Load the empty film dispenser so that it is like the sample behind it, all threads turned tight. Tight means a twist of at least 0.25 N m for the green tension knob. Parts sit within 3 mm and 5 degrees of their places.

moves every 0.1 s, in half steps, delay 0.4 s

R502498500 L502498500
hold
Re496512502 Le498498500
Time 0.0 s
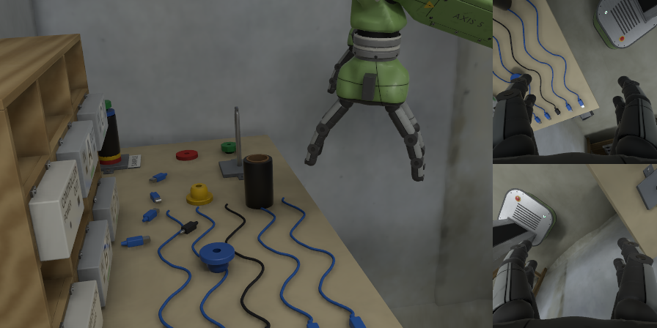C520 R566568533495600499415497552126t518426647i518574647m482574647r482426647e638532511 L542568425496600509594507466126t518574647i518426647m482426647r482574647e620525421

Re494520502 Le500496500
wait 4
B501494508
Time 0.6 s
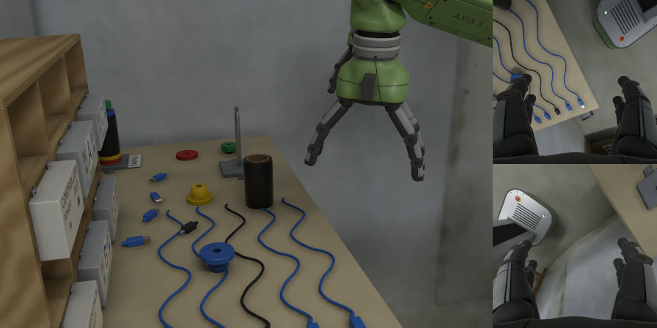C520 R566568533495600499415497552126t518426647i518574647m482574647r482426647e637534511 L542568425496600509594507466126t518574647i518426647m482426647r482574647e620524421

B502483524
B504469543
B506458557
B508452564
B507454562
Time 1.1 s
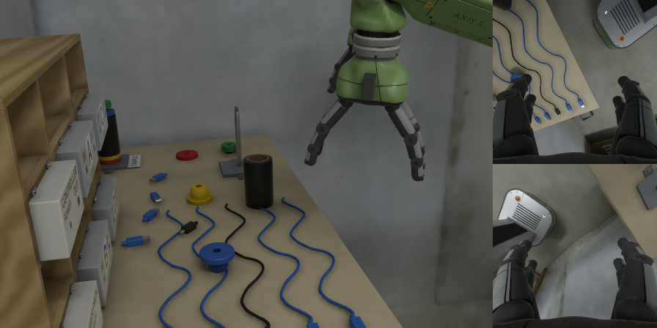C520 R565568533495600499414496551126t518426647i518574647m482574647r482426647e636535512 L542568424496600509594507467126t518574647i518426647m482426647r482574647e620524422

B506461553
B504473538
R511494489 B502487518
hold
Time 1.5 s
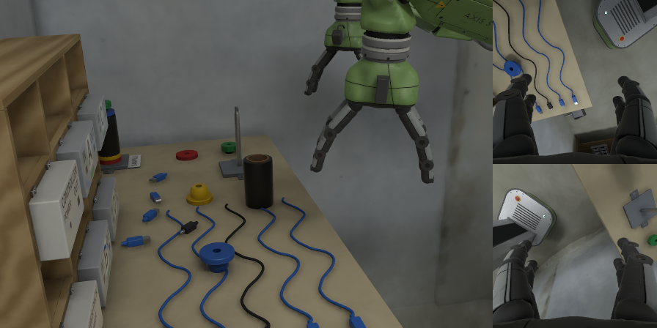C520 R550568531495600498408496538126t518426647i518574647m482574647r482426647e623535520 L543568420495600508598507481126t518574647i518426647m482426647r482574647e620524429

hold
hold
hold
hold
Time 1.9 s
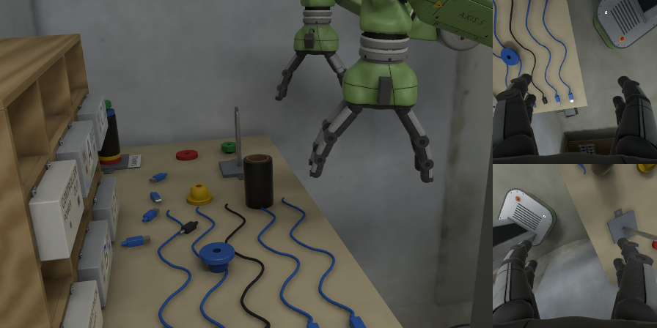C520 R537569529496600497404497528126t518426647i518574647m482574647r482426647e612534526 L542568418494600507600506492126t518574647i518426647m482426647r482574647e619524435

hold
hold
hold
hold
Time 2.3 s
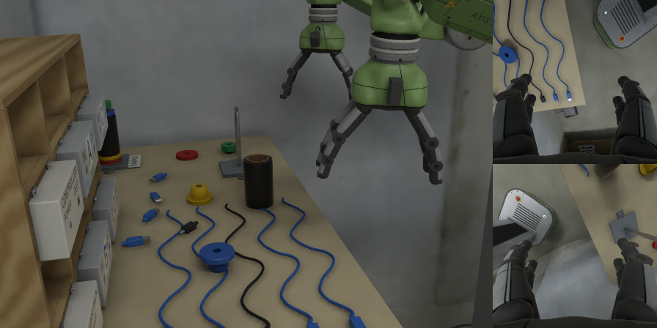C520 R539568527495600498404496528126t518426647i518574647m482574647r482426647e613535526 L545568417494600508599507492126t518574647i518426647m482426647r482574647e619524434

hold
R496504508506492502500t500505500i500495500m500495500r500505500
R489510519512482501500t500510500i500490500m500490500r500510500e494498502
R480516529520470501500t500511500i500489500m500489500r500511500e490496503
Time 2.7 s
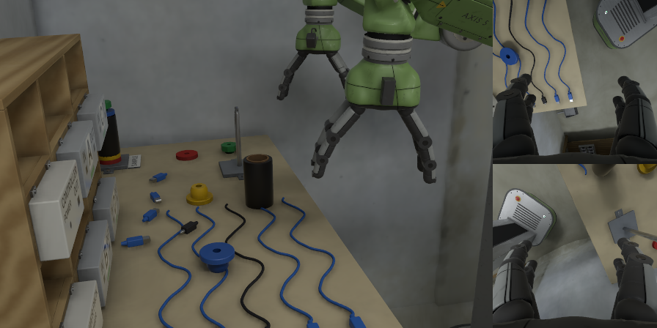C520 R538569529496600497404497528126t518426647i518574647m482574647r482426647e612535526 L543568418494600507599506492126t518574647i518426647m482426647r482574647e619524435

R474518538526460500500t500510500i500489500m500489500r500511500
R471522546534450500500t500507500i500489500m500489500r500511500
R467522550540444498500t500506500i500489500m500489500r500511500
R465520550542442496500t500505500i500489500m500489500r500511500
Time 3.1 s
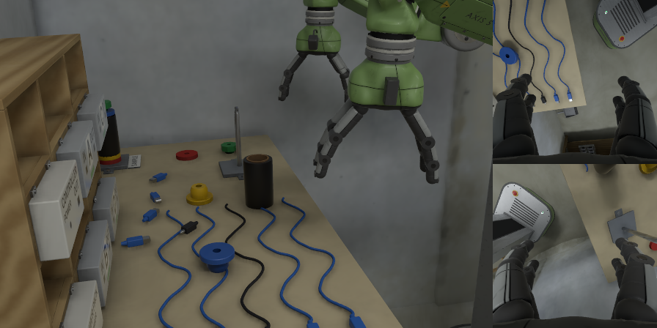C520 R537569530495600501403495522121t518431647i518568647m482568647r482432647e612535526 L544568417494600507599507492126t518574647i518426647m482426647r482574647e619524435

R465520550542442494500t500506500i500489500m500489500r500511500
R467520548544444491500t500507500i500491500m500491500r500509500
R467520548545446489500t500508500i500496500m500496500r500504500
R467516544545446487500t500509500i500497500m500497500r500503500
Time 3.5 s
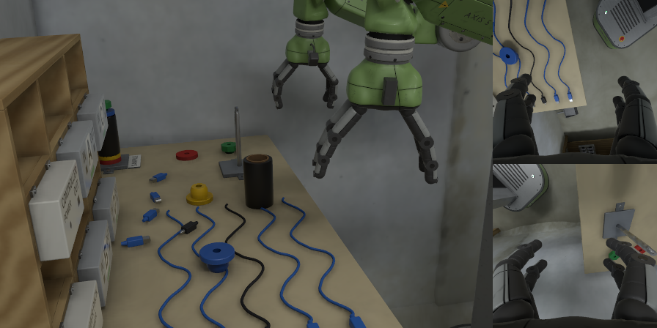C520 R531574539493597521401495488096t518443647i518554647m482554647r482446647e609535526 L544568417494600507599507492126t518574647i518426647m482426647r482574647e619523435

R468516542545446485500t500500499i500494499m500494499r500506499
R468514538547446485500t500511499i500476496m500476496r500524496
R470512536547448485500t500501500i500500499m500500499r500500499
R468508534547450483500t500502500i500506501m500506501r500494501
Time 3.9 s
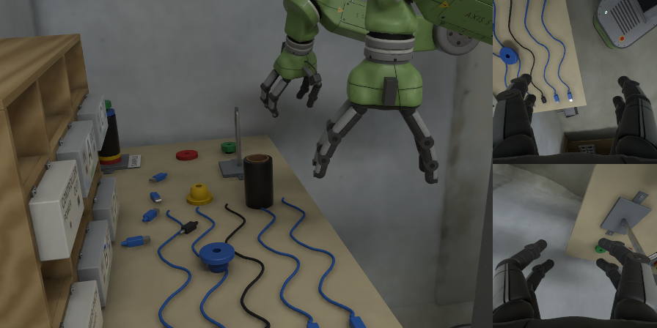C520 R523578550486588545414512451077t518451647i518544647m482544647r482456647e608537527 L544568417494600507599507492126t518574647i518426647m482426647r482574647e619523435

R468508530549450481500t500498500
R467508526549450481500
R467508522549450481500i500502500m500502500r500498500
R465506518549452479500
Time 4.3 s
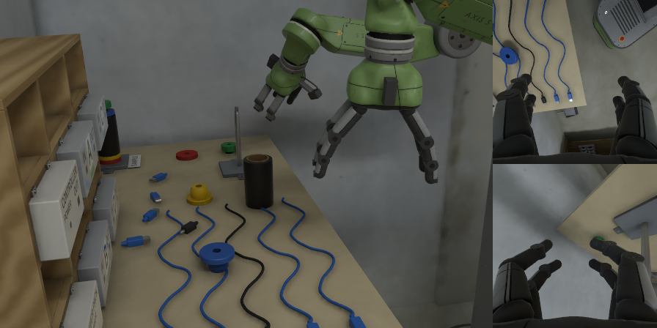C520 R516581559475573564440540431054t518460646i518530645m482530645r482470645e608539527 L544568417494600507599507492126t518574647i518426647m482426647r482574647e619523435

R465506516549454479500
R465504514549454477500
R465504510549452477500
R464502508549452477500
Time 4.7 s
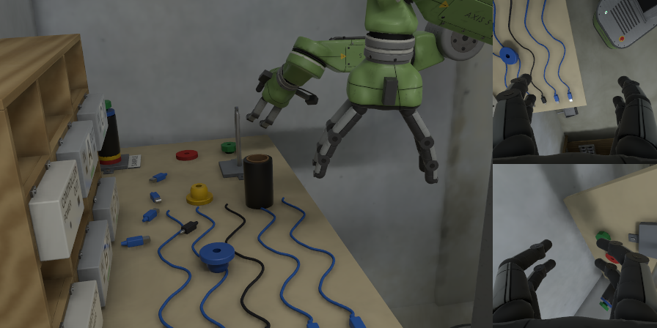C520 R508582565459554574472570434068t518458646i518541647m482541647r482459647e610540527 L544568417494600507599507492126t518574647i518426647m482426647r482574647e619523435

R462502506551454477500
R462504506551456475500
R460504504551454475500
R460504504549454473500
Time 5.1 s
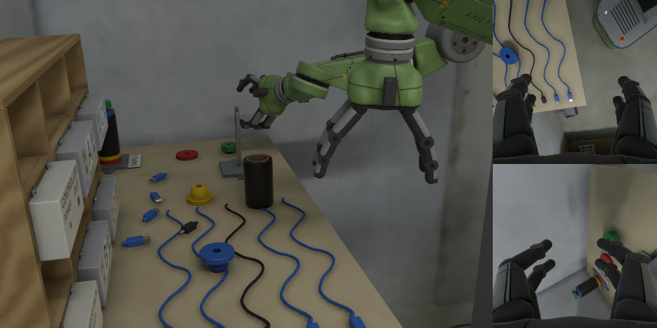C520 R499583568442537573504591458068t518458646i518542647m482542647r482458647e610541527 L544568417494600507599507492126t518574647i518426647m482426647r482574647e619523435

R460506502549456473500
R460506500549456473500
R460508500549454473500
R460510500549454473500
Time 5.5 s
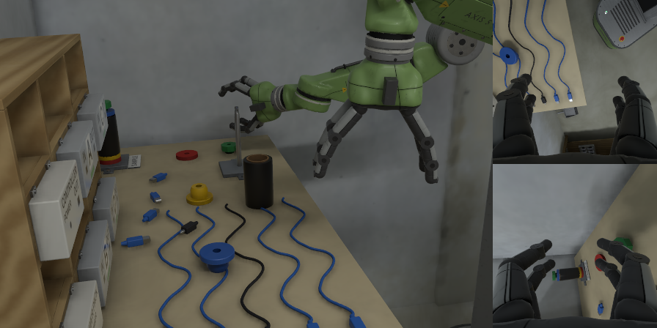C520 R490584569426524562529596497068t518458646i518542647m482542647r482458647e609542526 L544568417494600507599507492126t518574647i518426647m482426647r482574647e619523435

R460514500547454473500
R462518500546454471500
R464520502544454471500
R466522502544454471500
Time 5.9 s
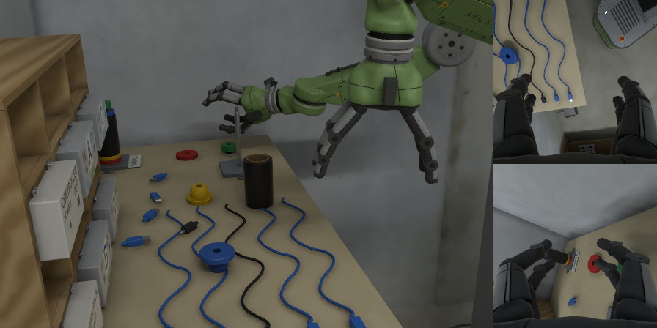C520 R481586568413522544541582540068t518458646i518542647m482542647r482458647e605542526 L544568417494600507599507492126t518574647i518426647m482426647r482574647e619523435

R468522504544454471500
R474524504544452471500
R476524503542450471500
R480524501539452476500
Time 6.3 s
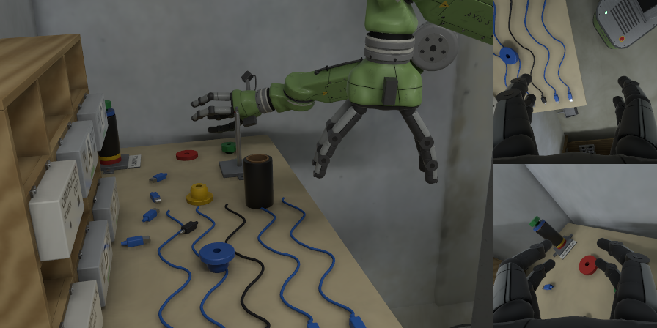C520 R472590568407529523536554576068t518458646i518542647m482542647r482458647e598545528 L544568417494600507599507492126t518574647i518426647m482426647r482574647e619523435

R482518501535456478500
R490514501527466482500
R494506502519476489500
R500504500510488493500
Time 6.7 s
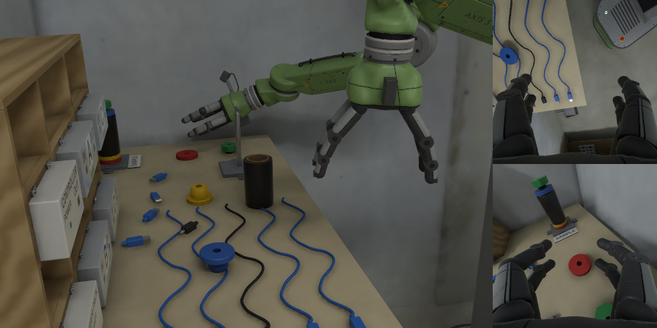C520 R466595568410543503513521597068t518458646i518542647m482542647r482458647e588543534 L544568417494600507599507492126t518574647i518426647m482426647r482574647e619523435

hold
hold
hold
hold
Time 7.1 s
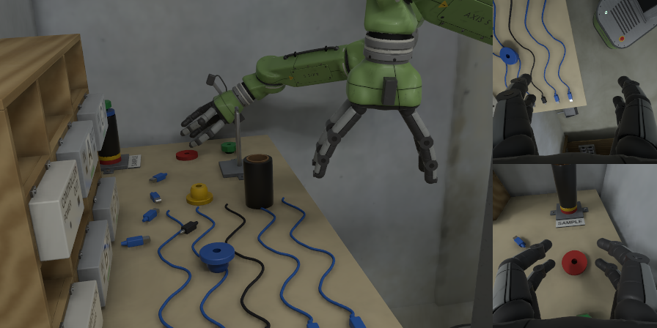C520 R463599568417554491490501599068t518458646i518542647m482542647r482458647e580541539 L543568417494600507599507492126t518574647i518426647m482426647r482574647e619523435

R502496500
R504494500
hold
hold
hold
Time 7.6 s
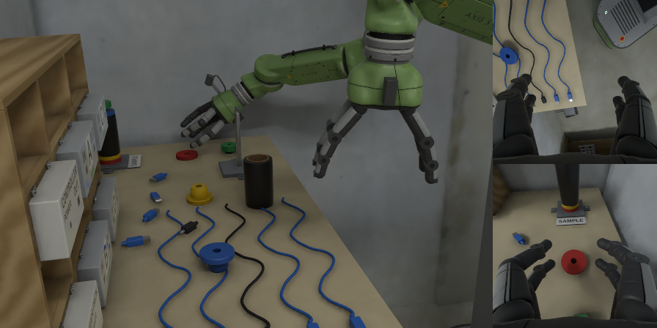C520 R463600568418556490488500599068t518458646i518542647m482542647r482458647e579541539 L544568417494600507599507492126t518574647i518426647m482426647r482574647e619523435

R494510496
R486522493
R482530493
R486534495
R490530497498498502500
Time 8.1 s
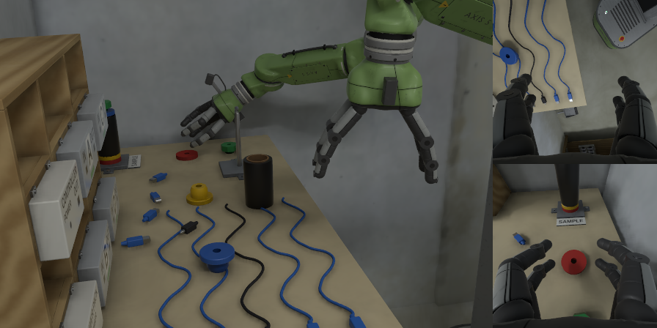C520 R463599568417556490488500599068t518458646i518542647m482542647r482458647e580541539 L544568417494600507599507492126t518574647i518426647m482426647r482574647e619523435

R496524496
R500512500500500500500
hold
hold
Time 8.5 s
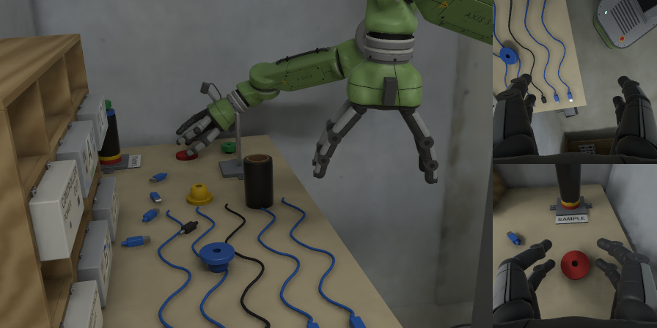C520 R459605567417556490488500599068t518458646i518542647m482542647r482458647e575539541 L543568417494600507599507492126t518574647i518426647m482426647r482574647e619523435

Rt500503500i500497500m500497500r500503500
Rt500509500i500492500m500491500r500508500
Rt500504500i500495500m500494500r500506500
Rt500515498i500478496m500477496r500523496
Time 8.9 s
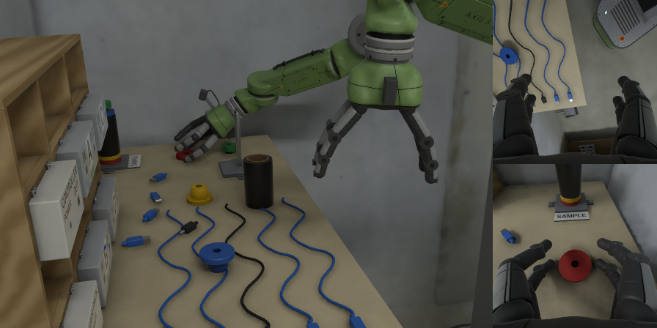C520 R458608566417555490488500599068t518458646i518542647m482541647r482458647e572538542 L544568417494600507599507492126t518574647i518426647m482426647r482574647e620523435

Rt500527492i500461486m500460486r500540486
Rt500536486i500452477m500451477r500548477
R502500498t500492503i500512504m500500501r500499501
Rt500479507i500529511
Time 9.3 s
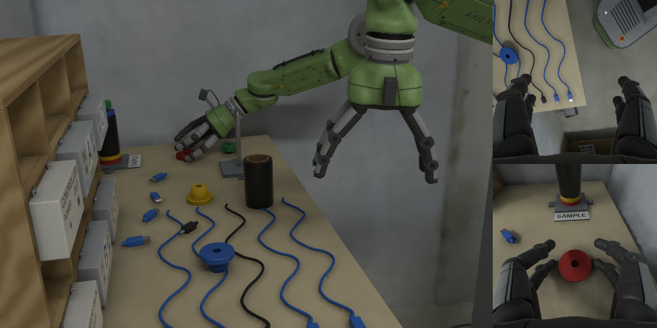C520 R458608567417555490488500599057t518464647i518537647m482538647r482462647e572538542 L544568417494600507599507492126t518574647i518426647m482426647r482574647e619523435

Rr500498501
Rr500500501
Rm500498501
R504498500
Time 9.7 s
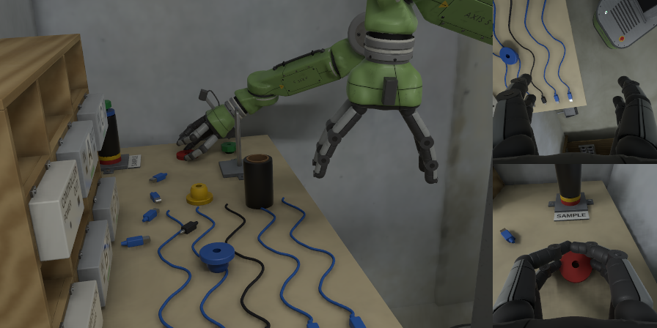C520 R458608567417555490488500599000t518488640i518502636m482532646r482470646e572538542 L544568417494600507599507492126t518574647i518426647m482426647r482574647e619523435

R504486498m500498500
R506468494m500497500r500502500
R513442483
R526426470500498500500m500497499r500503499
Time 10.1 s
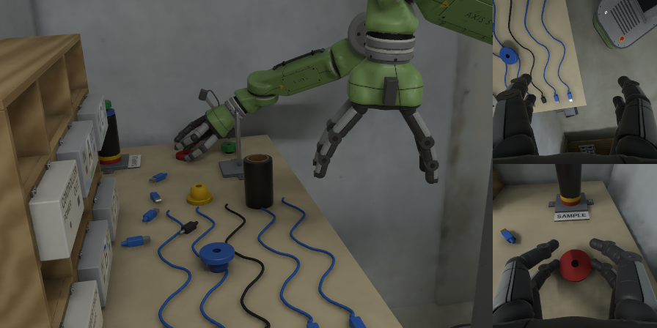C520 R458608566417555490488500599046t518469646i518531646m482533647r482467647e571538542 L544568417494600507599507492126t518574647i518426647m482426647r482574647e619523435

R534416460
R535412454500496502500
R537410452r500504499
R537412450m500497499
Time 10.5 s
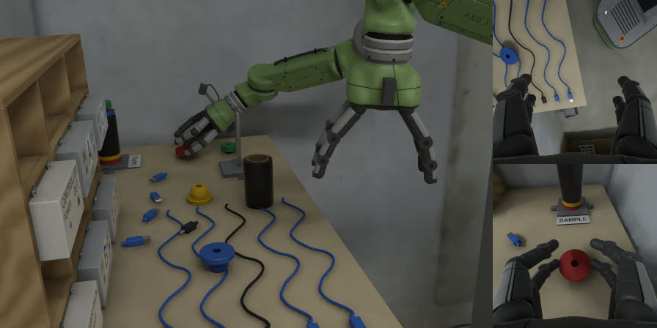C520 R459603565418556490488500599047t518468646i518531646m482532647r482467647e576540540 L543568418494600507599506492126t518574647i518426647m482426647r482574647e619523435

R543420445498496500500r500504499
R551430439m500496499r500504499
R555444441
R551454445500498502500
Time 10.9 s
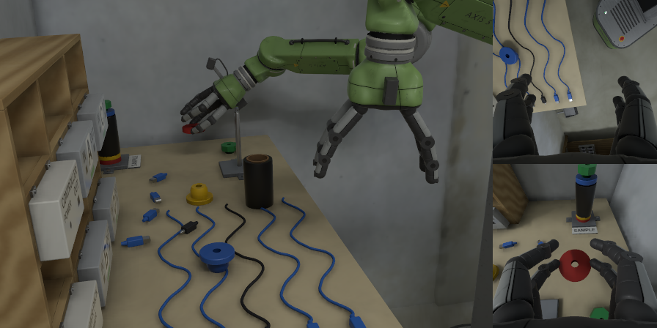C520 R466585556418555488486500599047t518468646i518531646m482532647r482467647e588542533 L544568417494600507599507492126t518574647i518426647m482426647r482574647e619523435

R540468458r500504499
R526478470
R513490485m500495499r500505499
R504496496
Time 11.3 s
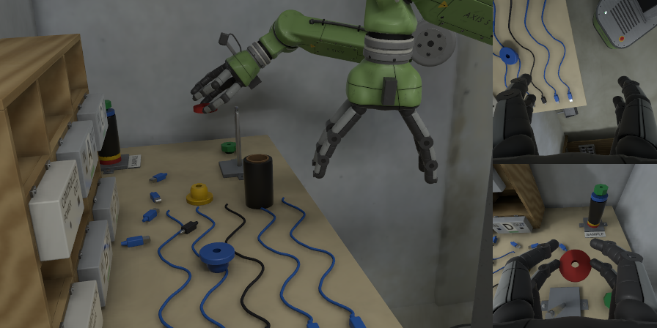C520 R476571545418556487485500599047t518468646i518531646m482533647r482468646e600542527 L543568417494600507599506492126t518574647i518426647m482426647r482574647e619523435

Rm500495500r500505500
hold
hold
Rm500494499
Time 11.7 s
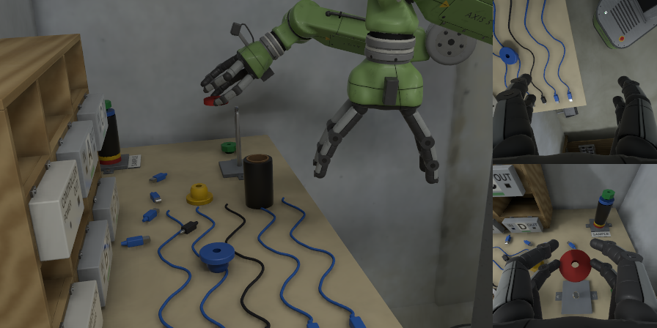C520 R481566538418555487484500599047t518468646i518531646m482532646r482468646e606541525 L544568417494600507599507492126t518574647i518426647m482426647r482574647e619523435

R504498500r500506499
R504498500
hold
R504498500
Rm500494499
hold
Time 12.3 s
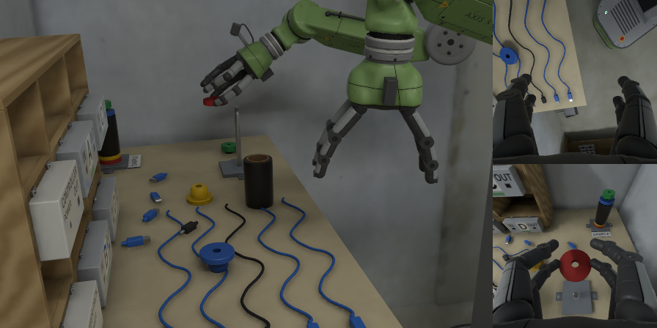C520 R481567538418555486484500599047t518468646i518531646m482532647r482468647e606541525 L544568417494600507599507492126t518574647i518426647m482426647r482574647e619523435

hold
R522498503
R540500506500498498500m500493498r500507499
R555502509
R553502509502500498500
R538510506
R518518503
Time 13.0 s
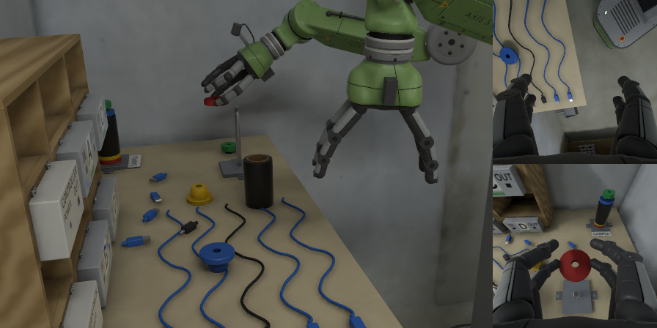C520 R483567538418555486484500599047t518468646i518531646m482532647r482468647e608541525 L543568417494600507599507492126t518574647i518426647m482426647r482574647e619523435

R504524500m500493499
R500526500
R500536500r500508499
R502550500
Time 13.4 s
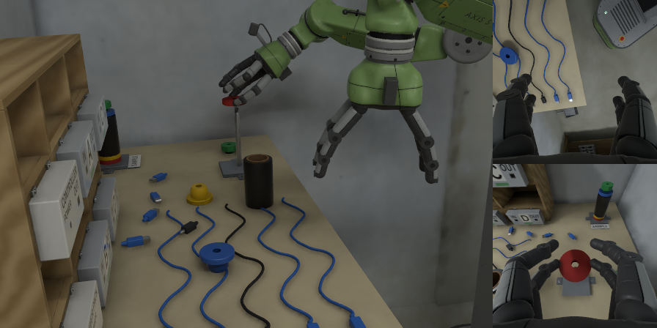C520 R492568540419557487483500599047t518468646i518531646m482532646r482468647e615540522 L544568417494600507599507492126t518574647i518426647m482426647r482574647e619523435

R504570500
R504584500
R502592500
R502592500m500492499r500508498
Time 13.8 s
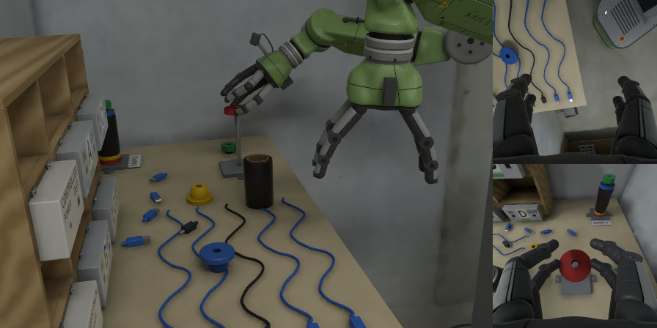C520 R492574540419557487483500599047t518468646i518531646m482532646r482468647e616541521 L543568417494600507599507492126t518574647i518426647m482426647r482574647e619523435

R502578500
R504558500
R504540500
R502528502
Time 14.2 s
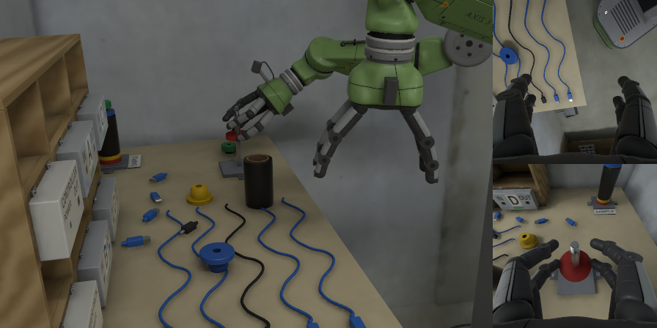C520 R492591540419557486483500599047t518468646i518531646m482532646r482468647e615542522 L544568417494600507599507492126t518574647i518426647m482426647r482574647e619523435

R502514502m500491499
hold
Rr500508499
hold
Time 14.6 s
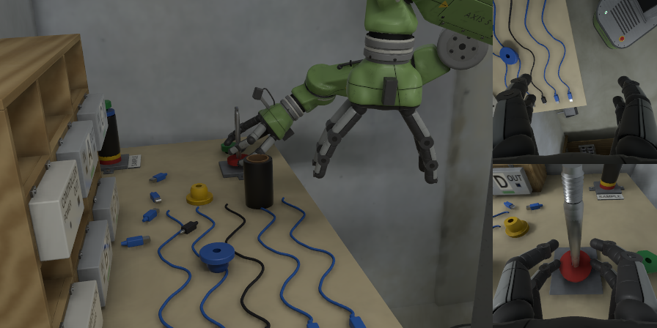C520 R492604540419557487483500599047t518468646i518531646m482532647r482469646e612544523 L544568417494600507599507492126t518574647i518426647m482426647r482574647e619523435

Rt500497500i500503500m500495499r500505499
Rt500491500i500509500m500501499r500498499
Rt500490500i500510500m500505499r500494500
Ri500508500m500507500r500493500
Rm500507500r500492500
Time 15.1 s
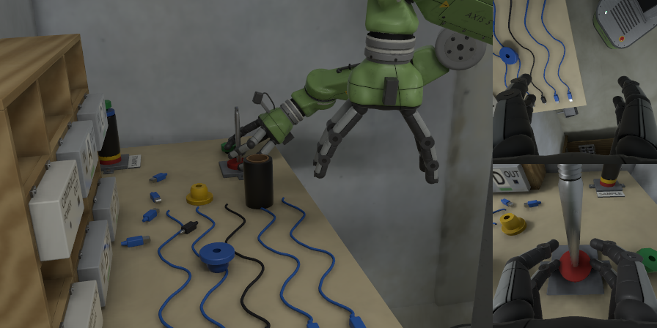C520 R492606540418556487484500599047t518468646i518531646m482532647r482468646e611544523 L544568417494600507599507492126t518574647i518426647m482426647r482574647e619523435

R504500498m500507500r500492501
Rm500506500r500492501
Rm500505500
Rm500502500r500494500
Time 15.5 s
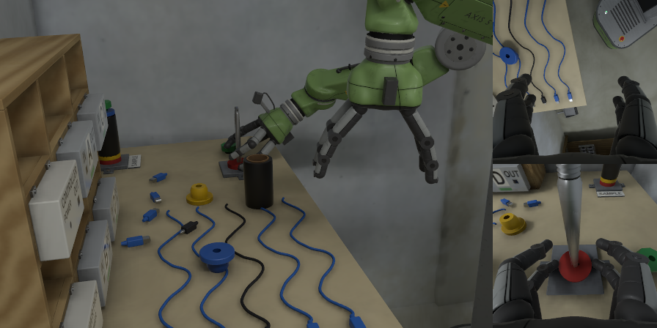C520 R492606540419556487484500599066t518458646i518541647m482536646r482465646e611544523 L544568417494600507599507492126t518574647i518426647m482426647r482574647e619523435

Rr500494500
Rm500499500
hold
Rm500499501r500497501
R504498500
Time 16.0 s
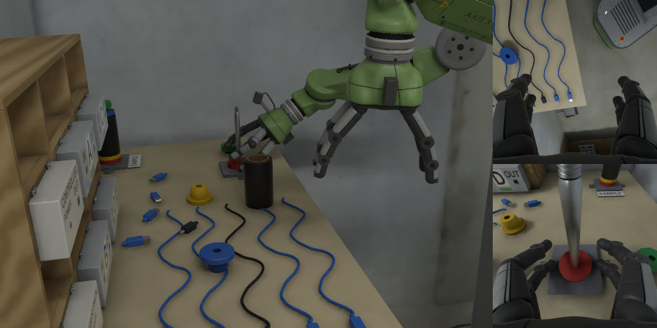C520 R492606540419556487484500599068t518458646i518542647m482543646r482458646e611544523 L544568417494600507599507492126t518574647i518426647m482426647r482574647e619523435

R512490499500496500500
R516478497500492500500r500501500
R506458494500488500500r500503500
R491438488500484500500
R473420482500480500500
R463410478500476500500
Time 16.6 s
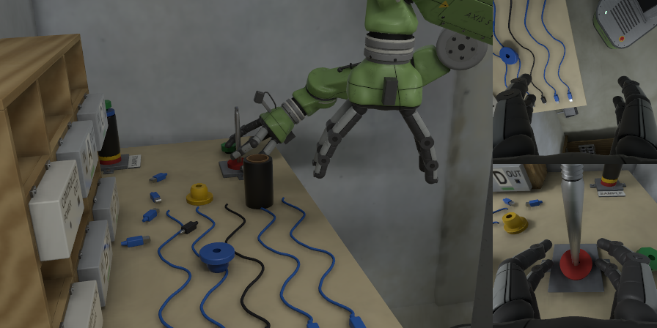C520 R494605540419557485482500598068t518458646i518542647m482542647r482454647e612544523 L544568417494600507599507492126t518574647i518426647m482426647r482574647e619523435

R456408473500474500500
R456414465498474500500
R459436450498474500500
R466464436500474500500
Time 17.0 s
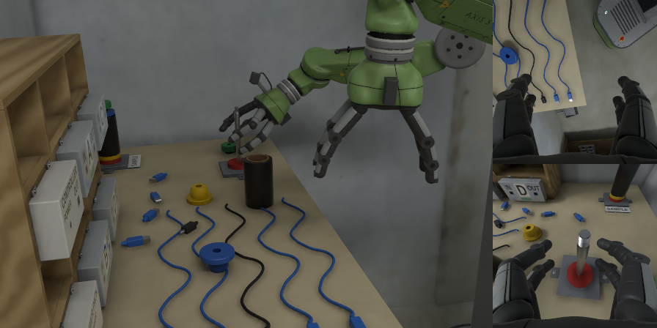C520 R490592537421557476470499596068t518458646i518542647m482542647r482457647e611543523 L544568417494600507599507492126t518574647i518426647m482426647r482574647e619523435

R473500423500476500500
R481528417500476500500
R489556420500478500500
R496570428500482500500
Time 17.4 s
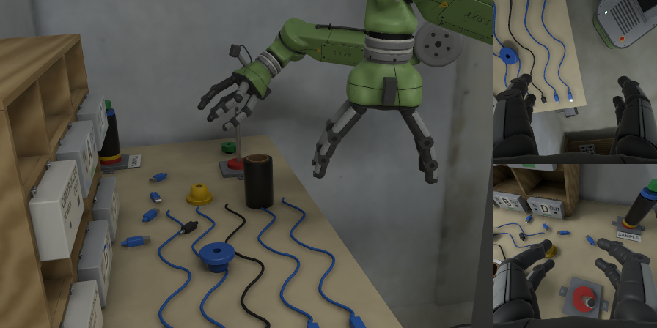C520 R482577528427557462454500589068t518458646i518542647m482542647r482457647e602542527 L543568417494600507599507492126t518574647i518426647m482426647r482574647e619523435

R498574438498484500500
R499566448498486500500
R498550466500490500500
R499534480
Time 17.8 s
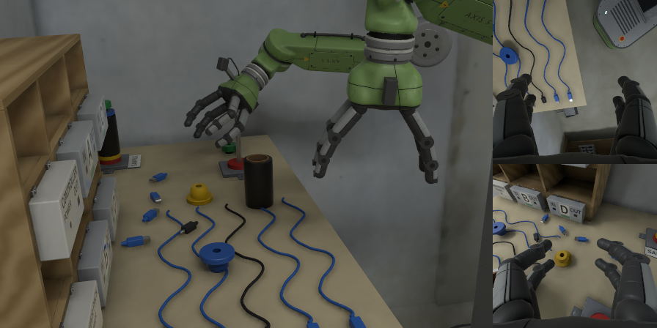C520 R477584511434557451440500580068t518458646i518542647m482542647r482457647e595542528 L544568417494600507599507492126t518574647i518426647m482426647r482574647e619523435

R499516490500498500500
hold
R502498500
hold
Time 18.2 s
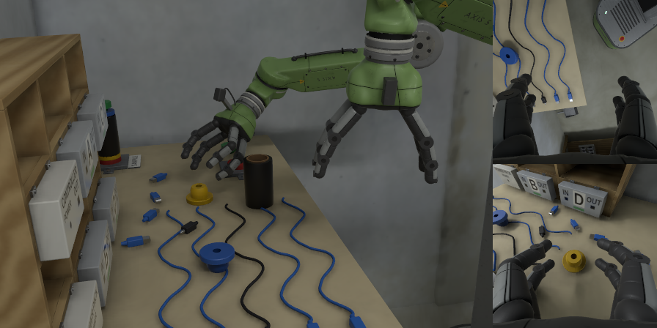C520 R476597502439557445433500575068t518458646i518542647m482542647r482457647e590543528 L543568417494600507599507492126t518574647i518426647m482426647r482574647e619523435

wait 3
R500498500
hold
R502498500
hold
hold
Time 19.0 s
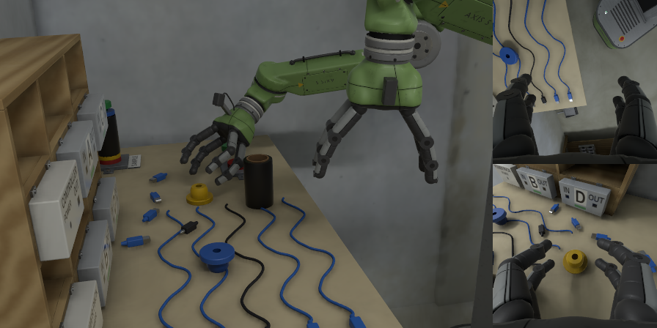C520 R476598501439557445433501574068t518458646i518542647m482542647r482457647e589543528 L544568417494600507599507492126t518574647i518426647m482426647r482574647e619523435

R498510494
R491524488
R489536485500500502500
R489538487
R493534488
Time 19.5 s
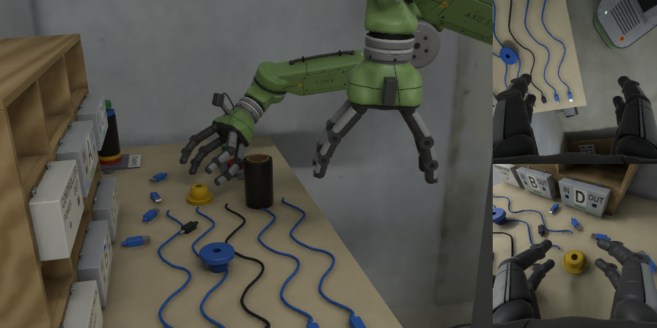C520 R476598501439557445433501574068t518458646i518542647m482542647r482457647e588543528 L544568417494600507599507492126t518574647i518426647m482426647r482574647e619523435

R498526492
hold
R502502500
R504504500502500500500t500503500i500497500m500497499r500502499
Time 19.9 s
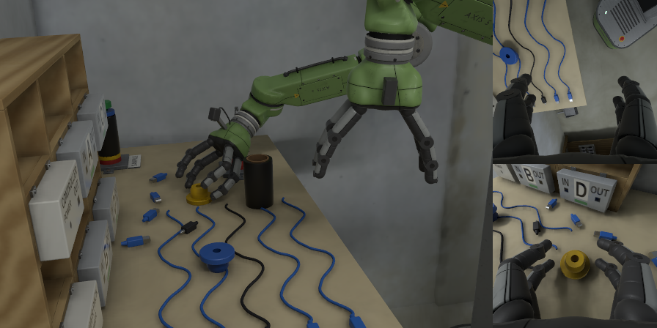C520 R473606498439557445433500574068t518458646i518542647m482542647r482457647e584543528 L543568417494600507599507492126t518574647i518426647m482426647r482574647e619523435

Rt500508500i500492500m500491499r500508499
Rt500503500i500498500m500498500r500503500
R504502502t500509499i500486498m500487498r500516498
Rt500521495i500469491m500469492r500535492
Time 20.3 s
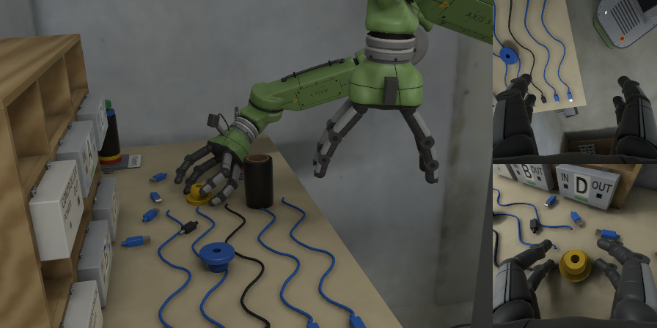C520 R473608497439557445433500574068t518458646i518542647m482542647r482457647e582542528 L544568417494600507599507492126t518574647i518426647m482426647r482574647e619523435

Rt500534489i500454481m500453481r500550481
R502502502i500464483m500457481r500546481
Rt500485505i500522508m500502502r500504501
Rm500503502r500505502
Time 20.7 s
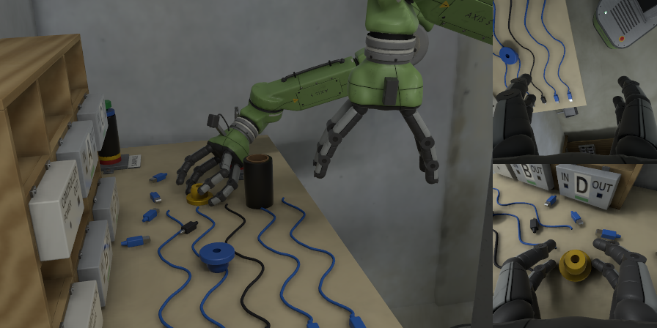C520 R473608497439557445433500574049t518467646i518532646m482533646r482463646e582542528 L544568417494600507599507492126t518574647i518426647m482426647r482574647e619523435

Rr500506502
Rr500507500
Rr500508500
Rr500508499
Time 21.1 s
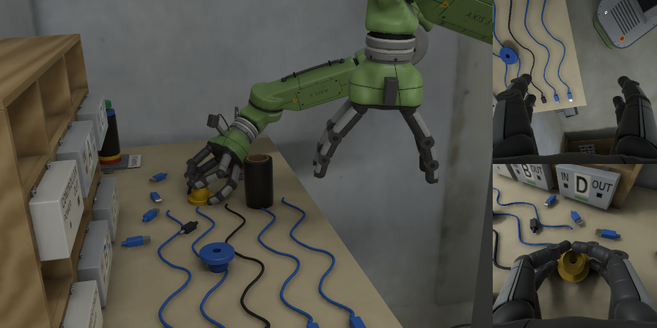C520 R473608498439557445433500574014t518481643i518511641m482531646r482464646e582542528 L544568417494600507599507492126t518574647i518426647m482426647r482574647e619523435

Rm500498500r500509499
Rm500497500
Rm500497499r500509499
Rm500496499r500510499
R502502500
R504488502500502500500m500495499r500511498
R504470508500506500500
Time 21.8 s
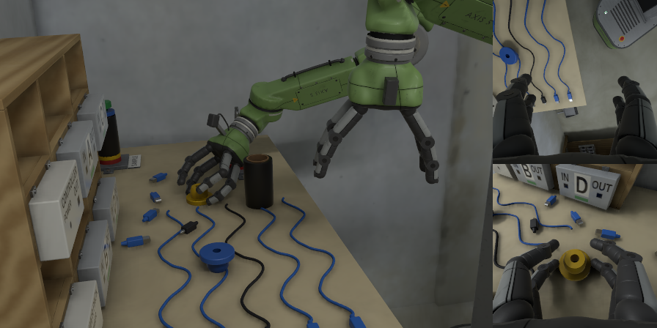C520 R473608497439557445433500574046t518469647i518531647m482534647r482466647e582542528 L544568417494600507599507492126t518574647i518426647m482426647r482574647e619523435

R509446519500510502500m500493499
R518432533500514502500m500492499r500509498
R527420545500518500500m500491499
R529414552500520500500m500490499
R529414556500522500500m500489499e554502497
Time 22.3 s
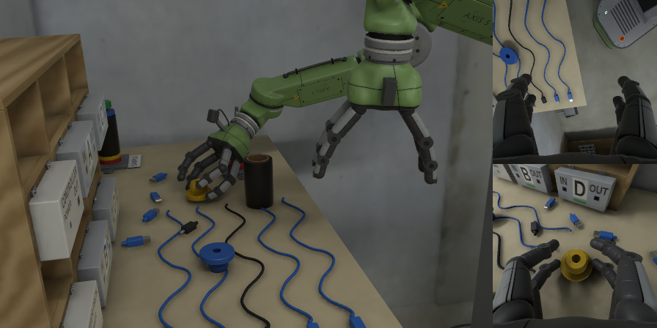C520 R473605499438557446435500576046t518469647i518531647m482536647r482468647e584542528 L543568417494600507599506492126t518574647i518426647m482426647r482574647e619523435

R527418558500522502500e548502495
R530420562500522502500m500488498e544498493
R534424566500522500500m500488498e540494492
R540432570500524500500m500487498e539492490
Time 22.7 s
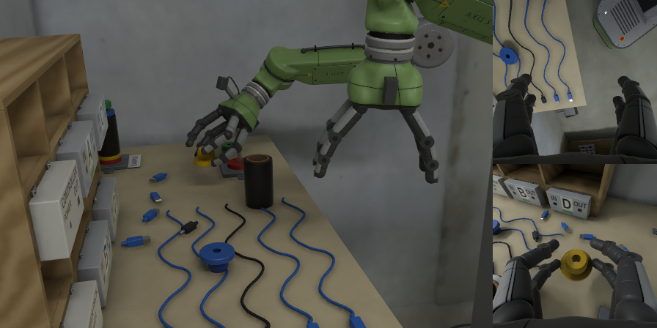C520 R478589508431557455445500584046t518469647i518531647m482535647r482468647e595543527 L544568417494600507599507492126t518574647i518426647m482426647r482574647e619523435

R544446574500524500500m500487498r500510498e537494488
R540462574500520500500m500487498
R534476568500516500500m500487498
R525488553500512500500m500486498
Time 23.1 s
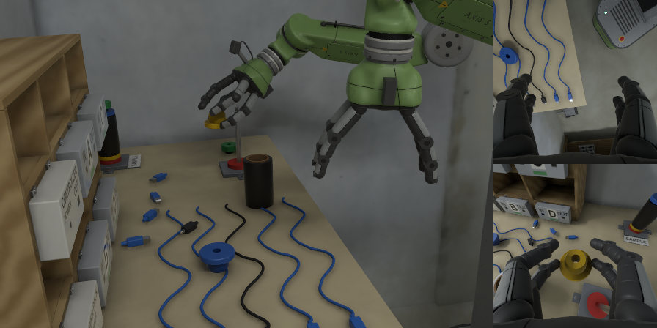C520 R484573522425557466459500591046t518469647i518531647m482534647r482468647e605542526 L543568417494600507599506492126t518574647i518426647m482426647r482574647e619524435

R516494537500510500500m500486497r500511497
R509498519m500486497r500512497
Rm500486497
Rr500513498
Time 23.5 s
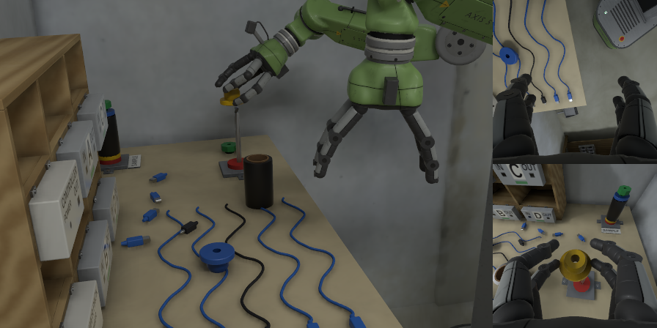C520 R491566536421557477472500596046t518469647i518531647m482534647r482467647e611541523 L544568417494600507599507492126t518574647i518426647m482426647r482574647e619524435

Rm500486497r500514497
R502500498
R502510498500500502500r500515497
R502520498500500504500m500485497
R502524500500500504500
R502522500r500516497
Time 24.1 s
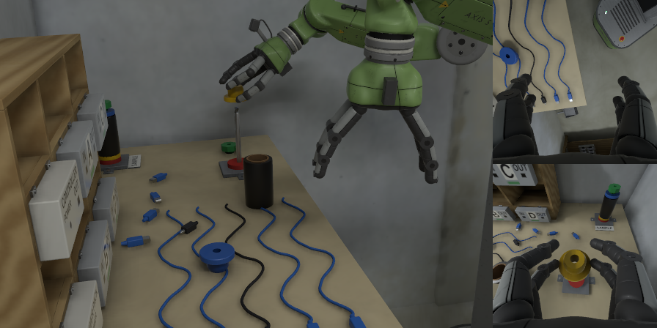C520 R493566540421557479475500597046t518469647i518531647m482533647r482466647e612541522 L544568417494600507599507492126t518574647i518426647m482426647r482574647e619524435

R502522500
R504526500r500517497
R504538500
R502552500m500484496r500517497
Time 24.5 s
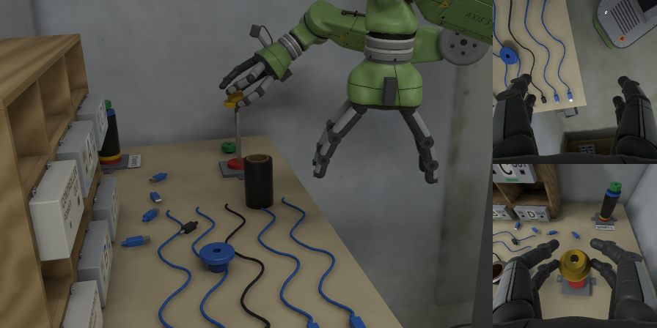C520 R492569540420556479475500597046t518469647i518531647m482533647r482466647e613541522 L544568417494600507599507492126t518574647i518426647m482426647r482574647e619524435

R502570500r500517497
R502580500
R502584500m500483496
R502578500r500518496
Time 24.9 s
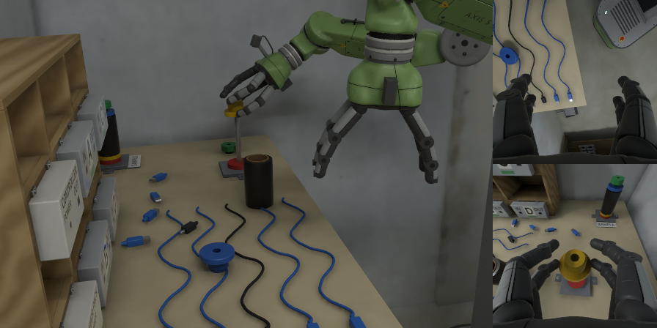C520 R492575540419556479475499597046t518469647i518531647m482533647r482467647e613542521 L544568417494600507599507492126t518574647i518426647m482426647r482574647e619524435

R502564500
R502546500m500482496
R502532500
R502524500r500519496
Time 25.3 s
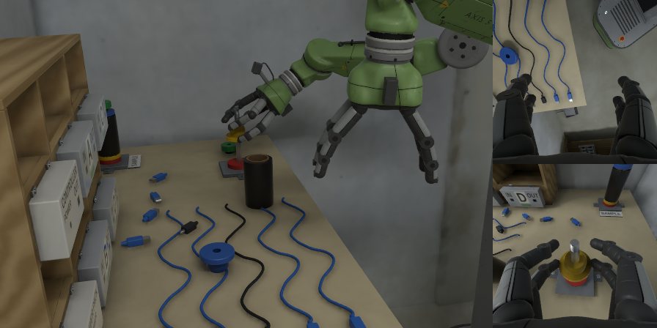C520 R492591540420556479475500597046t518469647i518531647m482533647r482467647e612543522 L544568417494600507599507492126t518574647i518426647m482426647r482574647e619524435

R502512500
hold
Rm500482496r500519495
Rm500481496r500520495
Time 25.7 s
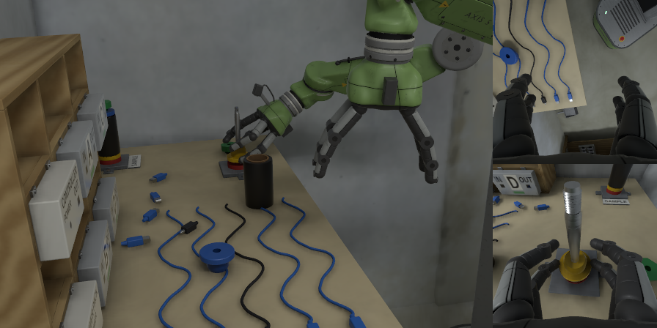C520 R492602540419556479475500597046t518469647i518531647m482533646r482467647e610544523 L544568417494600507599507492126t518574647i518426647m482426647r482574647e619524435

hold
hold
hold
Rt500494500i500505500m500486497r500515496
Rt500489500i500511500m500492498r500509497
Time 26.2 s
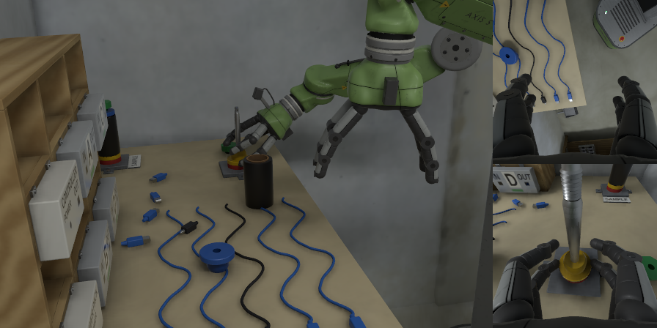C520 R492603540419555479475499597046t518469647i518531647m482533646r482467647e610544523 L544568417494600507599507492126t518574647i518426647m482426647r482574647e619523435

Rm500494499r500507498
Rm500496499r500506498
Rm500497500r500504499
Rm500499500r500503499
Rm500500499r500501500
Rm500501500r500499500
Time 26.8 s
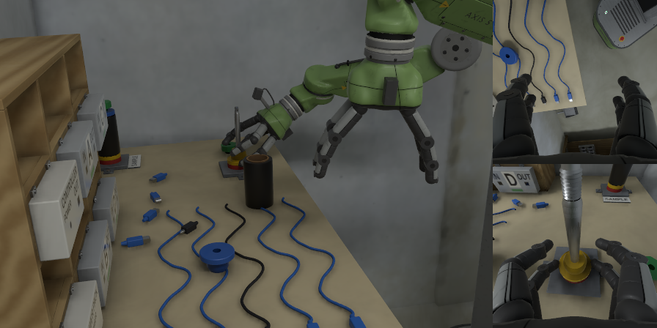C520 R492603540419555479475499597066t518459647i518541647m482533646r482466646e610544523 L544568417494600507599507492126t518574647i518426647m482426647r482574647e619524435

Rm500502500r500498500
Rm500503501r500497501
Rm500504500r500495501
Rm500505500r500494501
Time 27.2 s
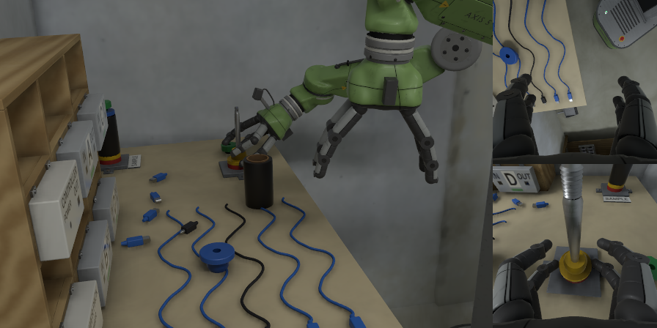C520 R492604540419556479475499597068t518458647i518542647m482535646r482466646e610544523 L544568417494600507599507492126t518574647i518426647m482426647r482574647e619524435

Rm500504500
Rr500497500
hold
Rm500501500
hold
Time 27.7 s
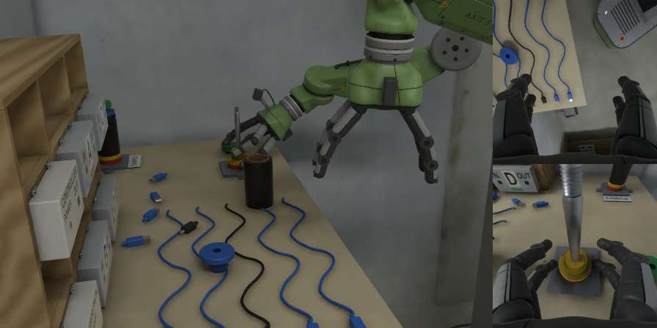C520 R492604540420556479475500597068t518458647i518542647m482539646r482461647e610544523 L544568417494600507599507492126t518574647i518426647m482426647r482574647e619524435

R508492500t500497500i500503500m500504500r500497500
R520480503500496500500
R528458502500492500500r500497500
R524428497500488500500
R518404491502486500500
R512390491502484500500
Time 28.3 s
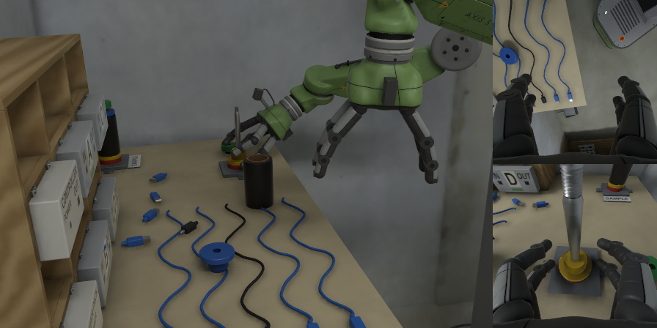C520 R493603540420556479475500597069t518458647i518542647m482542646r482458647e610544523 L544568417494600507599507492126t518574647i518426647m482426647r482574647e619524435

R507386490500482498500
R509392483500480498500
R510412469500478498500
R515442445500476498500
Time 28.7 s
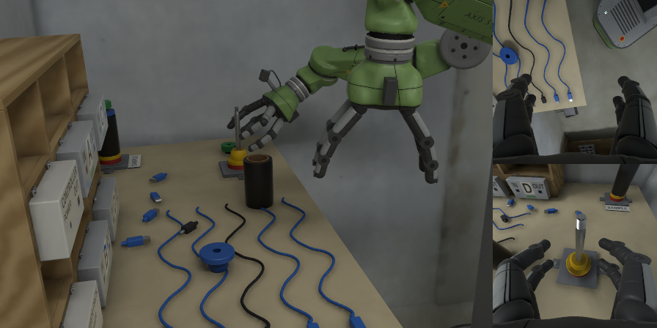C520 R497591539421556474468499595073t518455647i518545647m482545646r482455647e614543520 L544568417494600507599507492126t518574647i518426647m482426647r482574647e619524435

R517472421500474498500
R520500401500470498500
R520518393500468500500
R522530391500468500500
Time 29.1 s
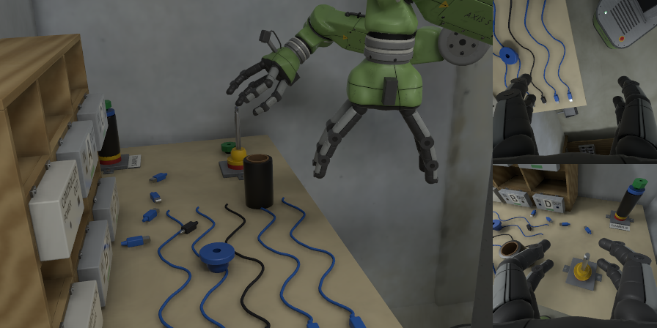C520 R499570535426557464456499590073t518455647i518545647m482545646r482455647e613541521 L544568417494600507599507492126t518574647i518426647m482426647r482574647e619523435

R522536397500468498500
R521536407500470498500
R516532425500476498500
R507530450500482498500
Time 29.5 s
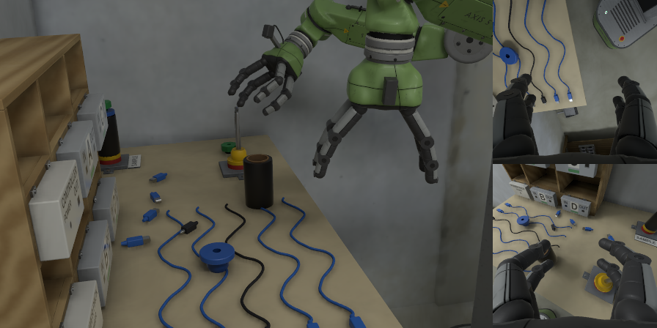C520 R503568516435559451439499579073t518455647i518545647m482545646r482455647e615540522 L544568417494600507599507492126t518574647i518426647m482426647r482574647e619523435

R500522474500488500500
R499512490
R502502498
hold
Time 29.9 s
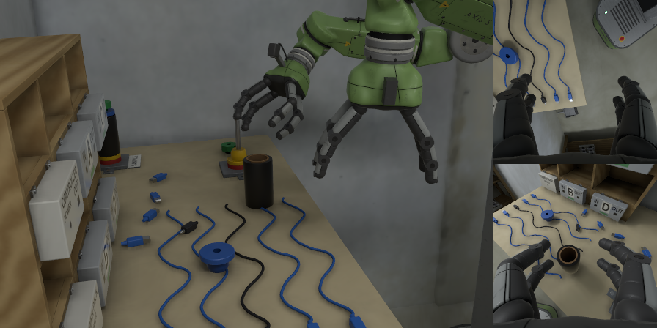C520 R506575497447560440425500566073t518455647i518545647m482545646r482455647e616541525 L544568417494600507599507492126t518574647i518426647m482426647r482574647e619524435

hold
R496510492
R491522486
R489534483
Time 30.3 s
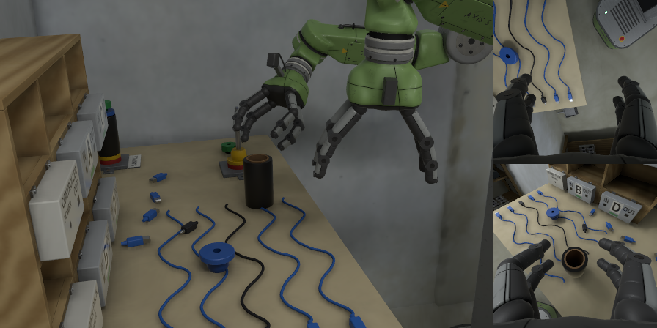C520 R506579493450560437421500562073t518455647i518545647m482545646r482455647e614541525 L544568417494600507599507492126t518574647i518426647m482426647r482574647e619524435

R491536484
R495532488
R500524494500500500500
R502514498
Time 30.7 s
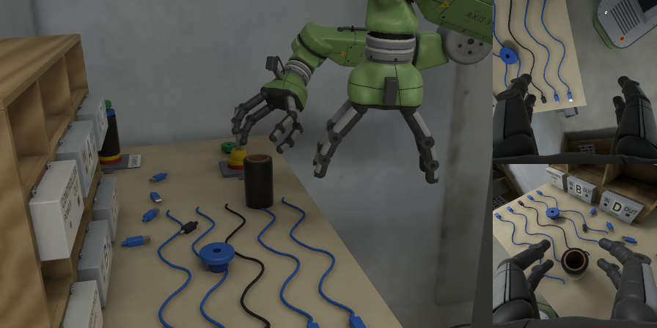C520 R505581492450560437421500562073t518455647i518545647m482545646r482455647e613542526 L544568417494600507599507492126t518574647i518426647m482426647r482574647e619524435

hold
hold
R502498500t500503500i500497500m500497500r500503500
Rt500509500i500492500m500491500r500508500
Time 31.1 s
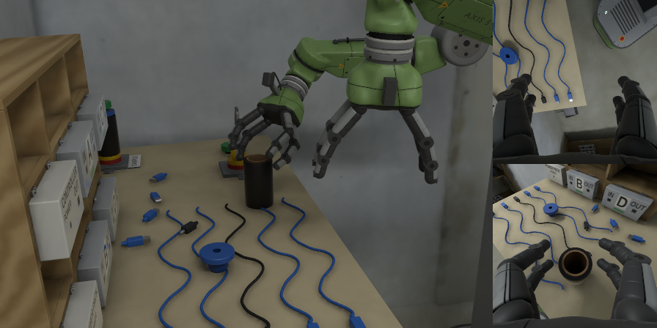C520 R504588489451560437421500562073t518455647i518545647m482545646r482455647e612542526 L543568417494600507599507492126t518574647i518426647m482426647r482574647e619524435

Rt500512500i500488500m500488500r500512500
Rt500509499i500487499m500487499r500513499
Rt500501500i500499500m500499500r500501500
Rt500501500i500498500m500498500r500502500
Rt500513498i500483496m500481496r500520496
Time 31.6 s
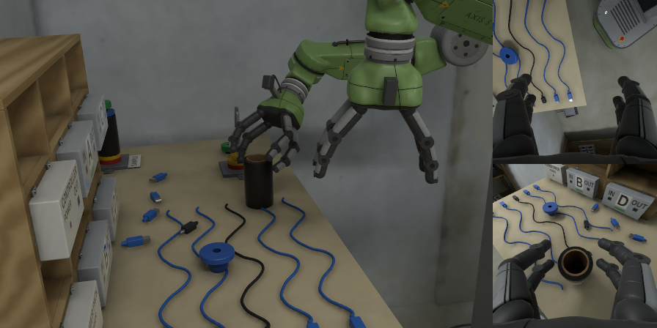C520 R504589489451560437421500562067t518459647i518542647m482542647r482458647e611543526 L544568417494600507599507492126t518574647i518426647m482426647r482574647e619524435

Rt500524493i500467489m500466489r500534489
Rr500533489
Rt500489502i500515503m500498500r500501500
Rt500481506i500525508m500498501
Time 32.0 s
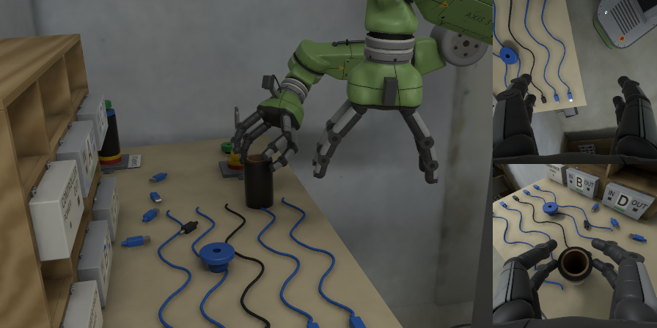C520 R504589489451560437421500562052t518466646i518534647m482536647r482464647e611543526 L544568417494600507599507492126t518574647i518426647m482426647r482574647e619524435

Ri500524507r500502500
hold
R502494500m500495500r500504500
R500480504500504500500r500505500
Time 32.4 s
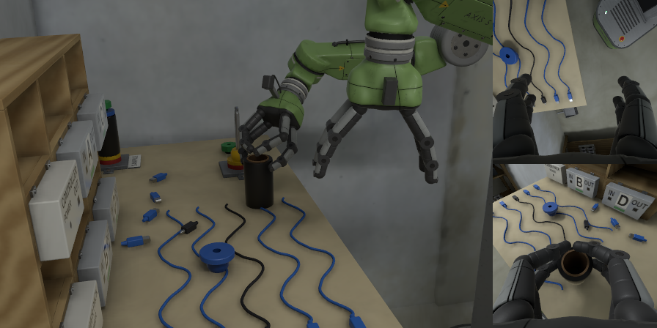C520 R504589489451560437421500562008t518484642i518508639m482534646r482466646e611543526 L544568417494600507599507492126t518574647i518426647m482426647r482574647e619524435

R499464510500508500500m500495499
R496448528500514500500m500494499r500506499
R493436547500518500500r500506499
R490428563500524500500m500494499r500507499e508498494
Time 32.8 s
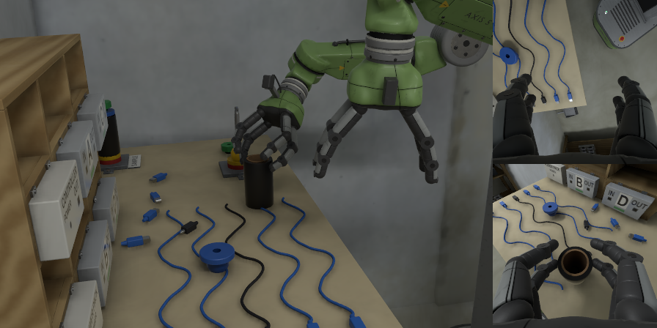C520 R504588489451560437421500562048t518468647i518532646m482535647r482465647e611543526 L544568417494600507599507492126t518574647i518426647m482426647r482574647e619524435

R486424571500526500500m500493499e504498492
R484424577500528500500r500508499e498498492
R484424577500528500500m500493498e490494495
R484426577500528500500m500492498r500509498e486496497
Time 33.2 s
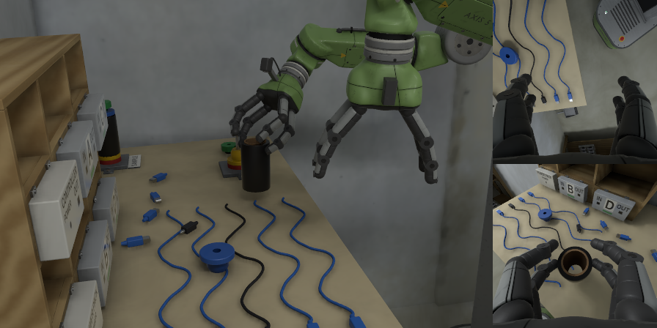C520 R502579495445560442427500568048t518468647i518532646m482535647r482465647e614541525 L544568417494600507599507492126t518574647i518426647m482426647r482574647e619524435

R484424577500528502500e478496499
R485426579500528502500r500509498
R485432579502528500500m500491498r500509498
R484450577502526500500r500510498
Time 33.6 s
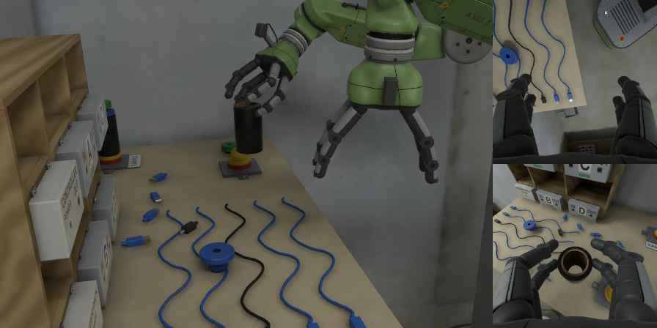C520 R499564510435560453442501581048t518468647i518532646m482534647r482465647e613541524 L544568417494600507599507492126t518574647i518426647m482426647r482574647e619524435

R488472571500522500500m500490498
R491488555500516500500
R494496538500512500500m500489498
R499498518r500511498
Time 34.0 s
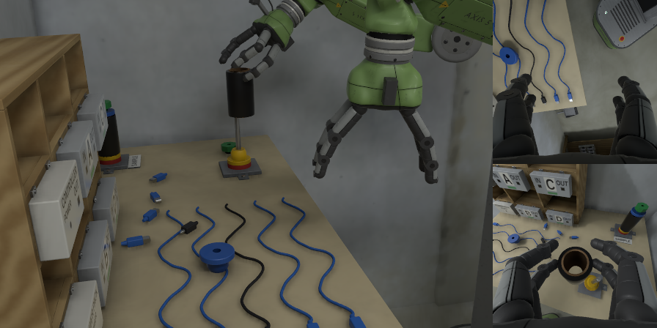C520 R495549527427560467459500591048t518468647i518532646m482535647r482466647e608540524 L544568417494600507599507492126t518574647i518426647m482426647r482574647e619524435

hold
Rm500488499
R504498500r500512498
hold
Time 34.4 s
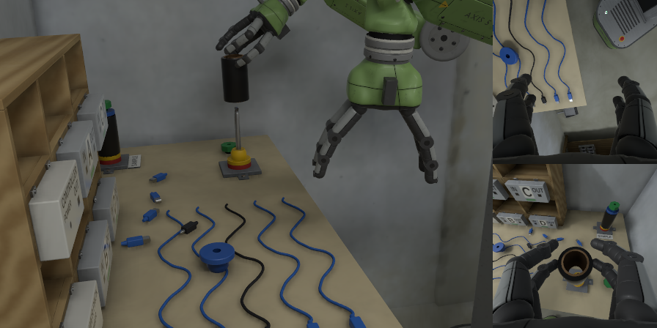C520 R492546539424560476470501595048t518468647i518532646m482535646r482466647e604539525 L543568417494600507599507492126t518574647i518426647m482426647r482574647e619524435

Rm500487498
Rr500513498
hold
R504500498m500486497
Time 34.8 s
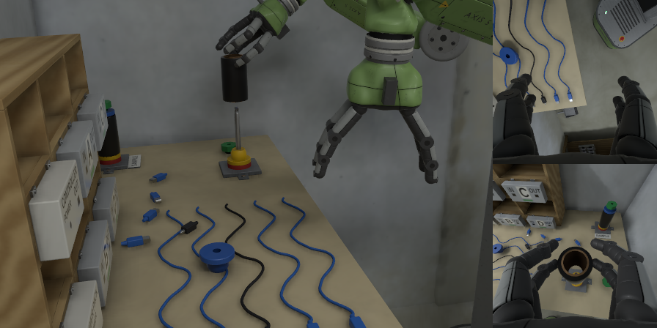C520 R492546540424560477471500596048t518468647i518532646m482534647r482466647e604539525 L544568417494600507599507492126t518574647i518426647m482426647r482574647e619524435

R504514498504500500500r500514498
R502530498504500498500
R502544498m500486497
R504556500r500515497
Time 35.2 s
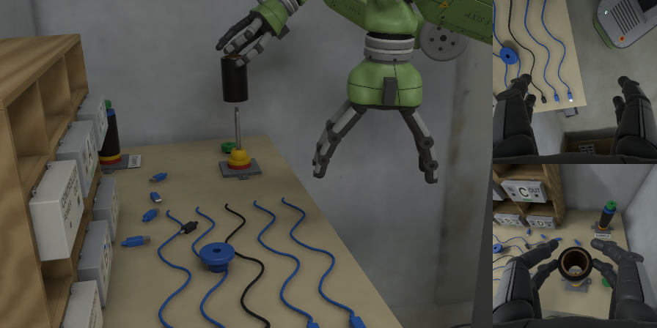C520 R492546540424560477471500596048t518468647i518532646m482534647r482466647e604539525 L544568417494600507599507492126t518574647i518426647m482426647r482574647e619524435

R504572502m500485497
R504580502r500516497
R504578500
R504568500
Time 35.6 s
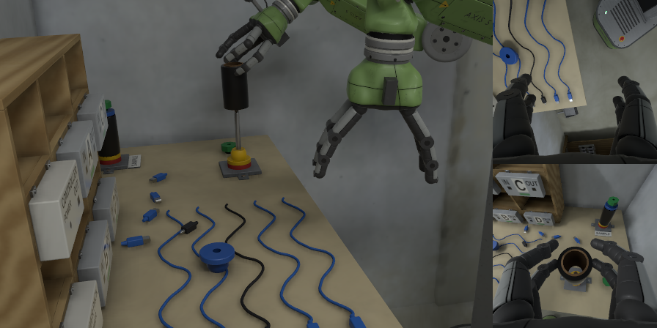C520 R492552539424561477471499596048t518468647i518532646m482534647r482466647e606540525 L544568417494600507599507492126t518574647i518426647m482426647r482574647e619524435

R504550500502500500500m500484497r500517496
R502534500
R502526500m500484496
R504524500r500517496
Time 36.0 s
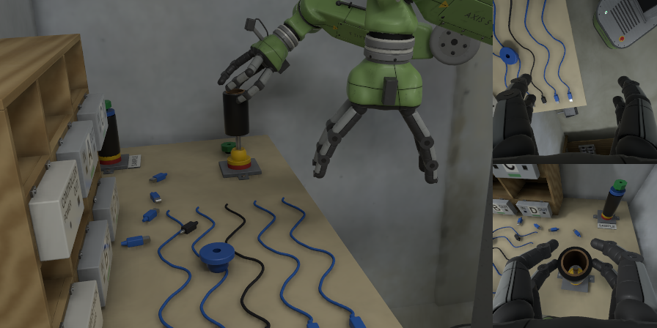C520 R492568540424561477471499596048t518468647i518532646m482534647r482466647e609541523 L544568417494600507599507492126t518574647i518426647m482426647r482574647e619524435

R504522500m500483496
R502518500r500518496
R502510500
hold
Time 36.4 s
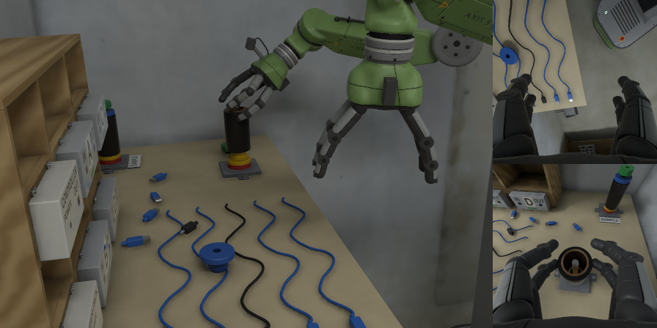C520 R492577539424562478471498596048t518468647i518532646m482534647r482466647e610542523 L544568417494600507599507492126t518574647i518426647m482426647r482574647e619524435

Rr500519495
Rm500482496
Rt500496500i500504500m500485497r500516496
Rt500491500i500509500m500491498r500509497
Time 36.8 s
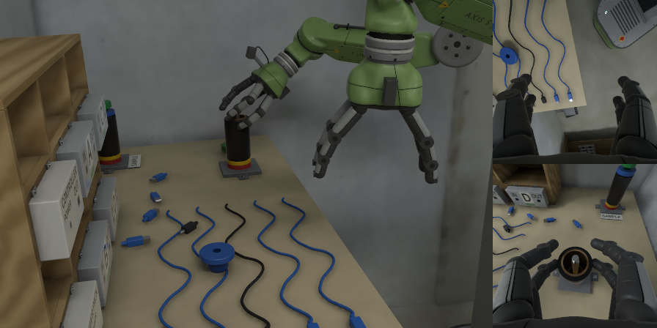C520 R492581539424562478471499596048t518468647i518532646m482534647r482466647e610542523 L544568417494600507599507492126t518574647i518426647m482426647r482574647e619524435

Rt500490500i500510500m500495498r500506498
Rm500496498r500504498
Rm500497499r500503499
Rm500499499r500501499
Rm500501500r500500499
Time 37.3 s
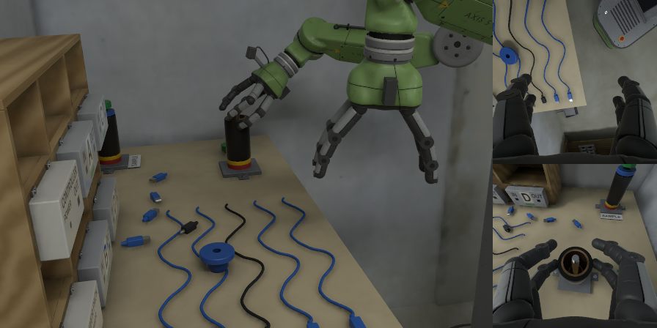C520 R492581539425562478471499596056t518464647i518535646m482534647r482466646e610542523 L544568417494600507599507492126t518574647i518426647m482426647r482574647e619524435

Rm500501500r500499500
Rm500502501r500497501
Rm500503501r500496501
Rm500505501r500494501
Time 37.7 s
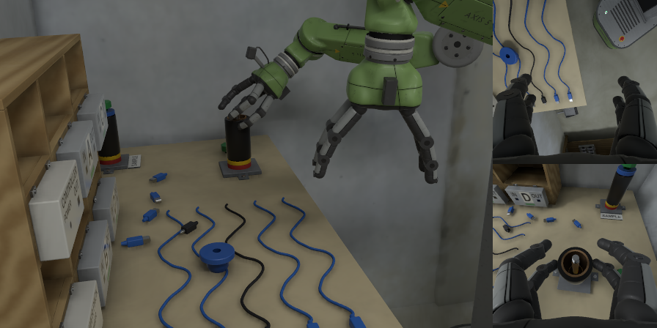C520 R492581539425562478471499596069t518457647i518542646m482535646r482465645e610542523 L544568417494600507599507492126t518574647i518426647m482426647r482574647e619524435

Rm500505500
hold
Rr500498500
hold
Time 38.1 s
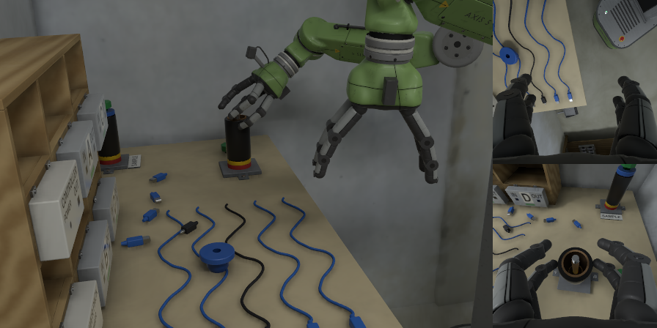C520 R492581539424562478471498596069t518457647i518542646m482538646r482462646e610542523 L544568417494600507599507492126t518574647i518426647m482426647r482574647e619524435

hold
R502482496500494500500
R497466486498488502500
R482458463498482502500
R470462436498478502500t500501500i500499500m500499500r500501500
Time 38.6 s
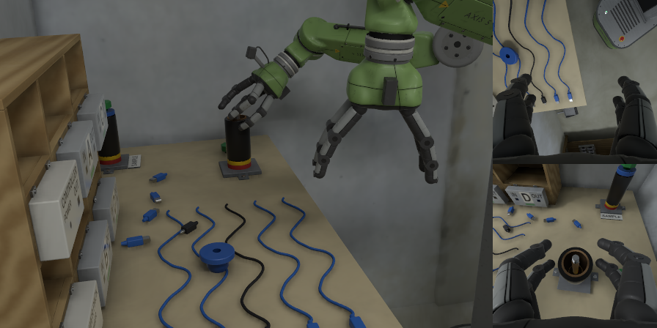C520 R492581539425562478471498596069t518457647i518542646m482543646r482458646e610542523 L544568417494600507599507492126t518574647i518426647m482426647r482574647e619524435

R471476410498476502500
R480490393498476502500
R493504386498480502500
R501512384498482502500
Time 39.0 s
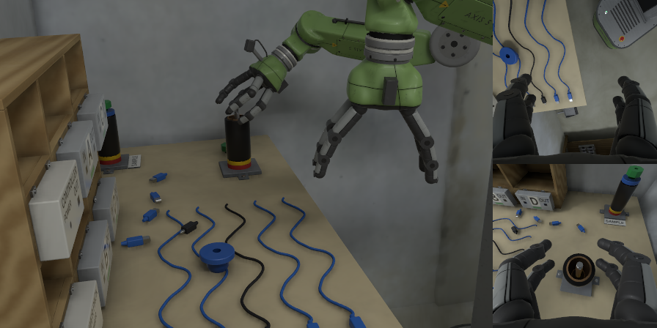C520 R490576536426561472464499593069t518457647i518542646m482543646r482457646e608542524 L544568417494600507599507492126t518574647i518426647m482426647r482574647e619524435

R507520383498482502500
R509522383496482502500
R509524383496482502500
R509526385496482500500
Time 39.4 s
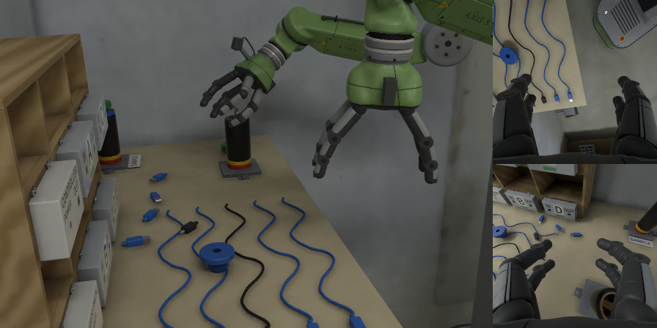C520 R485573515430560460450499587068t518458647i518542646m482542646r482458646e605542526 L543568417494600507599506492126t518574647i518426647m482426647r482574647e619524435

R509526385498482502500
R507524385498482502500
R509524385498484502500
R509524385498484502500
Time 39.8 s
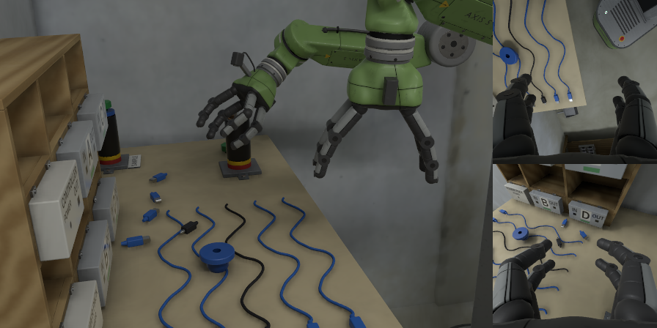C520 R486578491435559452440499580068t518458647i518542646m482542646r482458646e604543526 L544568417494600507599507492126t518574647i518426647m482426647r482574647e619524435

R509526385498482502500
R507524387496482502500
R508526395496484500500
R505526408498484500500
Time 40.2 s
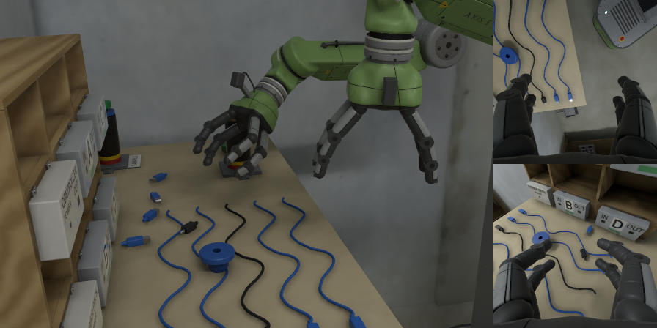C520 R487583467441558444431500572068t518458647i518542646m482542646r482458646e598543525 L544568417494600507599507492126t518574647i518426647m482426647r482574647e619524435

R502526434500488502500
R500522460498490502500
R501514484
hold
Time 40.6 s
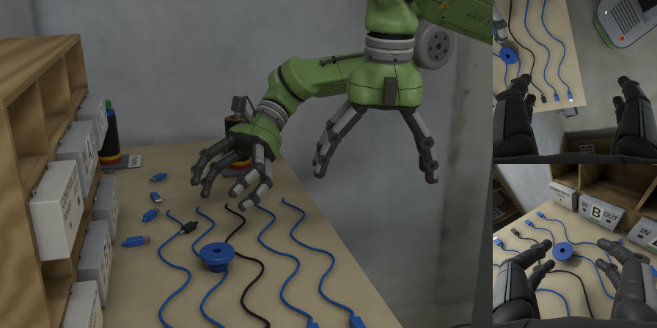C520 R489589444447556436423500564068t518458647i518542646m482542646r482458646e590542520 L544568417494600507599507492126t518574647i518426647m482426647r482574647e619524435

hold
hold
R498512492
R493526484
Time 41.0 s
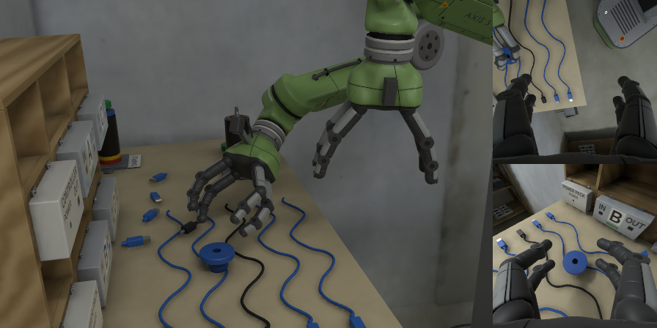C520 R488593434451555432419500558068t518458647i518542646m482542646r482458646e584541515 L544568417494600507599507492126t518574647i518426647m482426647r482574647e619524435

R491534482
R491536486
R495532490
R498524494
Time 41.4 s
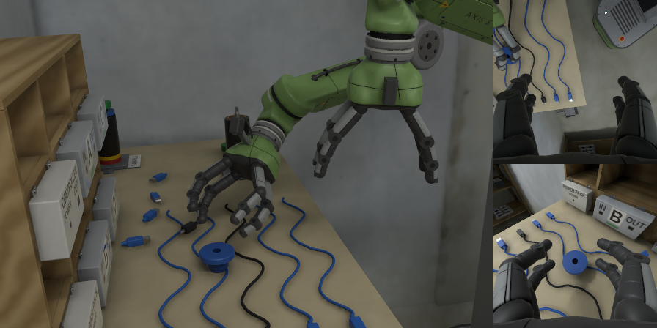C520 R488594434451555432419500558068t518458647i518542646m482542646r482458646e583541515 L544568417494600507599507492126t518574647i518426647m482426647r482574647e619524435

R502514498
hold
R502498500502500498500
Rt500503500i500497500m500497500r500503500
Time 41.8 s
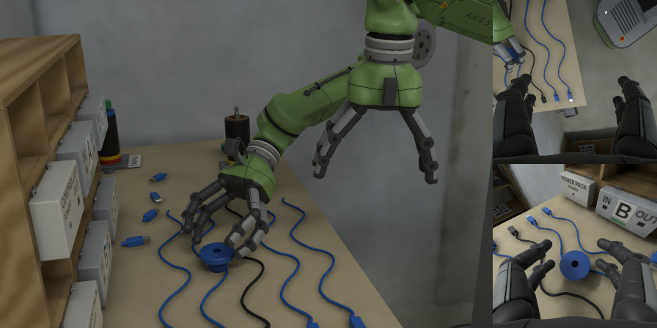C520 R486602431451555432419500558068t518458647i518542646m482542646r482458646e578540511 L543568417494600507599507492126t518574647i518426647m482426647r482574647e619524435

R502498500500500500500t500508500i500492500m500491500r500508500
Rt500504500i500494500m500494500r500506500
Rt500515497i500478496m500478496r500522496
Rt500504500i500497500m500497500r500503500
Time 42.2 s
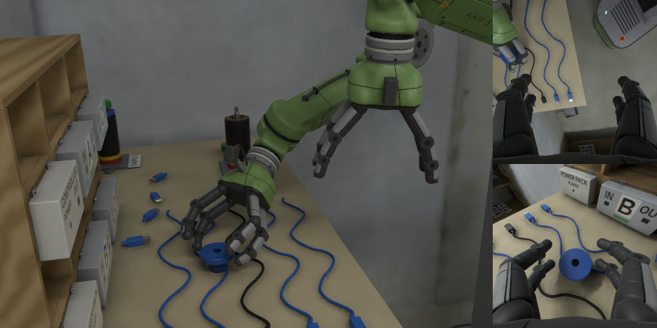C520 R486604430452556432419500558068t518458647i518542646m482542646r482458646e577540511 L544568417494600507599507492126t518574647i518426647m482426647r482574647e620524435

Rt500505499i500494499m500492499r500508499
Rt500498501i500506502m500498501r500502501
Ri500503501
Rr500503500
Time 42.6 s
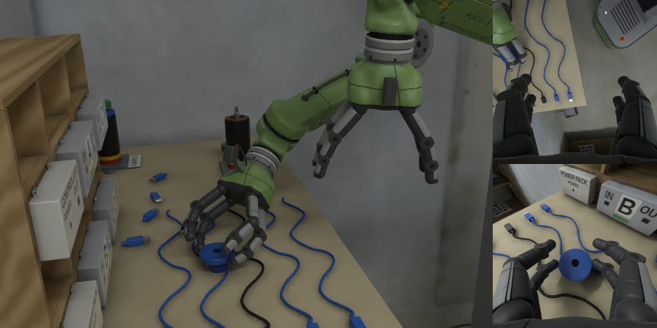C520 R486604430452556432419500558050t518466646i518532646m482533646r482467646e577540511 L544568417494600507599507492126t518574647i518426647m482426647r482574647e620524435

Rm500497500r500504500
Rm500496499
R502496502r500505499
R502482508500504500500m500495499
R503468518500508500500r500505499
R504458542500510500500m500494499r500505499
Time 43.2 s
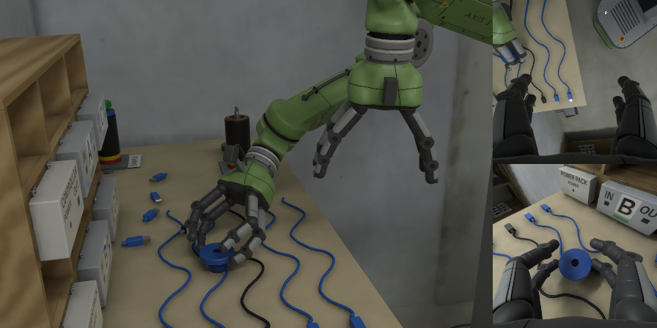C520 R486604430452556432419500558046t518469646i518531646m482534647r482466647e577540511 L544568417494600507599507492126t518574647i518426647m482426647r482574647e619524435

R508456568500514500500
R509454588500516500500r500506499
R508454598500518502500m500493499
R506456602500518502500
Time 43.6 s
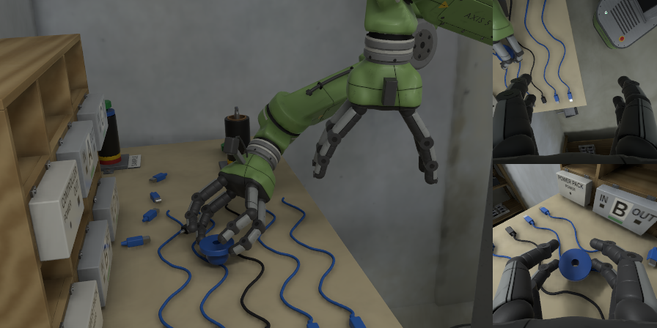C520 R486600433450556434421500561046t518469646i518531646m482534647r482467647e580540512 L543568417494600507599507492126t518574647i518426647m482426647r482574647e619524435

R506458604500518500500r500507499
R506458604500518500500m500492499e552508525 Le498498498
R508458604500518502500
R508460604500518502500r500508499
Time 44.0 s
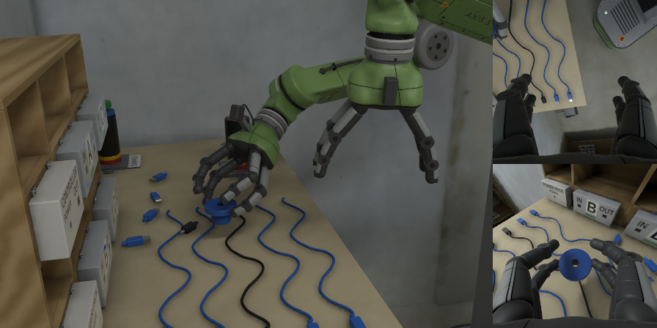C520 R487591451442556440428500570046t518469646i518531646m482533647r482467647e591543520 L544568417494600507599507492126t518574647i518426647m482426647r482574647e620524435

R506458604500518500500m500492499
R506460604500518500500
R508460604500518500500m500491498r500509498
R506460606500518502500
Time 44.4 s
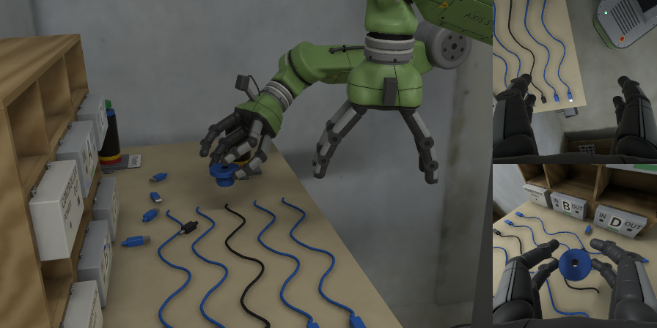C520 R488582473435556448437500578046t518469646i518531646m482533647r482467647e602544526 L544568417494600507599507492126t518574647i518426647m482426647r482574647e619524435

R506458606500518502500
R506458604502518500500m500491498r500510498
R508460604502518500500m500490498
R508462606500518500500
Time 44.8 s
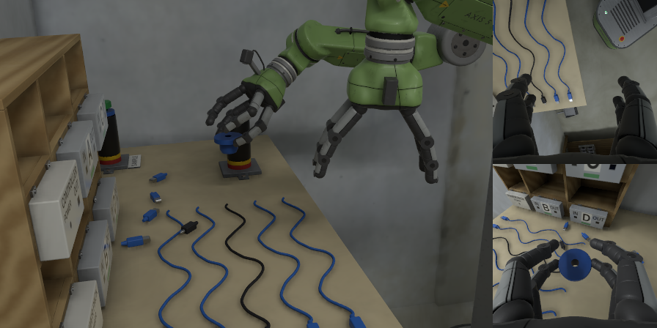C520 R490574494430556456447501585046t518469646i518531646m482533647r482467647e610542527 L544568417494600507599507492126t518574647i518426647m482426647r482574647e619523435

R508466606500518500500
R506472598500518500500r500511498
R507480588502516502500
R506488568502512502500m500489498
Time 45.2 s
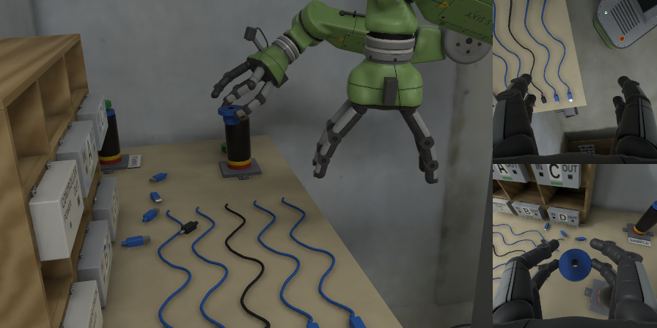C520 R491566516425556465458500591046t518469646i518531646m482533647r482467647e613541525 L544568417494600507599507492126t518574647i518426647m482426647r482574647e619523435

R507494546
R503498522500504500500r500512498
R502498508
Rm500488498
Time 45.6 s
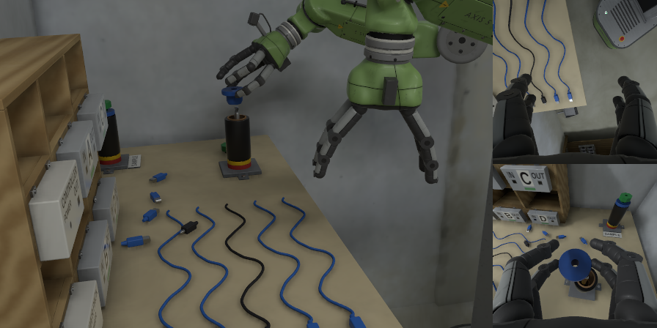C520 R492561535421555474469500595046t518469646i518531646m482533647r482467647e612541523 L544568417494600507599507492126t518574647i518426647m482426647r482574647e619523435

Rr500512498
R504500500r500513498
R504510500
R504520500m500487498
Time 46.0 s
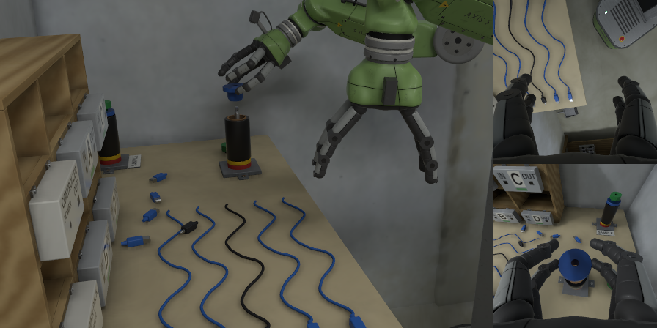C520 R492561540420555476471500596046t518469646i518531646m482533647r482467647e611541522 L544568417494600507599507492126t518574647i518426647m482426647r482574647e619523435

R502524500
R502522500500500500500r500513497
R502522500
R502522500r500514497
R502524500m500486497
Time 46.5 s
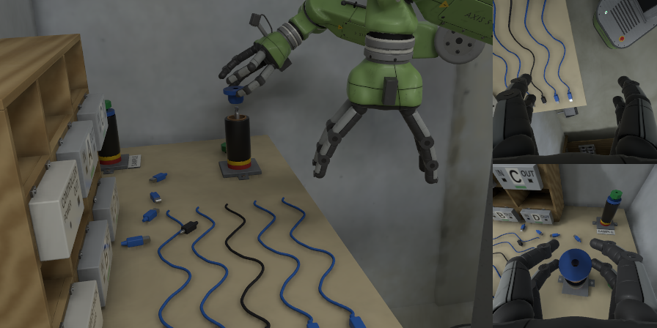C520 R493563540420556476471500596046t518469646i518531646m482533647r482467647e611541522 L544568417494600507599507492126t518574647i518426647m482426647r482574647e619523435

R504524500
R504526500
R504526500m500485497r500514497
R502524500
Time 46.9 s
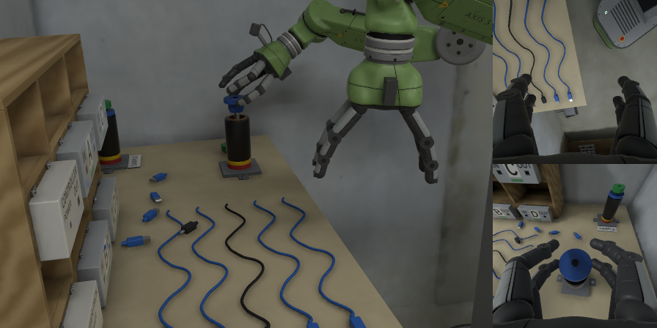C520 R492568540421556476471500596046t518469646i518531646m482533647r482468647e612541522 L544568417494600507599507492126t518574647i518426647m482426647r482574647e619523435

R502520500
R502512500r500515497
Rm500484497
hold
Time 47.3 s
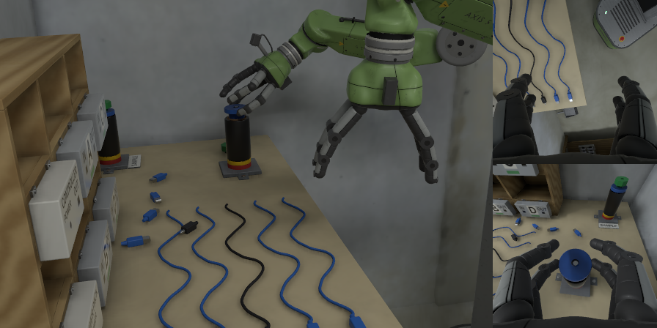C520 R492574540420556476471500596046t518469646i518531646m482533647r482468647e612542522 L544568417494600507599507492126t518574647i518426647m482426647r482574647e619523435

Rr500515496
Rt500497500i500503500m500487497r500512497
Rt500491500i500509500m500493498r500506498
Rt500490500i500511500m500497498r500502498
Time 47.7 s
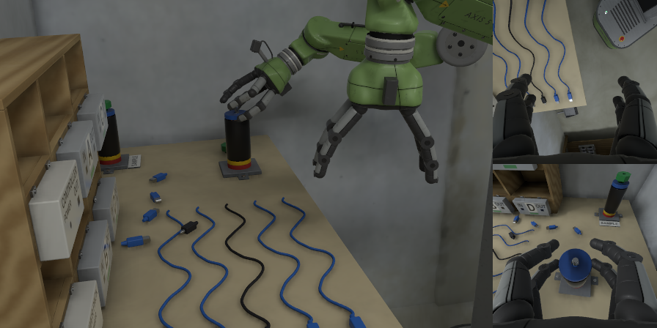C520 R492577540420556476471500596046t518469646i518531646m482533647r482468647e612542522 L544568417494600507599507492126t518574647i518426647m482426647r482574647e619523435

Ri500508500m500498499r500501499
Rm500500499r500499499
Rm500501500r500498500
Rt500499500m500503500r500497500
Rm500504500r500495501
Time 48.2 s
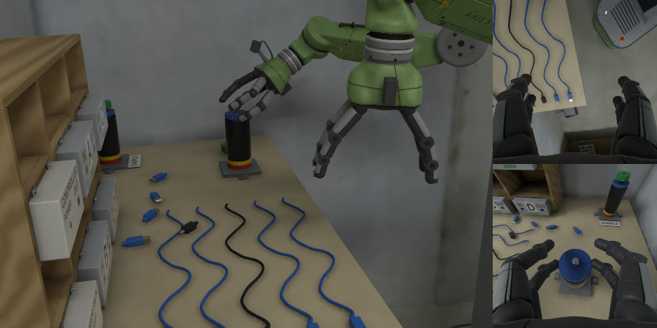C520 R492577540420556476471500596063t518460646i518539647m482533646r482466646e612542522 L544568417494600507599507492126t518574647i518426647m482426647r482574647e619523435

Rm500505501r500494501
Rm500505501r500495501
hold
Rm500503500
hold
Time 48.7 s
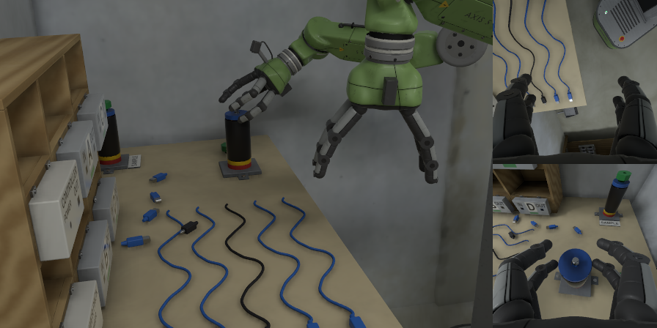C520 R492577540421556476471500596067t518458646i518541647m482537646r482462646e612542522 L544568417494600507599507492126t518574647i518426647m482426647r482574647e619523435

hold
R508486506502500494500
R515474513503500488500
R520472529505500480500
R519480545506500474500
R509486558508502467500
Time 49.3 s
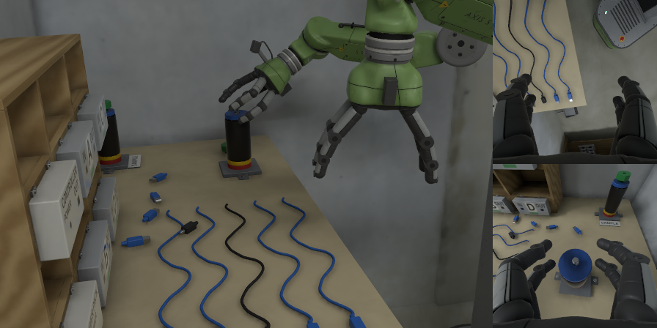C520 R492577540421556476471500596067t518458646i518541647m482542646r482459647e612542522 L544568417494600507599507492126t518574647i518426647m482426647r482574647e619523435

R500492562510504463500t500503500i500497500m500497500r500503500
R490504563510504463500t500508500i500492500m500492500r500508500
R481518557510504463500t500503500i500495500m500495500r500505500
R477532549510504463500t500515498i500478496m500478496r500521496
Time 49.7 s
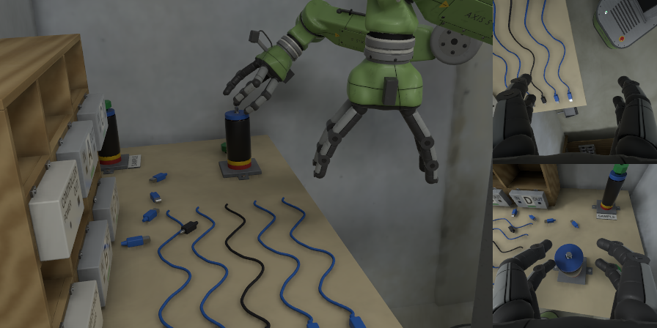C520 R496573545428566478471501596067t518458646i518541647m482542646r482459647e608541523 L544568417494600507599507492126t518574647i518426647m482426647r482574647e619523435

R474540542512502463500t500503500i500497500m500497500r500503500
R474544536512502465500i500499500m500499500r500501500
R476546531510504465500t500499501i500505502m500504502r500496502
R480548529510504465500
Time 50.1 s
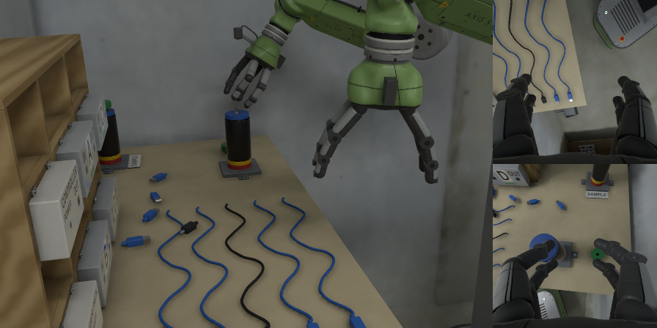C520 R494575558447583484474502596057t518463647i518536647m482537647r482464647e594539531 L544568417494600507599507492126t518574647i518426647m482426647r482574647e619523435

R484548527510504465500
R491550525510504467500
R495550520510504471500
R499542514507502478500
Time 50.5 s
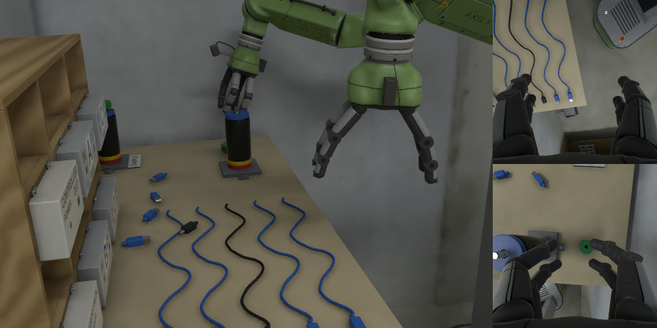C520 R489584566470595491476501597047t518468646i518531646m482531646r482469646e577535538 L543568417494600507599507492126t518574647i518426647m482426647r482574647e619523435

R502530506505500486500
R504514502504500494500
hold
hold
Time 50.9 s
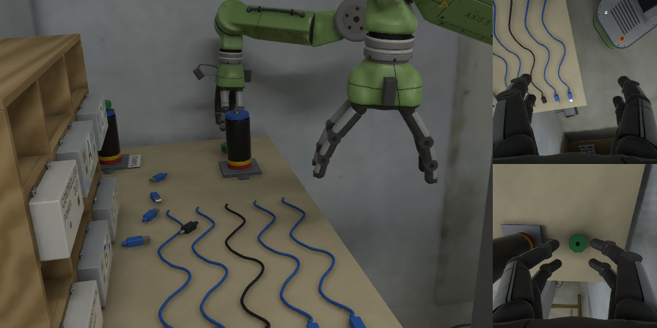C520 R487596571493600498479501598046t518469647i518531647m482531647r482469647e563529543 L543568417494600507599507492126t518574647i518426647m482426647r482574647e620524435

hold
R502512500
R502528500
R502538500498498500500
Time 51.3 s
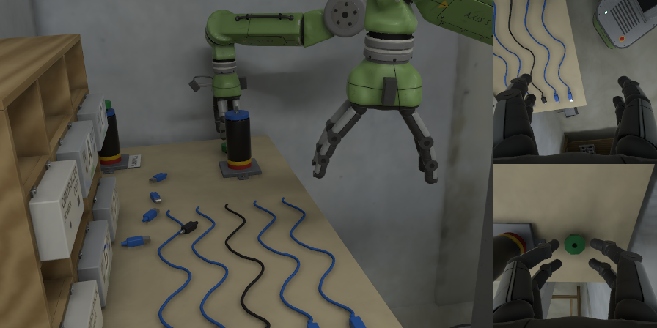C520 R487600572500600500479500598046t518469647i518531647m482531647r482469647e559527544 L543568417494600507599507492126t518574647i518426647m482426647r482574647e620524435

R502536500
R504530500
R504522498
R504512500
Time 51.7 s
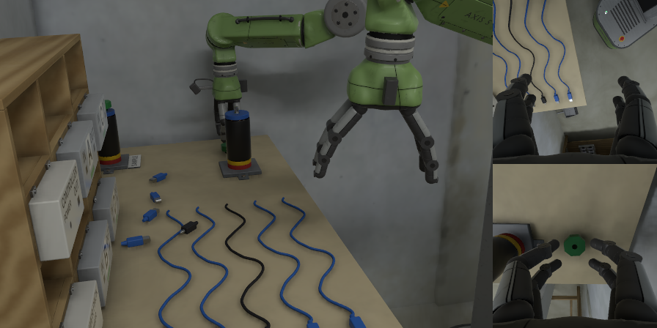C520 R487603572500600500479500598046t518469647i518531647m482531647r482469647e558528544 L544568417494600507599507492126t518574647i518426647m482426647r482574647e620523435

hold
hold
Rt500503500i500497500m500497500r500504500
Rt500508500i500491500m500491500r500509500
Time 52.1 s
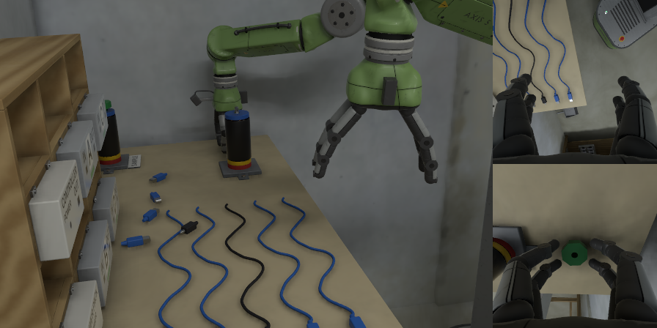C520 R487610572500600499478501598046t518469647i518531647m482531647r482469647e557528545 L543568417494600507599507492126t518574647i518426647m482426647r482574647e620524435

Rt500512500i500487500m500488500r500512500
Rt500508498i500487497m500487497r500513497
Rt500501500i500498500m500498500r500502500
Rt500504499i500494498m500495498r500506498
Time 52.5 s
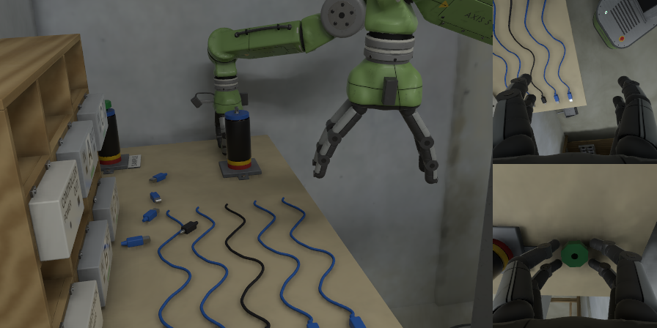C520 R487610573500600499478501598043t518471647i518530647m482529647r482471647e557528545 L544568417494600507599507492126t518574647i518426647m482426647r482574647e620524435

Rt500513496i500483494m500483494r500518494
Rt500522491i500469486m500470486r500531485
Rt500523489i500466482m500467483r500534482
Rt500519491i500470485m500471486r500529485
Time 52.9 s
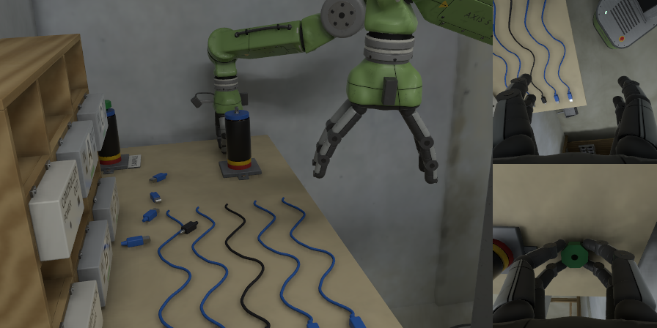C520 R487610573500600499478501598026t518479646i518520646m482520646r482480647e557528545 L544568417494600507599507492126t518574647i518426647m482426647r482574647e620523435

Rt499516493i500475488m500476489r500525488
Rt499514494i500477490m500478490r500523490
Rt499513495i500479491m500480492r500521491
R502496498500498500500t499512495i500480492m500481492r500520492
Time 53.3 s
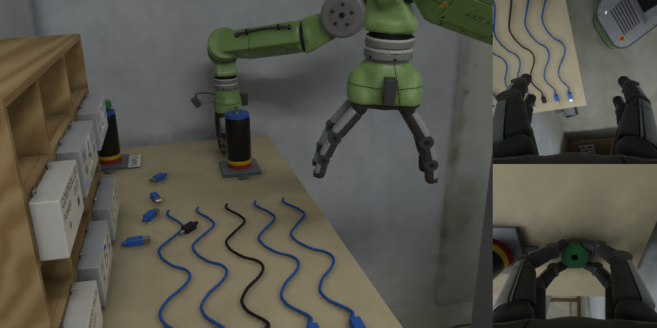C520 R487610573500600499478501598018t519483645i518517646m482517645r482483646e557528545 L544568417494600507599507492126t518574647i518426647m482426647r482574647e620524435

R502482498500492500500i500481492
R504466496500484500500m500482492r500519492
R507448490500468500500t500512496m500482493
R511436481500454500500i500482493
R511424475500438500500
R512418471500428500500e513504485
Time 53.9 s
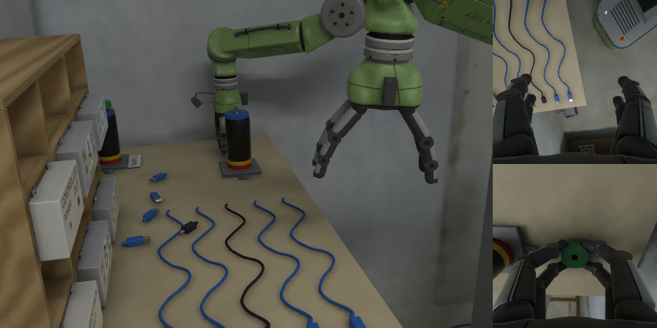C520 R487609572500600499476501597019t519482645i518518646m482517646r482482646e557528545 L543568417494600507599507492126t518574647i518426647m482426647r482574647e620524435

R512416469500424500500t499511496i500483493m500484494r500518493e511502485
R512420465500422498500i500484494m500485494r500517494e505498486
R510426461500422498500t499510496r500516494
R510434457500422498500i500485494m500486495
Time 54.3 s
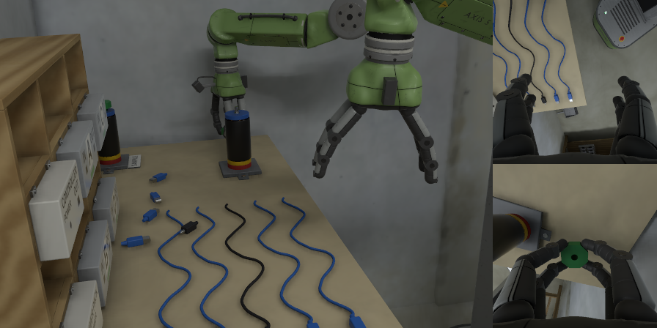C520 R488597569500600500448500585020t519482646i518518646m482517646r482482646e561529542 L544568417494600507599507492126t518574647i518426647m482426647r482574647e620523435

R509442451500422498500
R509450447500422498500r501515494
R509462447498430498500
R507474450498442500500
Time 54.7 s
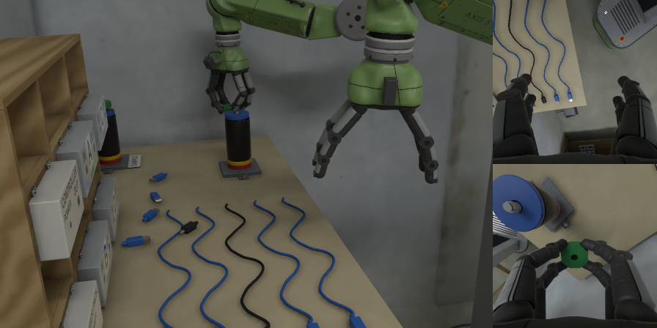C520 R490581562499600500411499546020t519482646i518518646m482517646r482482646e563529539 L544568417494600507599506492126t518574647i518426647m482426647r482574647e619523435

R506484460500456500500
R506492474500470498500
R503494488
R502496496498496500500
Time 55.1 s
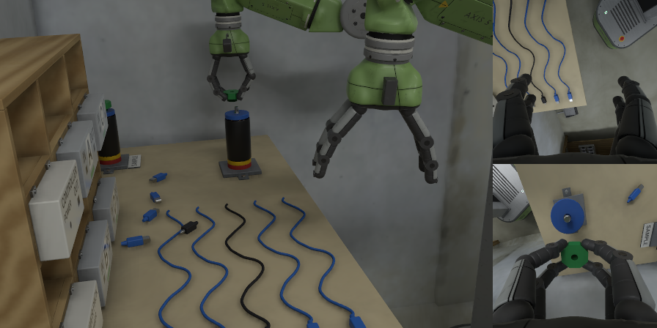C520 R492571552500600500400500494020t519482646i518518646m482517646r482482646e565527535 L544568417494600507599507492126t518574647i518426647m482426647r482574647e619524435

hold
R504498500
R504498498
R507502490
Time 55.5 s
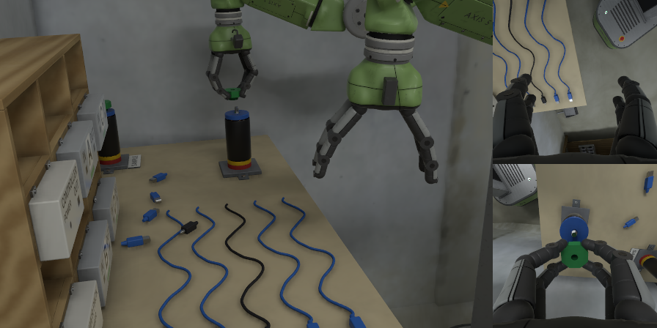C520 R492569546500600500404500471020t519482646i518518646m482517646r482482646e565527533 L544568417494600507599507492126t518574647i518426647m482426647r482574647e619524435

R511504481
R513506475502500500500
R511506475
R509508481
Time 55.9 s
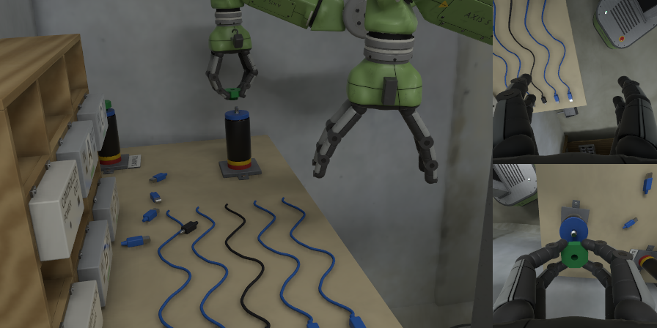C520 R492569546500600499404500471020t519482646i518518646m482517646r482482646e565527533 L544568417494600507599507492126t518574647i518426647m482426647r482574647e620524435

R507510488
R506512496
R504512500
R502512500
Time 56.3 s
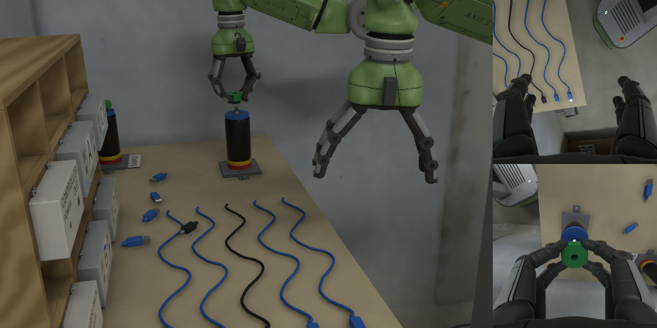C520 R493570542500600500404500471020t519482646i518518646m482517646r482482646e567528531 L544568417494600507599507492126t518574647i518426647m482426647r482574647e619524435

R502510500
R504504498
Ri501485495m501485495r501516494
Ri501484494m501485494r501516493
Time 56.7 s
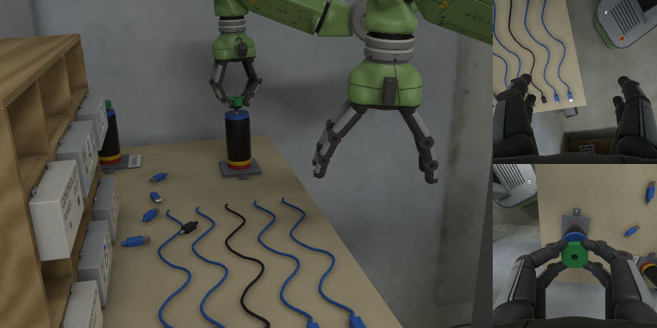C520 R494573540500600500404500471020t519482646i518518646m482517646r482482646e568530531 L544568417494600507599507492126t518574647i518426647m482426647r482574647e619524435

Ri501484494m501484494r501517494
R504502498500504500500
R504502498500522500500
R504502498500548500500e502500500
R504502498500576500500
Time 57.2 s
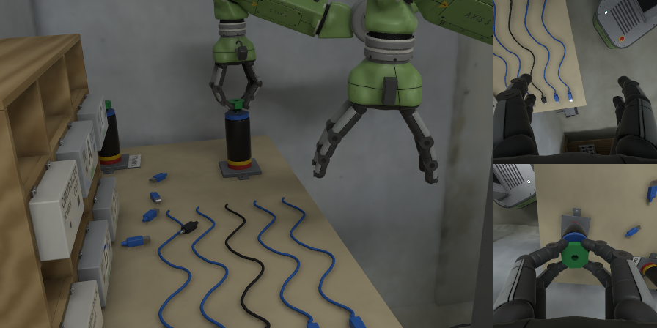C520 R494574540500600500404500471020t519482646i518518646m482518646r482482646e568530531 L544568418494600507599507492126t518574647i518426647m482426647r482574647e619524435

R504502498500594500500i501484494m501484494r501516494
R504502498500604500500
R504502498500606502500e504494500
R504502498500606502500
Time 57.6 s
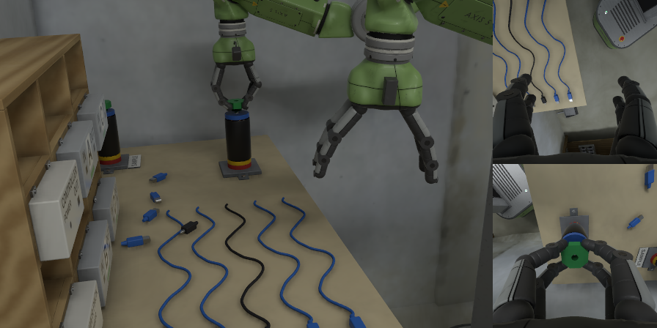C520 R494574540500600500400500493020t519482646i518518646m482518646r482482646e568530531 L544568417494600507599507492126t518574647i518426647m482426647r482574647e619524435

R504502498498606500500i501484494m501485494r501516494
R504502498498606500500
R504502498500608500500e504490500
R504502498500608500500i501484494m501484494r501516494
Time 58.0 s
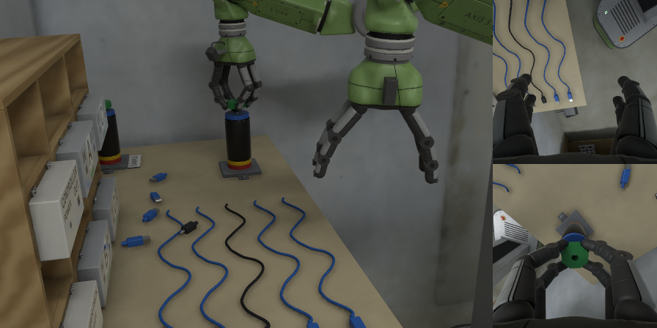C520 R494574540500600501420499560020t519482646i518518646m482518646r482483646e569528531 L544568417494600507599507492126t518574647i518426647m482426647r482574647e619524435

R504502498500606500500i501484494m501484494r501516494
R504502498500606500500i501484494m501483494r501516494e502490500
R504502498500600500500i501484494m501484494r501516494
R504502498500566500500i501484494m501484494r501516494
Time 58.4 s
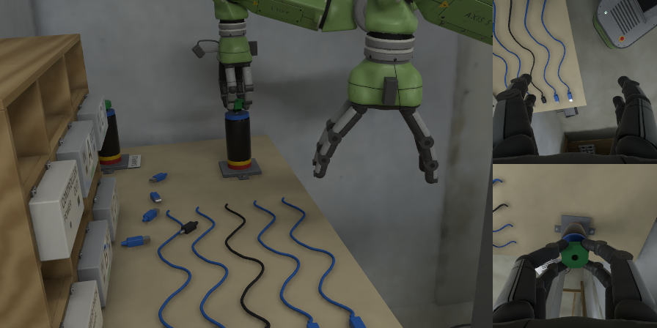C520 R494574540500600500483500598020t519482646i518518646m482518646r482483646e569525531 L544568417494600507599507492126t518574647i518426647m482426647r482574647e619524435

Ri501484494m501484494r501516494
R504500498500506500500i501484494m501484494r501516494
Ri501484494m501484494r501516494
Ri501484494m501484494r501516494
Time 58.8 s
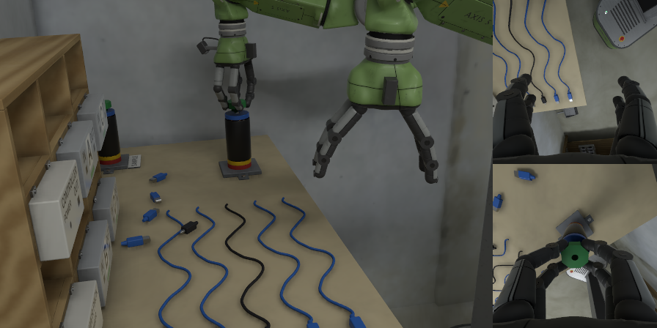C520 R494574540500600500550500586020t519482646i518518646m482518646r482483646e570523531 L544568417494600507599507492126t518574647i518426647m482426647r482574647e619524435

Rt499508498i501487496m501487496r501512496
R504502500500498500500t500503499i500496499m500496499r500504499
R504502500500496500500t500499500i500501500m500501500r500499500
R504502498500494500500t500499500i500501500m500501500r500499500
R502502498500490500500t500498500i500501500m500502500r500499500
R504502500500480500500t500497500i500502500m500502500r500498500
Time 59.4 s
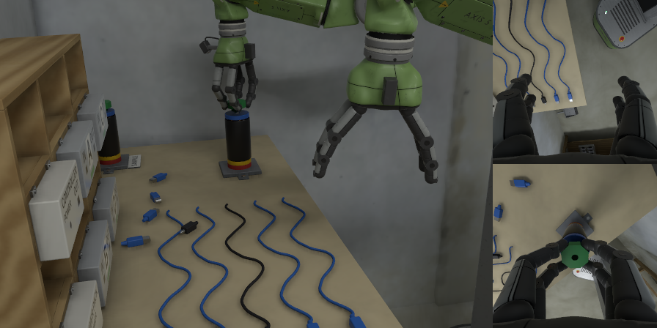C520 R494574540500600500555500584020t519482646i518518646m482518646r482483646e570522530 L544568417494600507599507492126t518574647i518426647m482426647r482574647e619524435

R504500500500466500500t500494500i500505500m500506500r500493500
R502498500500434500500t499492500i500506500m500508500r500492500
R502498500500404500500t499493500m500506500r500494500e494516500 Le498498500
R504498500500388500500t500498500m500503500
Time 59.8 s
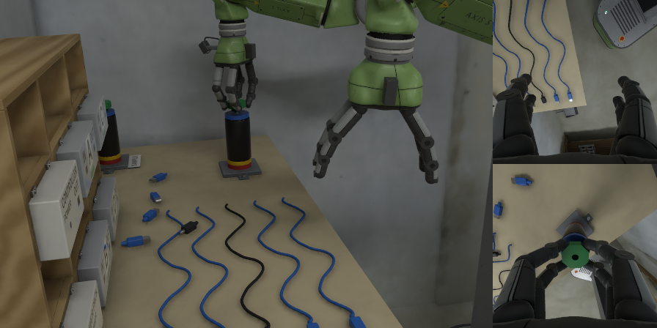C520 R494574540500600500551500586024t519481646i518521646m482520646r482481646e570522530 L544568417494600507599507492126t518574647i518426647m482426647r482574647e619524435

R504498500500386500500
R502496500500384500500
R502498500500384500500
R504498500500384500500
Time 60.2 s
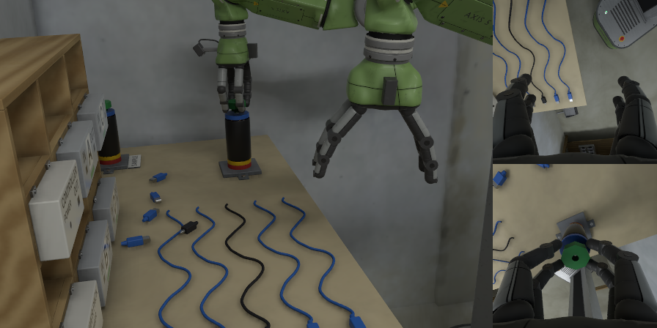C520 R494575540500600500510500599038t518472646i518526646m482527646r482474646e570524530 L543568417494600507599507492126t518574647i518426647m482426647r482574647e619523435

R502498500500384500500
R502498500500384500500
R502498500500386500500
R504496500500386500500
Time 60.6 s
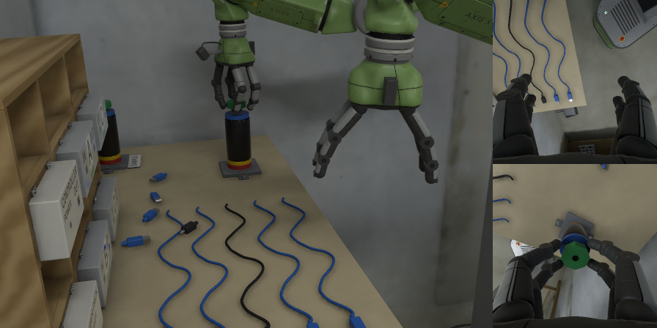C520 R494575540500600500434500575038t519473646i518527646m482527646r482473646e569527531 L544568417494600507599507492126t518574647i518426647m482426647r482574647e620523435

R504498500502384500500
R504498500500384500500
R502498500500384500500
R502498500500386500500
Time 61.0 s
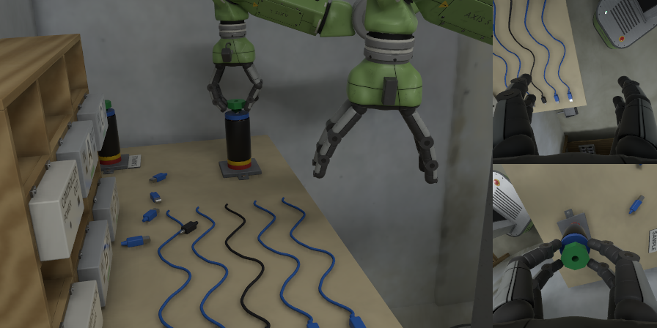C520 R494575540500600500400500504038t519473646i518527646m482527646r482473646e569529531 L544568417494600507599507492126t518574647i518426647m482426647r482574647e620523435

R502498500502384500500
R502498500502384500500
R504498500500384500500
R504498500500384498500
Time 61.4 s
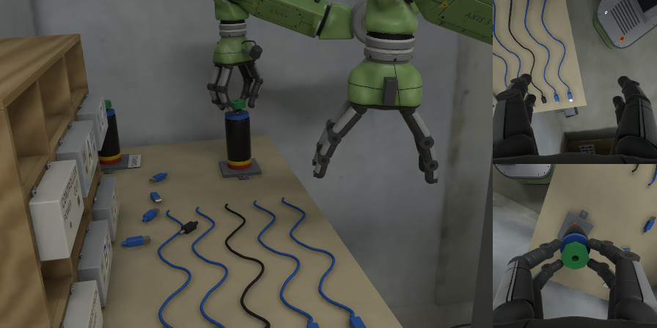C520 R494574540500600500429500430038t519473646i518527646m482527646r482473646e569531531 L544568417494600507599507492126t518574647i518426647m482426647r482574647e620523435

R502496500500386500500
R502498498500386500500
R502498500500386500500
R504498500502384500500
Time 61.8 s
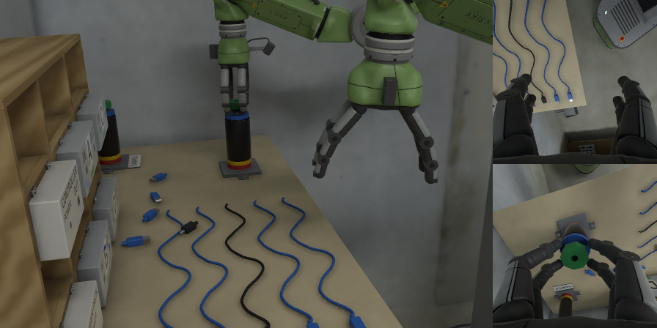C520 R494575540500600500503500400038t519473646i518527646m482527646r482473646e568533531 L543568417494600507599507492126t518574647i518426647m482426647r482574647e620523435

R504496500500384500500t500501500i500498500m500498500r500502500
R504498500500384500500t500504500i500495500m500496500r500504500
R504498500500392500500r500504500
R502498500500432500500i500495500m500496500r500504500
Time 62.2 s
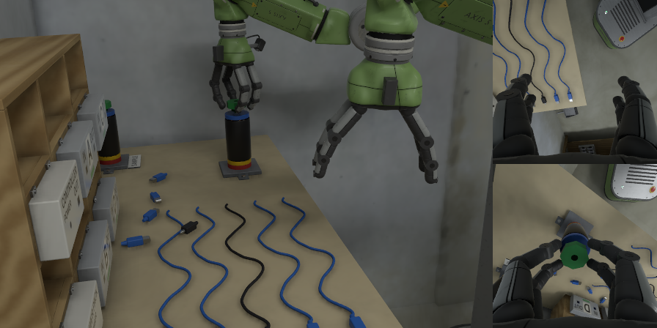C520 R494575540500600500575500434038t519473646i518527646m482527646r482473646e567534531 L544568417494600507599507492126t518574647i518426647m482426647r482574647e620523435

R502498500500476500500t500503500i500495500m500496500r500504500
R502498500500504500500t500503500m500496500r500504500
R504498500500516502500t500503500i500498500
R504498500500534502500t500501500i500495499m500496499r500504499
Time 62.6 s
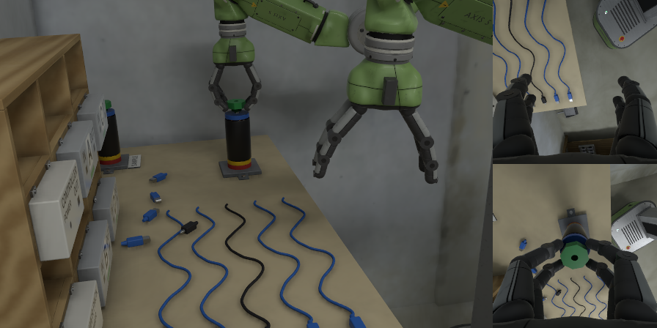C520 R494574540500600500600500508032t519476646i518524646m482524646r482476646e567536531 L544568417494600507599507492126t518574647i518426647m482426647r482574647e620523435

R504496500500552500500t500508497i500485494m500486495r500514495
R504498498500578500500t500515494i500475489m500476490r500524490
R502498498500600500500t500512496i500481492m500482493r500520492
R502496500500612500500
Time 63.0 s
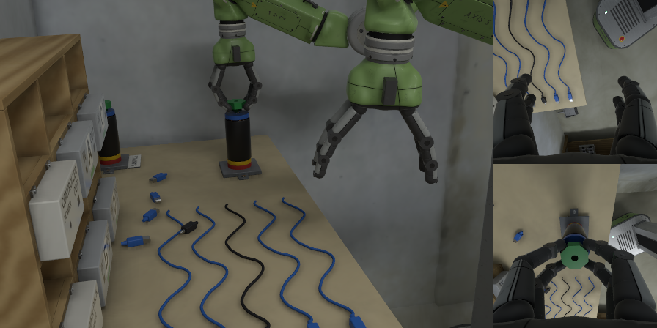C520 R494575540500600500599500515025t519479646i518520647m482521646r482479646e567536531 L544568417494600507599507492126t518574647i518426647m482426647r482574647e620523435

R502496500500614500500t499511496i500481492m500483493r500520492
R502496500500614502500t499512495i500480491m500482492r500521491
R502496500500612502500
R504496500500612500500t499511496i500481492m500483493r500520492
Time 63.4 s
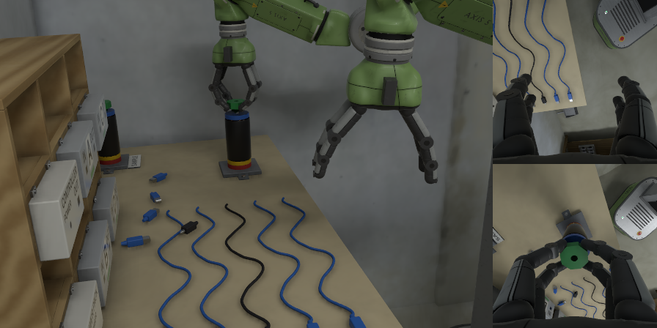C520 R494575540500600500593500464019t519482645i518517646m482517645r482481646e568535531 L543568417494600507599507492126t518574647i518426647m482426647r482574647e620523435

R504496500500614500500
R504496500500614500500t500510496i500482492m500484493r500518492
R504496500500614502500
R504496500500612502500i500483493m500484494r500518493
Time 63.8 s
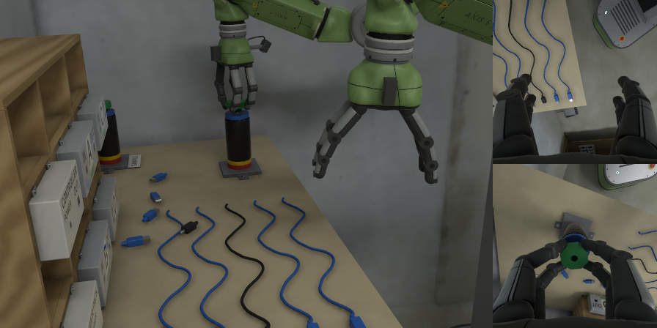C520 R494575540500600500539500408019t519482645i518517645m482517645r482481646e568532531 L543568417494600507599507492126t518574647i518426647m482426647r482574647e620523435

R504496500500612500500
R504496500500614500500
R504496500500614502500
R506496500500614502500
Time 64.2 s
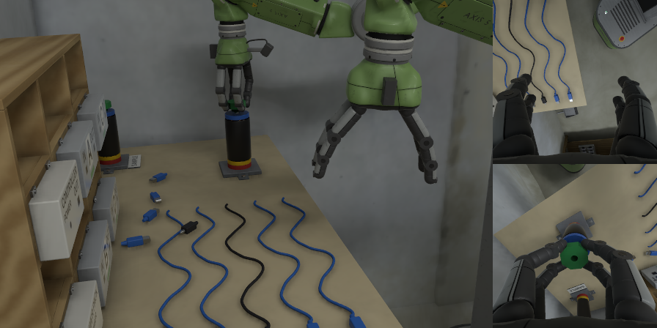C520 R494575540500600500460500408019t519482645i518517645m482517645r482481646e569529531 L543568417494600507599506492126t518574647i518426647m482426647r482574647e620523435

R506496500500614502500
R504496500500612500500
R504496500500612500500
R504496500498614502500
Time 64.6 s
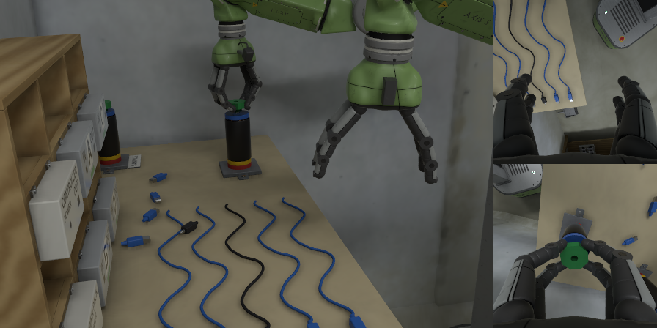C520 R494575540500600501407500464019t519482645i518517645m482517645r482481646e570526530 L543568417494600507599507492126t518574647i518426647m482426647r482574647e620523435

R504496498500614502500
R504496498500614500500
R504496498500612500500
R504496498500612502500
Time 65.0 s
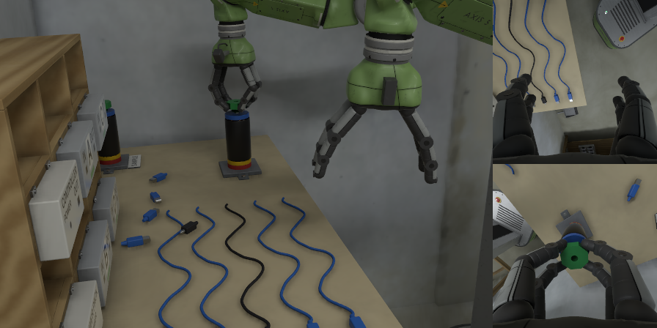C520 R494575540501600501409500542019t519482645i518517646m482518645r482482646e570522530 L543568417494600507599507492126t518574647i518426647m482426647r482574647e620523435

R504496498500614502500
R504496498500614502500
R504496498500606500500
R504496498500568500500
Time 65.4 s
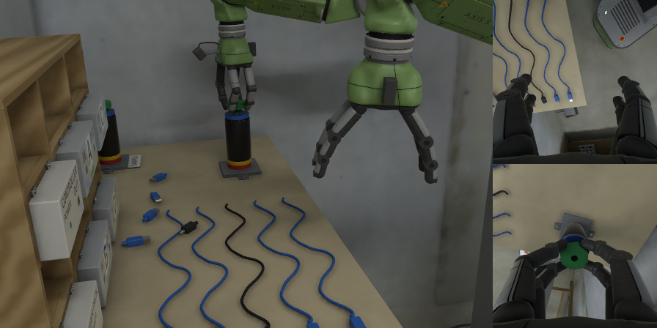C520 R494575540501600500468500595019t519482645i518517646m482518645r482482646e570518530 L543568418494600507599507492126t518574647i518426647m482426647r482574647e620523435

R504496498500528500500
hold
hold
R504496498500496502500t499507497i500486495m500487495r500514495
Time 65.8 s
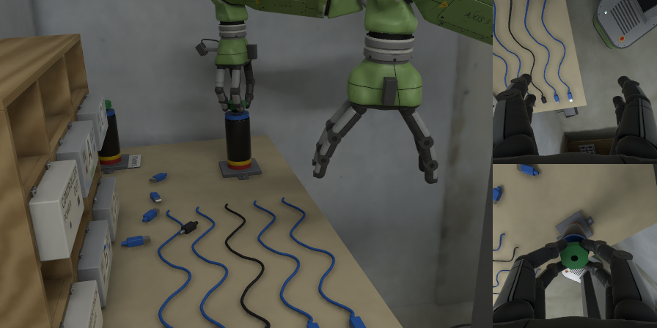C520 R494575540500600500544500590020t519482645i518517646m482517645r482482646e571514530 L543568417494600507599507492126t518574647i518426647m482426647r482574647e620523435

R504496498500494502500t500502500i500495499m500496499r500505499
R504496498500492500500t500499500i500501500m500501500r500499500
R504496498500488500500t500499500m500501500r500499500
R502498498500480500500t500498500i500501500m500502500r500499500
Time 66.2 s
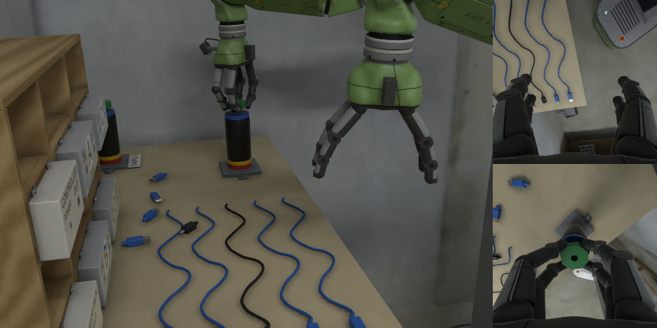C520 R494575540501600500555499583020t519482645i518517646m482517645r482482646e571513530 L543568417494600507599507492126t518574647i518426647m482426647r482574647e620523435

R502498500500466500500t500498500i500501500m500502500r500498500
R502498500500434500500t500495500i500505500m500506500r500495500
R502496500500404500500t499494500i500506499m500507500r500495500
R502498500500386500500t499495501i500506500m500508501
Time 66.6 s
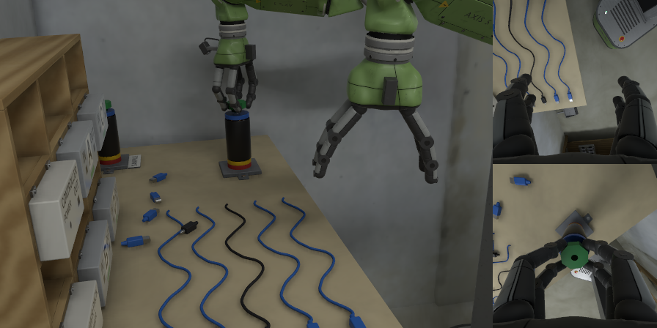C520 R494575540500600501551500586024t519480645i518520646m482519646r482480646e571513530 L544568417494600507599507492126t518574647i518426647m482426647r482574647e620523435

R502498500500384500500t499498501i500503500m500504500r500497500
R504500500500384500500m500501500e496522500 Le498498500
R504498500500384500500m500499500
R504498500500384500500
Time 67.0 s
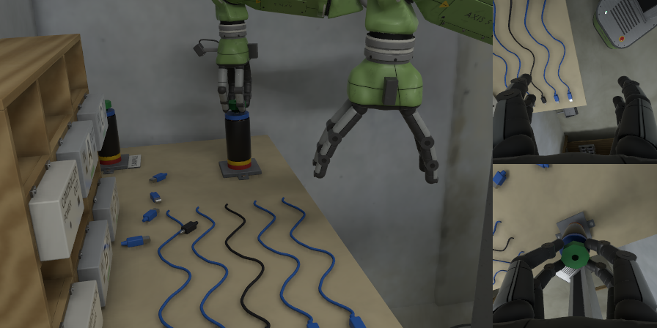C520 R494575540500600500510500599033t519475646i518524646m482524646r482476646e571515530 L544568417494600507599507492126t518574647i518426647m482426647r482574647e620523435

R502496500500384500500
R504498500500384500500
R504498500502384500500
R502498500502384500500
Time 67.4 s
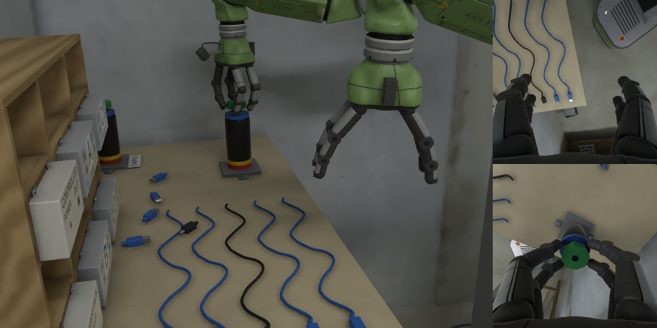C520 R494575540500600500434500575038t518473646i518527646m482528646r482473646e571519530 L543568417494600507599507492126t518574647i518426647m482426647r482574647e620523435

R502498500500384498500
R502498500500382498500
R504498500500384500500
R504498500500384500500
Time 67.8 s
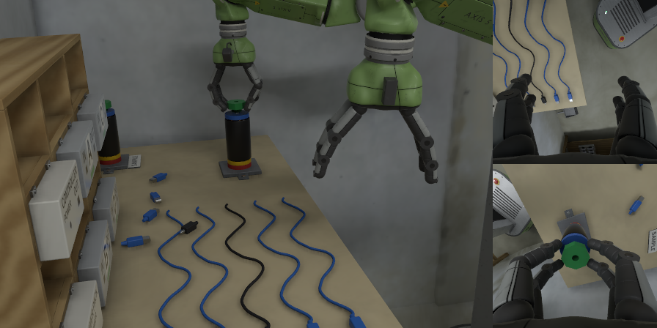C520 R494575540500600500400500502038t518473647i518527646m482527646r482473646e571521530 L544568417494600507599507492126t518574647i518426647m482426647r482574647e620523435

R504498500500384500500
R502498500500384500500
R502498500500384500500
R502498500500384500500
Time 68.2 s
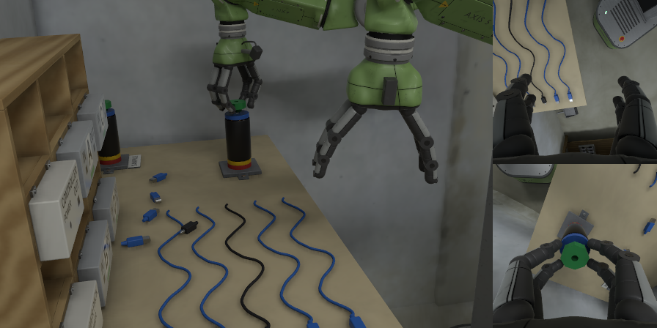C520 R494575540500600500431500428038t518473647i518527646m482527646r482473646e570524530 L543568417494600507599507492126t518574647i518426647m482426647r482574647e620523435

R504498500500384500500t500503500i500498500m500498500r500502500
R504498500502384500500t500505500i500496500m500496500r500504500
R502498500502392500500t500505500i500496500m500496500
R502498498500430500500t500505500i500496500m500496500r500504500
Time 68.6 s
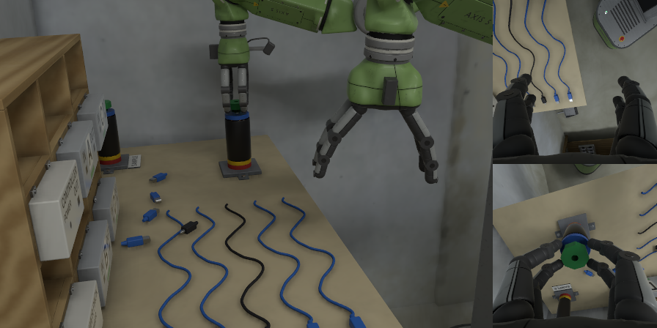C520 R494575540500600500505500400038t518473647i518527646m482527646r482473646e569526531 L544568417494600507599507492126t518574647i518426647m482426647r482574647e620523435

R502496500500476500500i500496500m500496500r500504500
R504498500500504500500t501500500i500496500m500496500r500504500
R504498500500516500500t500511496i500485495m500485495r500515495
R504498498500532500500t500519492i500475489m500475489r500525489
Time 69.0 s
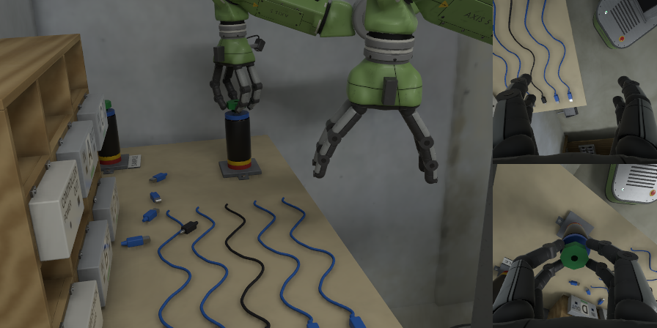C520 R494575540500600501576500435030t518478646i518524646m482524646r482476646e569529531 L544568417494600507599507492126t518574647i518426647m482426647r482574647e620523435

R504498500500552502500t500516493i500480491m500480491r500521491
R504496500500578502500t500512495i500485494m500485494r500517494
R504496500500596500500t499511496i500486495r500515494
R504496500500606500500
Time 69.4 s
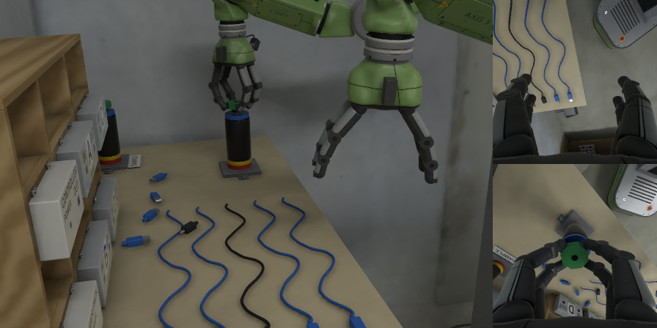C520 R494575540500600500580500440023t519480646i518519646m482519646r482480646e569529531 L543568417494600507599507492126t518574647i518426647m482426647r482574647e620523435

R504496500500608502500i500485494m500484494r500517494
R504496500500608502500
R504496500500608500500
R504496500500608500500t500511496i500486495m500485494r500515494
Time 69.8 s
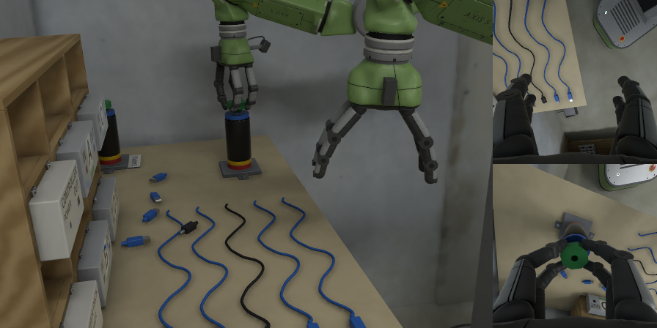C520 R494575540500600500541500409020t519482646i518518645m482518645r482481645e569527531 L543568417494600507599507492126t518574647i518426647m482426647r482574647e620523435

R504496500500610502500t500510496i500487495m500486494r500514494
R504496500500610502500i500488495m500487495r500513495
R504496500500608502500i500488496
R504496500500608500500
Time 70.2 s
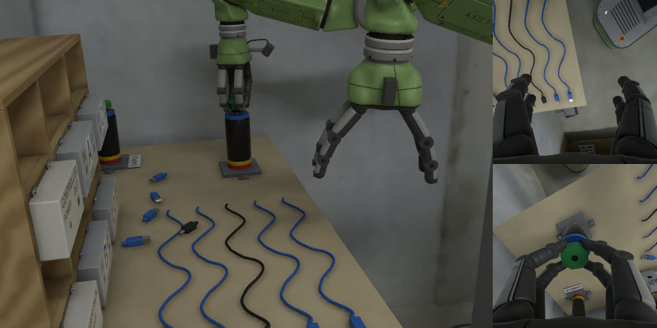C520 R494575540500600501467501406020t519482646i518518645m482518645r482481646e570524530 L543568417494600507599507492126t518574647i518426647m482426647r482574647e620523435

R504496500500608500500i500486495m500485495r500514495
R504496500500608502500
R504496500500608502500
R504498500500610502500
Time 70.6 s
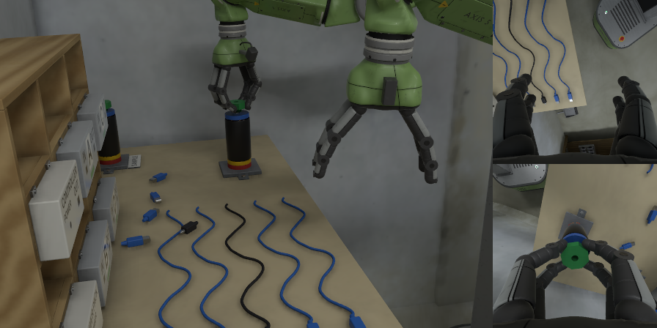C520 R494575540500600501411500455020t519482646i518518645m482519645r482481645e571520530 L543568417494600507599507492126t518574647i518426647m482426647r482574647e620523435

R504498500500610500500
R504496500500608500500
R504498500500608502500
R504498500500608502500
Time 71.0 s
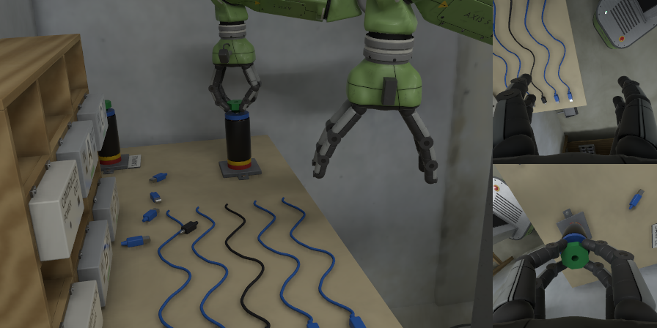C520 R494575540500600501404500530020t519482646i518518645m482519646r482482645e571517530 L543568417494600507599507492126t518574647i518426647m482426647r482574647e620523435

R504496500500608500500
R504496500500608500500
R504498500500608502500
R504498500500608502500
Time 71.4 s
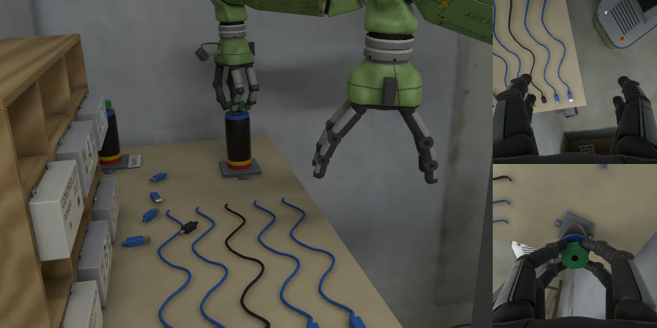C520 R494575540500600501452500588020t519482645i518518645m482518646r482482645e571513530 L543568417494600507599507492126t518574647i518426647m482426647r482574647e620523435

R504496500500602500500
R504496500500566500500t499509497i500487495m500487495r500513495
R504496500500526500500
hold
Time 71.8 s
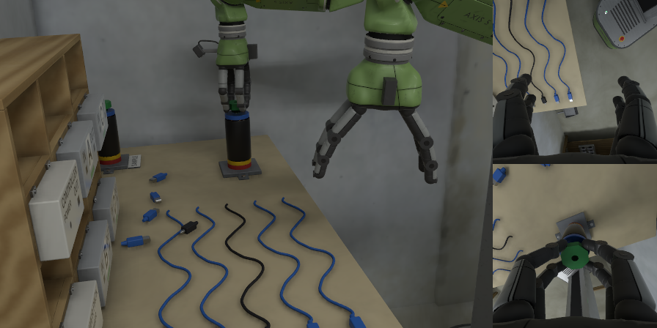C520 R494575540500600501527499596020t519482645i518518645m482518646r482482645e571509530 L543568417494600507599507492126t518574647i518426647m482426647r482574647e620523435

hold
R504496498500498502500t500507498i500491497m500490497r500510497
R504498498500496502500t500502499i500497499m500497499r500503499
R504498498500494500500t500499500i500501500m500501500r500499500e498512500 Le498498500
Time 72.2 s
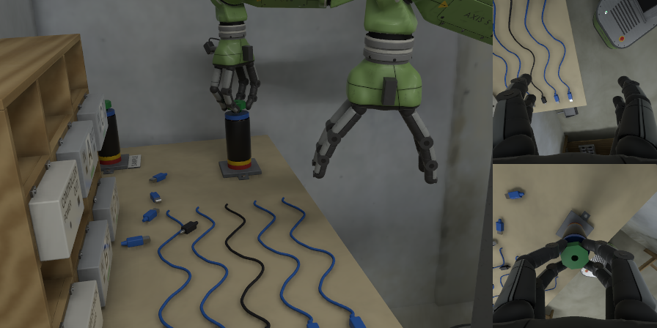C520 R494575540500600500568499573020t519482646i518518645m482518646r482481645e571507530 L543568417494600507599507492126t518574647i518426647m482426647r482574647e620523435

R504498500500490500500i500501500m500501500r500499500e496514500
R504498500500480500500t500498500i500501500m500502500r500499500e498514500 Le498498498
R504498500500466500500t500497500i500502500m500502500r500498500
R502498498500434500500t500494500i500505500m500506500r500495500
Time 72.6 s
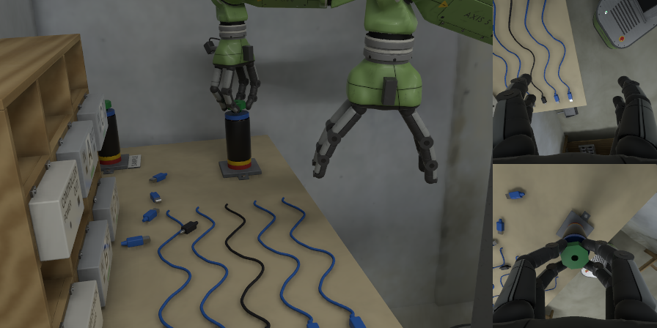C520 R494575540500600500568500574021t519482646i518519646m482519646r482481646e571507530 L543568417494600507599507492126t518574647i518426647m482426647r482574647e620523435

R502496500500404500500t499494500i500506500
R502498500500388500500m500505500
R504498500500384500500i500502501r500498501
R504498500500382500500
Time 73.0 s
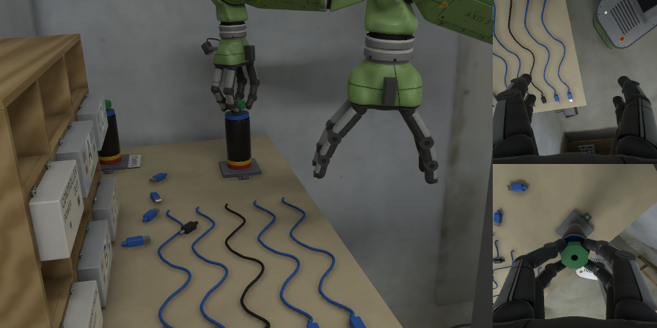C520 R494575540500600500557500582026t519479646i518521646m482521646r482479646e571509530 L544568417494600507599506492126t518574647i518426647m482426647r482574647e620523435

R502498500500384500500m500501501
R502498500500384500500
R502498500500384500500
R504498500500384500500
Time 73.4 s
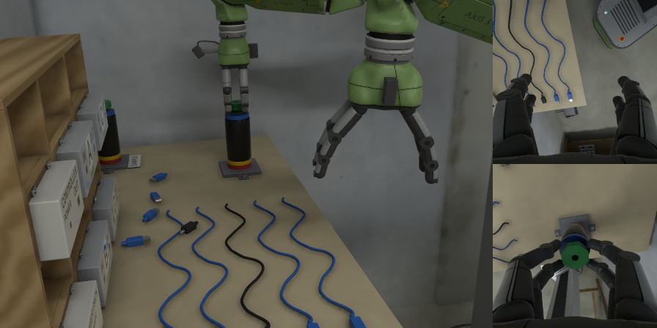C520 R494575540500600500487500599038t518473646i518527646m482526646r482474646e571512530 L544568417494600507599507492126t518574647i518426647m482426647r482574647e620523435

R504498500502384500500
R502498500500382500500
R502498500500382500500
R504498500500384500500
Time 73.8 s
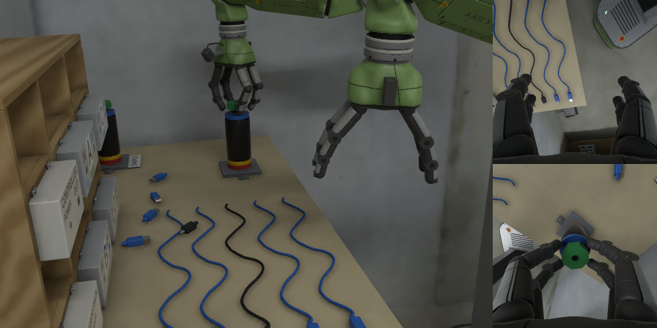C520 R494575540500600500418500558038t518473646i518527647m482527647r482473647e571515530 L544568417494600507599507492126t518574647i518426647m482426647r482574647e620523435

R504498500502384500500
R502498500500384500500
R502498500500384498500
R502498500500384500500
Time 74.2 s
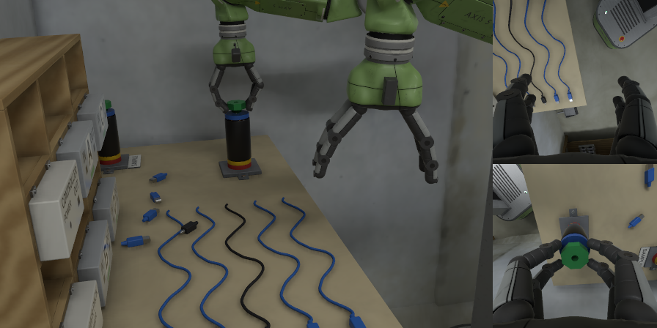C520 R494575540500600500402500479038t518473646i518527647m482527647r482473647e571518530 L544568417494600507599507492126t518574647i518426647m482426647r482574647e620523435

R504498498500382500500
R504498500500384500500
R502498500502384500500t500502501i500497500m500496500r500503500
R502498500502384500500t500504501i500495500m500494500r500506500
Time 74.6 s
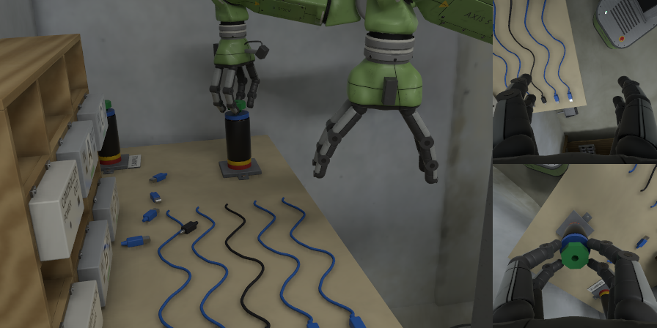C520 R494575540500600500449500414038t518473646i518527647m482527647r482473647e570521531 L544568417494600507599507492126t518574647i518426647m482426647r482574647e620523435

R504498500500392500500i500495500m500494500
R504498500500432500500t500506500i500495500m500495500r500505500
Rt500504499i500495499m500495499r500505499
R504498500500504500500t500510496i500486494m500485494r500516494
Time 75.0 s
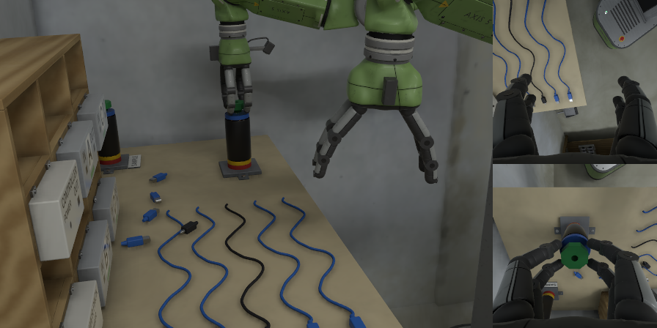C520 R494575540500600500529500404037t518473646i518526647m482527647r482474647e570524531 L544568417494600507599507492126t518574647i518426647m482426647r482574647e620523435

R504498500500516500500t500510496i500484494m500484494r500517493
R502496500500532500500t500505498i500493497m500492497r500510496
R502496500500552500500t500507497i500489496m500488495r500513495
R504496500500580502500t500509497i500487496m500486495r500515495
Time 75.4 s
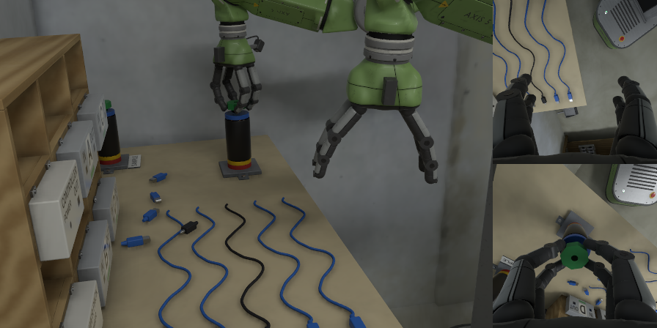C520 R494575540500600500572500431026t518479647i518521647m482520647r482478647e570525530 L543568417494600507599507492126t518574647i518426647m482426647r482574647e620523435

R504496500500602502500i500486495m500484494r500517494
R504496500500614500500t500511496i500484494m500482493r500519493
R504496500500616500500t500512496i500482493m500480492r500521492
R504496500500616500500t500513495i500481492m500480491r500522491
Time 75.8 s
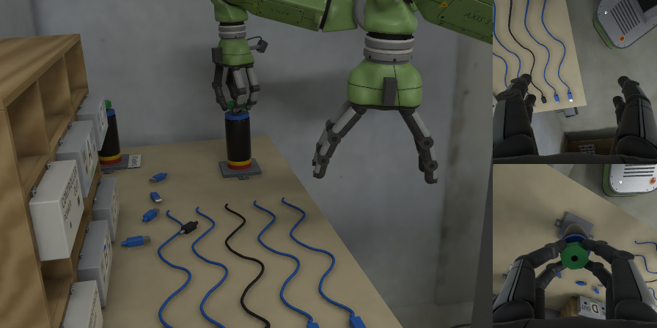C520 R494575540501600500555500417022t518481646i518518645m482519646r482480646e570524531 L543568417494600507599507492126t518574647i518426647m482426647r482574647e620523435

R504496500500616502500t500511496i500482493m500480492r500520492
R504496500500616502500i500483494m500482493r500519493
R504496500500616502500t500510496i500484494m500483493r500518493
R504496500500616500500t500509496i500485494m500484493r500517493
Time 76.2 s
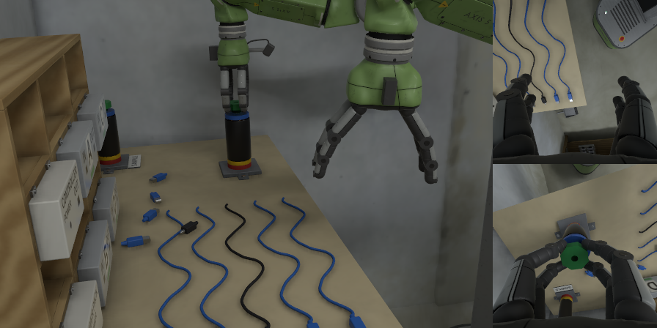C520 R494575540500600500483500402020t519482645i518518645m482518646r482481646e570521530 L543568417494600507599507492126t518574647i518426647m482426647r482574647e620523435

R504496500500616500500i500486495m500485494r500516494
R504496500500616500500t499508497
R504496500500616502500i500485494m500483493r500517493
R504496500500618502500t499510496i500484494m500482493r500518493
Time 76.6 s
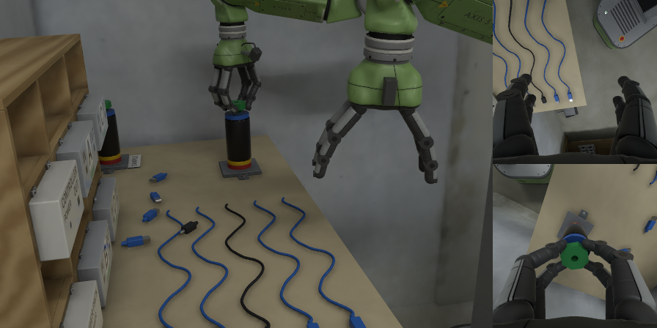C520 R494576540500600500416500446020t519482645i518518645m482518646r482481646e571517530 L543568417494600507599507492126t518574647i518426647m482426647r482574647e620523435

R504496500500616502500
R504496500500616500500
R504496500500616500500
R504496500500616502500
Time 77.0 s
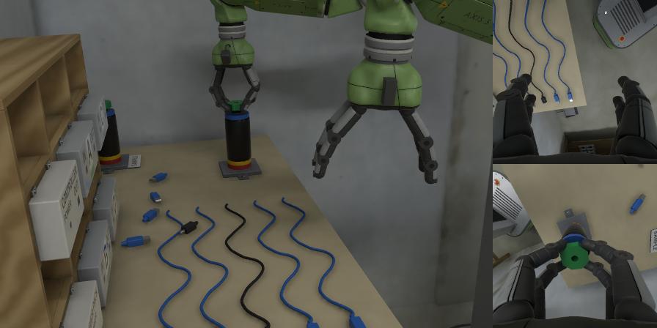C520 R494576540500600500403500524020t518481645i518518645m482518646r482481646e571513530 L543568417494600507599507492126t518574647i518426647m482426647r482574647e620523435

R504496500500616502500
R504496498500616500500
R504496498500616500500
R504496498500616500500
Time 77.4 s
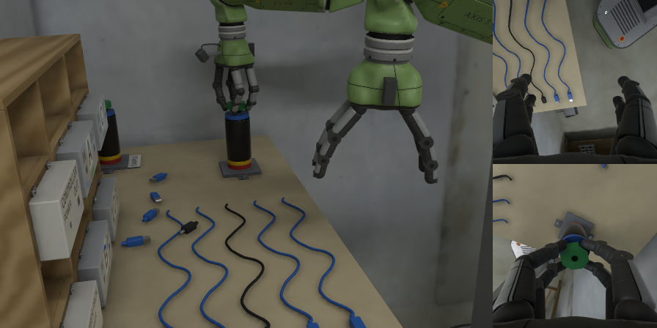C520 R494576540500600500452500588020t518482645i518518645m482518646r482481646e571509530 L543568417494600507599507492126t518574647i518426647m482426647r482574647e620523435

R504496498500610502500
R504496500500572502500
hold
R504494498500504500500
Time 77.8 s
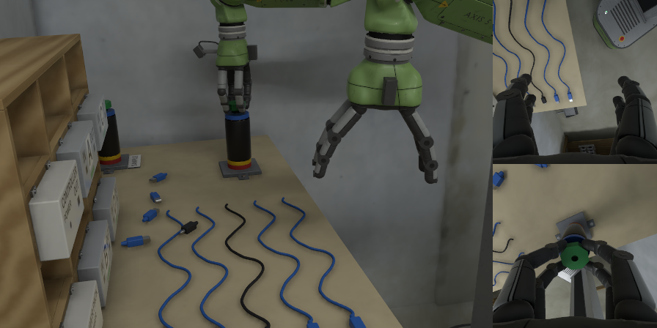C520 R494576540500600500531500595020t518482645i518518645m482518646r482481646e570505530 L543568418494600507599507492126t518574647i518426647m482426647r482574647e620523435

hold
hold
R504496498500498500500t500507497i500488495m500487495r500514495
R504496498500496500500t500503499i500496499m500495499r500505499e498506500
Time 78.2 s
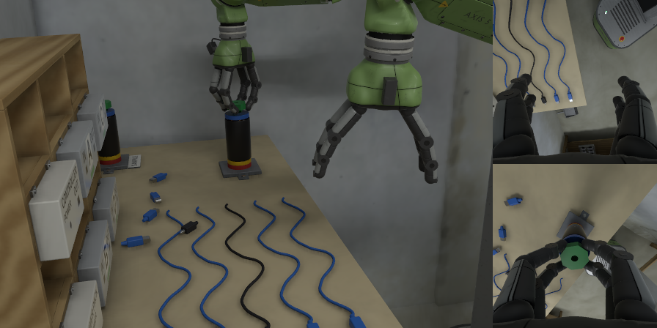C520 R494576540500600500575500566020t518481645i518518645m482518646r482481646e571503530 L543568417494600507599507492126t518574647i518426647m482426647r482574647e620523435

R504494498500492500500t500499500i500501500m500501500r500499500e498512500 Le496500498
R504496500500488500500t500499500i500501500m500501500r500499500e500516500 Le498498500
R504496500500480500500t500498500i500501500m500502500r500499500
R504496500500466500500t500498500i500501500m500502500r500498500
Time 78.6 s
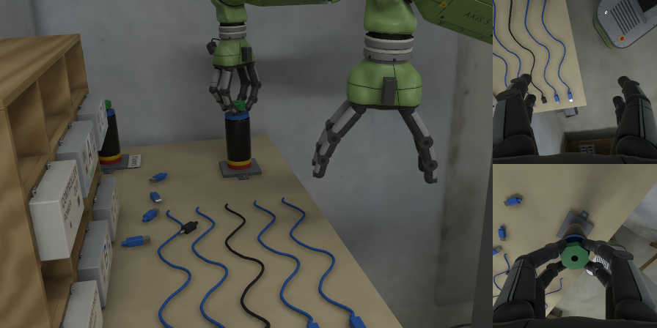C520 R494576540500600500574500567021t518481645i518518645m482518646r482481646e570503530 L543568418494600507599507492126t518574647i518426647m482426647r482574647e620523435

R504498500500434500500t500495500i500505500m500506500r500495500
R502498500500404500500t500494500i500506500r500495500
R502498500500388500500t500493501r500496500
R502498500500384500500t500497501m500502500
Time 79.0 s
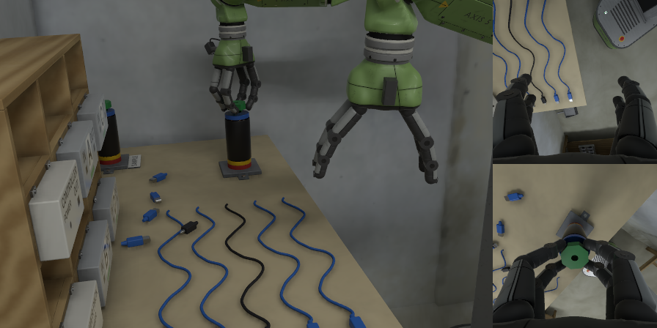C520 R494575540500600500568500573025t519479646i518521646m482520646r482479646e571505530 L544568417494600507599507492126t518574647i518426647m482426647r482574647e620523435

R504500500500384500500t500500501
R504498500500384500500m500501500
R504498500500384500500
R504498500500384500500
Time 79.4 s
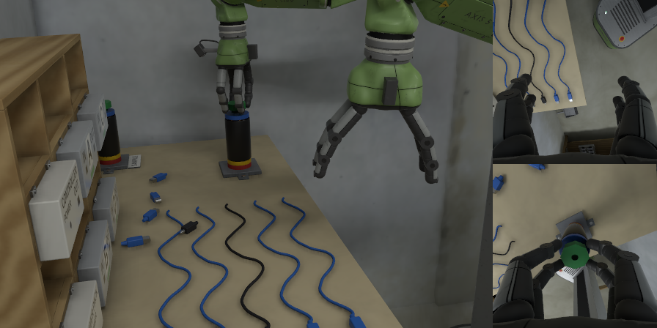C520 R494575540500600500516500599037t519473646i518526646m482525646r482474647e571507530 L544568417494600507599507492126t518574647i518426647m482426647r482574647e620523435

R502498500500384500500
R502498500500384500500
R502498500500384500500
R502498500500384500500
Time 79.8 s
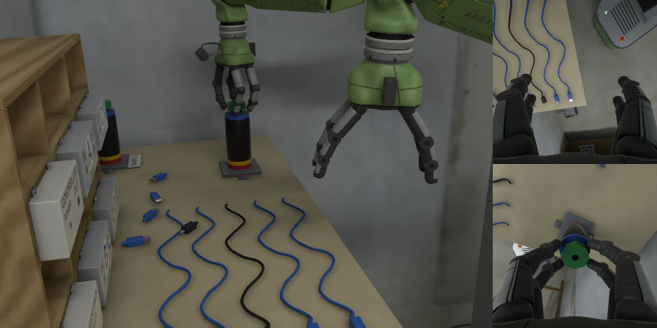C520 R494575540500600500438500578038t519473647i518527646m482526646r482474647e571511530 L544568417494600507599507492126t518574647i518426647m482426647r482574647e620523435

R504498500500384500500
R504498500500384500500
R504498500502382500500
R502498498502384500500
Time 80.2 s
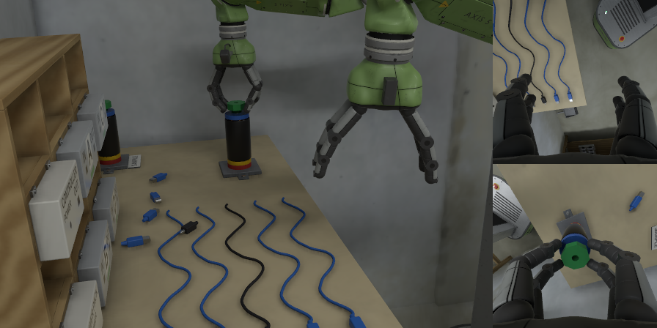C520 R494575540500600500400500508038t519473647i518527646m482527646r482474647e571514530 L544568417494600507599507492126t518574647i518426647m482426647r482574647e620523435

R502498498500384500500
R502498500500384500500
R504498502500384500500
R504498500500384500500t500503500i500498501m500498501r500503500
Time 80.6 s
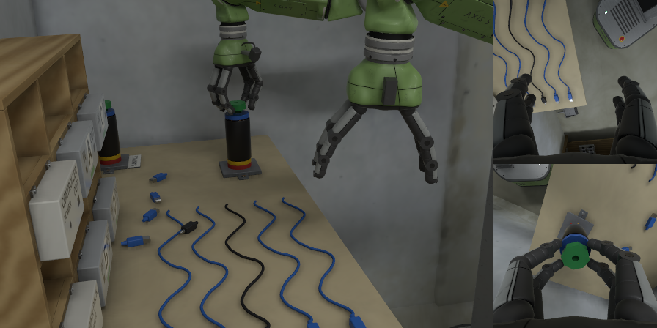C520 R494575540500600500427500432038t519473647i518527646m482527646r482474647e571517530 L544568417494600507599507492126t518574647i518426647m482426647r482574647e620523435

R502498500502384500500t500506500i500496501m500496501r500505500
R502498500502390500500m500496500
R502498498500432500500t500505500i500494500m500494500r500505500
Rt500503499i500496499m500496499r500504499
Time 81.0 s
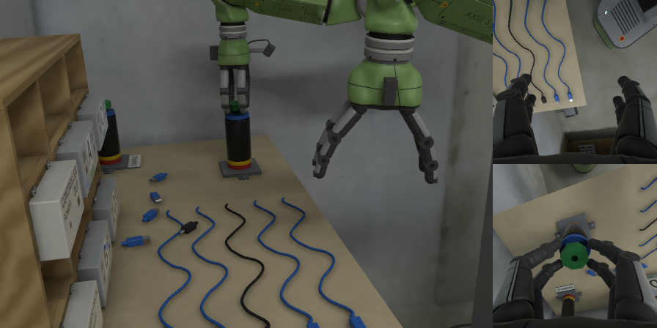C520 R494575540500600500500500400038t519473647i518527646m482527646r482474647e571520530 L544568417494600507599507492126t518574647i518426647m482426647r482574647e620523435

R504498500500504500500t500510496i500485495m500485495r500515495
R504498500500516500500t500514494i500480492m500480492r500520492
R504496500500532500500t500512496i500484494m500484494r500517494
R504496500500552500500t499510497i500488495m500487495r500514495
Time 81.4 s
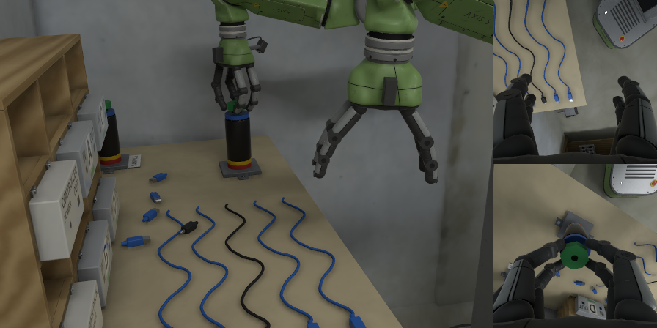C520 R494575540500600500565500424028t519479647i518523647m482523647r482478647e570522530 L544568417494600507599507492126t518574647i518426647m482426647r482574647e620523435

R504496500500580500500t499509497i500489496m500488496r500513496
R504496500500600500500t499508497i500490496m500489496r500512496
R504496500500610502500t500508497
R504496500500614502500i500489496m500488496
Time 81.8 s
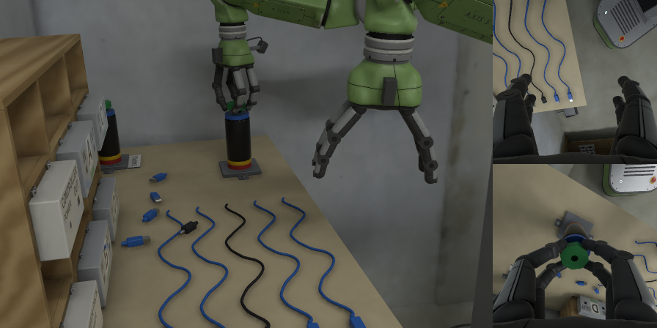C520 R494576540500600500557500418021t519482646i518518646m482518645r482481646e570522530 L543568417494600507599507492126t518574647i518426647m482426647r482574647e620523435

R504496500500614500500t500509497i500487496m500486495r500514495
R504496500500614500500t500510496i500487495
R504496500500614500500
R504496498500614502500t499509497m500487495r500513495
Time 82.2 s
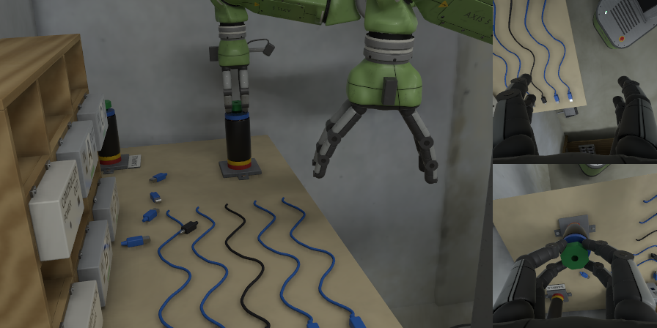C520 R494576540500600500496500400021t519482646i518519646m482519646r482481646e571519530 L543568417494600507599507492126t518574647i518426647m482426647r482574647e620523435

R504496500500614502500t499508497i500488496
R504496500500614502500
R504496500500614500500
R504496500500614500500
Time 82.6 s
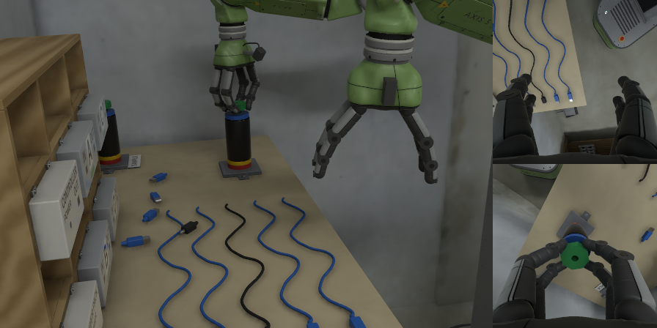C520 R494576540500600501425501434021t519482646i518519646m482519646r482481646e571515530 L543568417494600507599507492126t518574647i518426647m482426647r482574647e620523435

R504496500498614502500
R504496500500614502500
R504496500500614500500
R504496500500614500500
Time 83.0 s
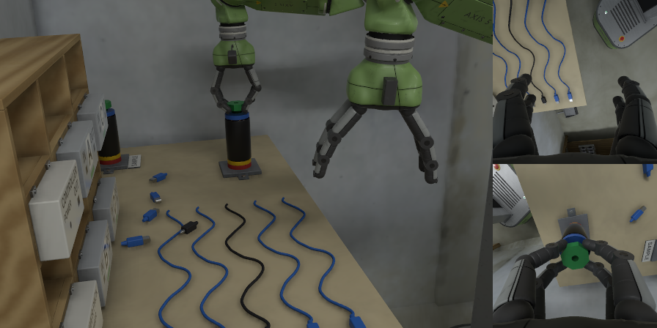C520 R494576540500600501400500509021t519482646i518519646m482519646r482481646e571511530 L544568417494600507599507492126t518574647i518426647m482426647r482574647e620523435

R504496500500614502500
R504496500500614502500
R504496500500614500500
R504496500500612500500
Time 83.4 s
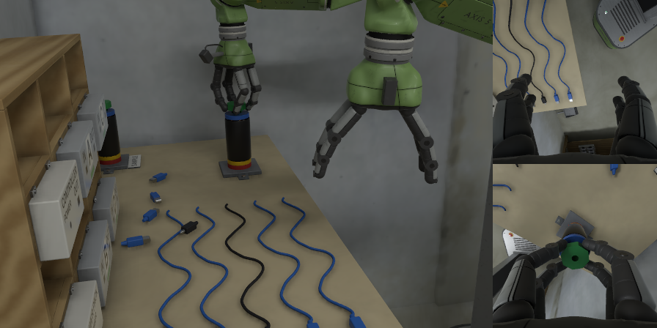C520 R494576540500600500438500578021t519482646i518519646m482519646r482482646e571508530 L543568417494600507599507492126t518574647i518426647m482426647r482574647e620523435

R504496500500614500500
R504496500500606500500
R504496500500570500500
hold
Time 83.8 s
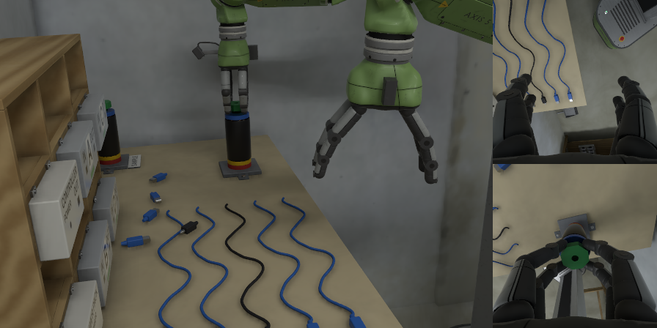C520 R494576540500600500513500599021t519482646i518519646m482519646r482481646e570504530 L543568417494600507599507492126t518574647i518426647m482426647r482574647e620523435

Rt500507498i500490497m500488496r500510497
Rt500508497i500488496m500487495r500512496
Rt500507497i500490496m500489496r500510496e500508500
Rt500502499i500497499m500496499r500504499
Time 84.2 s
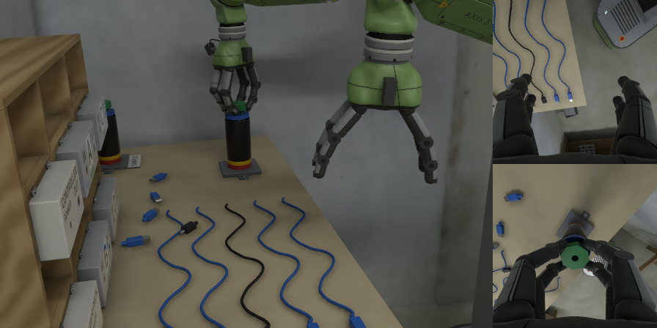C520 R494576540500600500573500568021t519482646i518519646m482519646r482481646e570502531 L543568417494600507599507492126t518574647i518426647m482426647r482574647e620523435

R504496500500496500500t500499500i500501500m500501500r500499500
R504496500500494500500t500499500i500501500m500502500r500499500
R504496498500490500500t500498500i500502500m500502500r500499500
R504496498500480500500t499498500i500502500m500503500r500498500
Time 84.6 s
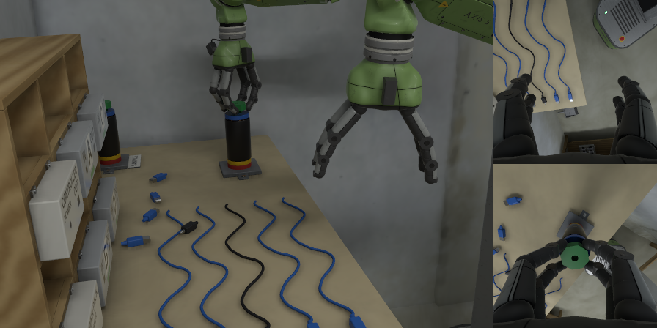C520 R494576540500600500574500567021t519482646i518519646m482519646r482481646e570503530 L543568417494600507599507492126t518574647i518426647m482426647r482574647e620523435

R504498500500466502500t499495500i500505500m500505500r500496500
R504498500500434502500t500495500i500506500r500495500
R504498500500404500500i500504500m500504500
R502498500500388500500
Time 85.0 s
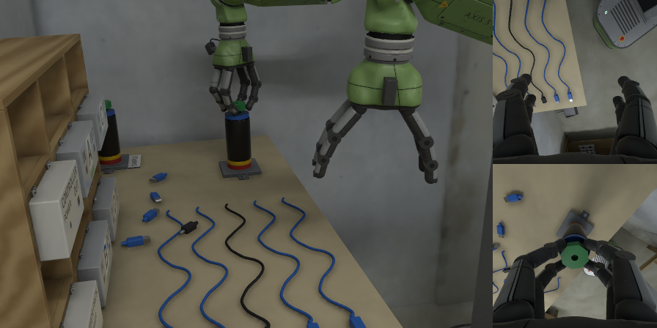C520 R494576540500600500570500571026t519479646i518521646m482521646r482479646e570503531 L543568417494600507599507492126t518574647i518426647m482426647r482574647e620523435

R502498500500384500500m500502501
R502498500500384500500t500499501
R502498500502384500500r500499500
R502498500500384500500
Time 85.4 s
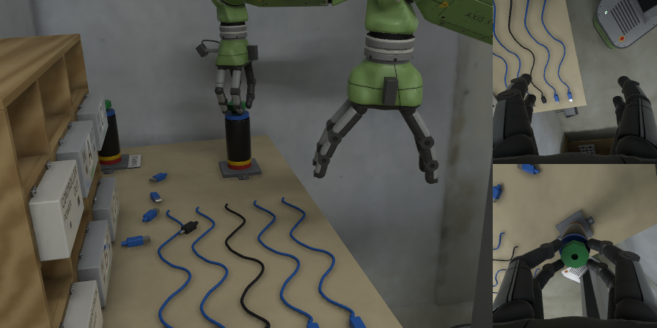C520 R494575540500600500526500597037t519474646i518527646m482526646r482474646e571505530 L544568417494600507599507492126t518574647i518426647m482426647r482574647e620523435

R504498500500382500500
R502498500500384500500
R504500500500384500500
R502498500500384500500
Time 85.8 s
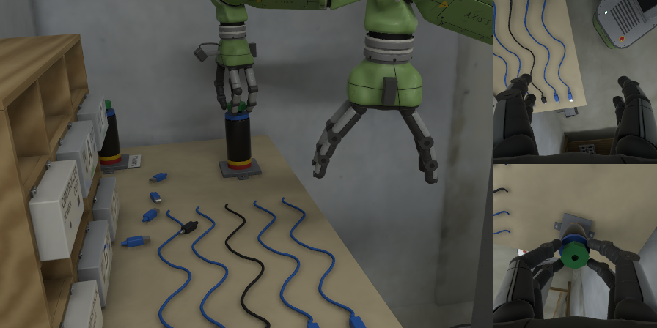C520 R494576540500600501447499585038t519473647i518527646m482527647r482473646e571508530 L543568417494600507599507492126t518574647i518426647m482426647r482574647e619523435

R504498500500384500500
R504498500500384500500
R502498500500384500500
R502498500502384500500
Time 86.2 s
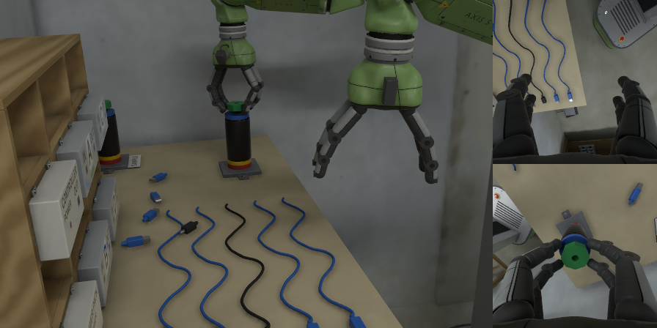C520 R494576540500600500402500518038t519473647i518527646m482527647r482473646e571511530 L544568417494600507599507492126t518574647i518426647m482426647r482574647e619523435

R502498498502384500500
R504498500500382500500
R504498500500382500500
R504498500500384500500
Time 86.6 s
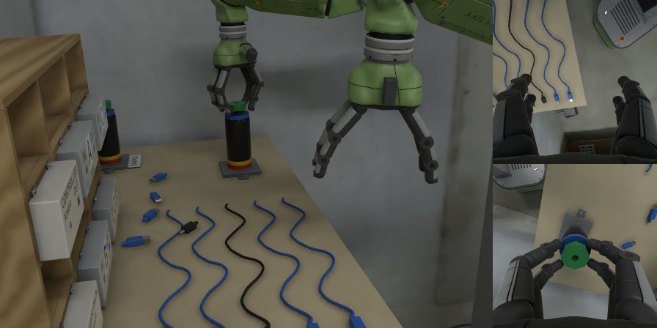C520 R494576540500600500420500440038t519473647i518527646m482527647r482473646e571514530 L544568417494600507599507492126t518574647i518426647m482426647r482574647e619523435

R502496498500384500500t500504500i500498501m500497500r500502501
R502496500502384500500t500506500i500496501m500494500r500504501
R502498500502392500500t500506499i500496500r500505500
R504500500500432500500t500506500i500494500m500494500r500506500
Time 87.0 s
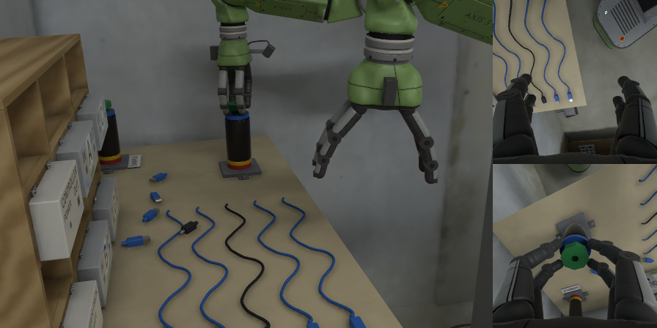C520 R494576540500600500490500400038t519473647i518527646m482527647r482473646e571517530 L544568417494600507599507492126t518574647i518426647m482426647r482574647e619523435

R504498500500476500500i500494500m500495500r500506500
R504498500500504500500t499510497i500485495m500485495r500516495
R502498500500516500500t499518491i500474488m500473487r500528487
R502498500500532500500i500477489m500476488r500525488
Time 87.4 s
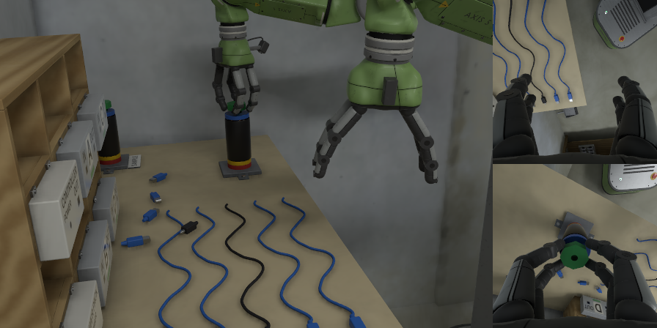C520 R494576540500600500563500422029t519479647i518523647m482522647r482477647e571521530 L544568417494600507599507492126t518574647i518426647m482426647r482574647e619523435

R504496498500552500500t500513494i500483492m500480491r500520491
R504496498500576500500t500512495i500484493m500481492r500518492
R504496500500594502500t500513495i500483493r500520492
R504496500500604502500t499515494i500480492m500478491r500522491
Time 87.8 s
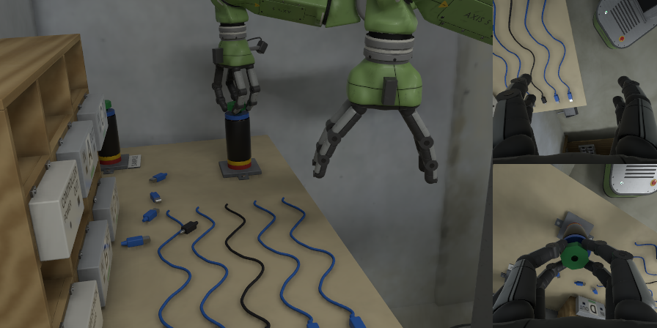C520 R494576540500600500560500420019t519482646i518518645m482518646r482481646e571521530 L543568417494600507599507492126t518574647i518426647m482426647r482574647e619523435

R504496500500606500500t499516493m500477490r500523490
R502496500500604500500
R504494500500604500500m500478490
R504494500500604502500
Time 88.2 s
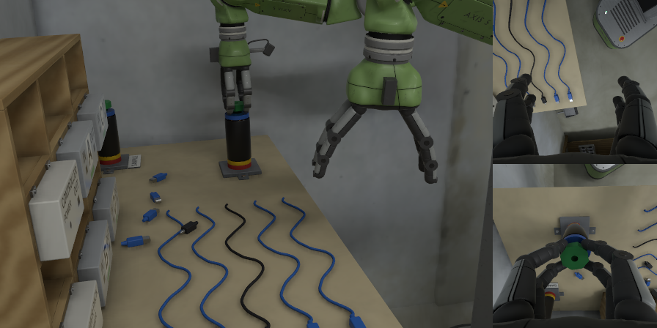C520 R494576540500600500508500400019t519482646i518517645m482518646r482481646e571519530 L543568417494600507599507492126t518574647i518426647m482426647r482574647e620523435

R504496500500606502500
R504494500500606502500
R504494500500606500500
R504494500500604500500t499515494r500522491
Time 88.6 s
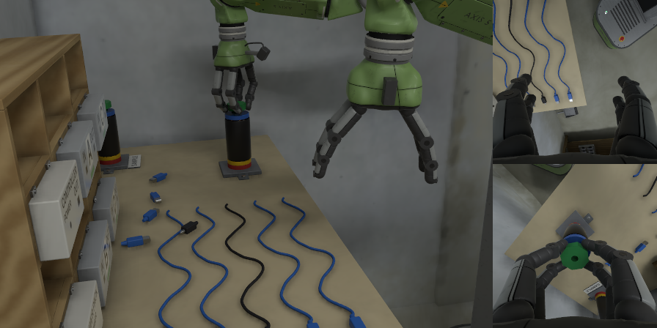C520 R494576540500600500439501421019t519482645i518518645m482518646r482481646e571515530 L543568417494600507599507492126t518574647i518426647m482426647r482574647e620523435

R504494500500604500500
R504494500500604502500
R504494500500606502500
R504494500500606502500
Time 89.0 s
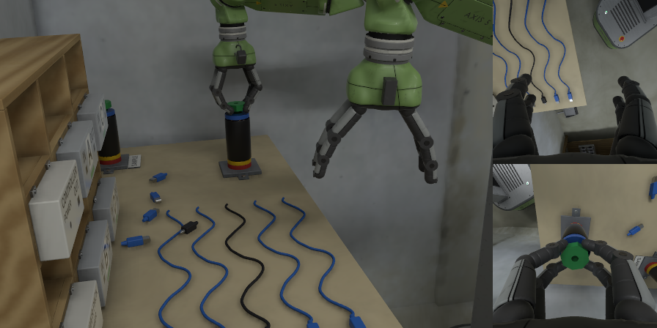C520 R494576540500600501401500484019t519483645i518518645m482518646r482481646e571512530 L543568417494600507599507492126t518574647i518426647m482426647r482574647e620523435

R504494500500606500500t500514494i500481492m500479491r500520491
R504494500500606500500
R504496500500604500500
R504494500500600502500
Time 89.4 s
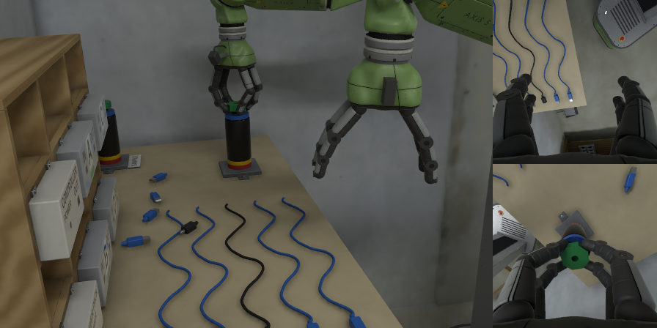C520 R494576540500600500416500555019t519483645i518518645m482518646r482482646e571508530 L543568417494600507599507492126t518574647i518426647m482426647r482574647e620523435

R504494500500594502500
R504494500500584502500
R504494500500570500500
R504494500500558500500
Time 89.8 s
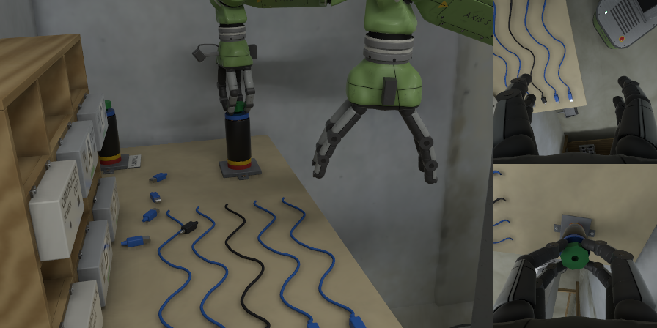C520 R494576540500600500475500597019t519483645i518518645m482518646r482482646e570505530 L543568417494600507599507492126t518574647i518426647m482426647r482574647e620523435

R504494500500546500500t499515494m500477490
R504494500500528500500
Ri500480491r500521491
hold
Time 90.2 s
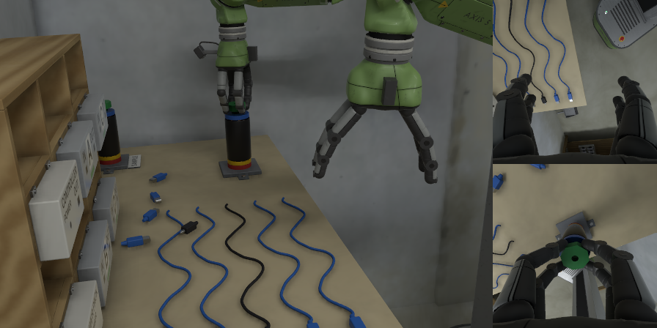C520 R494576540500600500529500596019t519482646i518518645m482519646r482482645e571504530 L543568417494600507599507492126t518574647i518426647m482426647r482574647e620523435

hold
Rt500508497i500490497m500488496r500511496e502508498
Rt500499500i500500501m500499500r500501500
Ri500501500m500501500r500499500
Rt500499500i500501500m500501500r500499500
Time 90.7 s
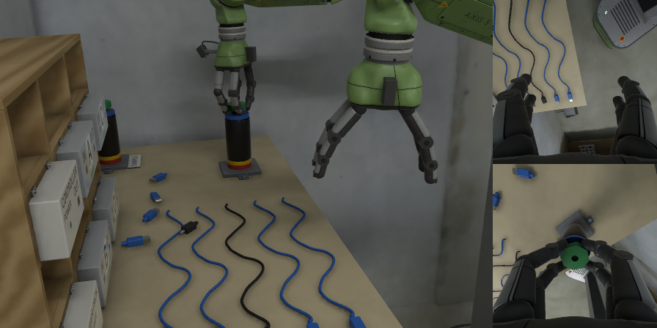C520 R494576540500600500542500591020t519482646i518517645m482519646r482482645e570503530 L543568417494600507599507492126t518574647i518426647m482426647r482574647e620523435

Rt500499499i500502499m500501499r500498499
Rt500498500i500503500m500502500r500497500
Rt500491500i500511500m500509500r500490500
Ri500513501r500488501
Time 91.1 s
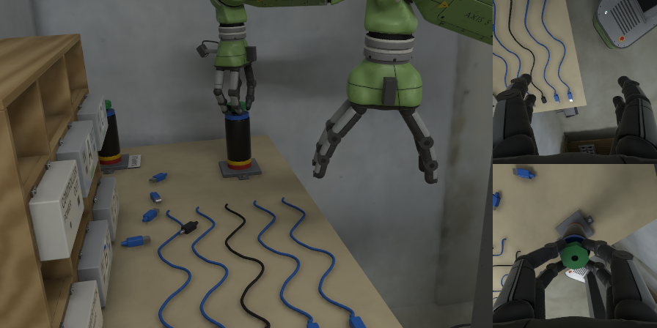C520 R494576540500600500543500590023t519480646i518519646m482521646r482480646e570504530 L543568417494600507599507492126t518574647i518426647m482426647r482574647e620523435

Ri500513500m500506500r500489500
R504500500i500504500r500497500
R504490500
R504472500i500498500
R510448497t500493500i500505500m500507500r500494500
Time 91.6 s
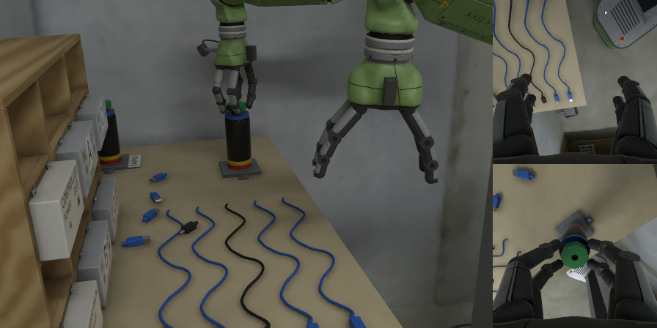C520 R494576540500600500544500590042t519471646i518529646m482529646r482471646e570504530 L544568417494600507599507492126t518574647i518426647m482426647r482574647e620523435

R526430494t500492500i500507500m500508500
R538416494 L504498500
R544412495r500497500
R540422496
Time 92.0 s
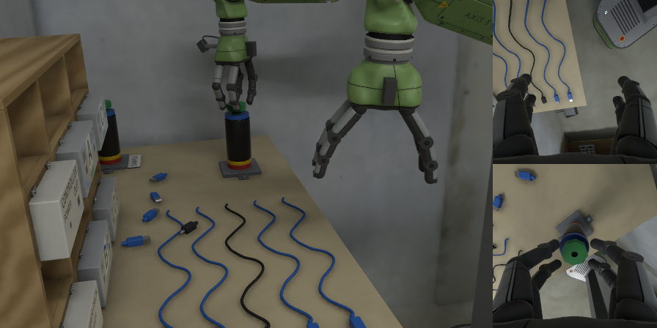C520 R494572540500600500544500590045t519470646i518531646m482530646r482469646e571504530 L543568417494600507599507492126t518574647i518426647m482426647r482574647e619523435

R530442498
R518466499500500498500
R510484499
hold
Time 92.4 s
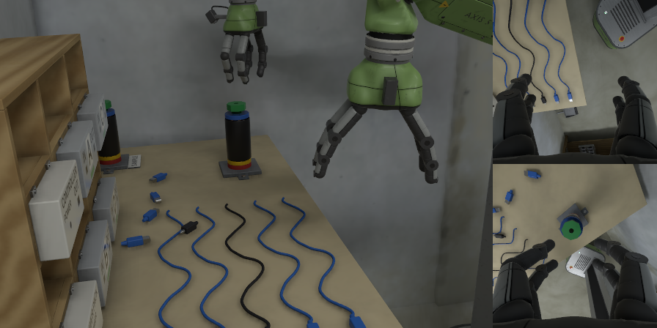C520 R501555539499600500544500590059t519462646i518538646m482537646r482463646e576508530 L544568417494600507599507492126t518574647i518426647m482426647r482574647e619523435

hold
hold
hold
hold
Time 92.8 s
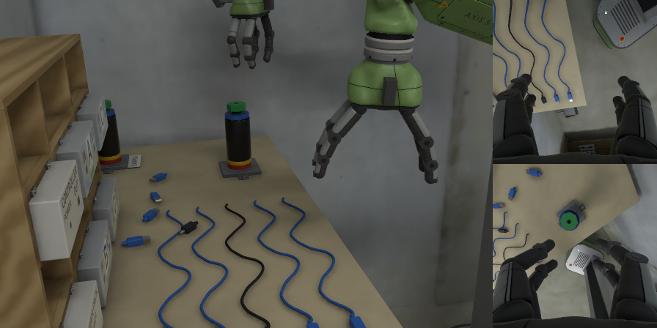C520 R504550539500600501544500590060t519462646i518538646m482537646r482462646e578509529 L543568417494600507599507492126t518574647i518426647m482426647r482574647e619523435

R504498498
hold
hold
R504498500
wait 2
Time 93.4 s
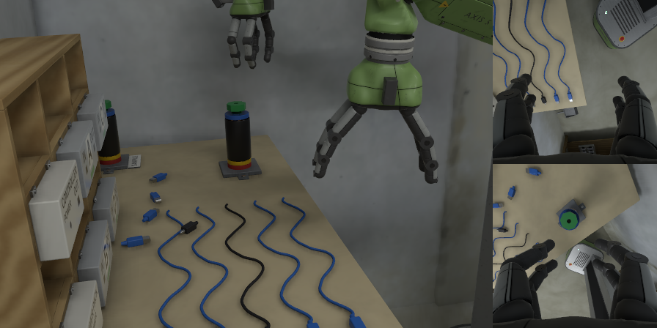C520 R504550539500600500544500590060t519462646i518538646m482537646r482462646e578509529 L544568417494600507599507492126t518574647i518426647m482426647r482574647e619523435

hold
hold
hold
hold
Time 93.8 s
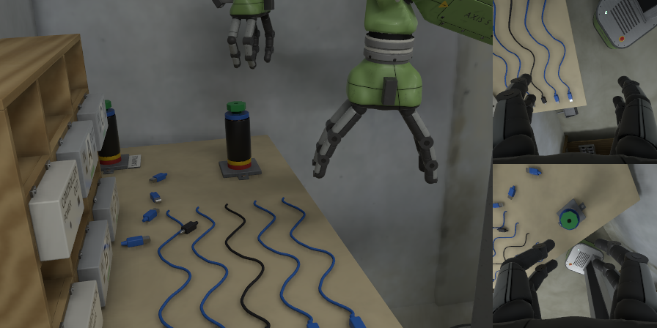C520 R504550539500600500544500590060t519462646i518538646m482537646r482462646e578509529 L543568417494600507599507492126t518574647i518426647m482426647r482574647e619523435

hold
hold
hold
hold
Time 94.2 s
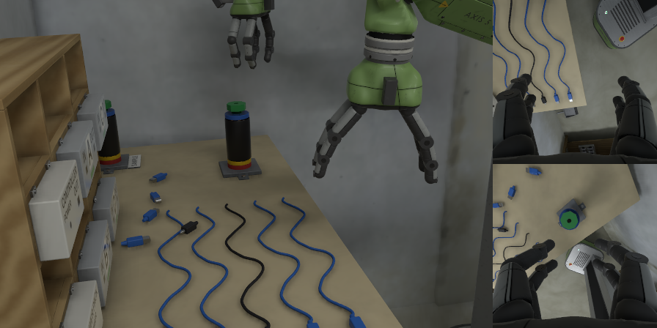C520 R504550539500600500544500590060t519462646i518538646m482537646r482462646e578509529 L544568417494600507599507492126t518574647i518426647m482426647r482574647e619523435

done
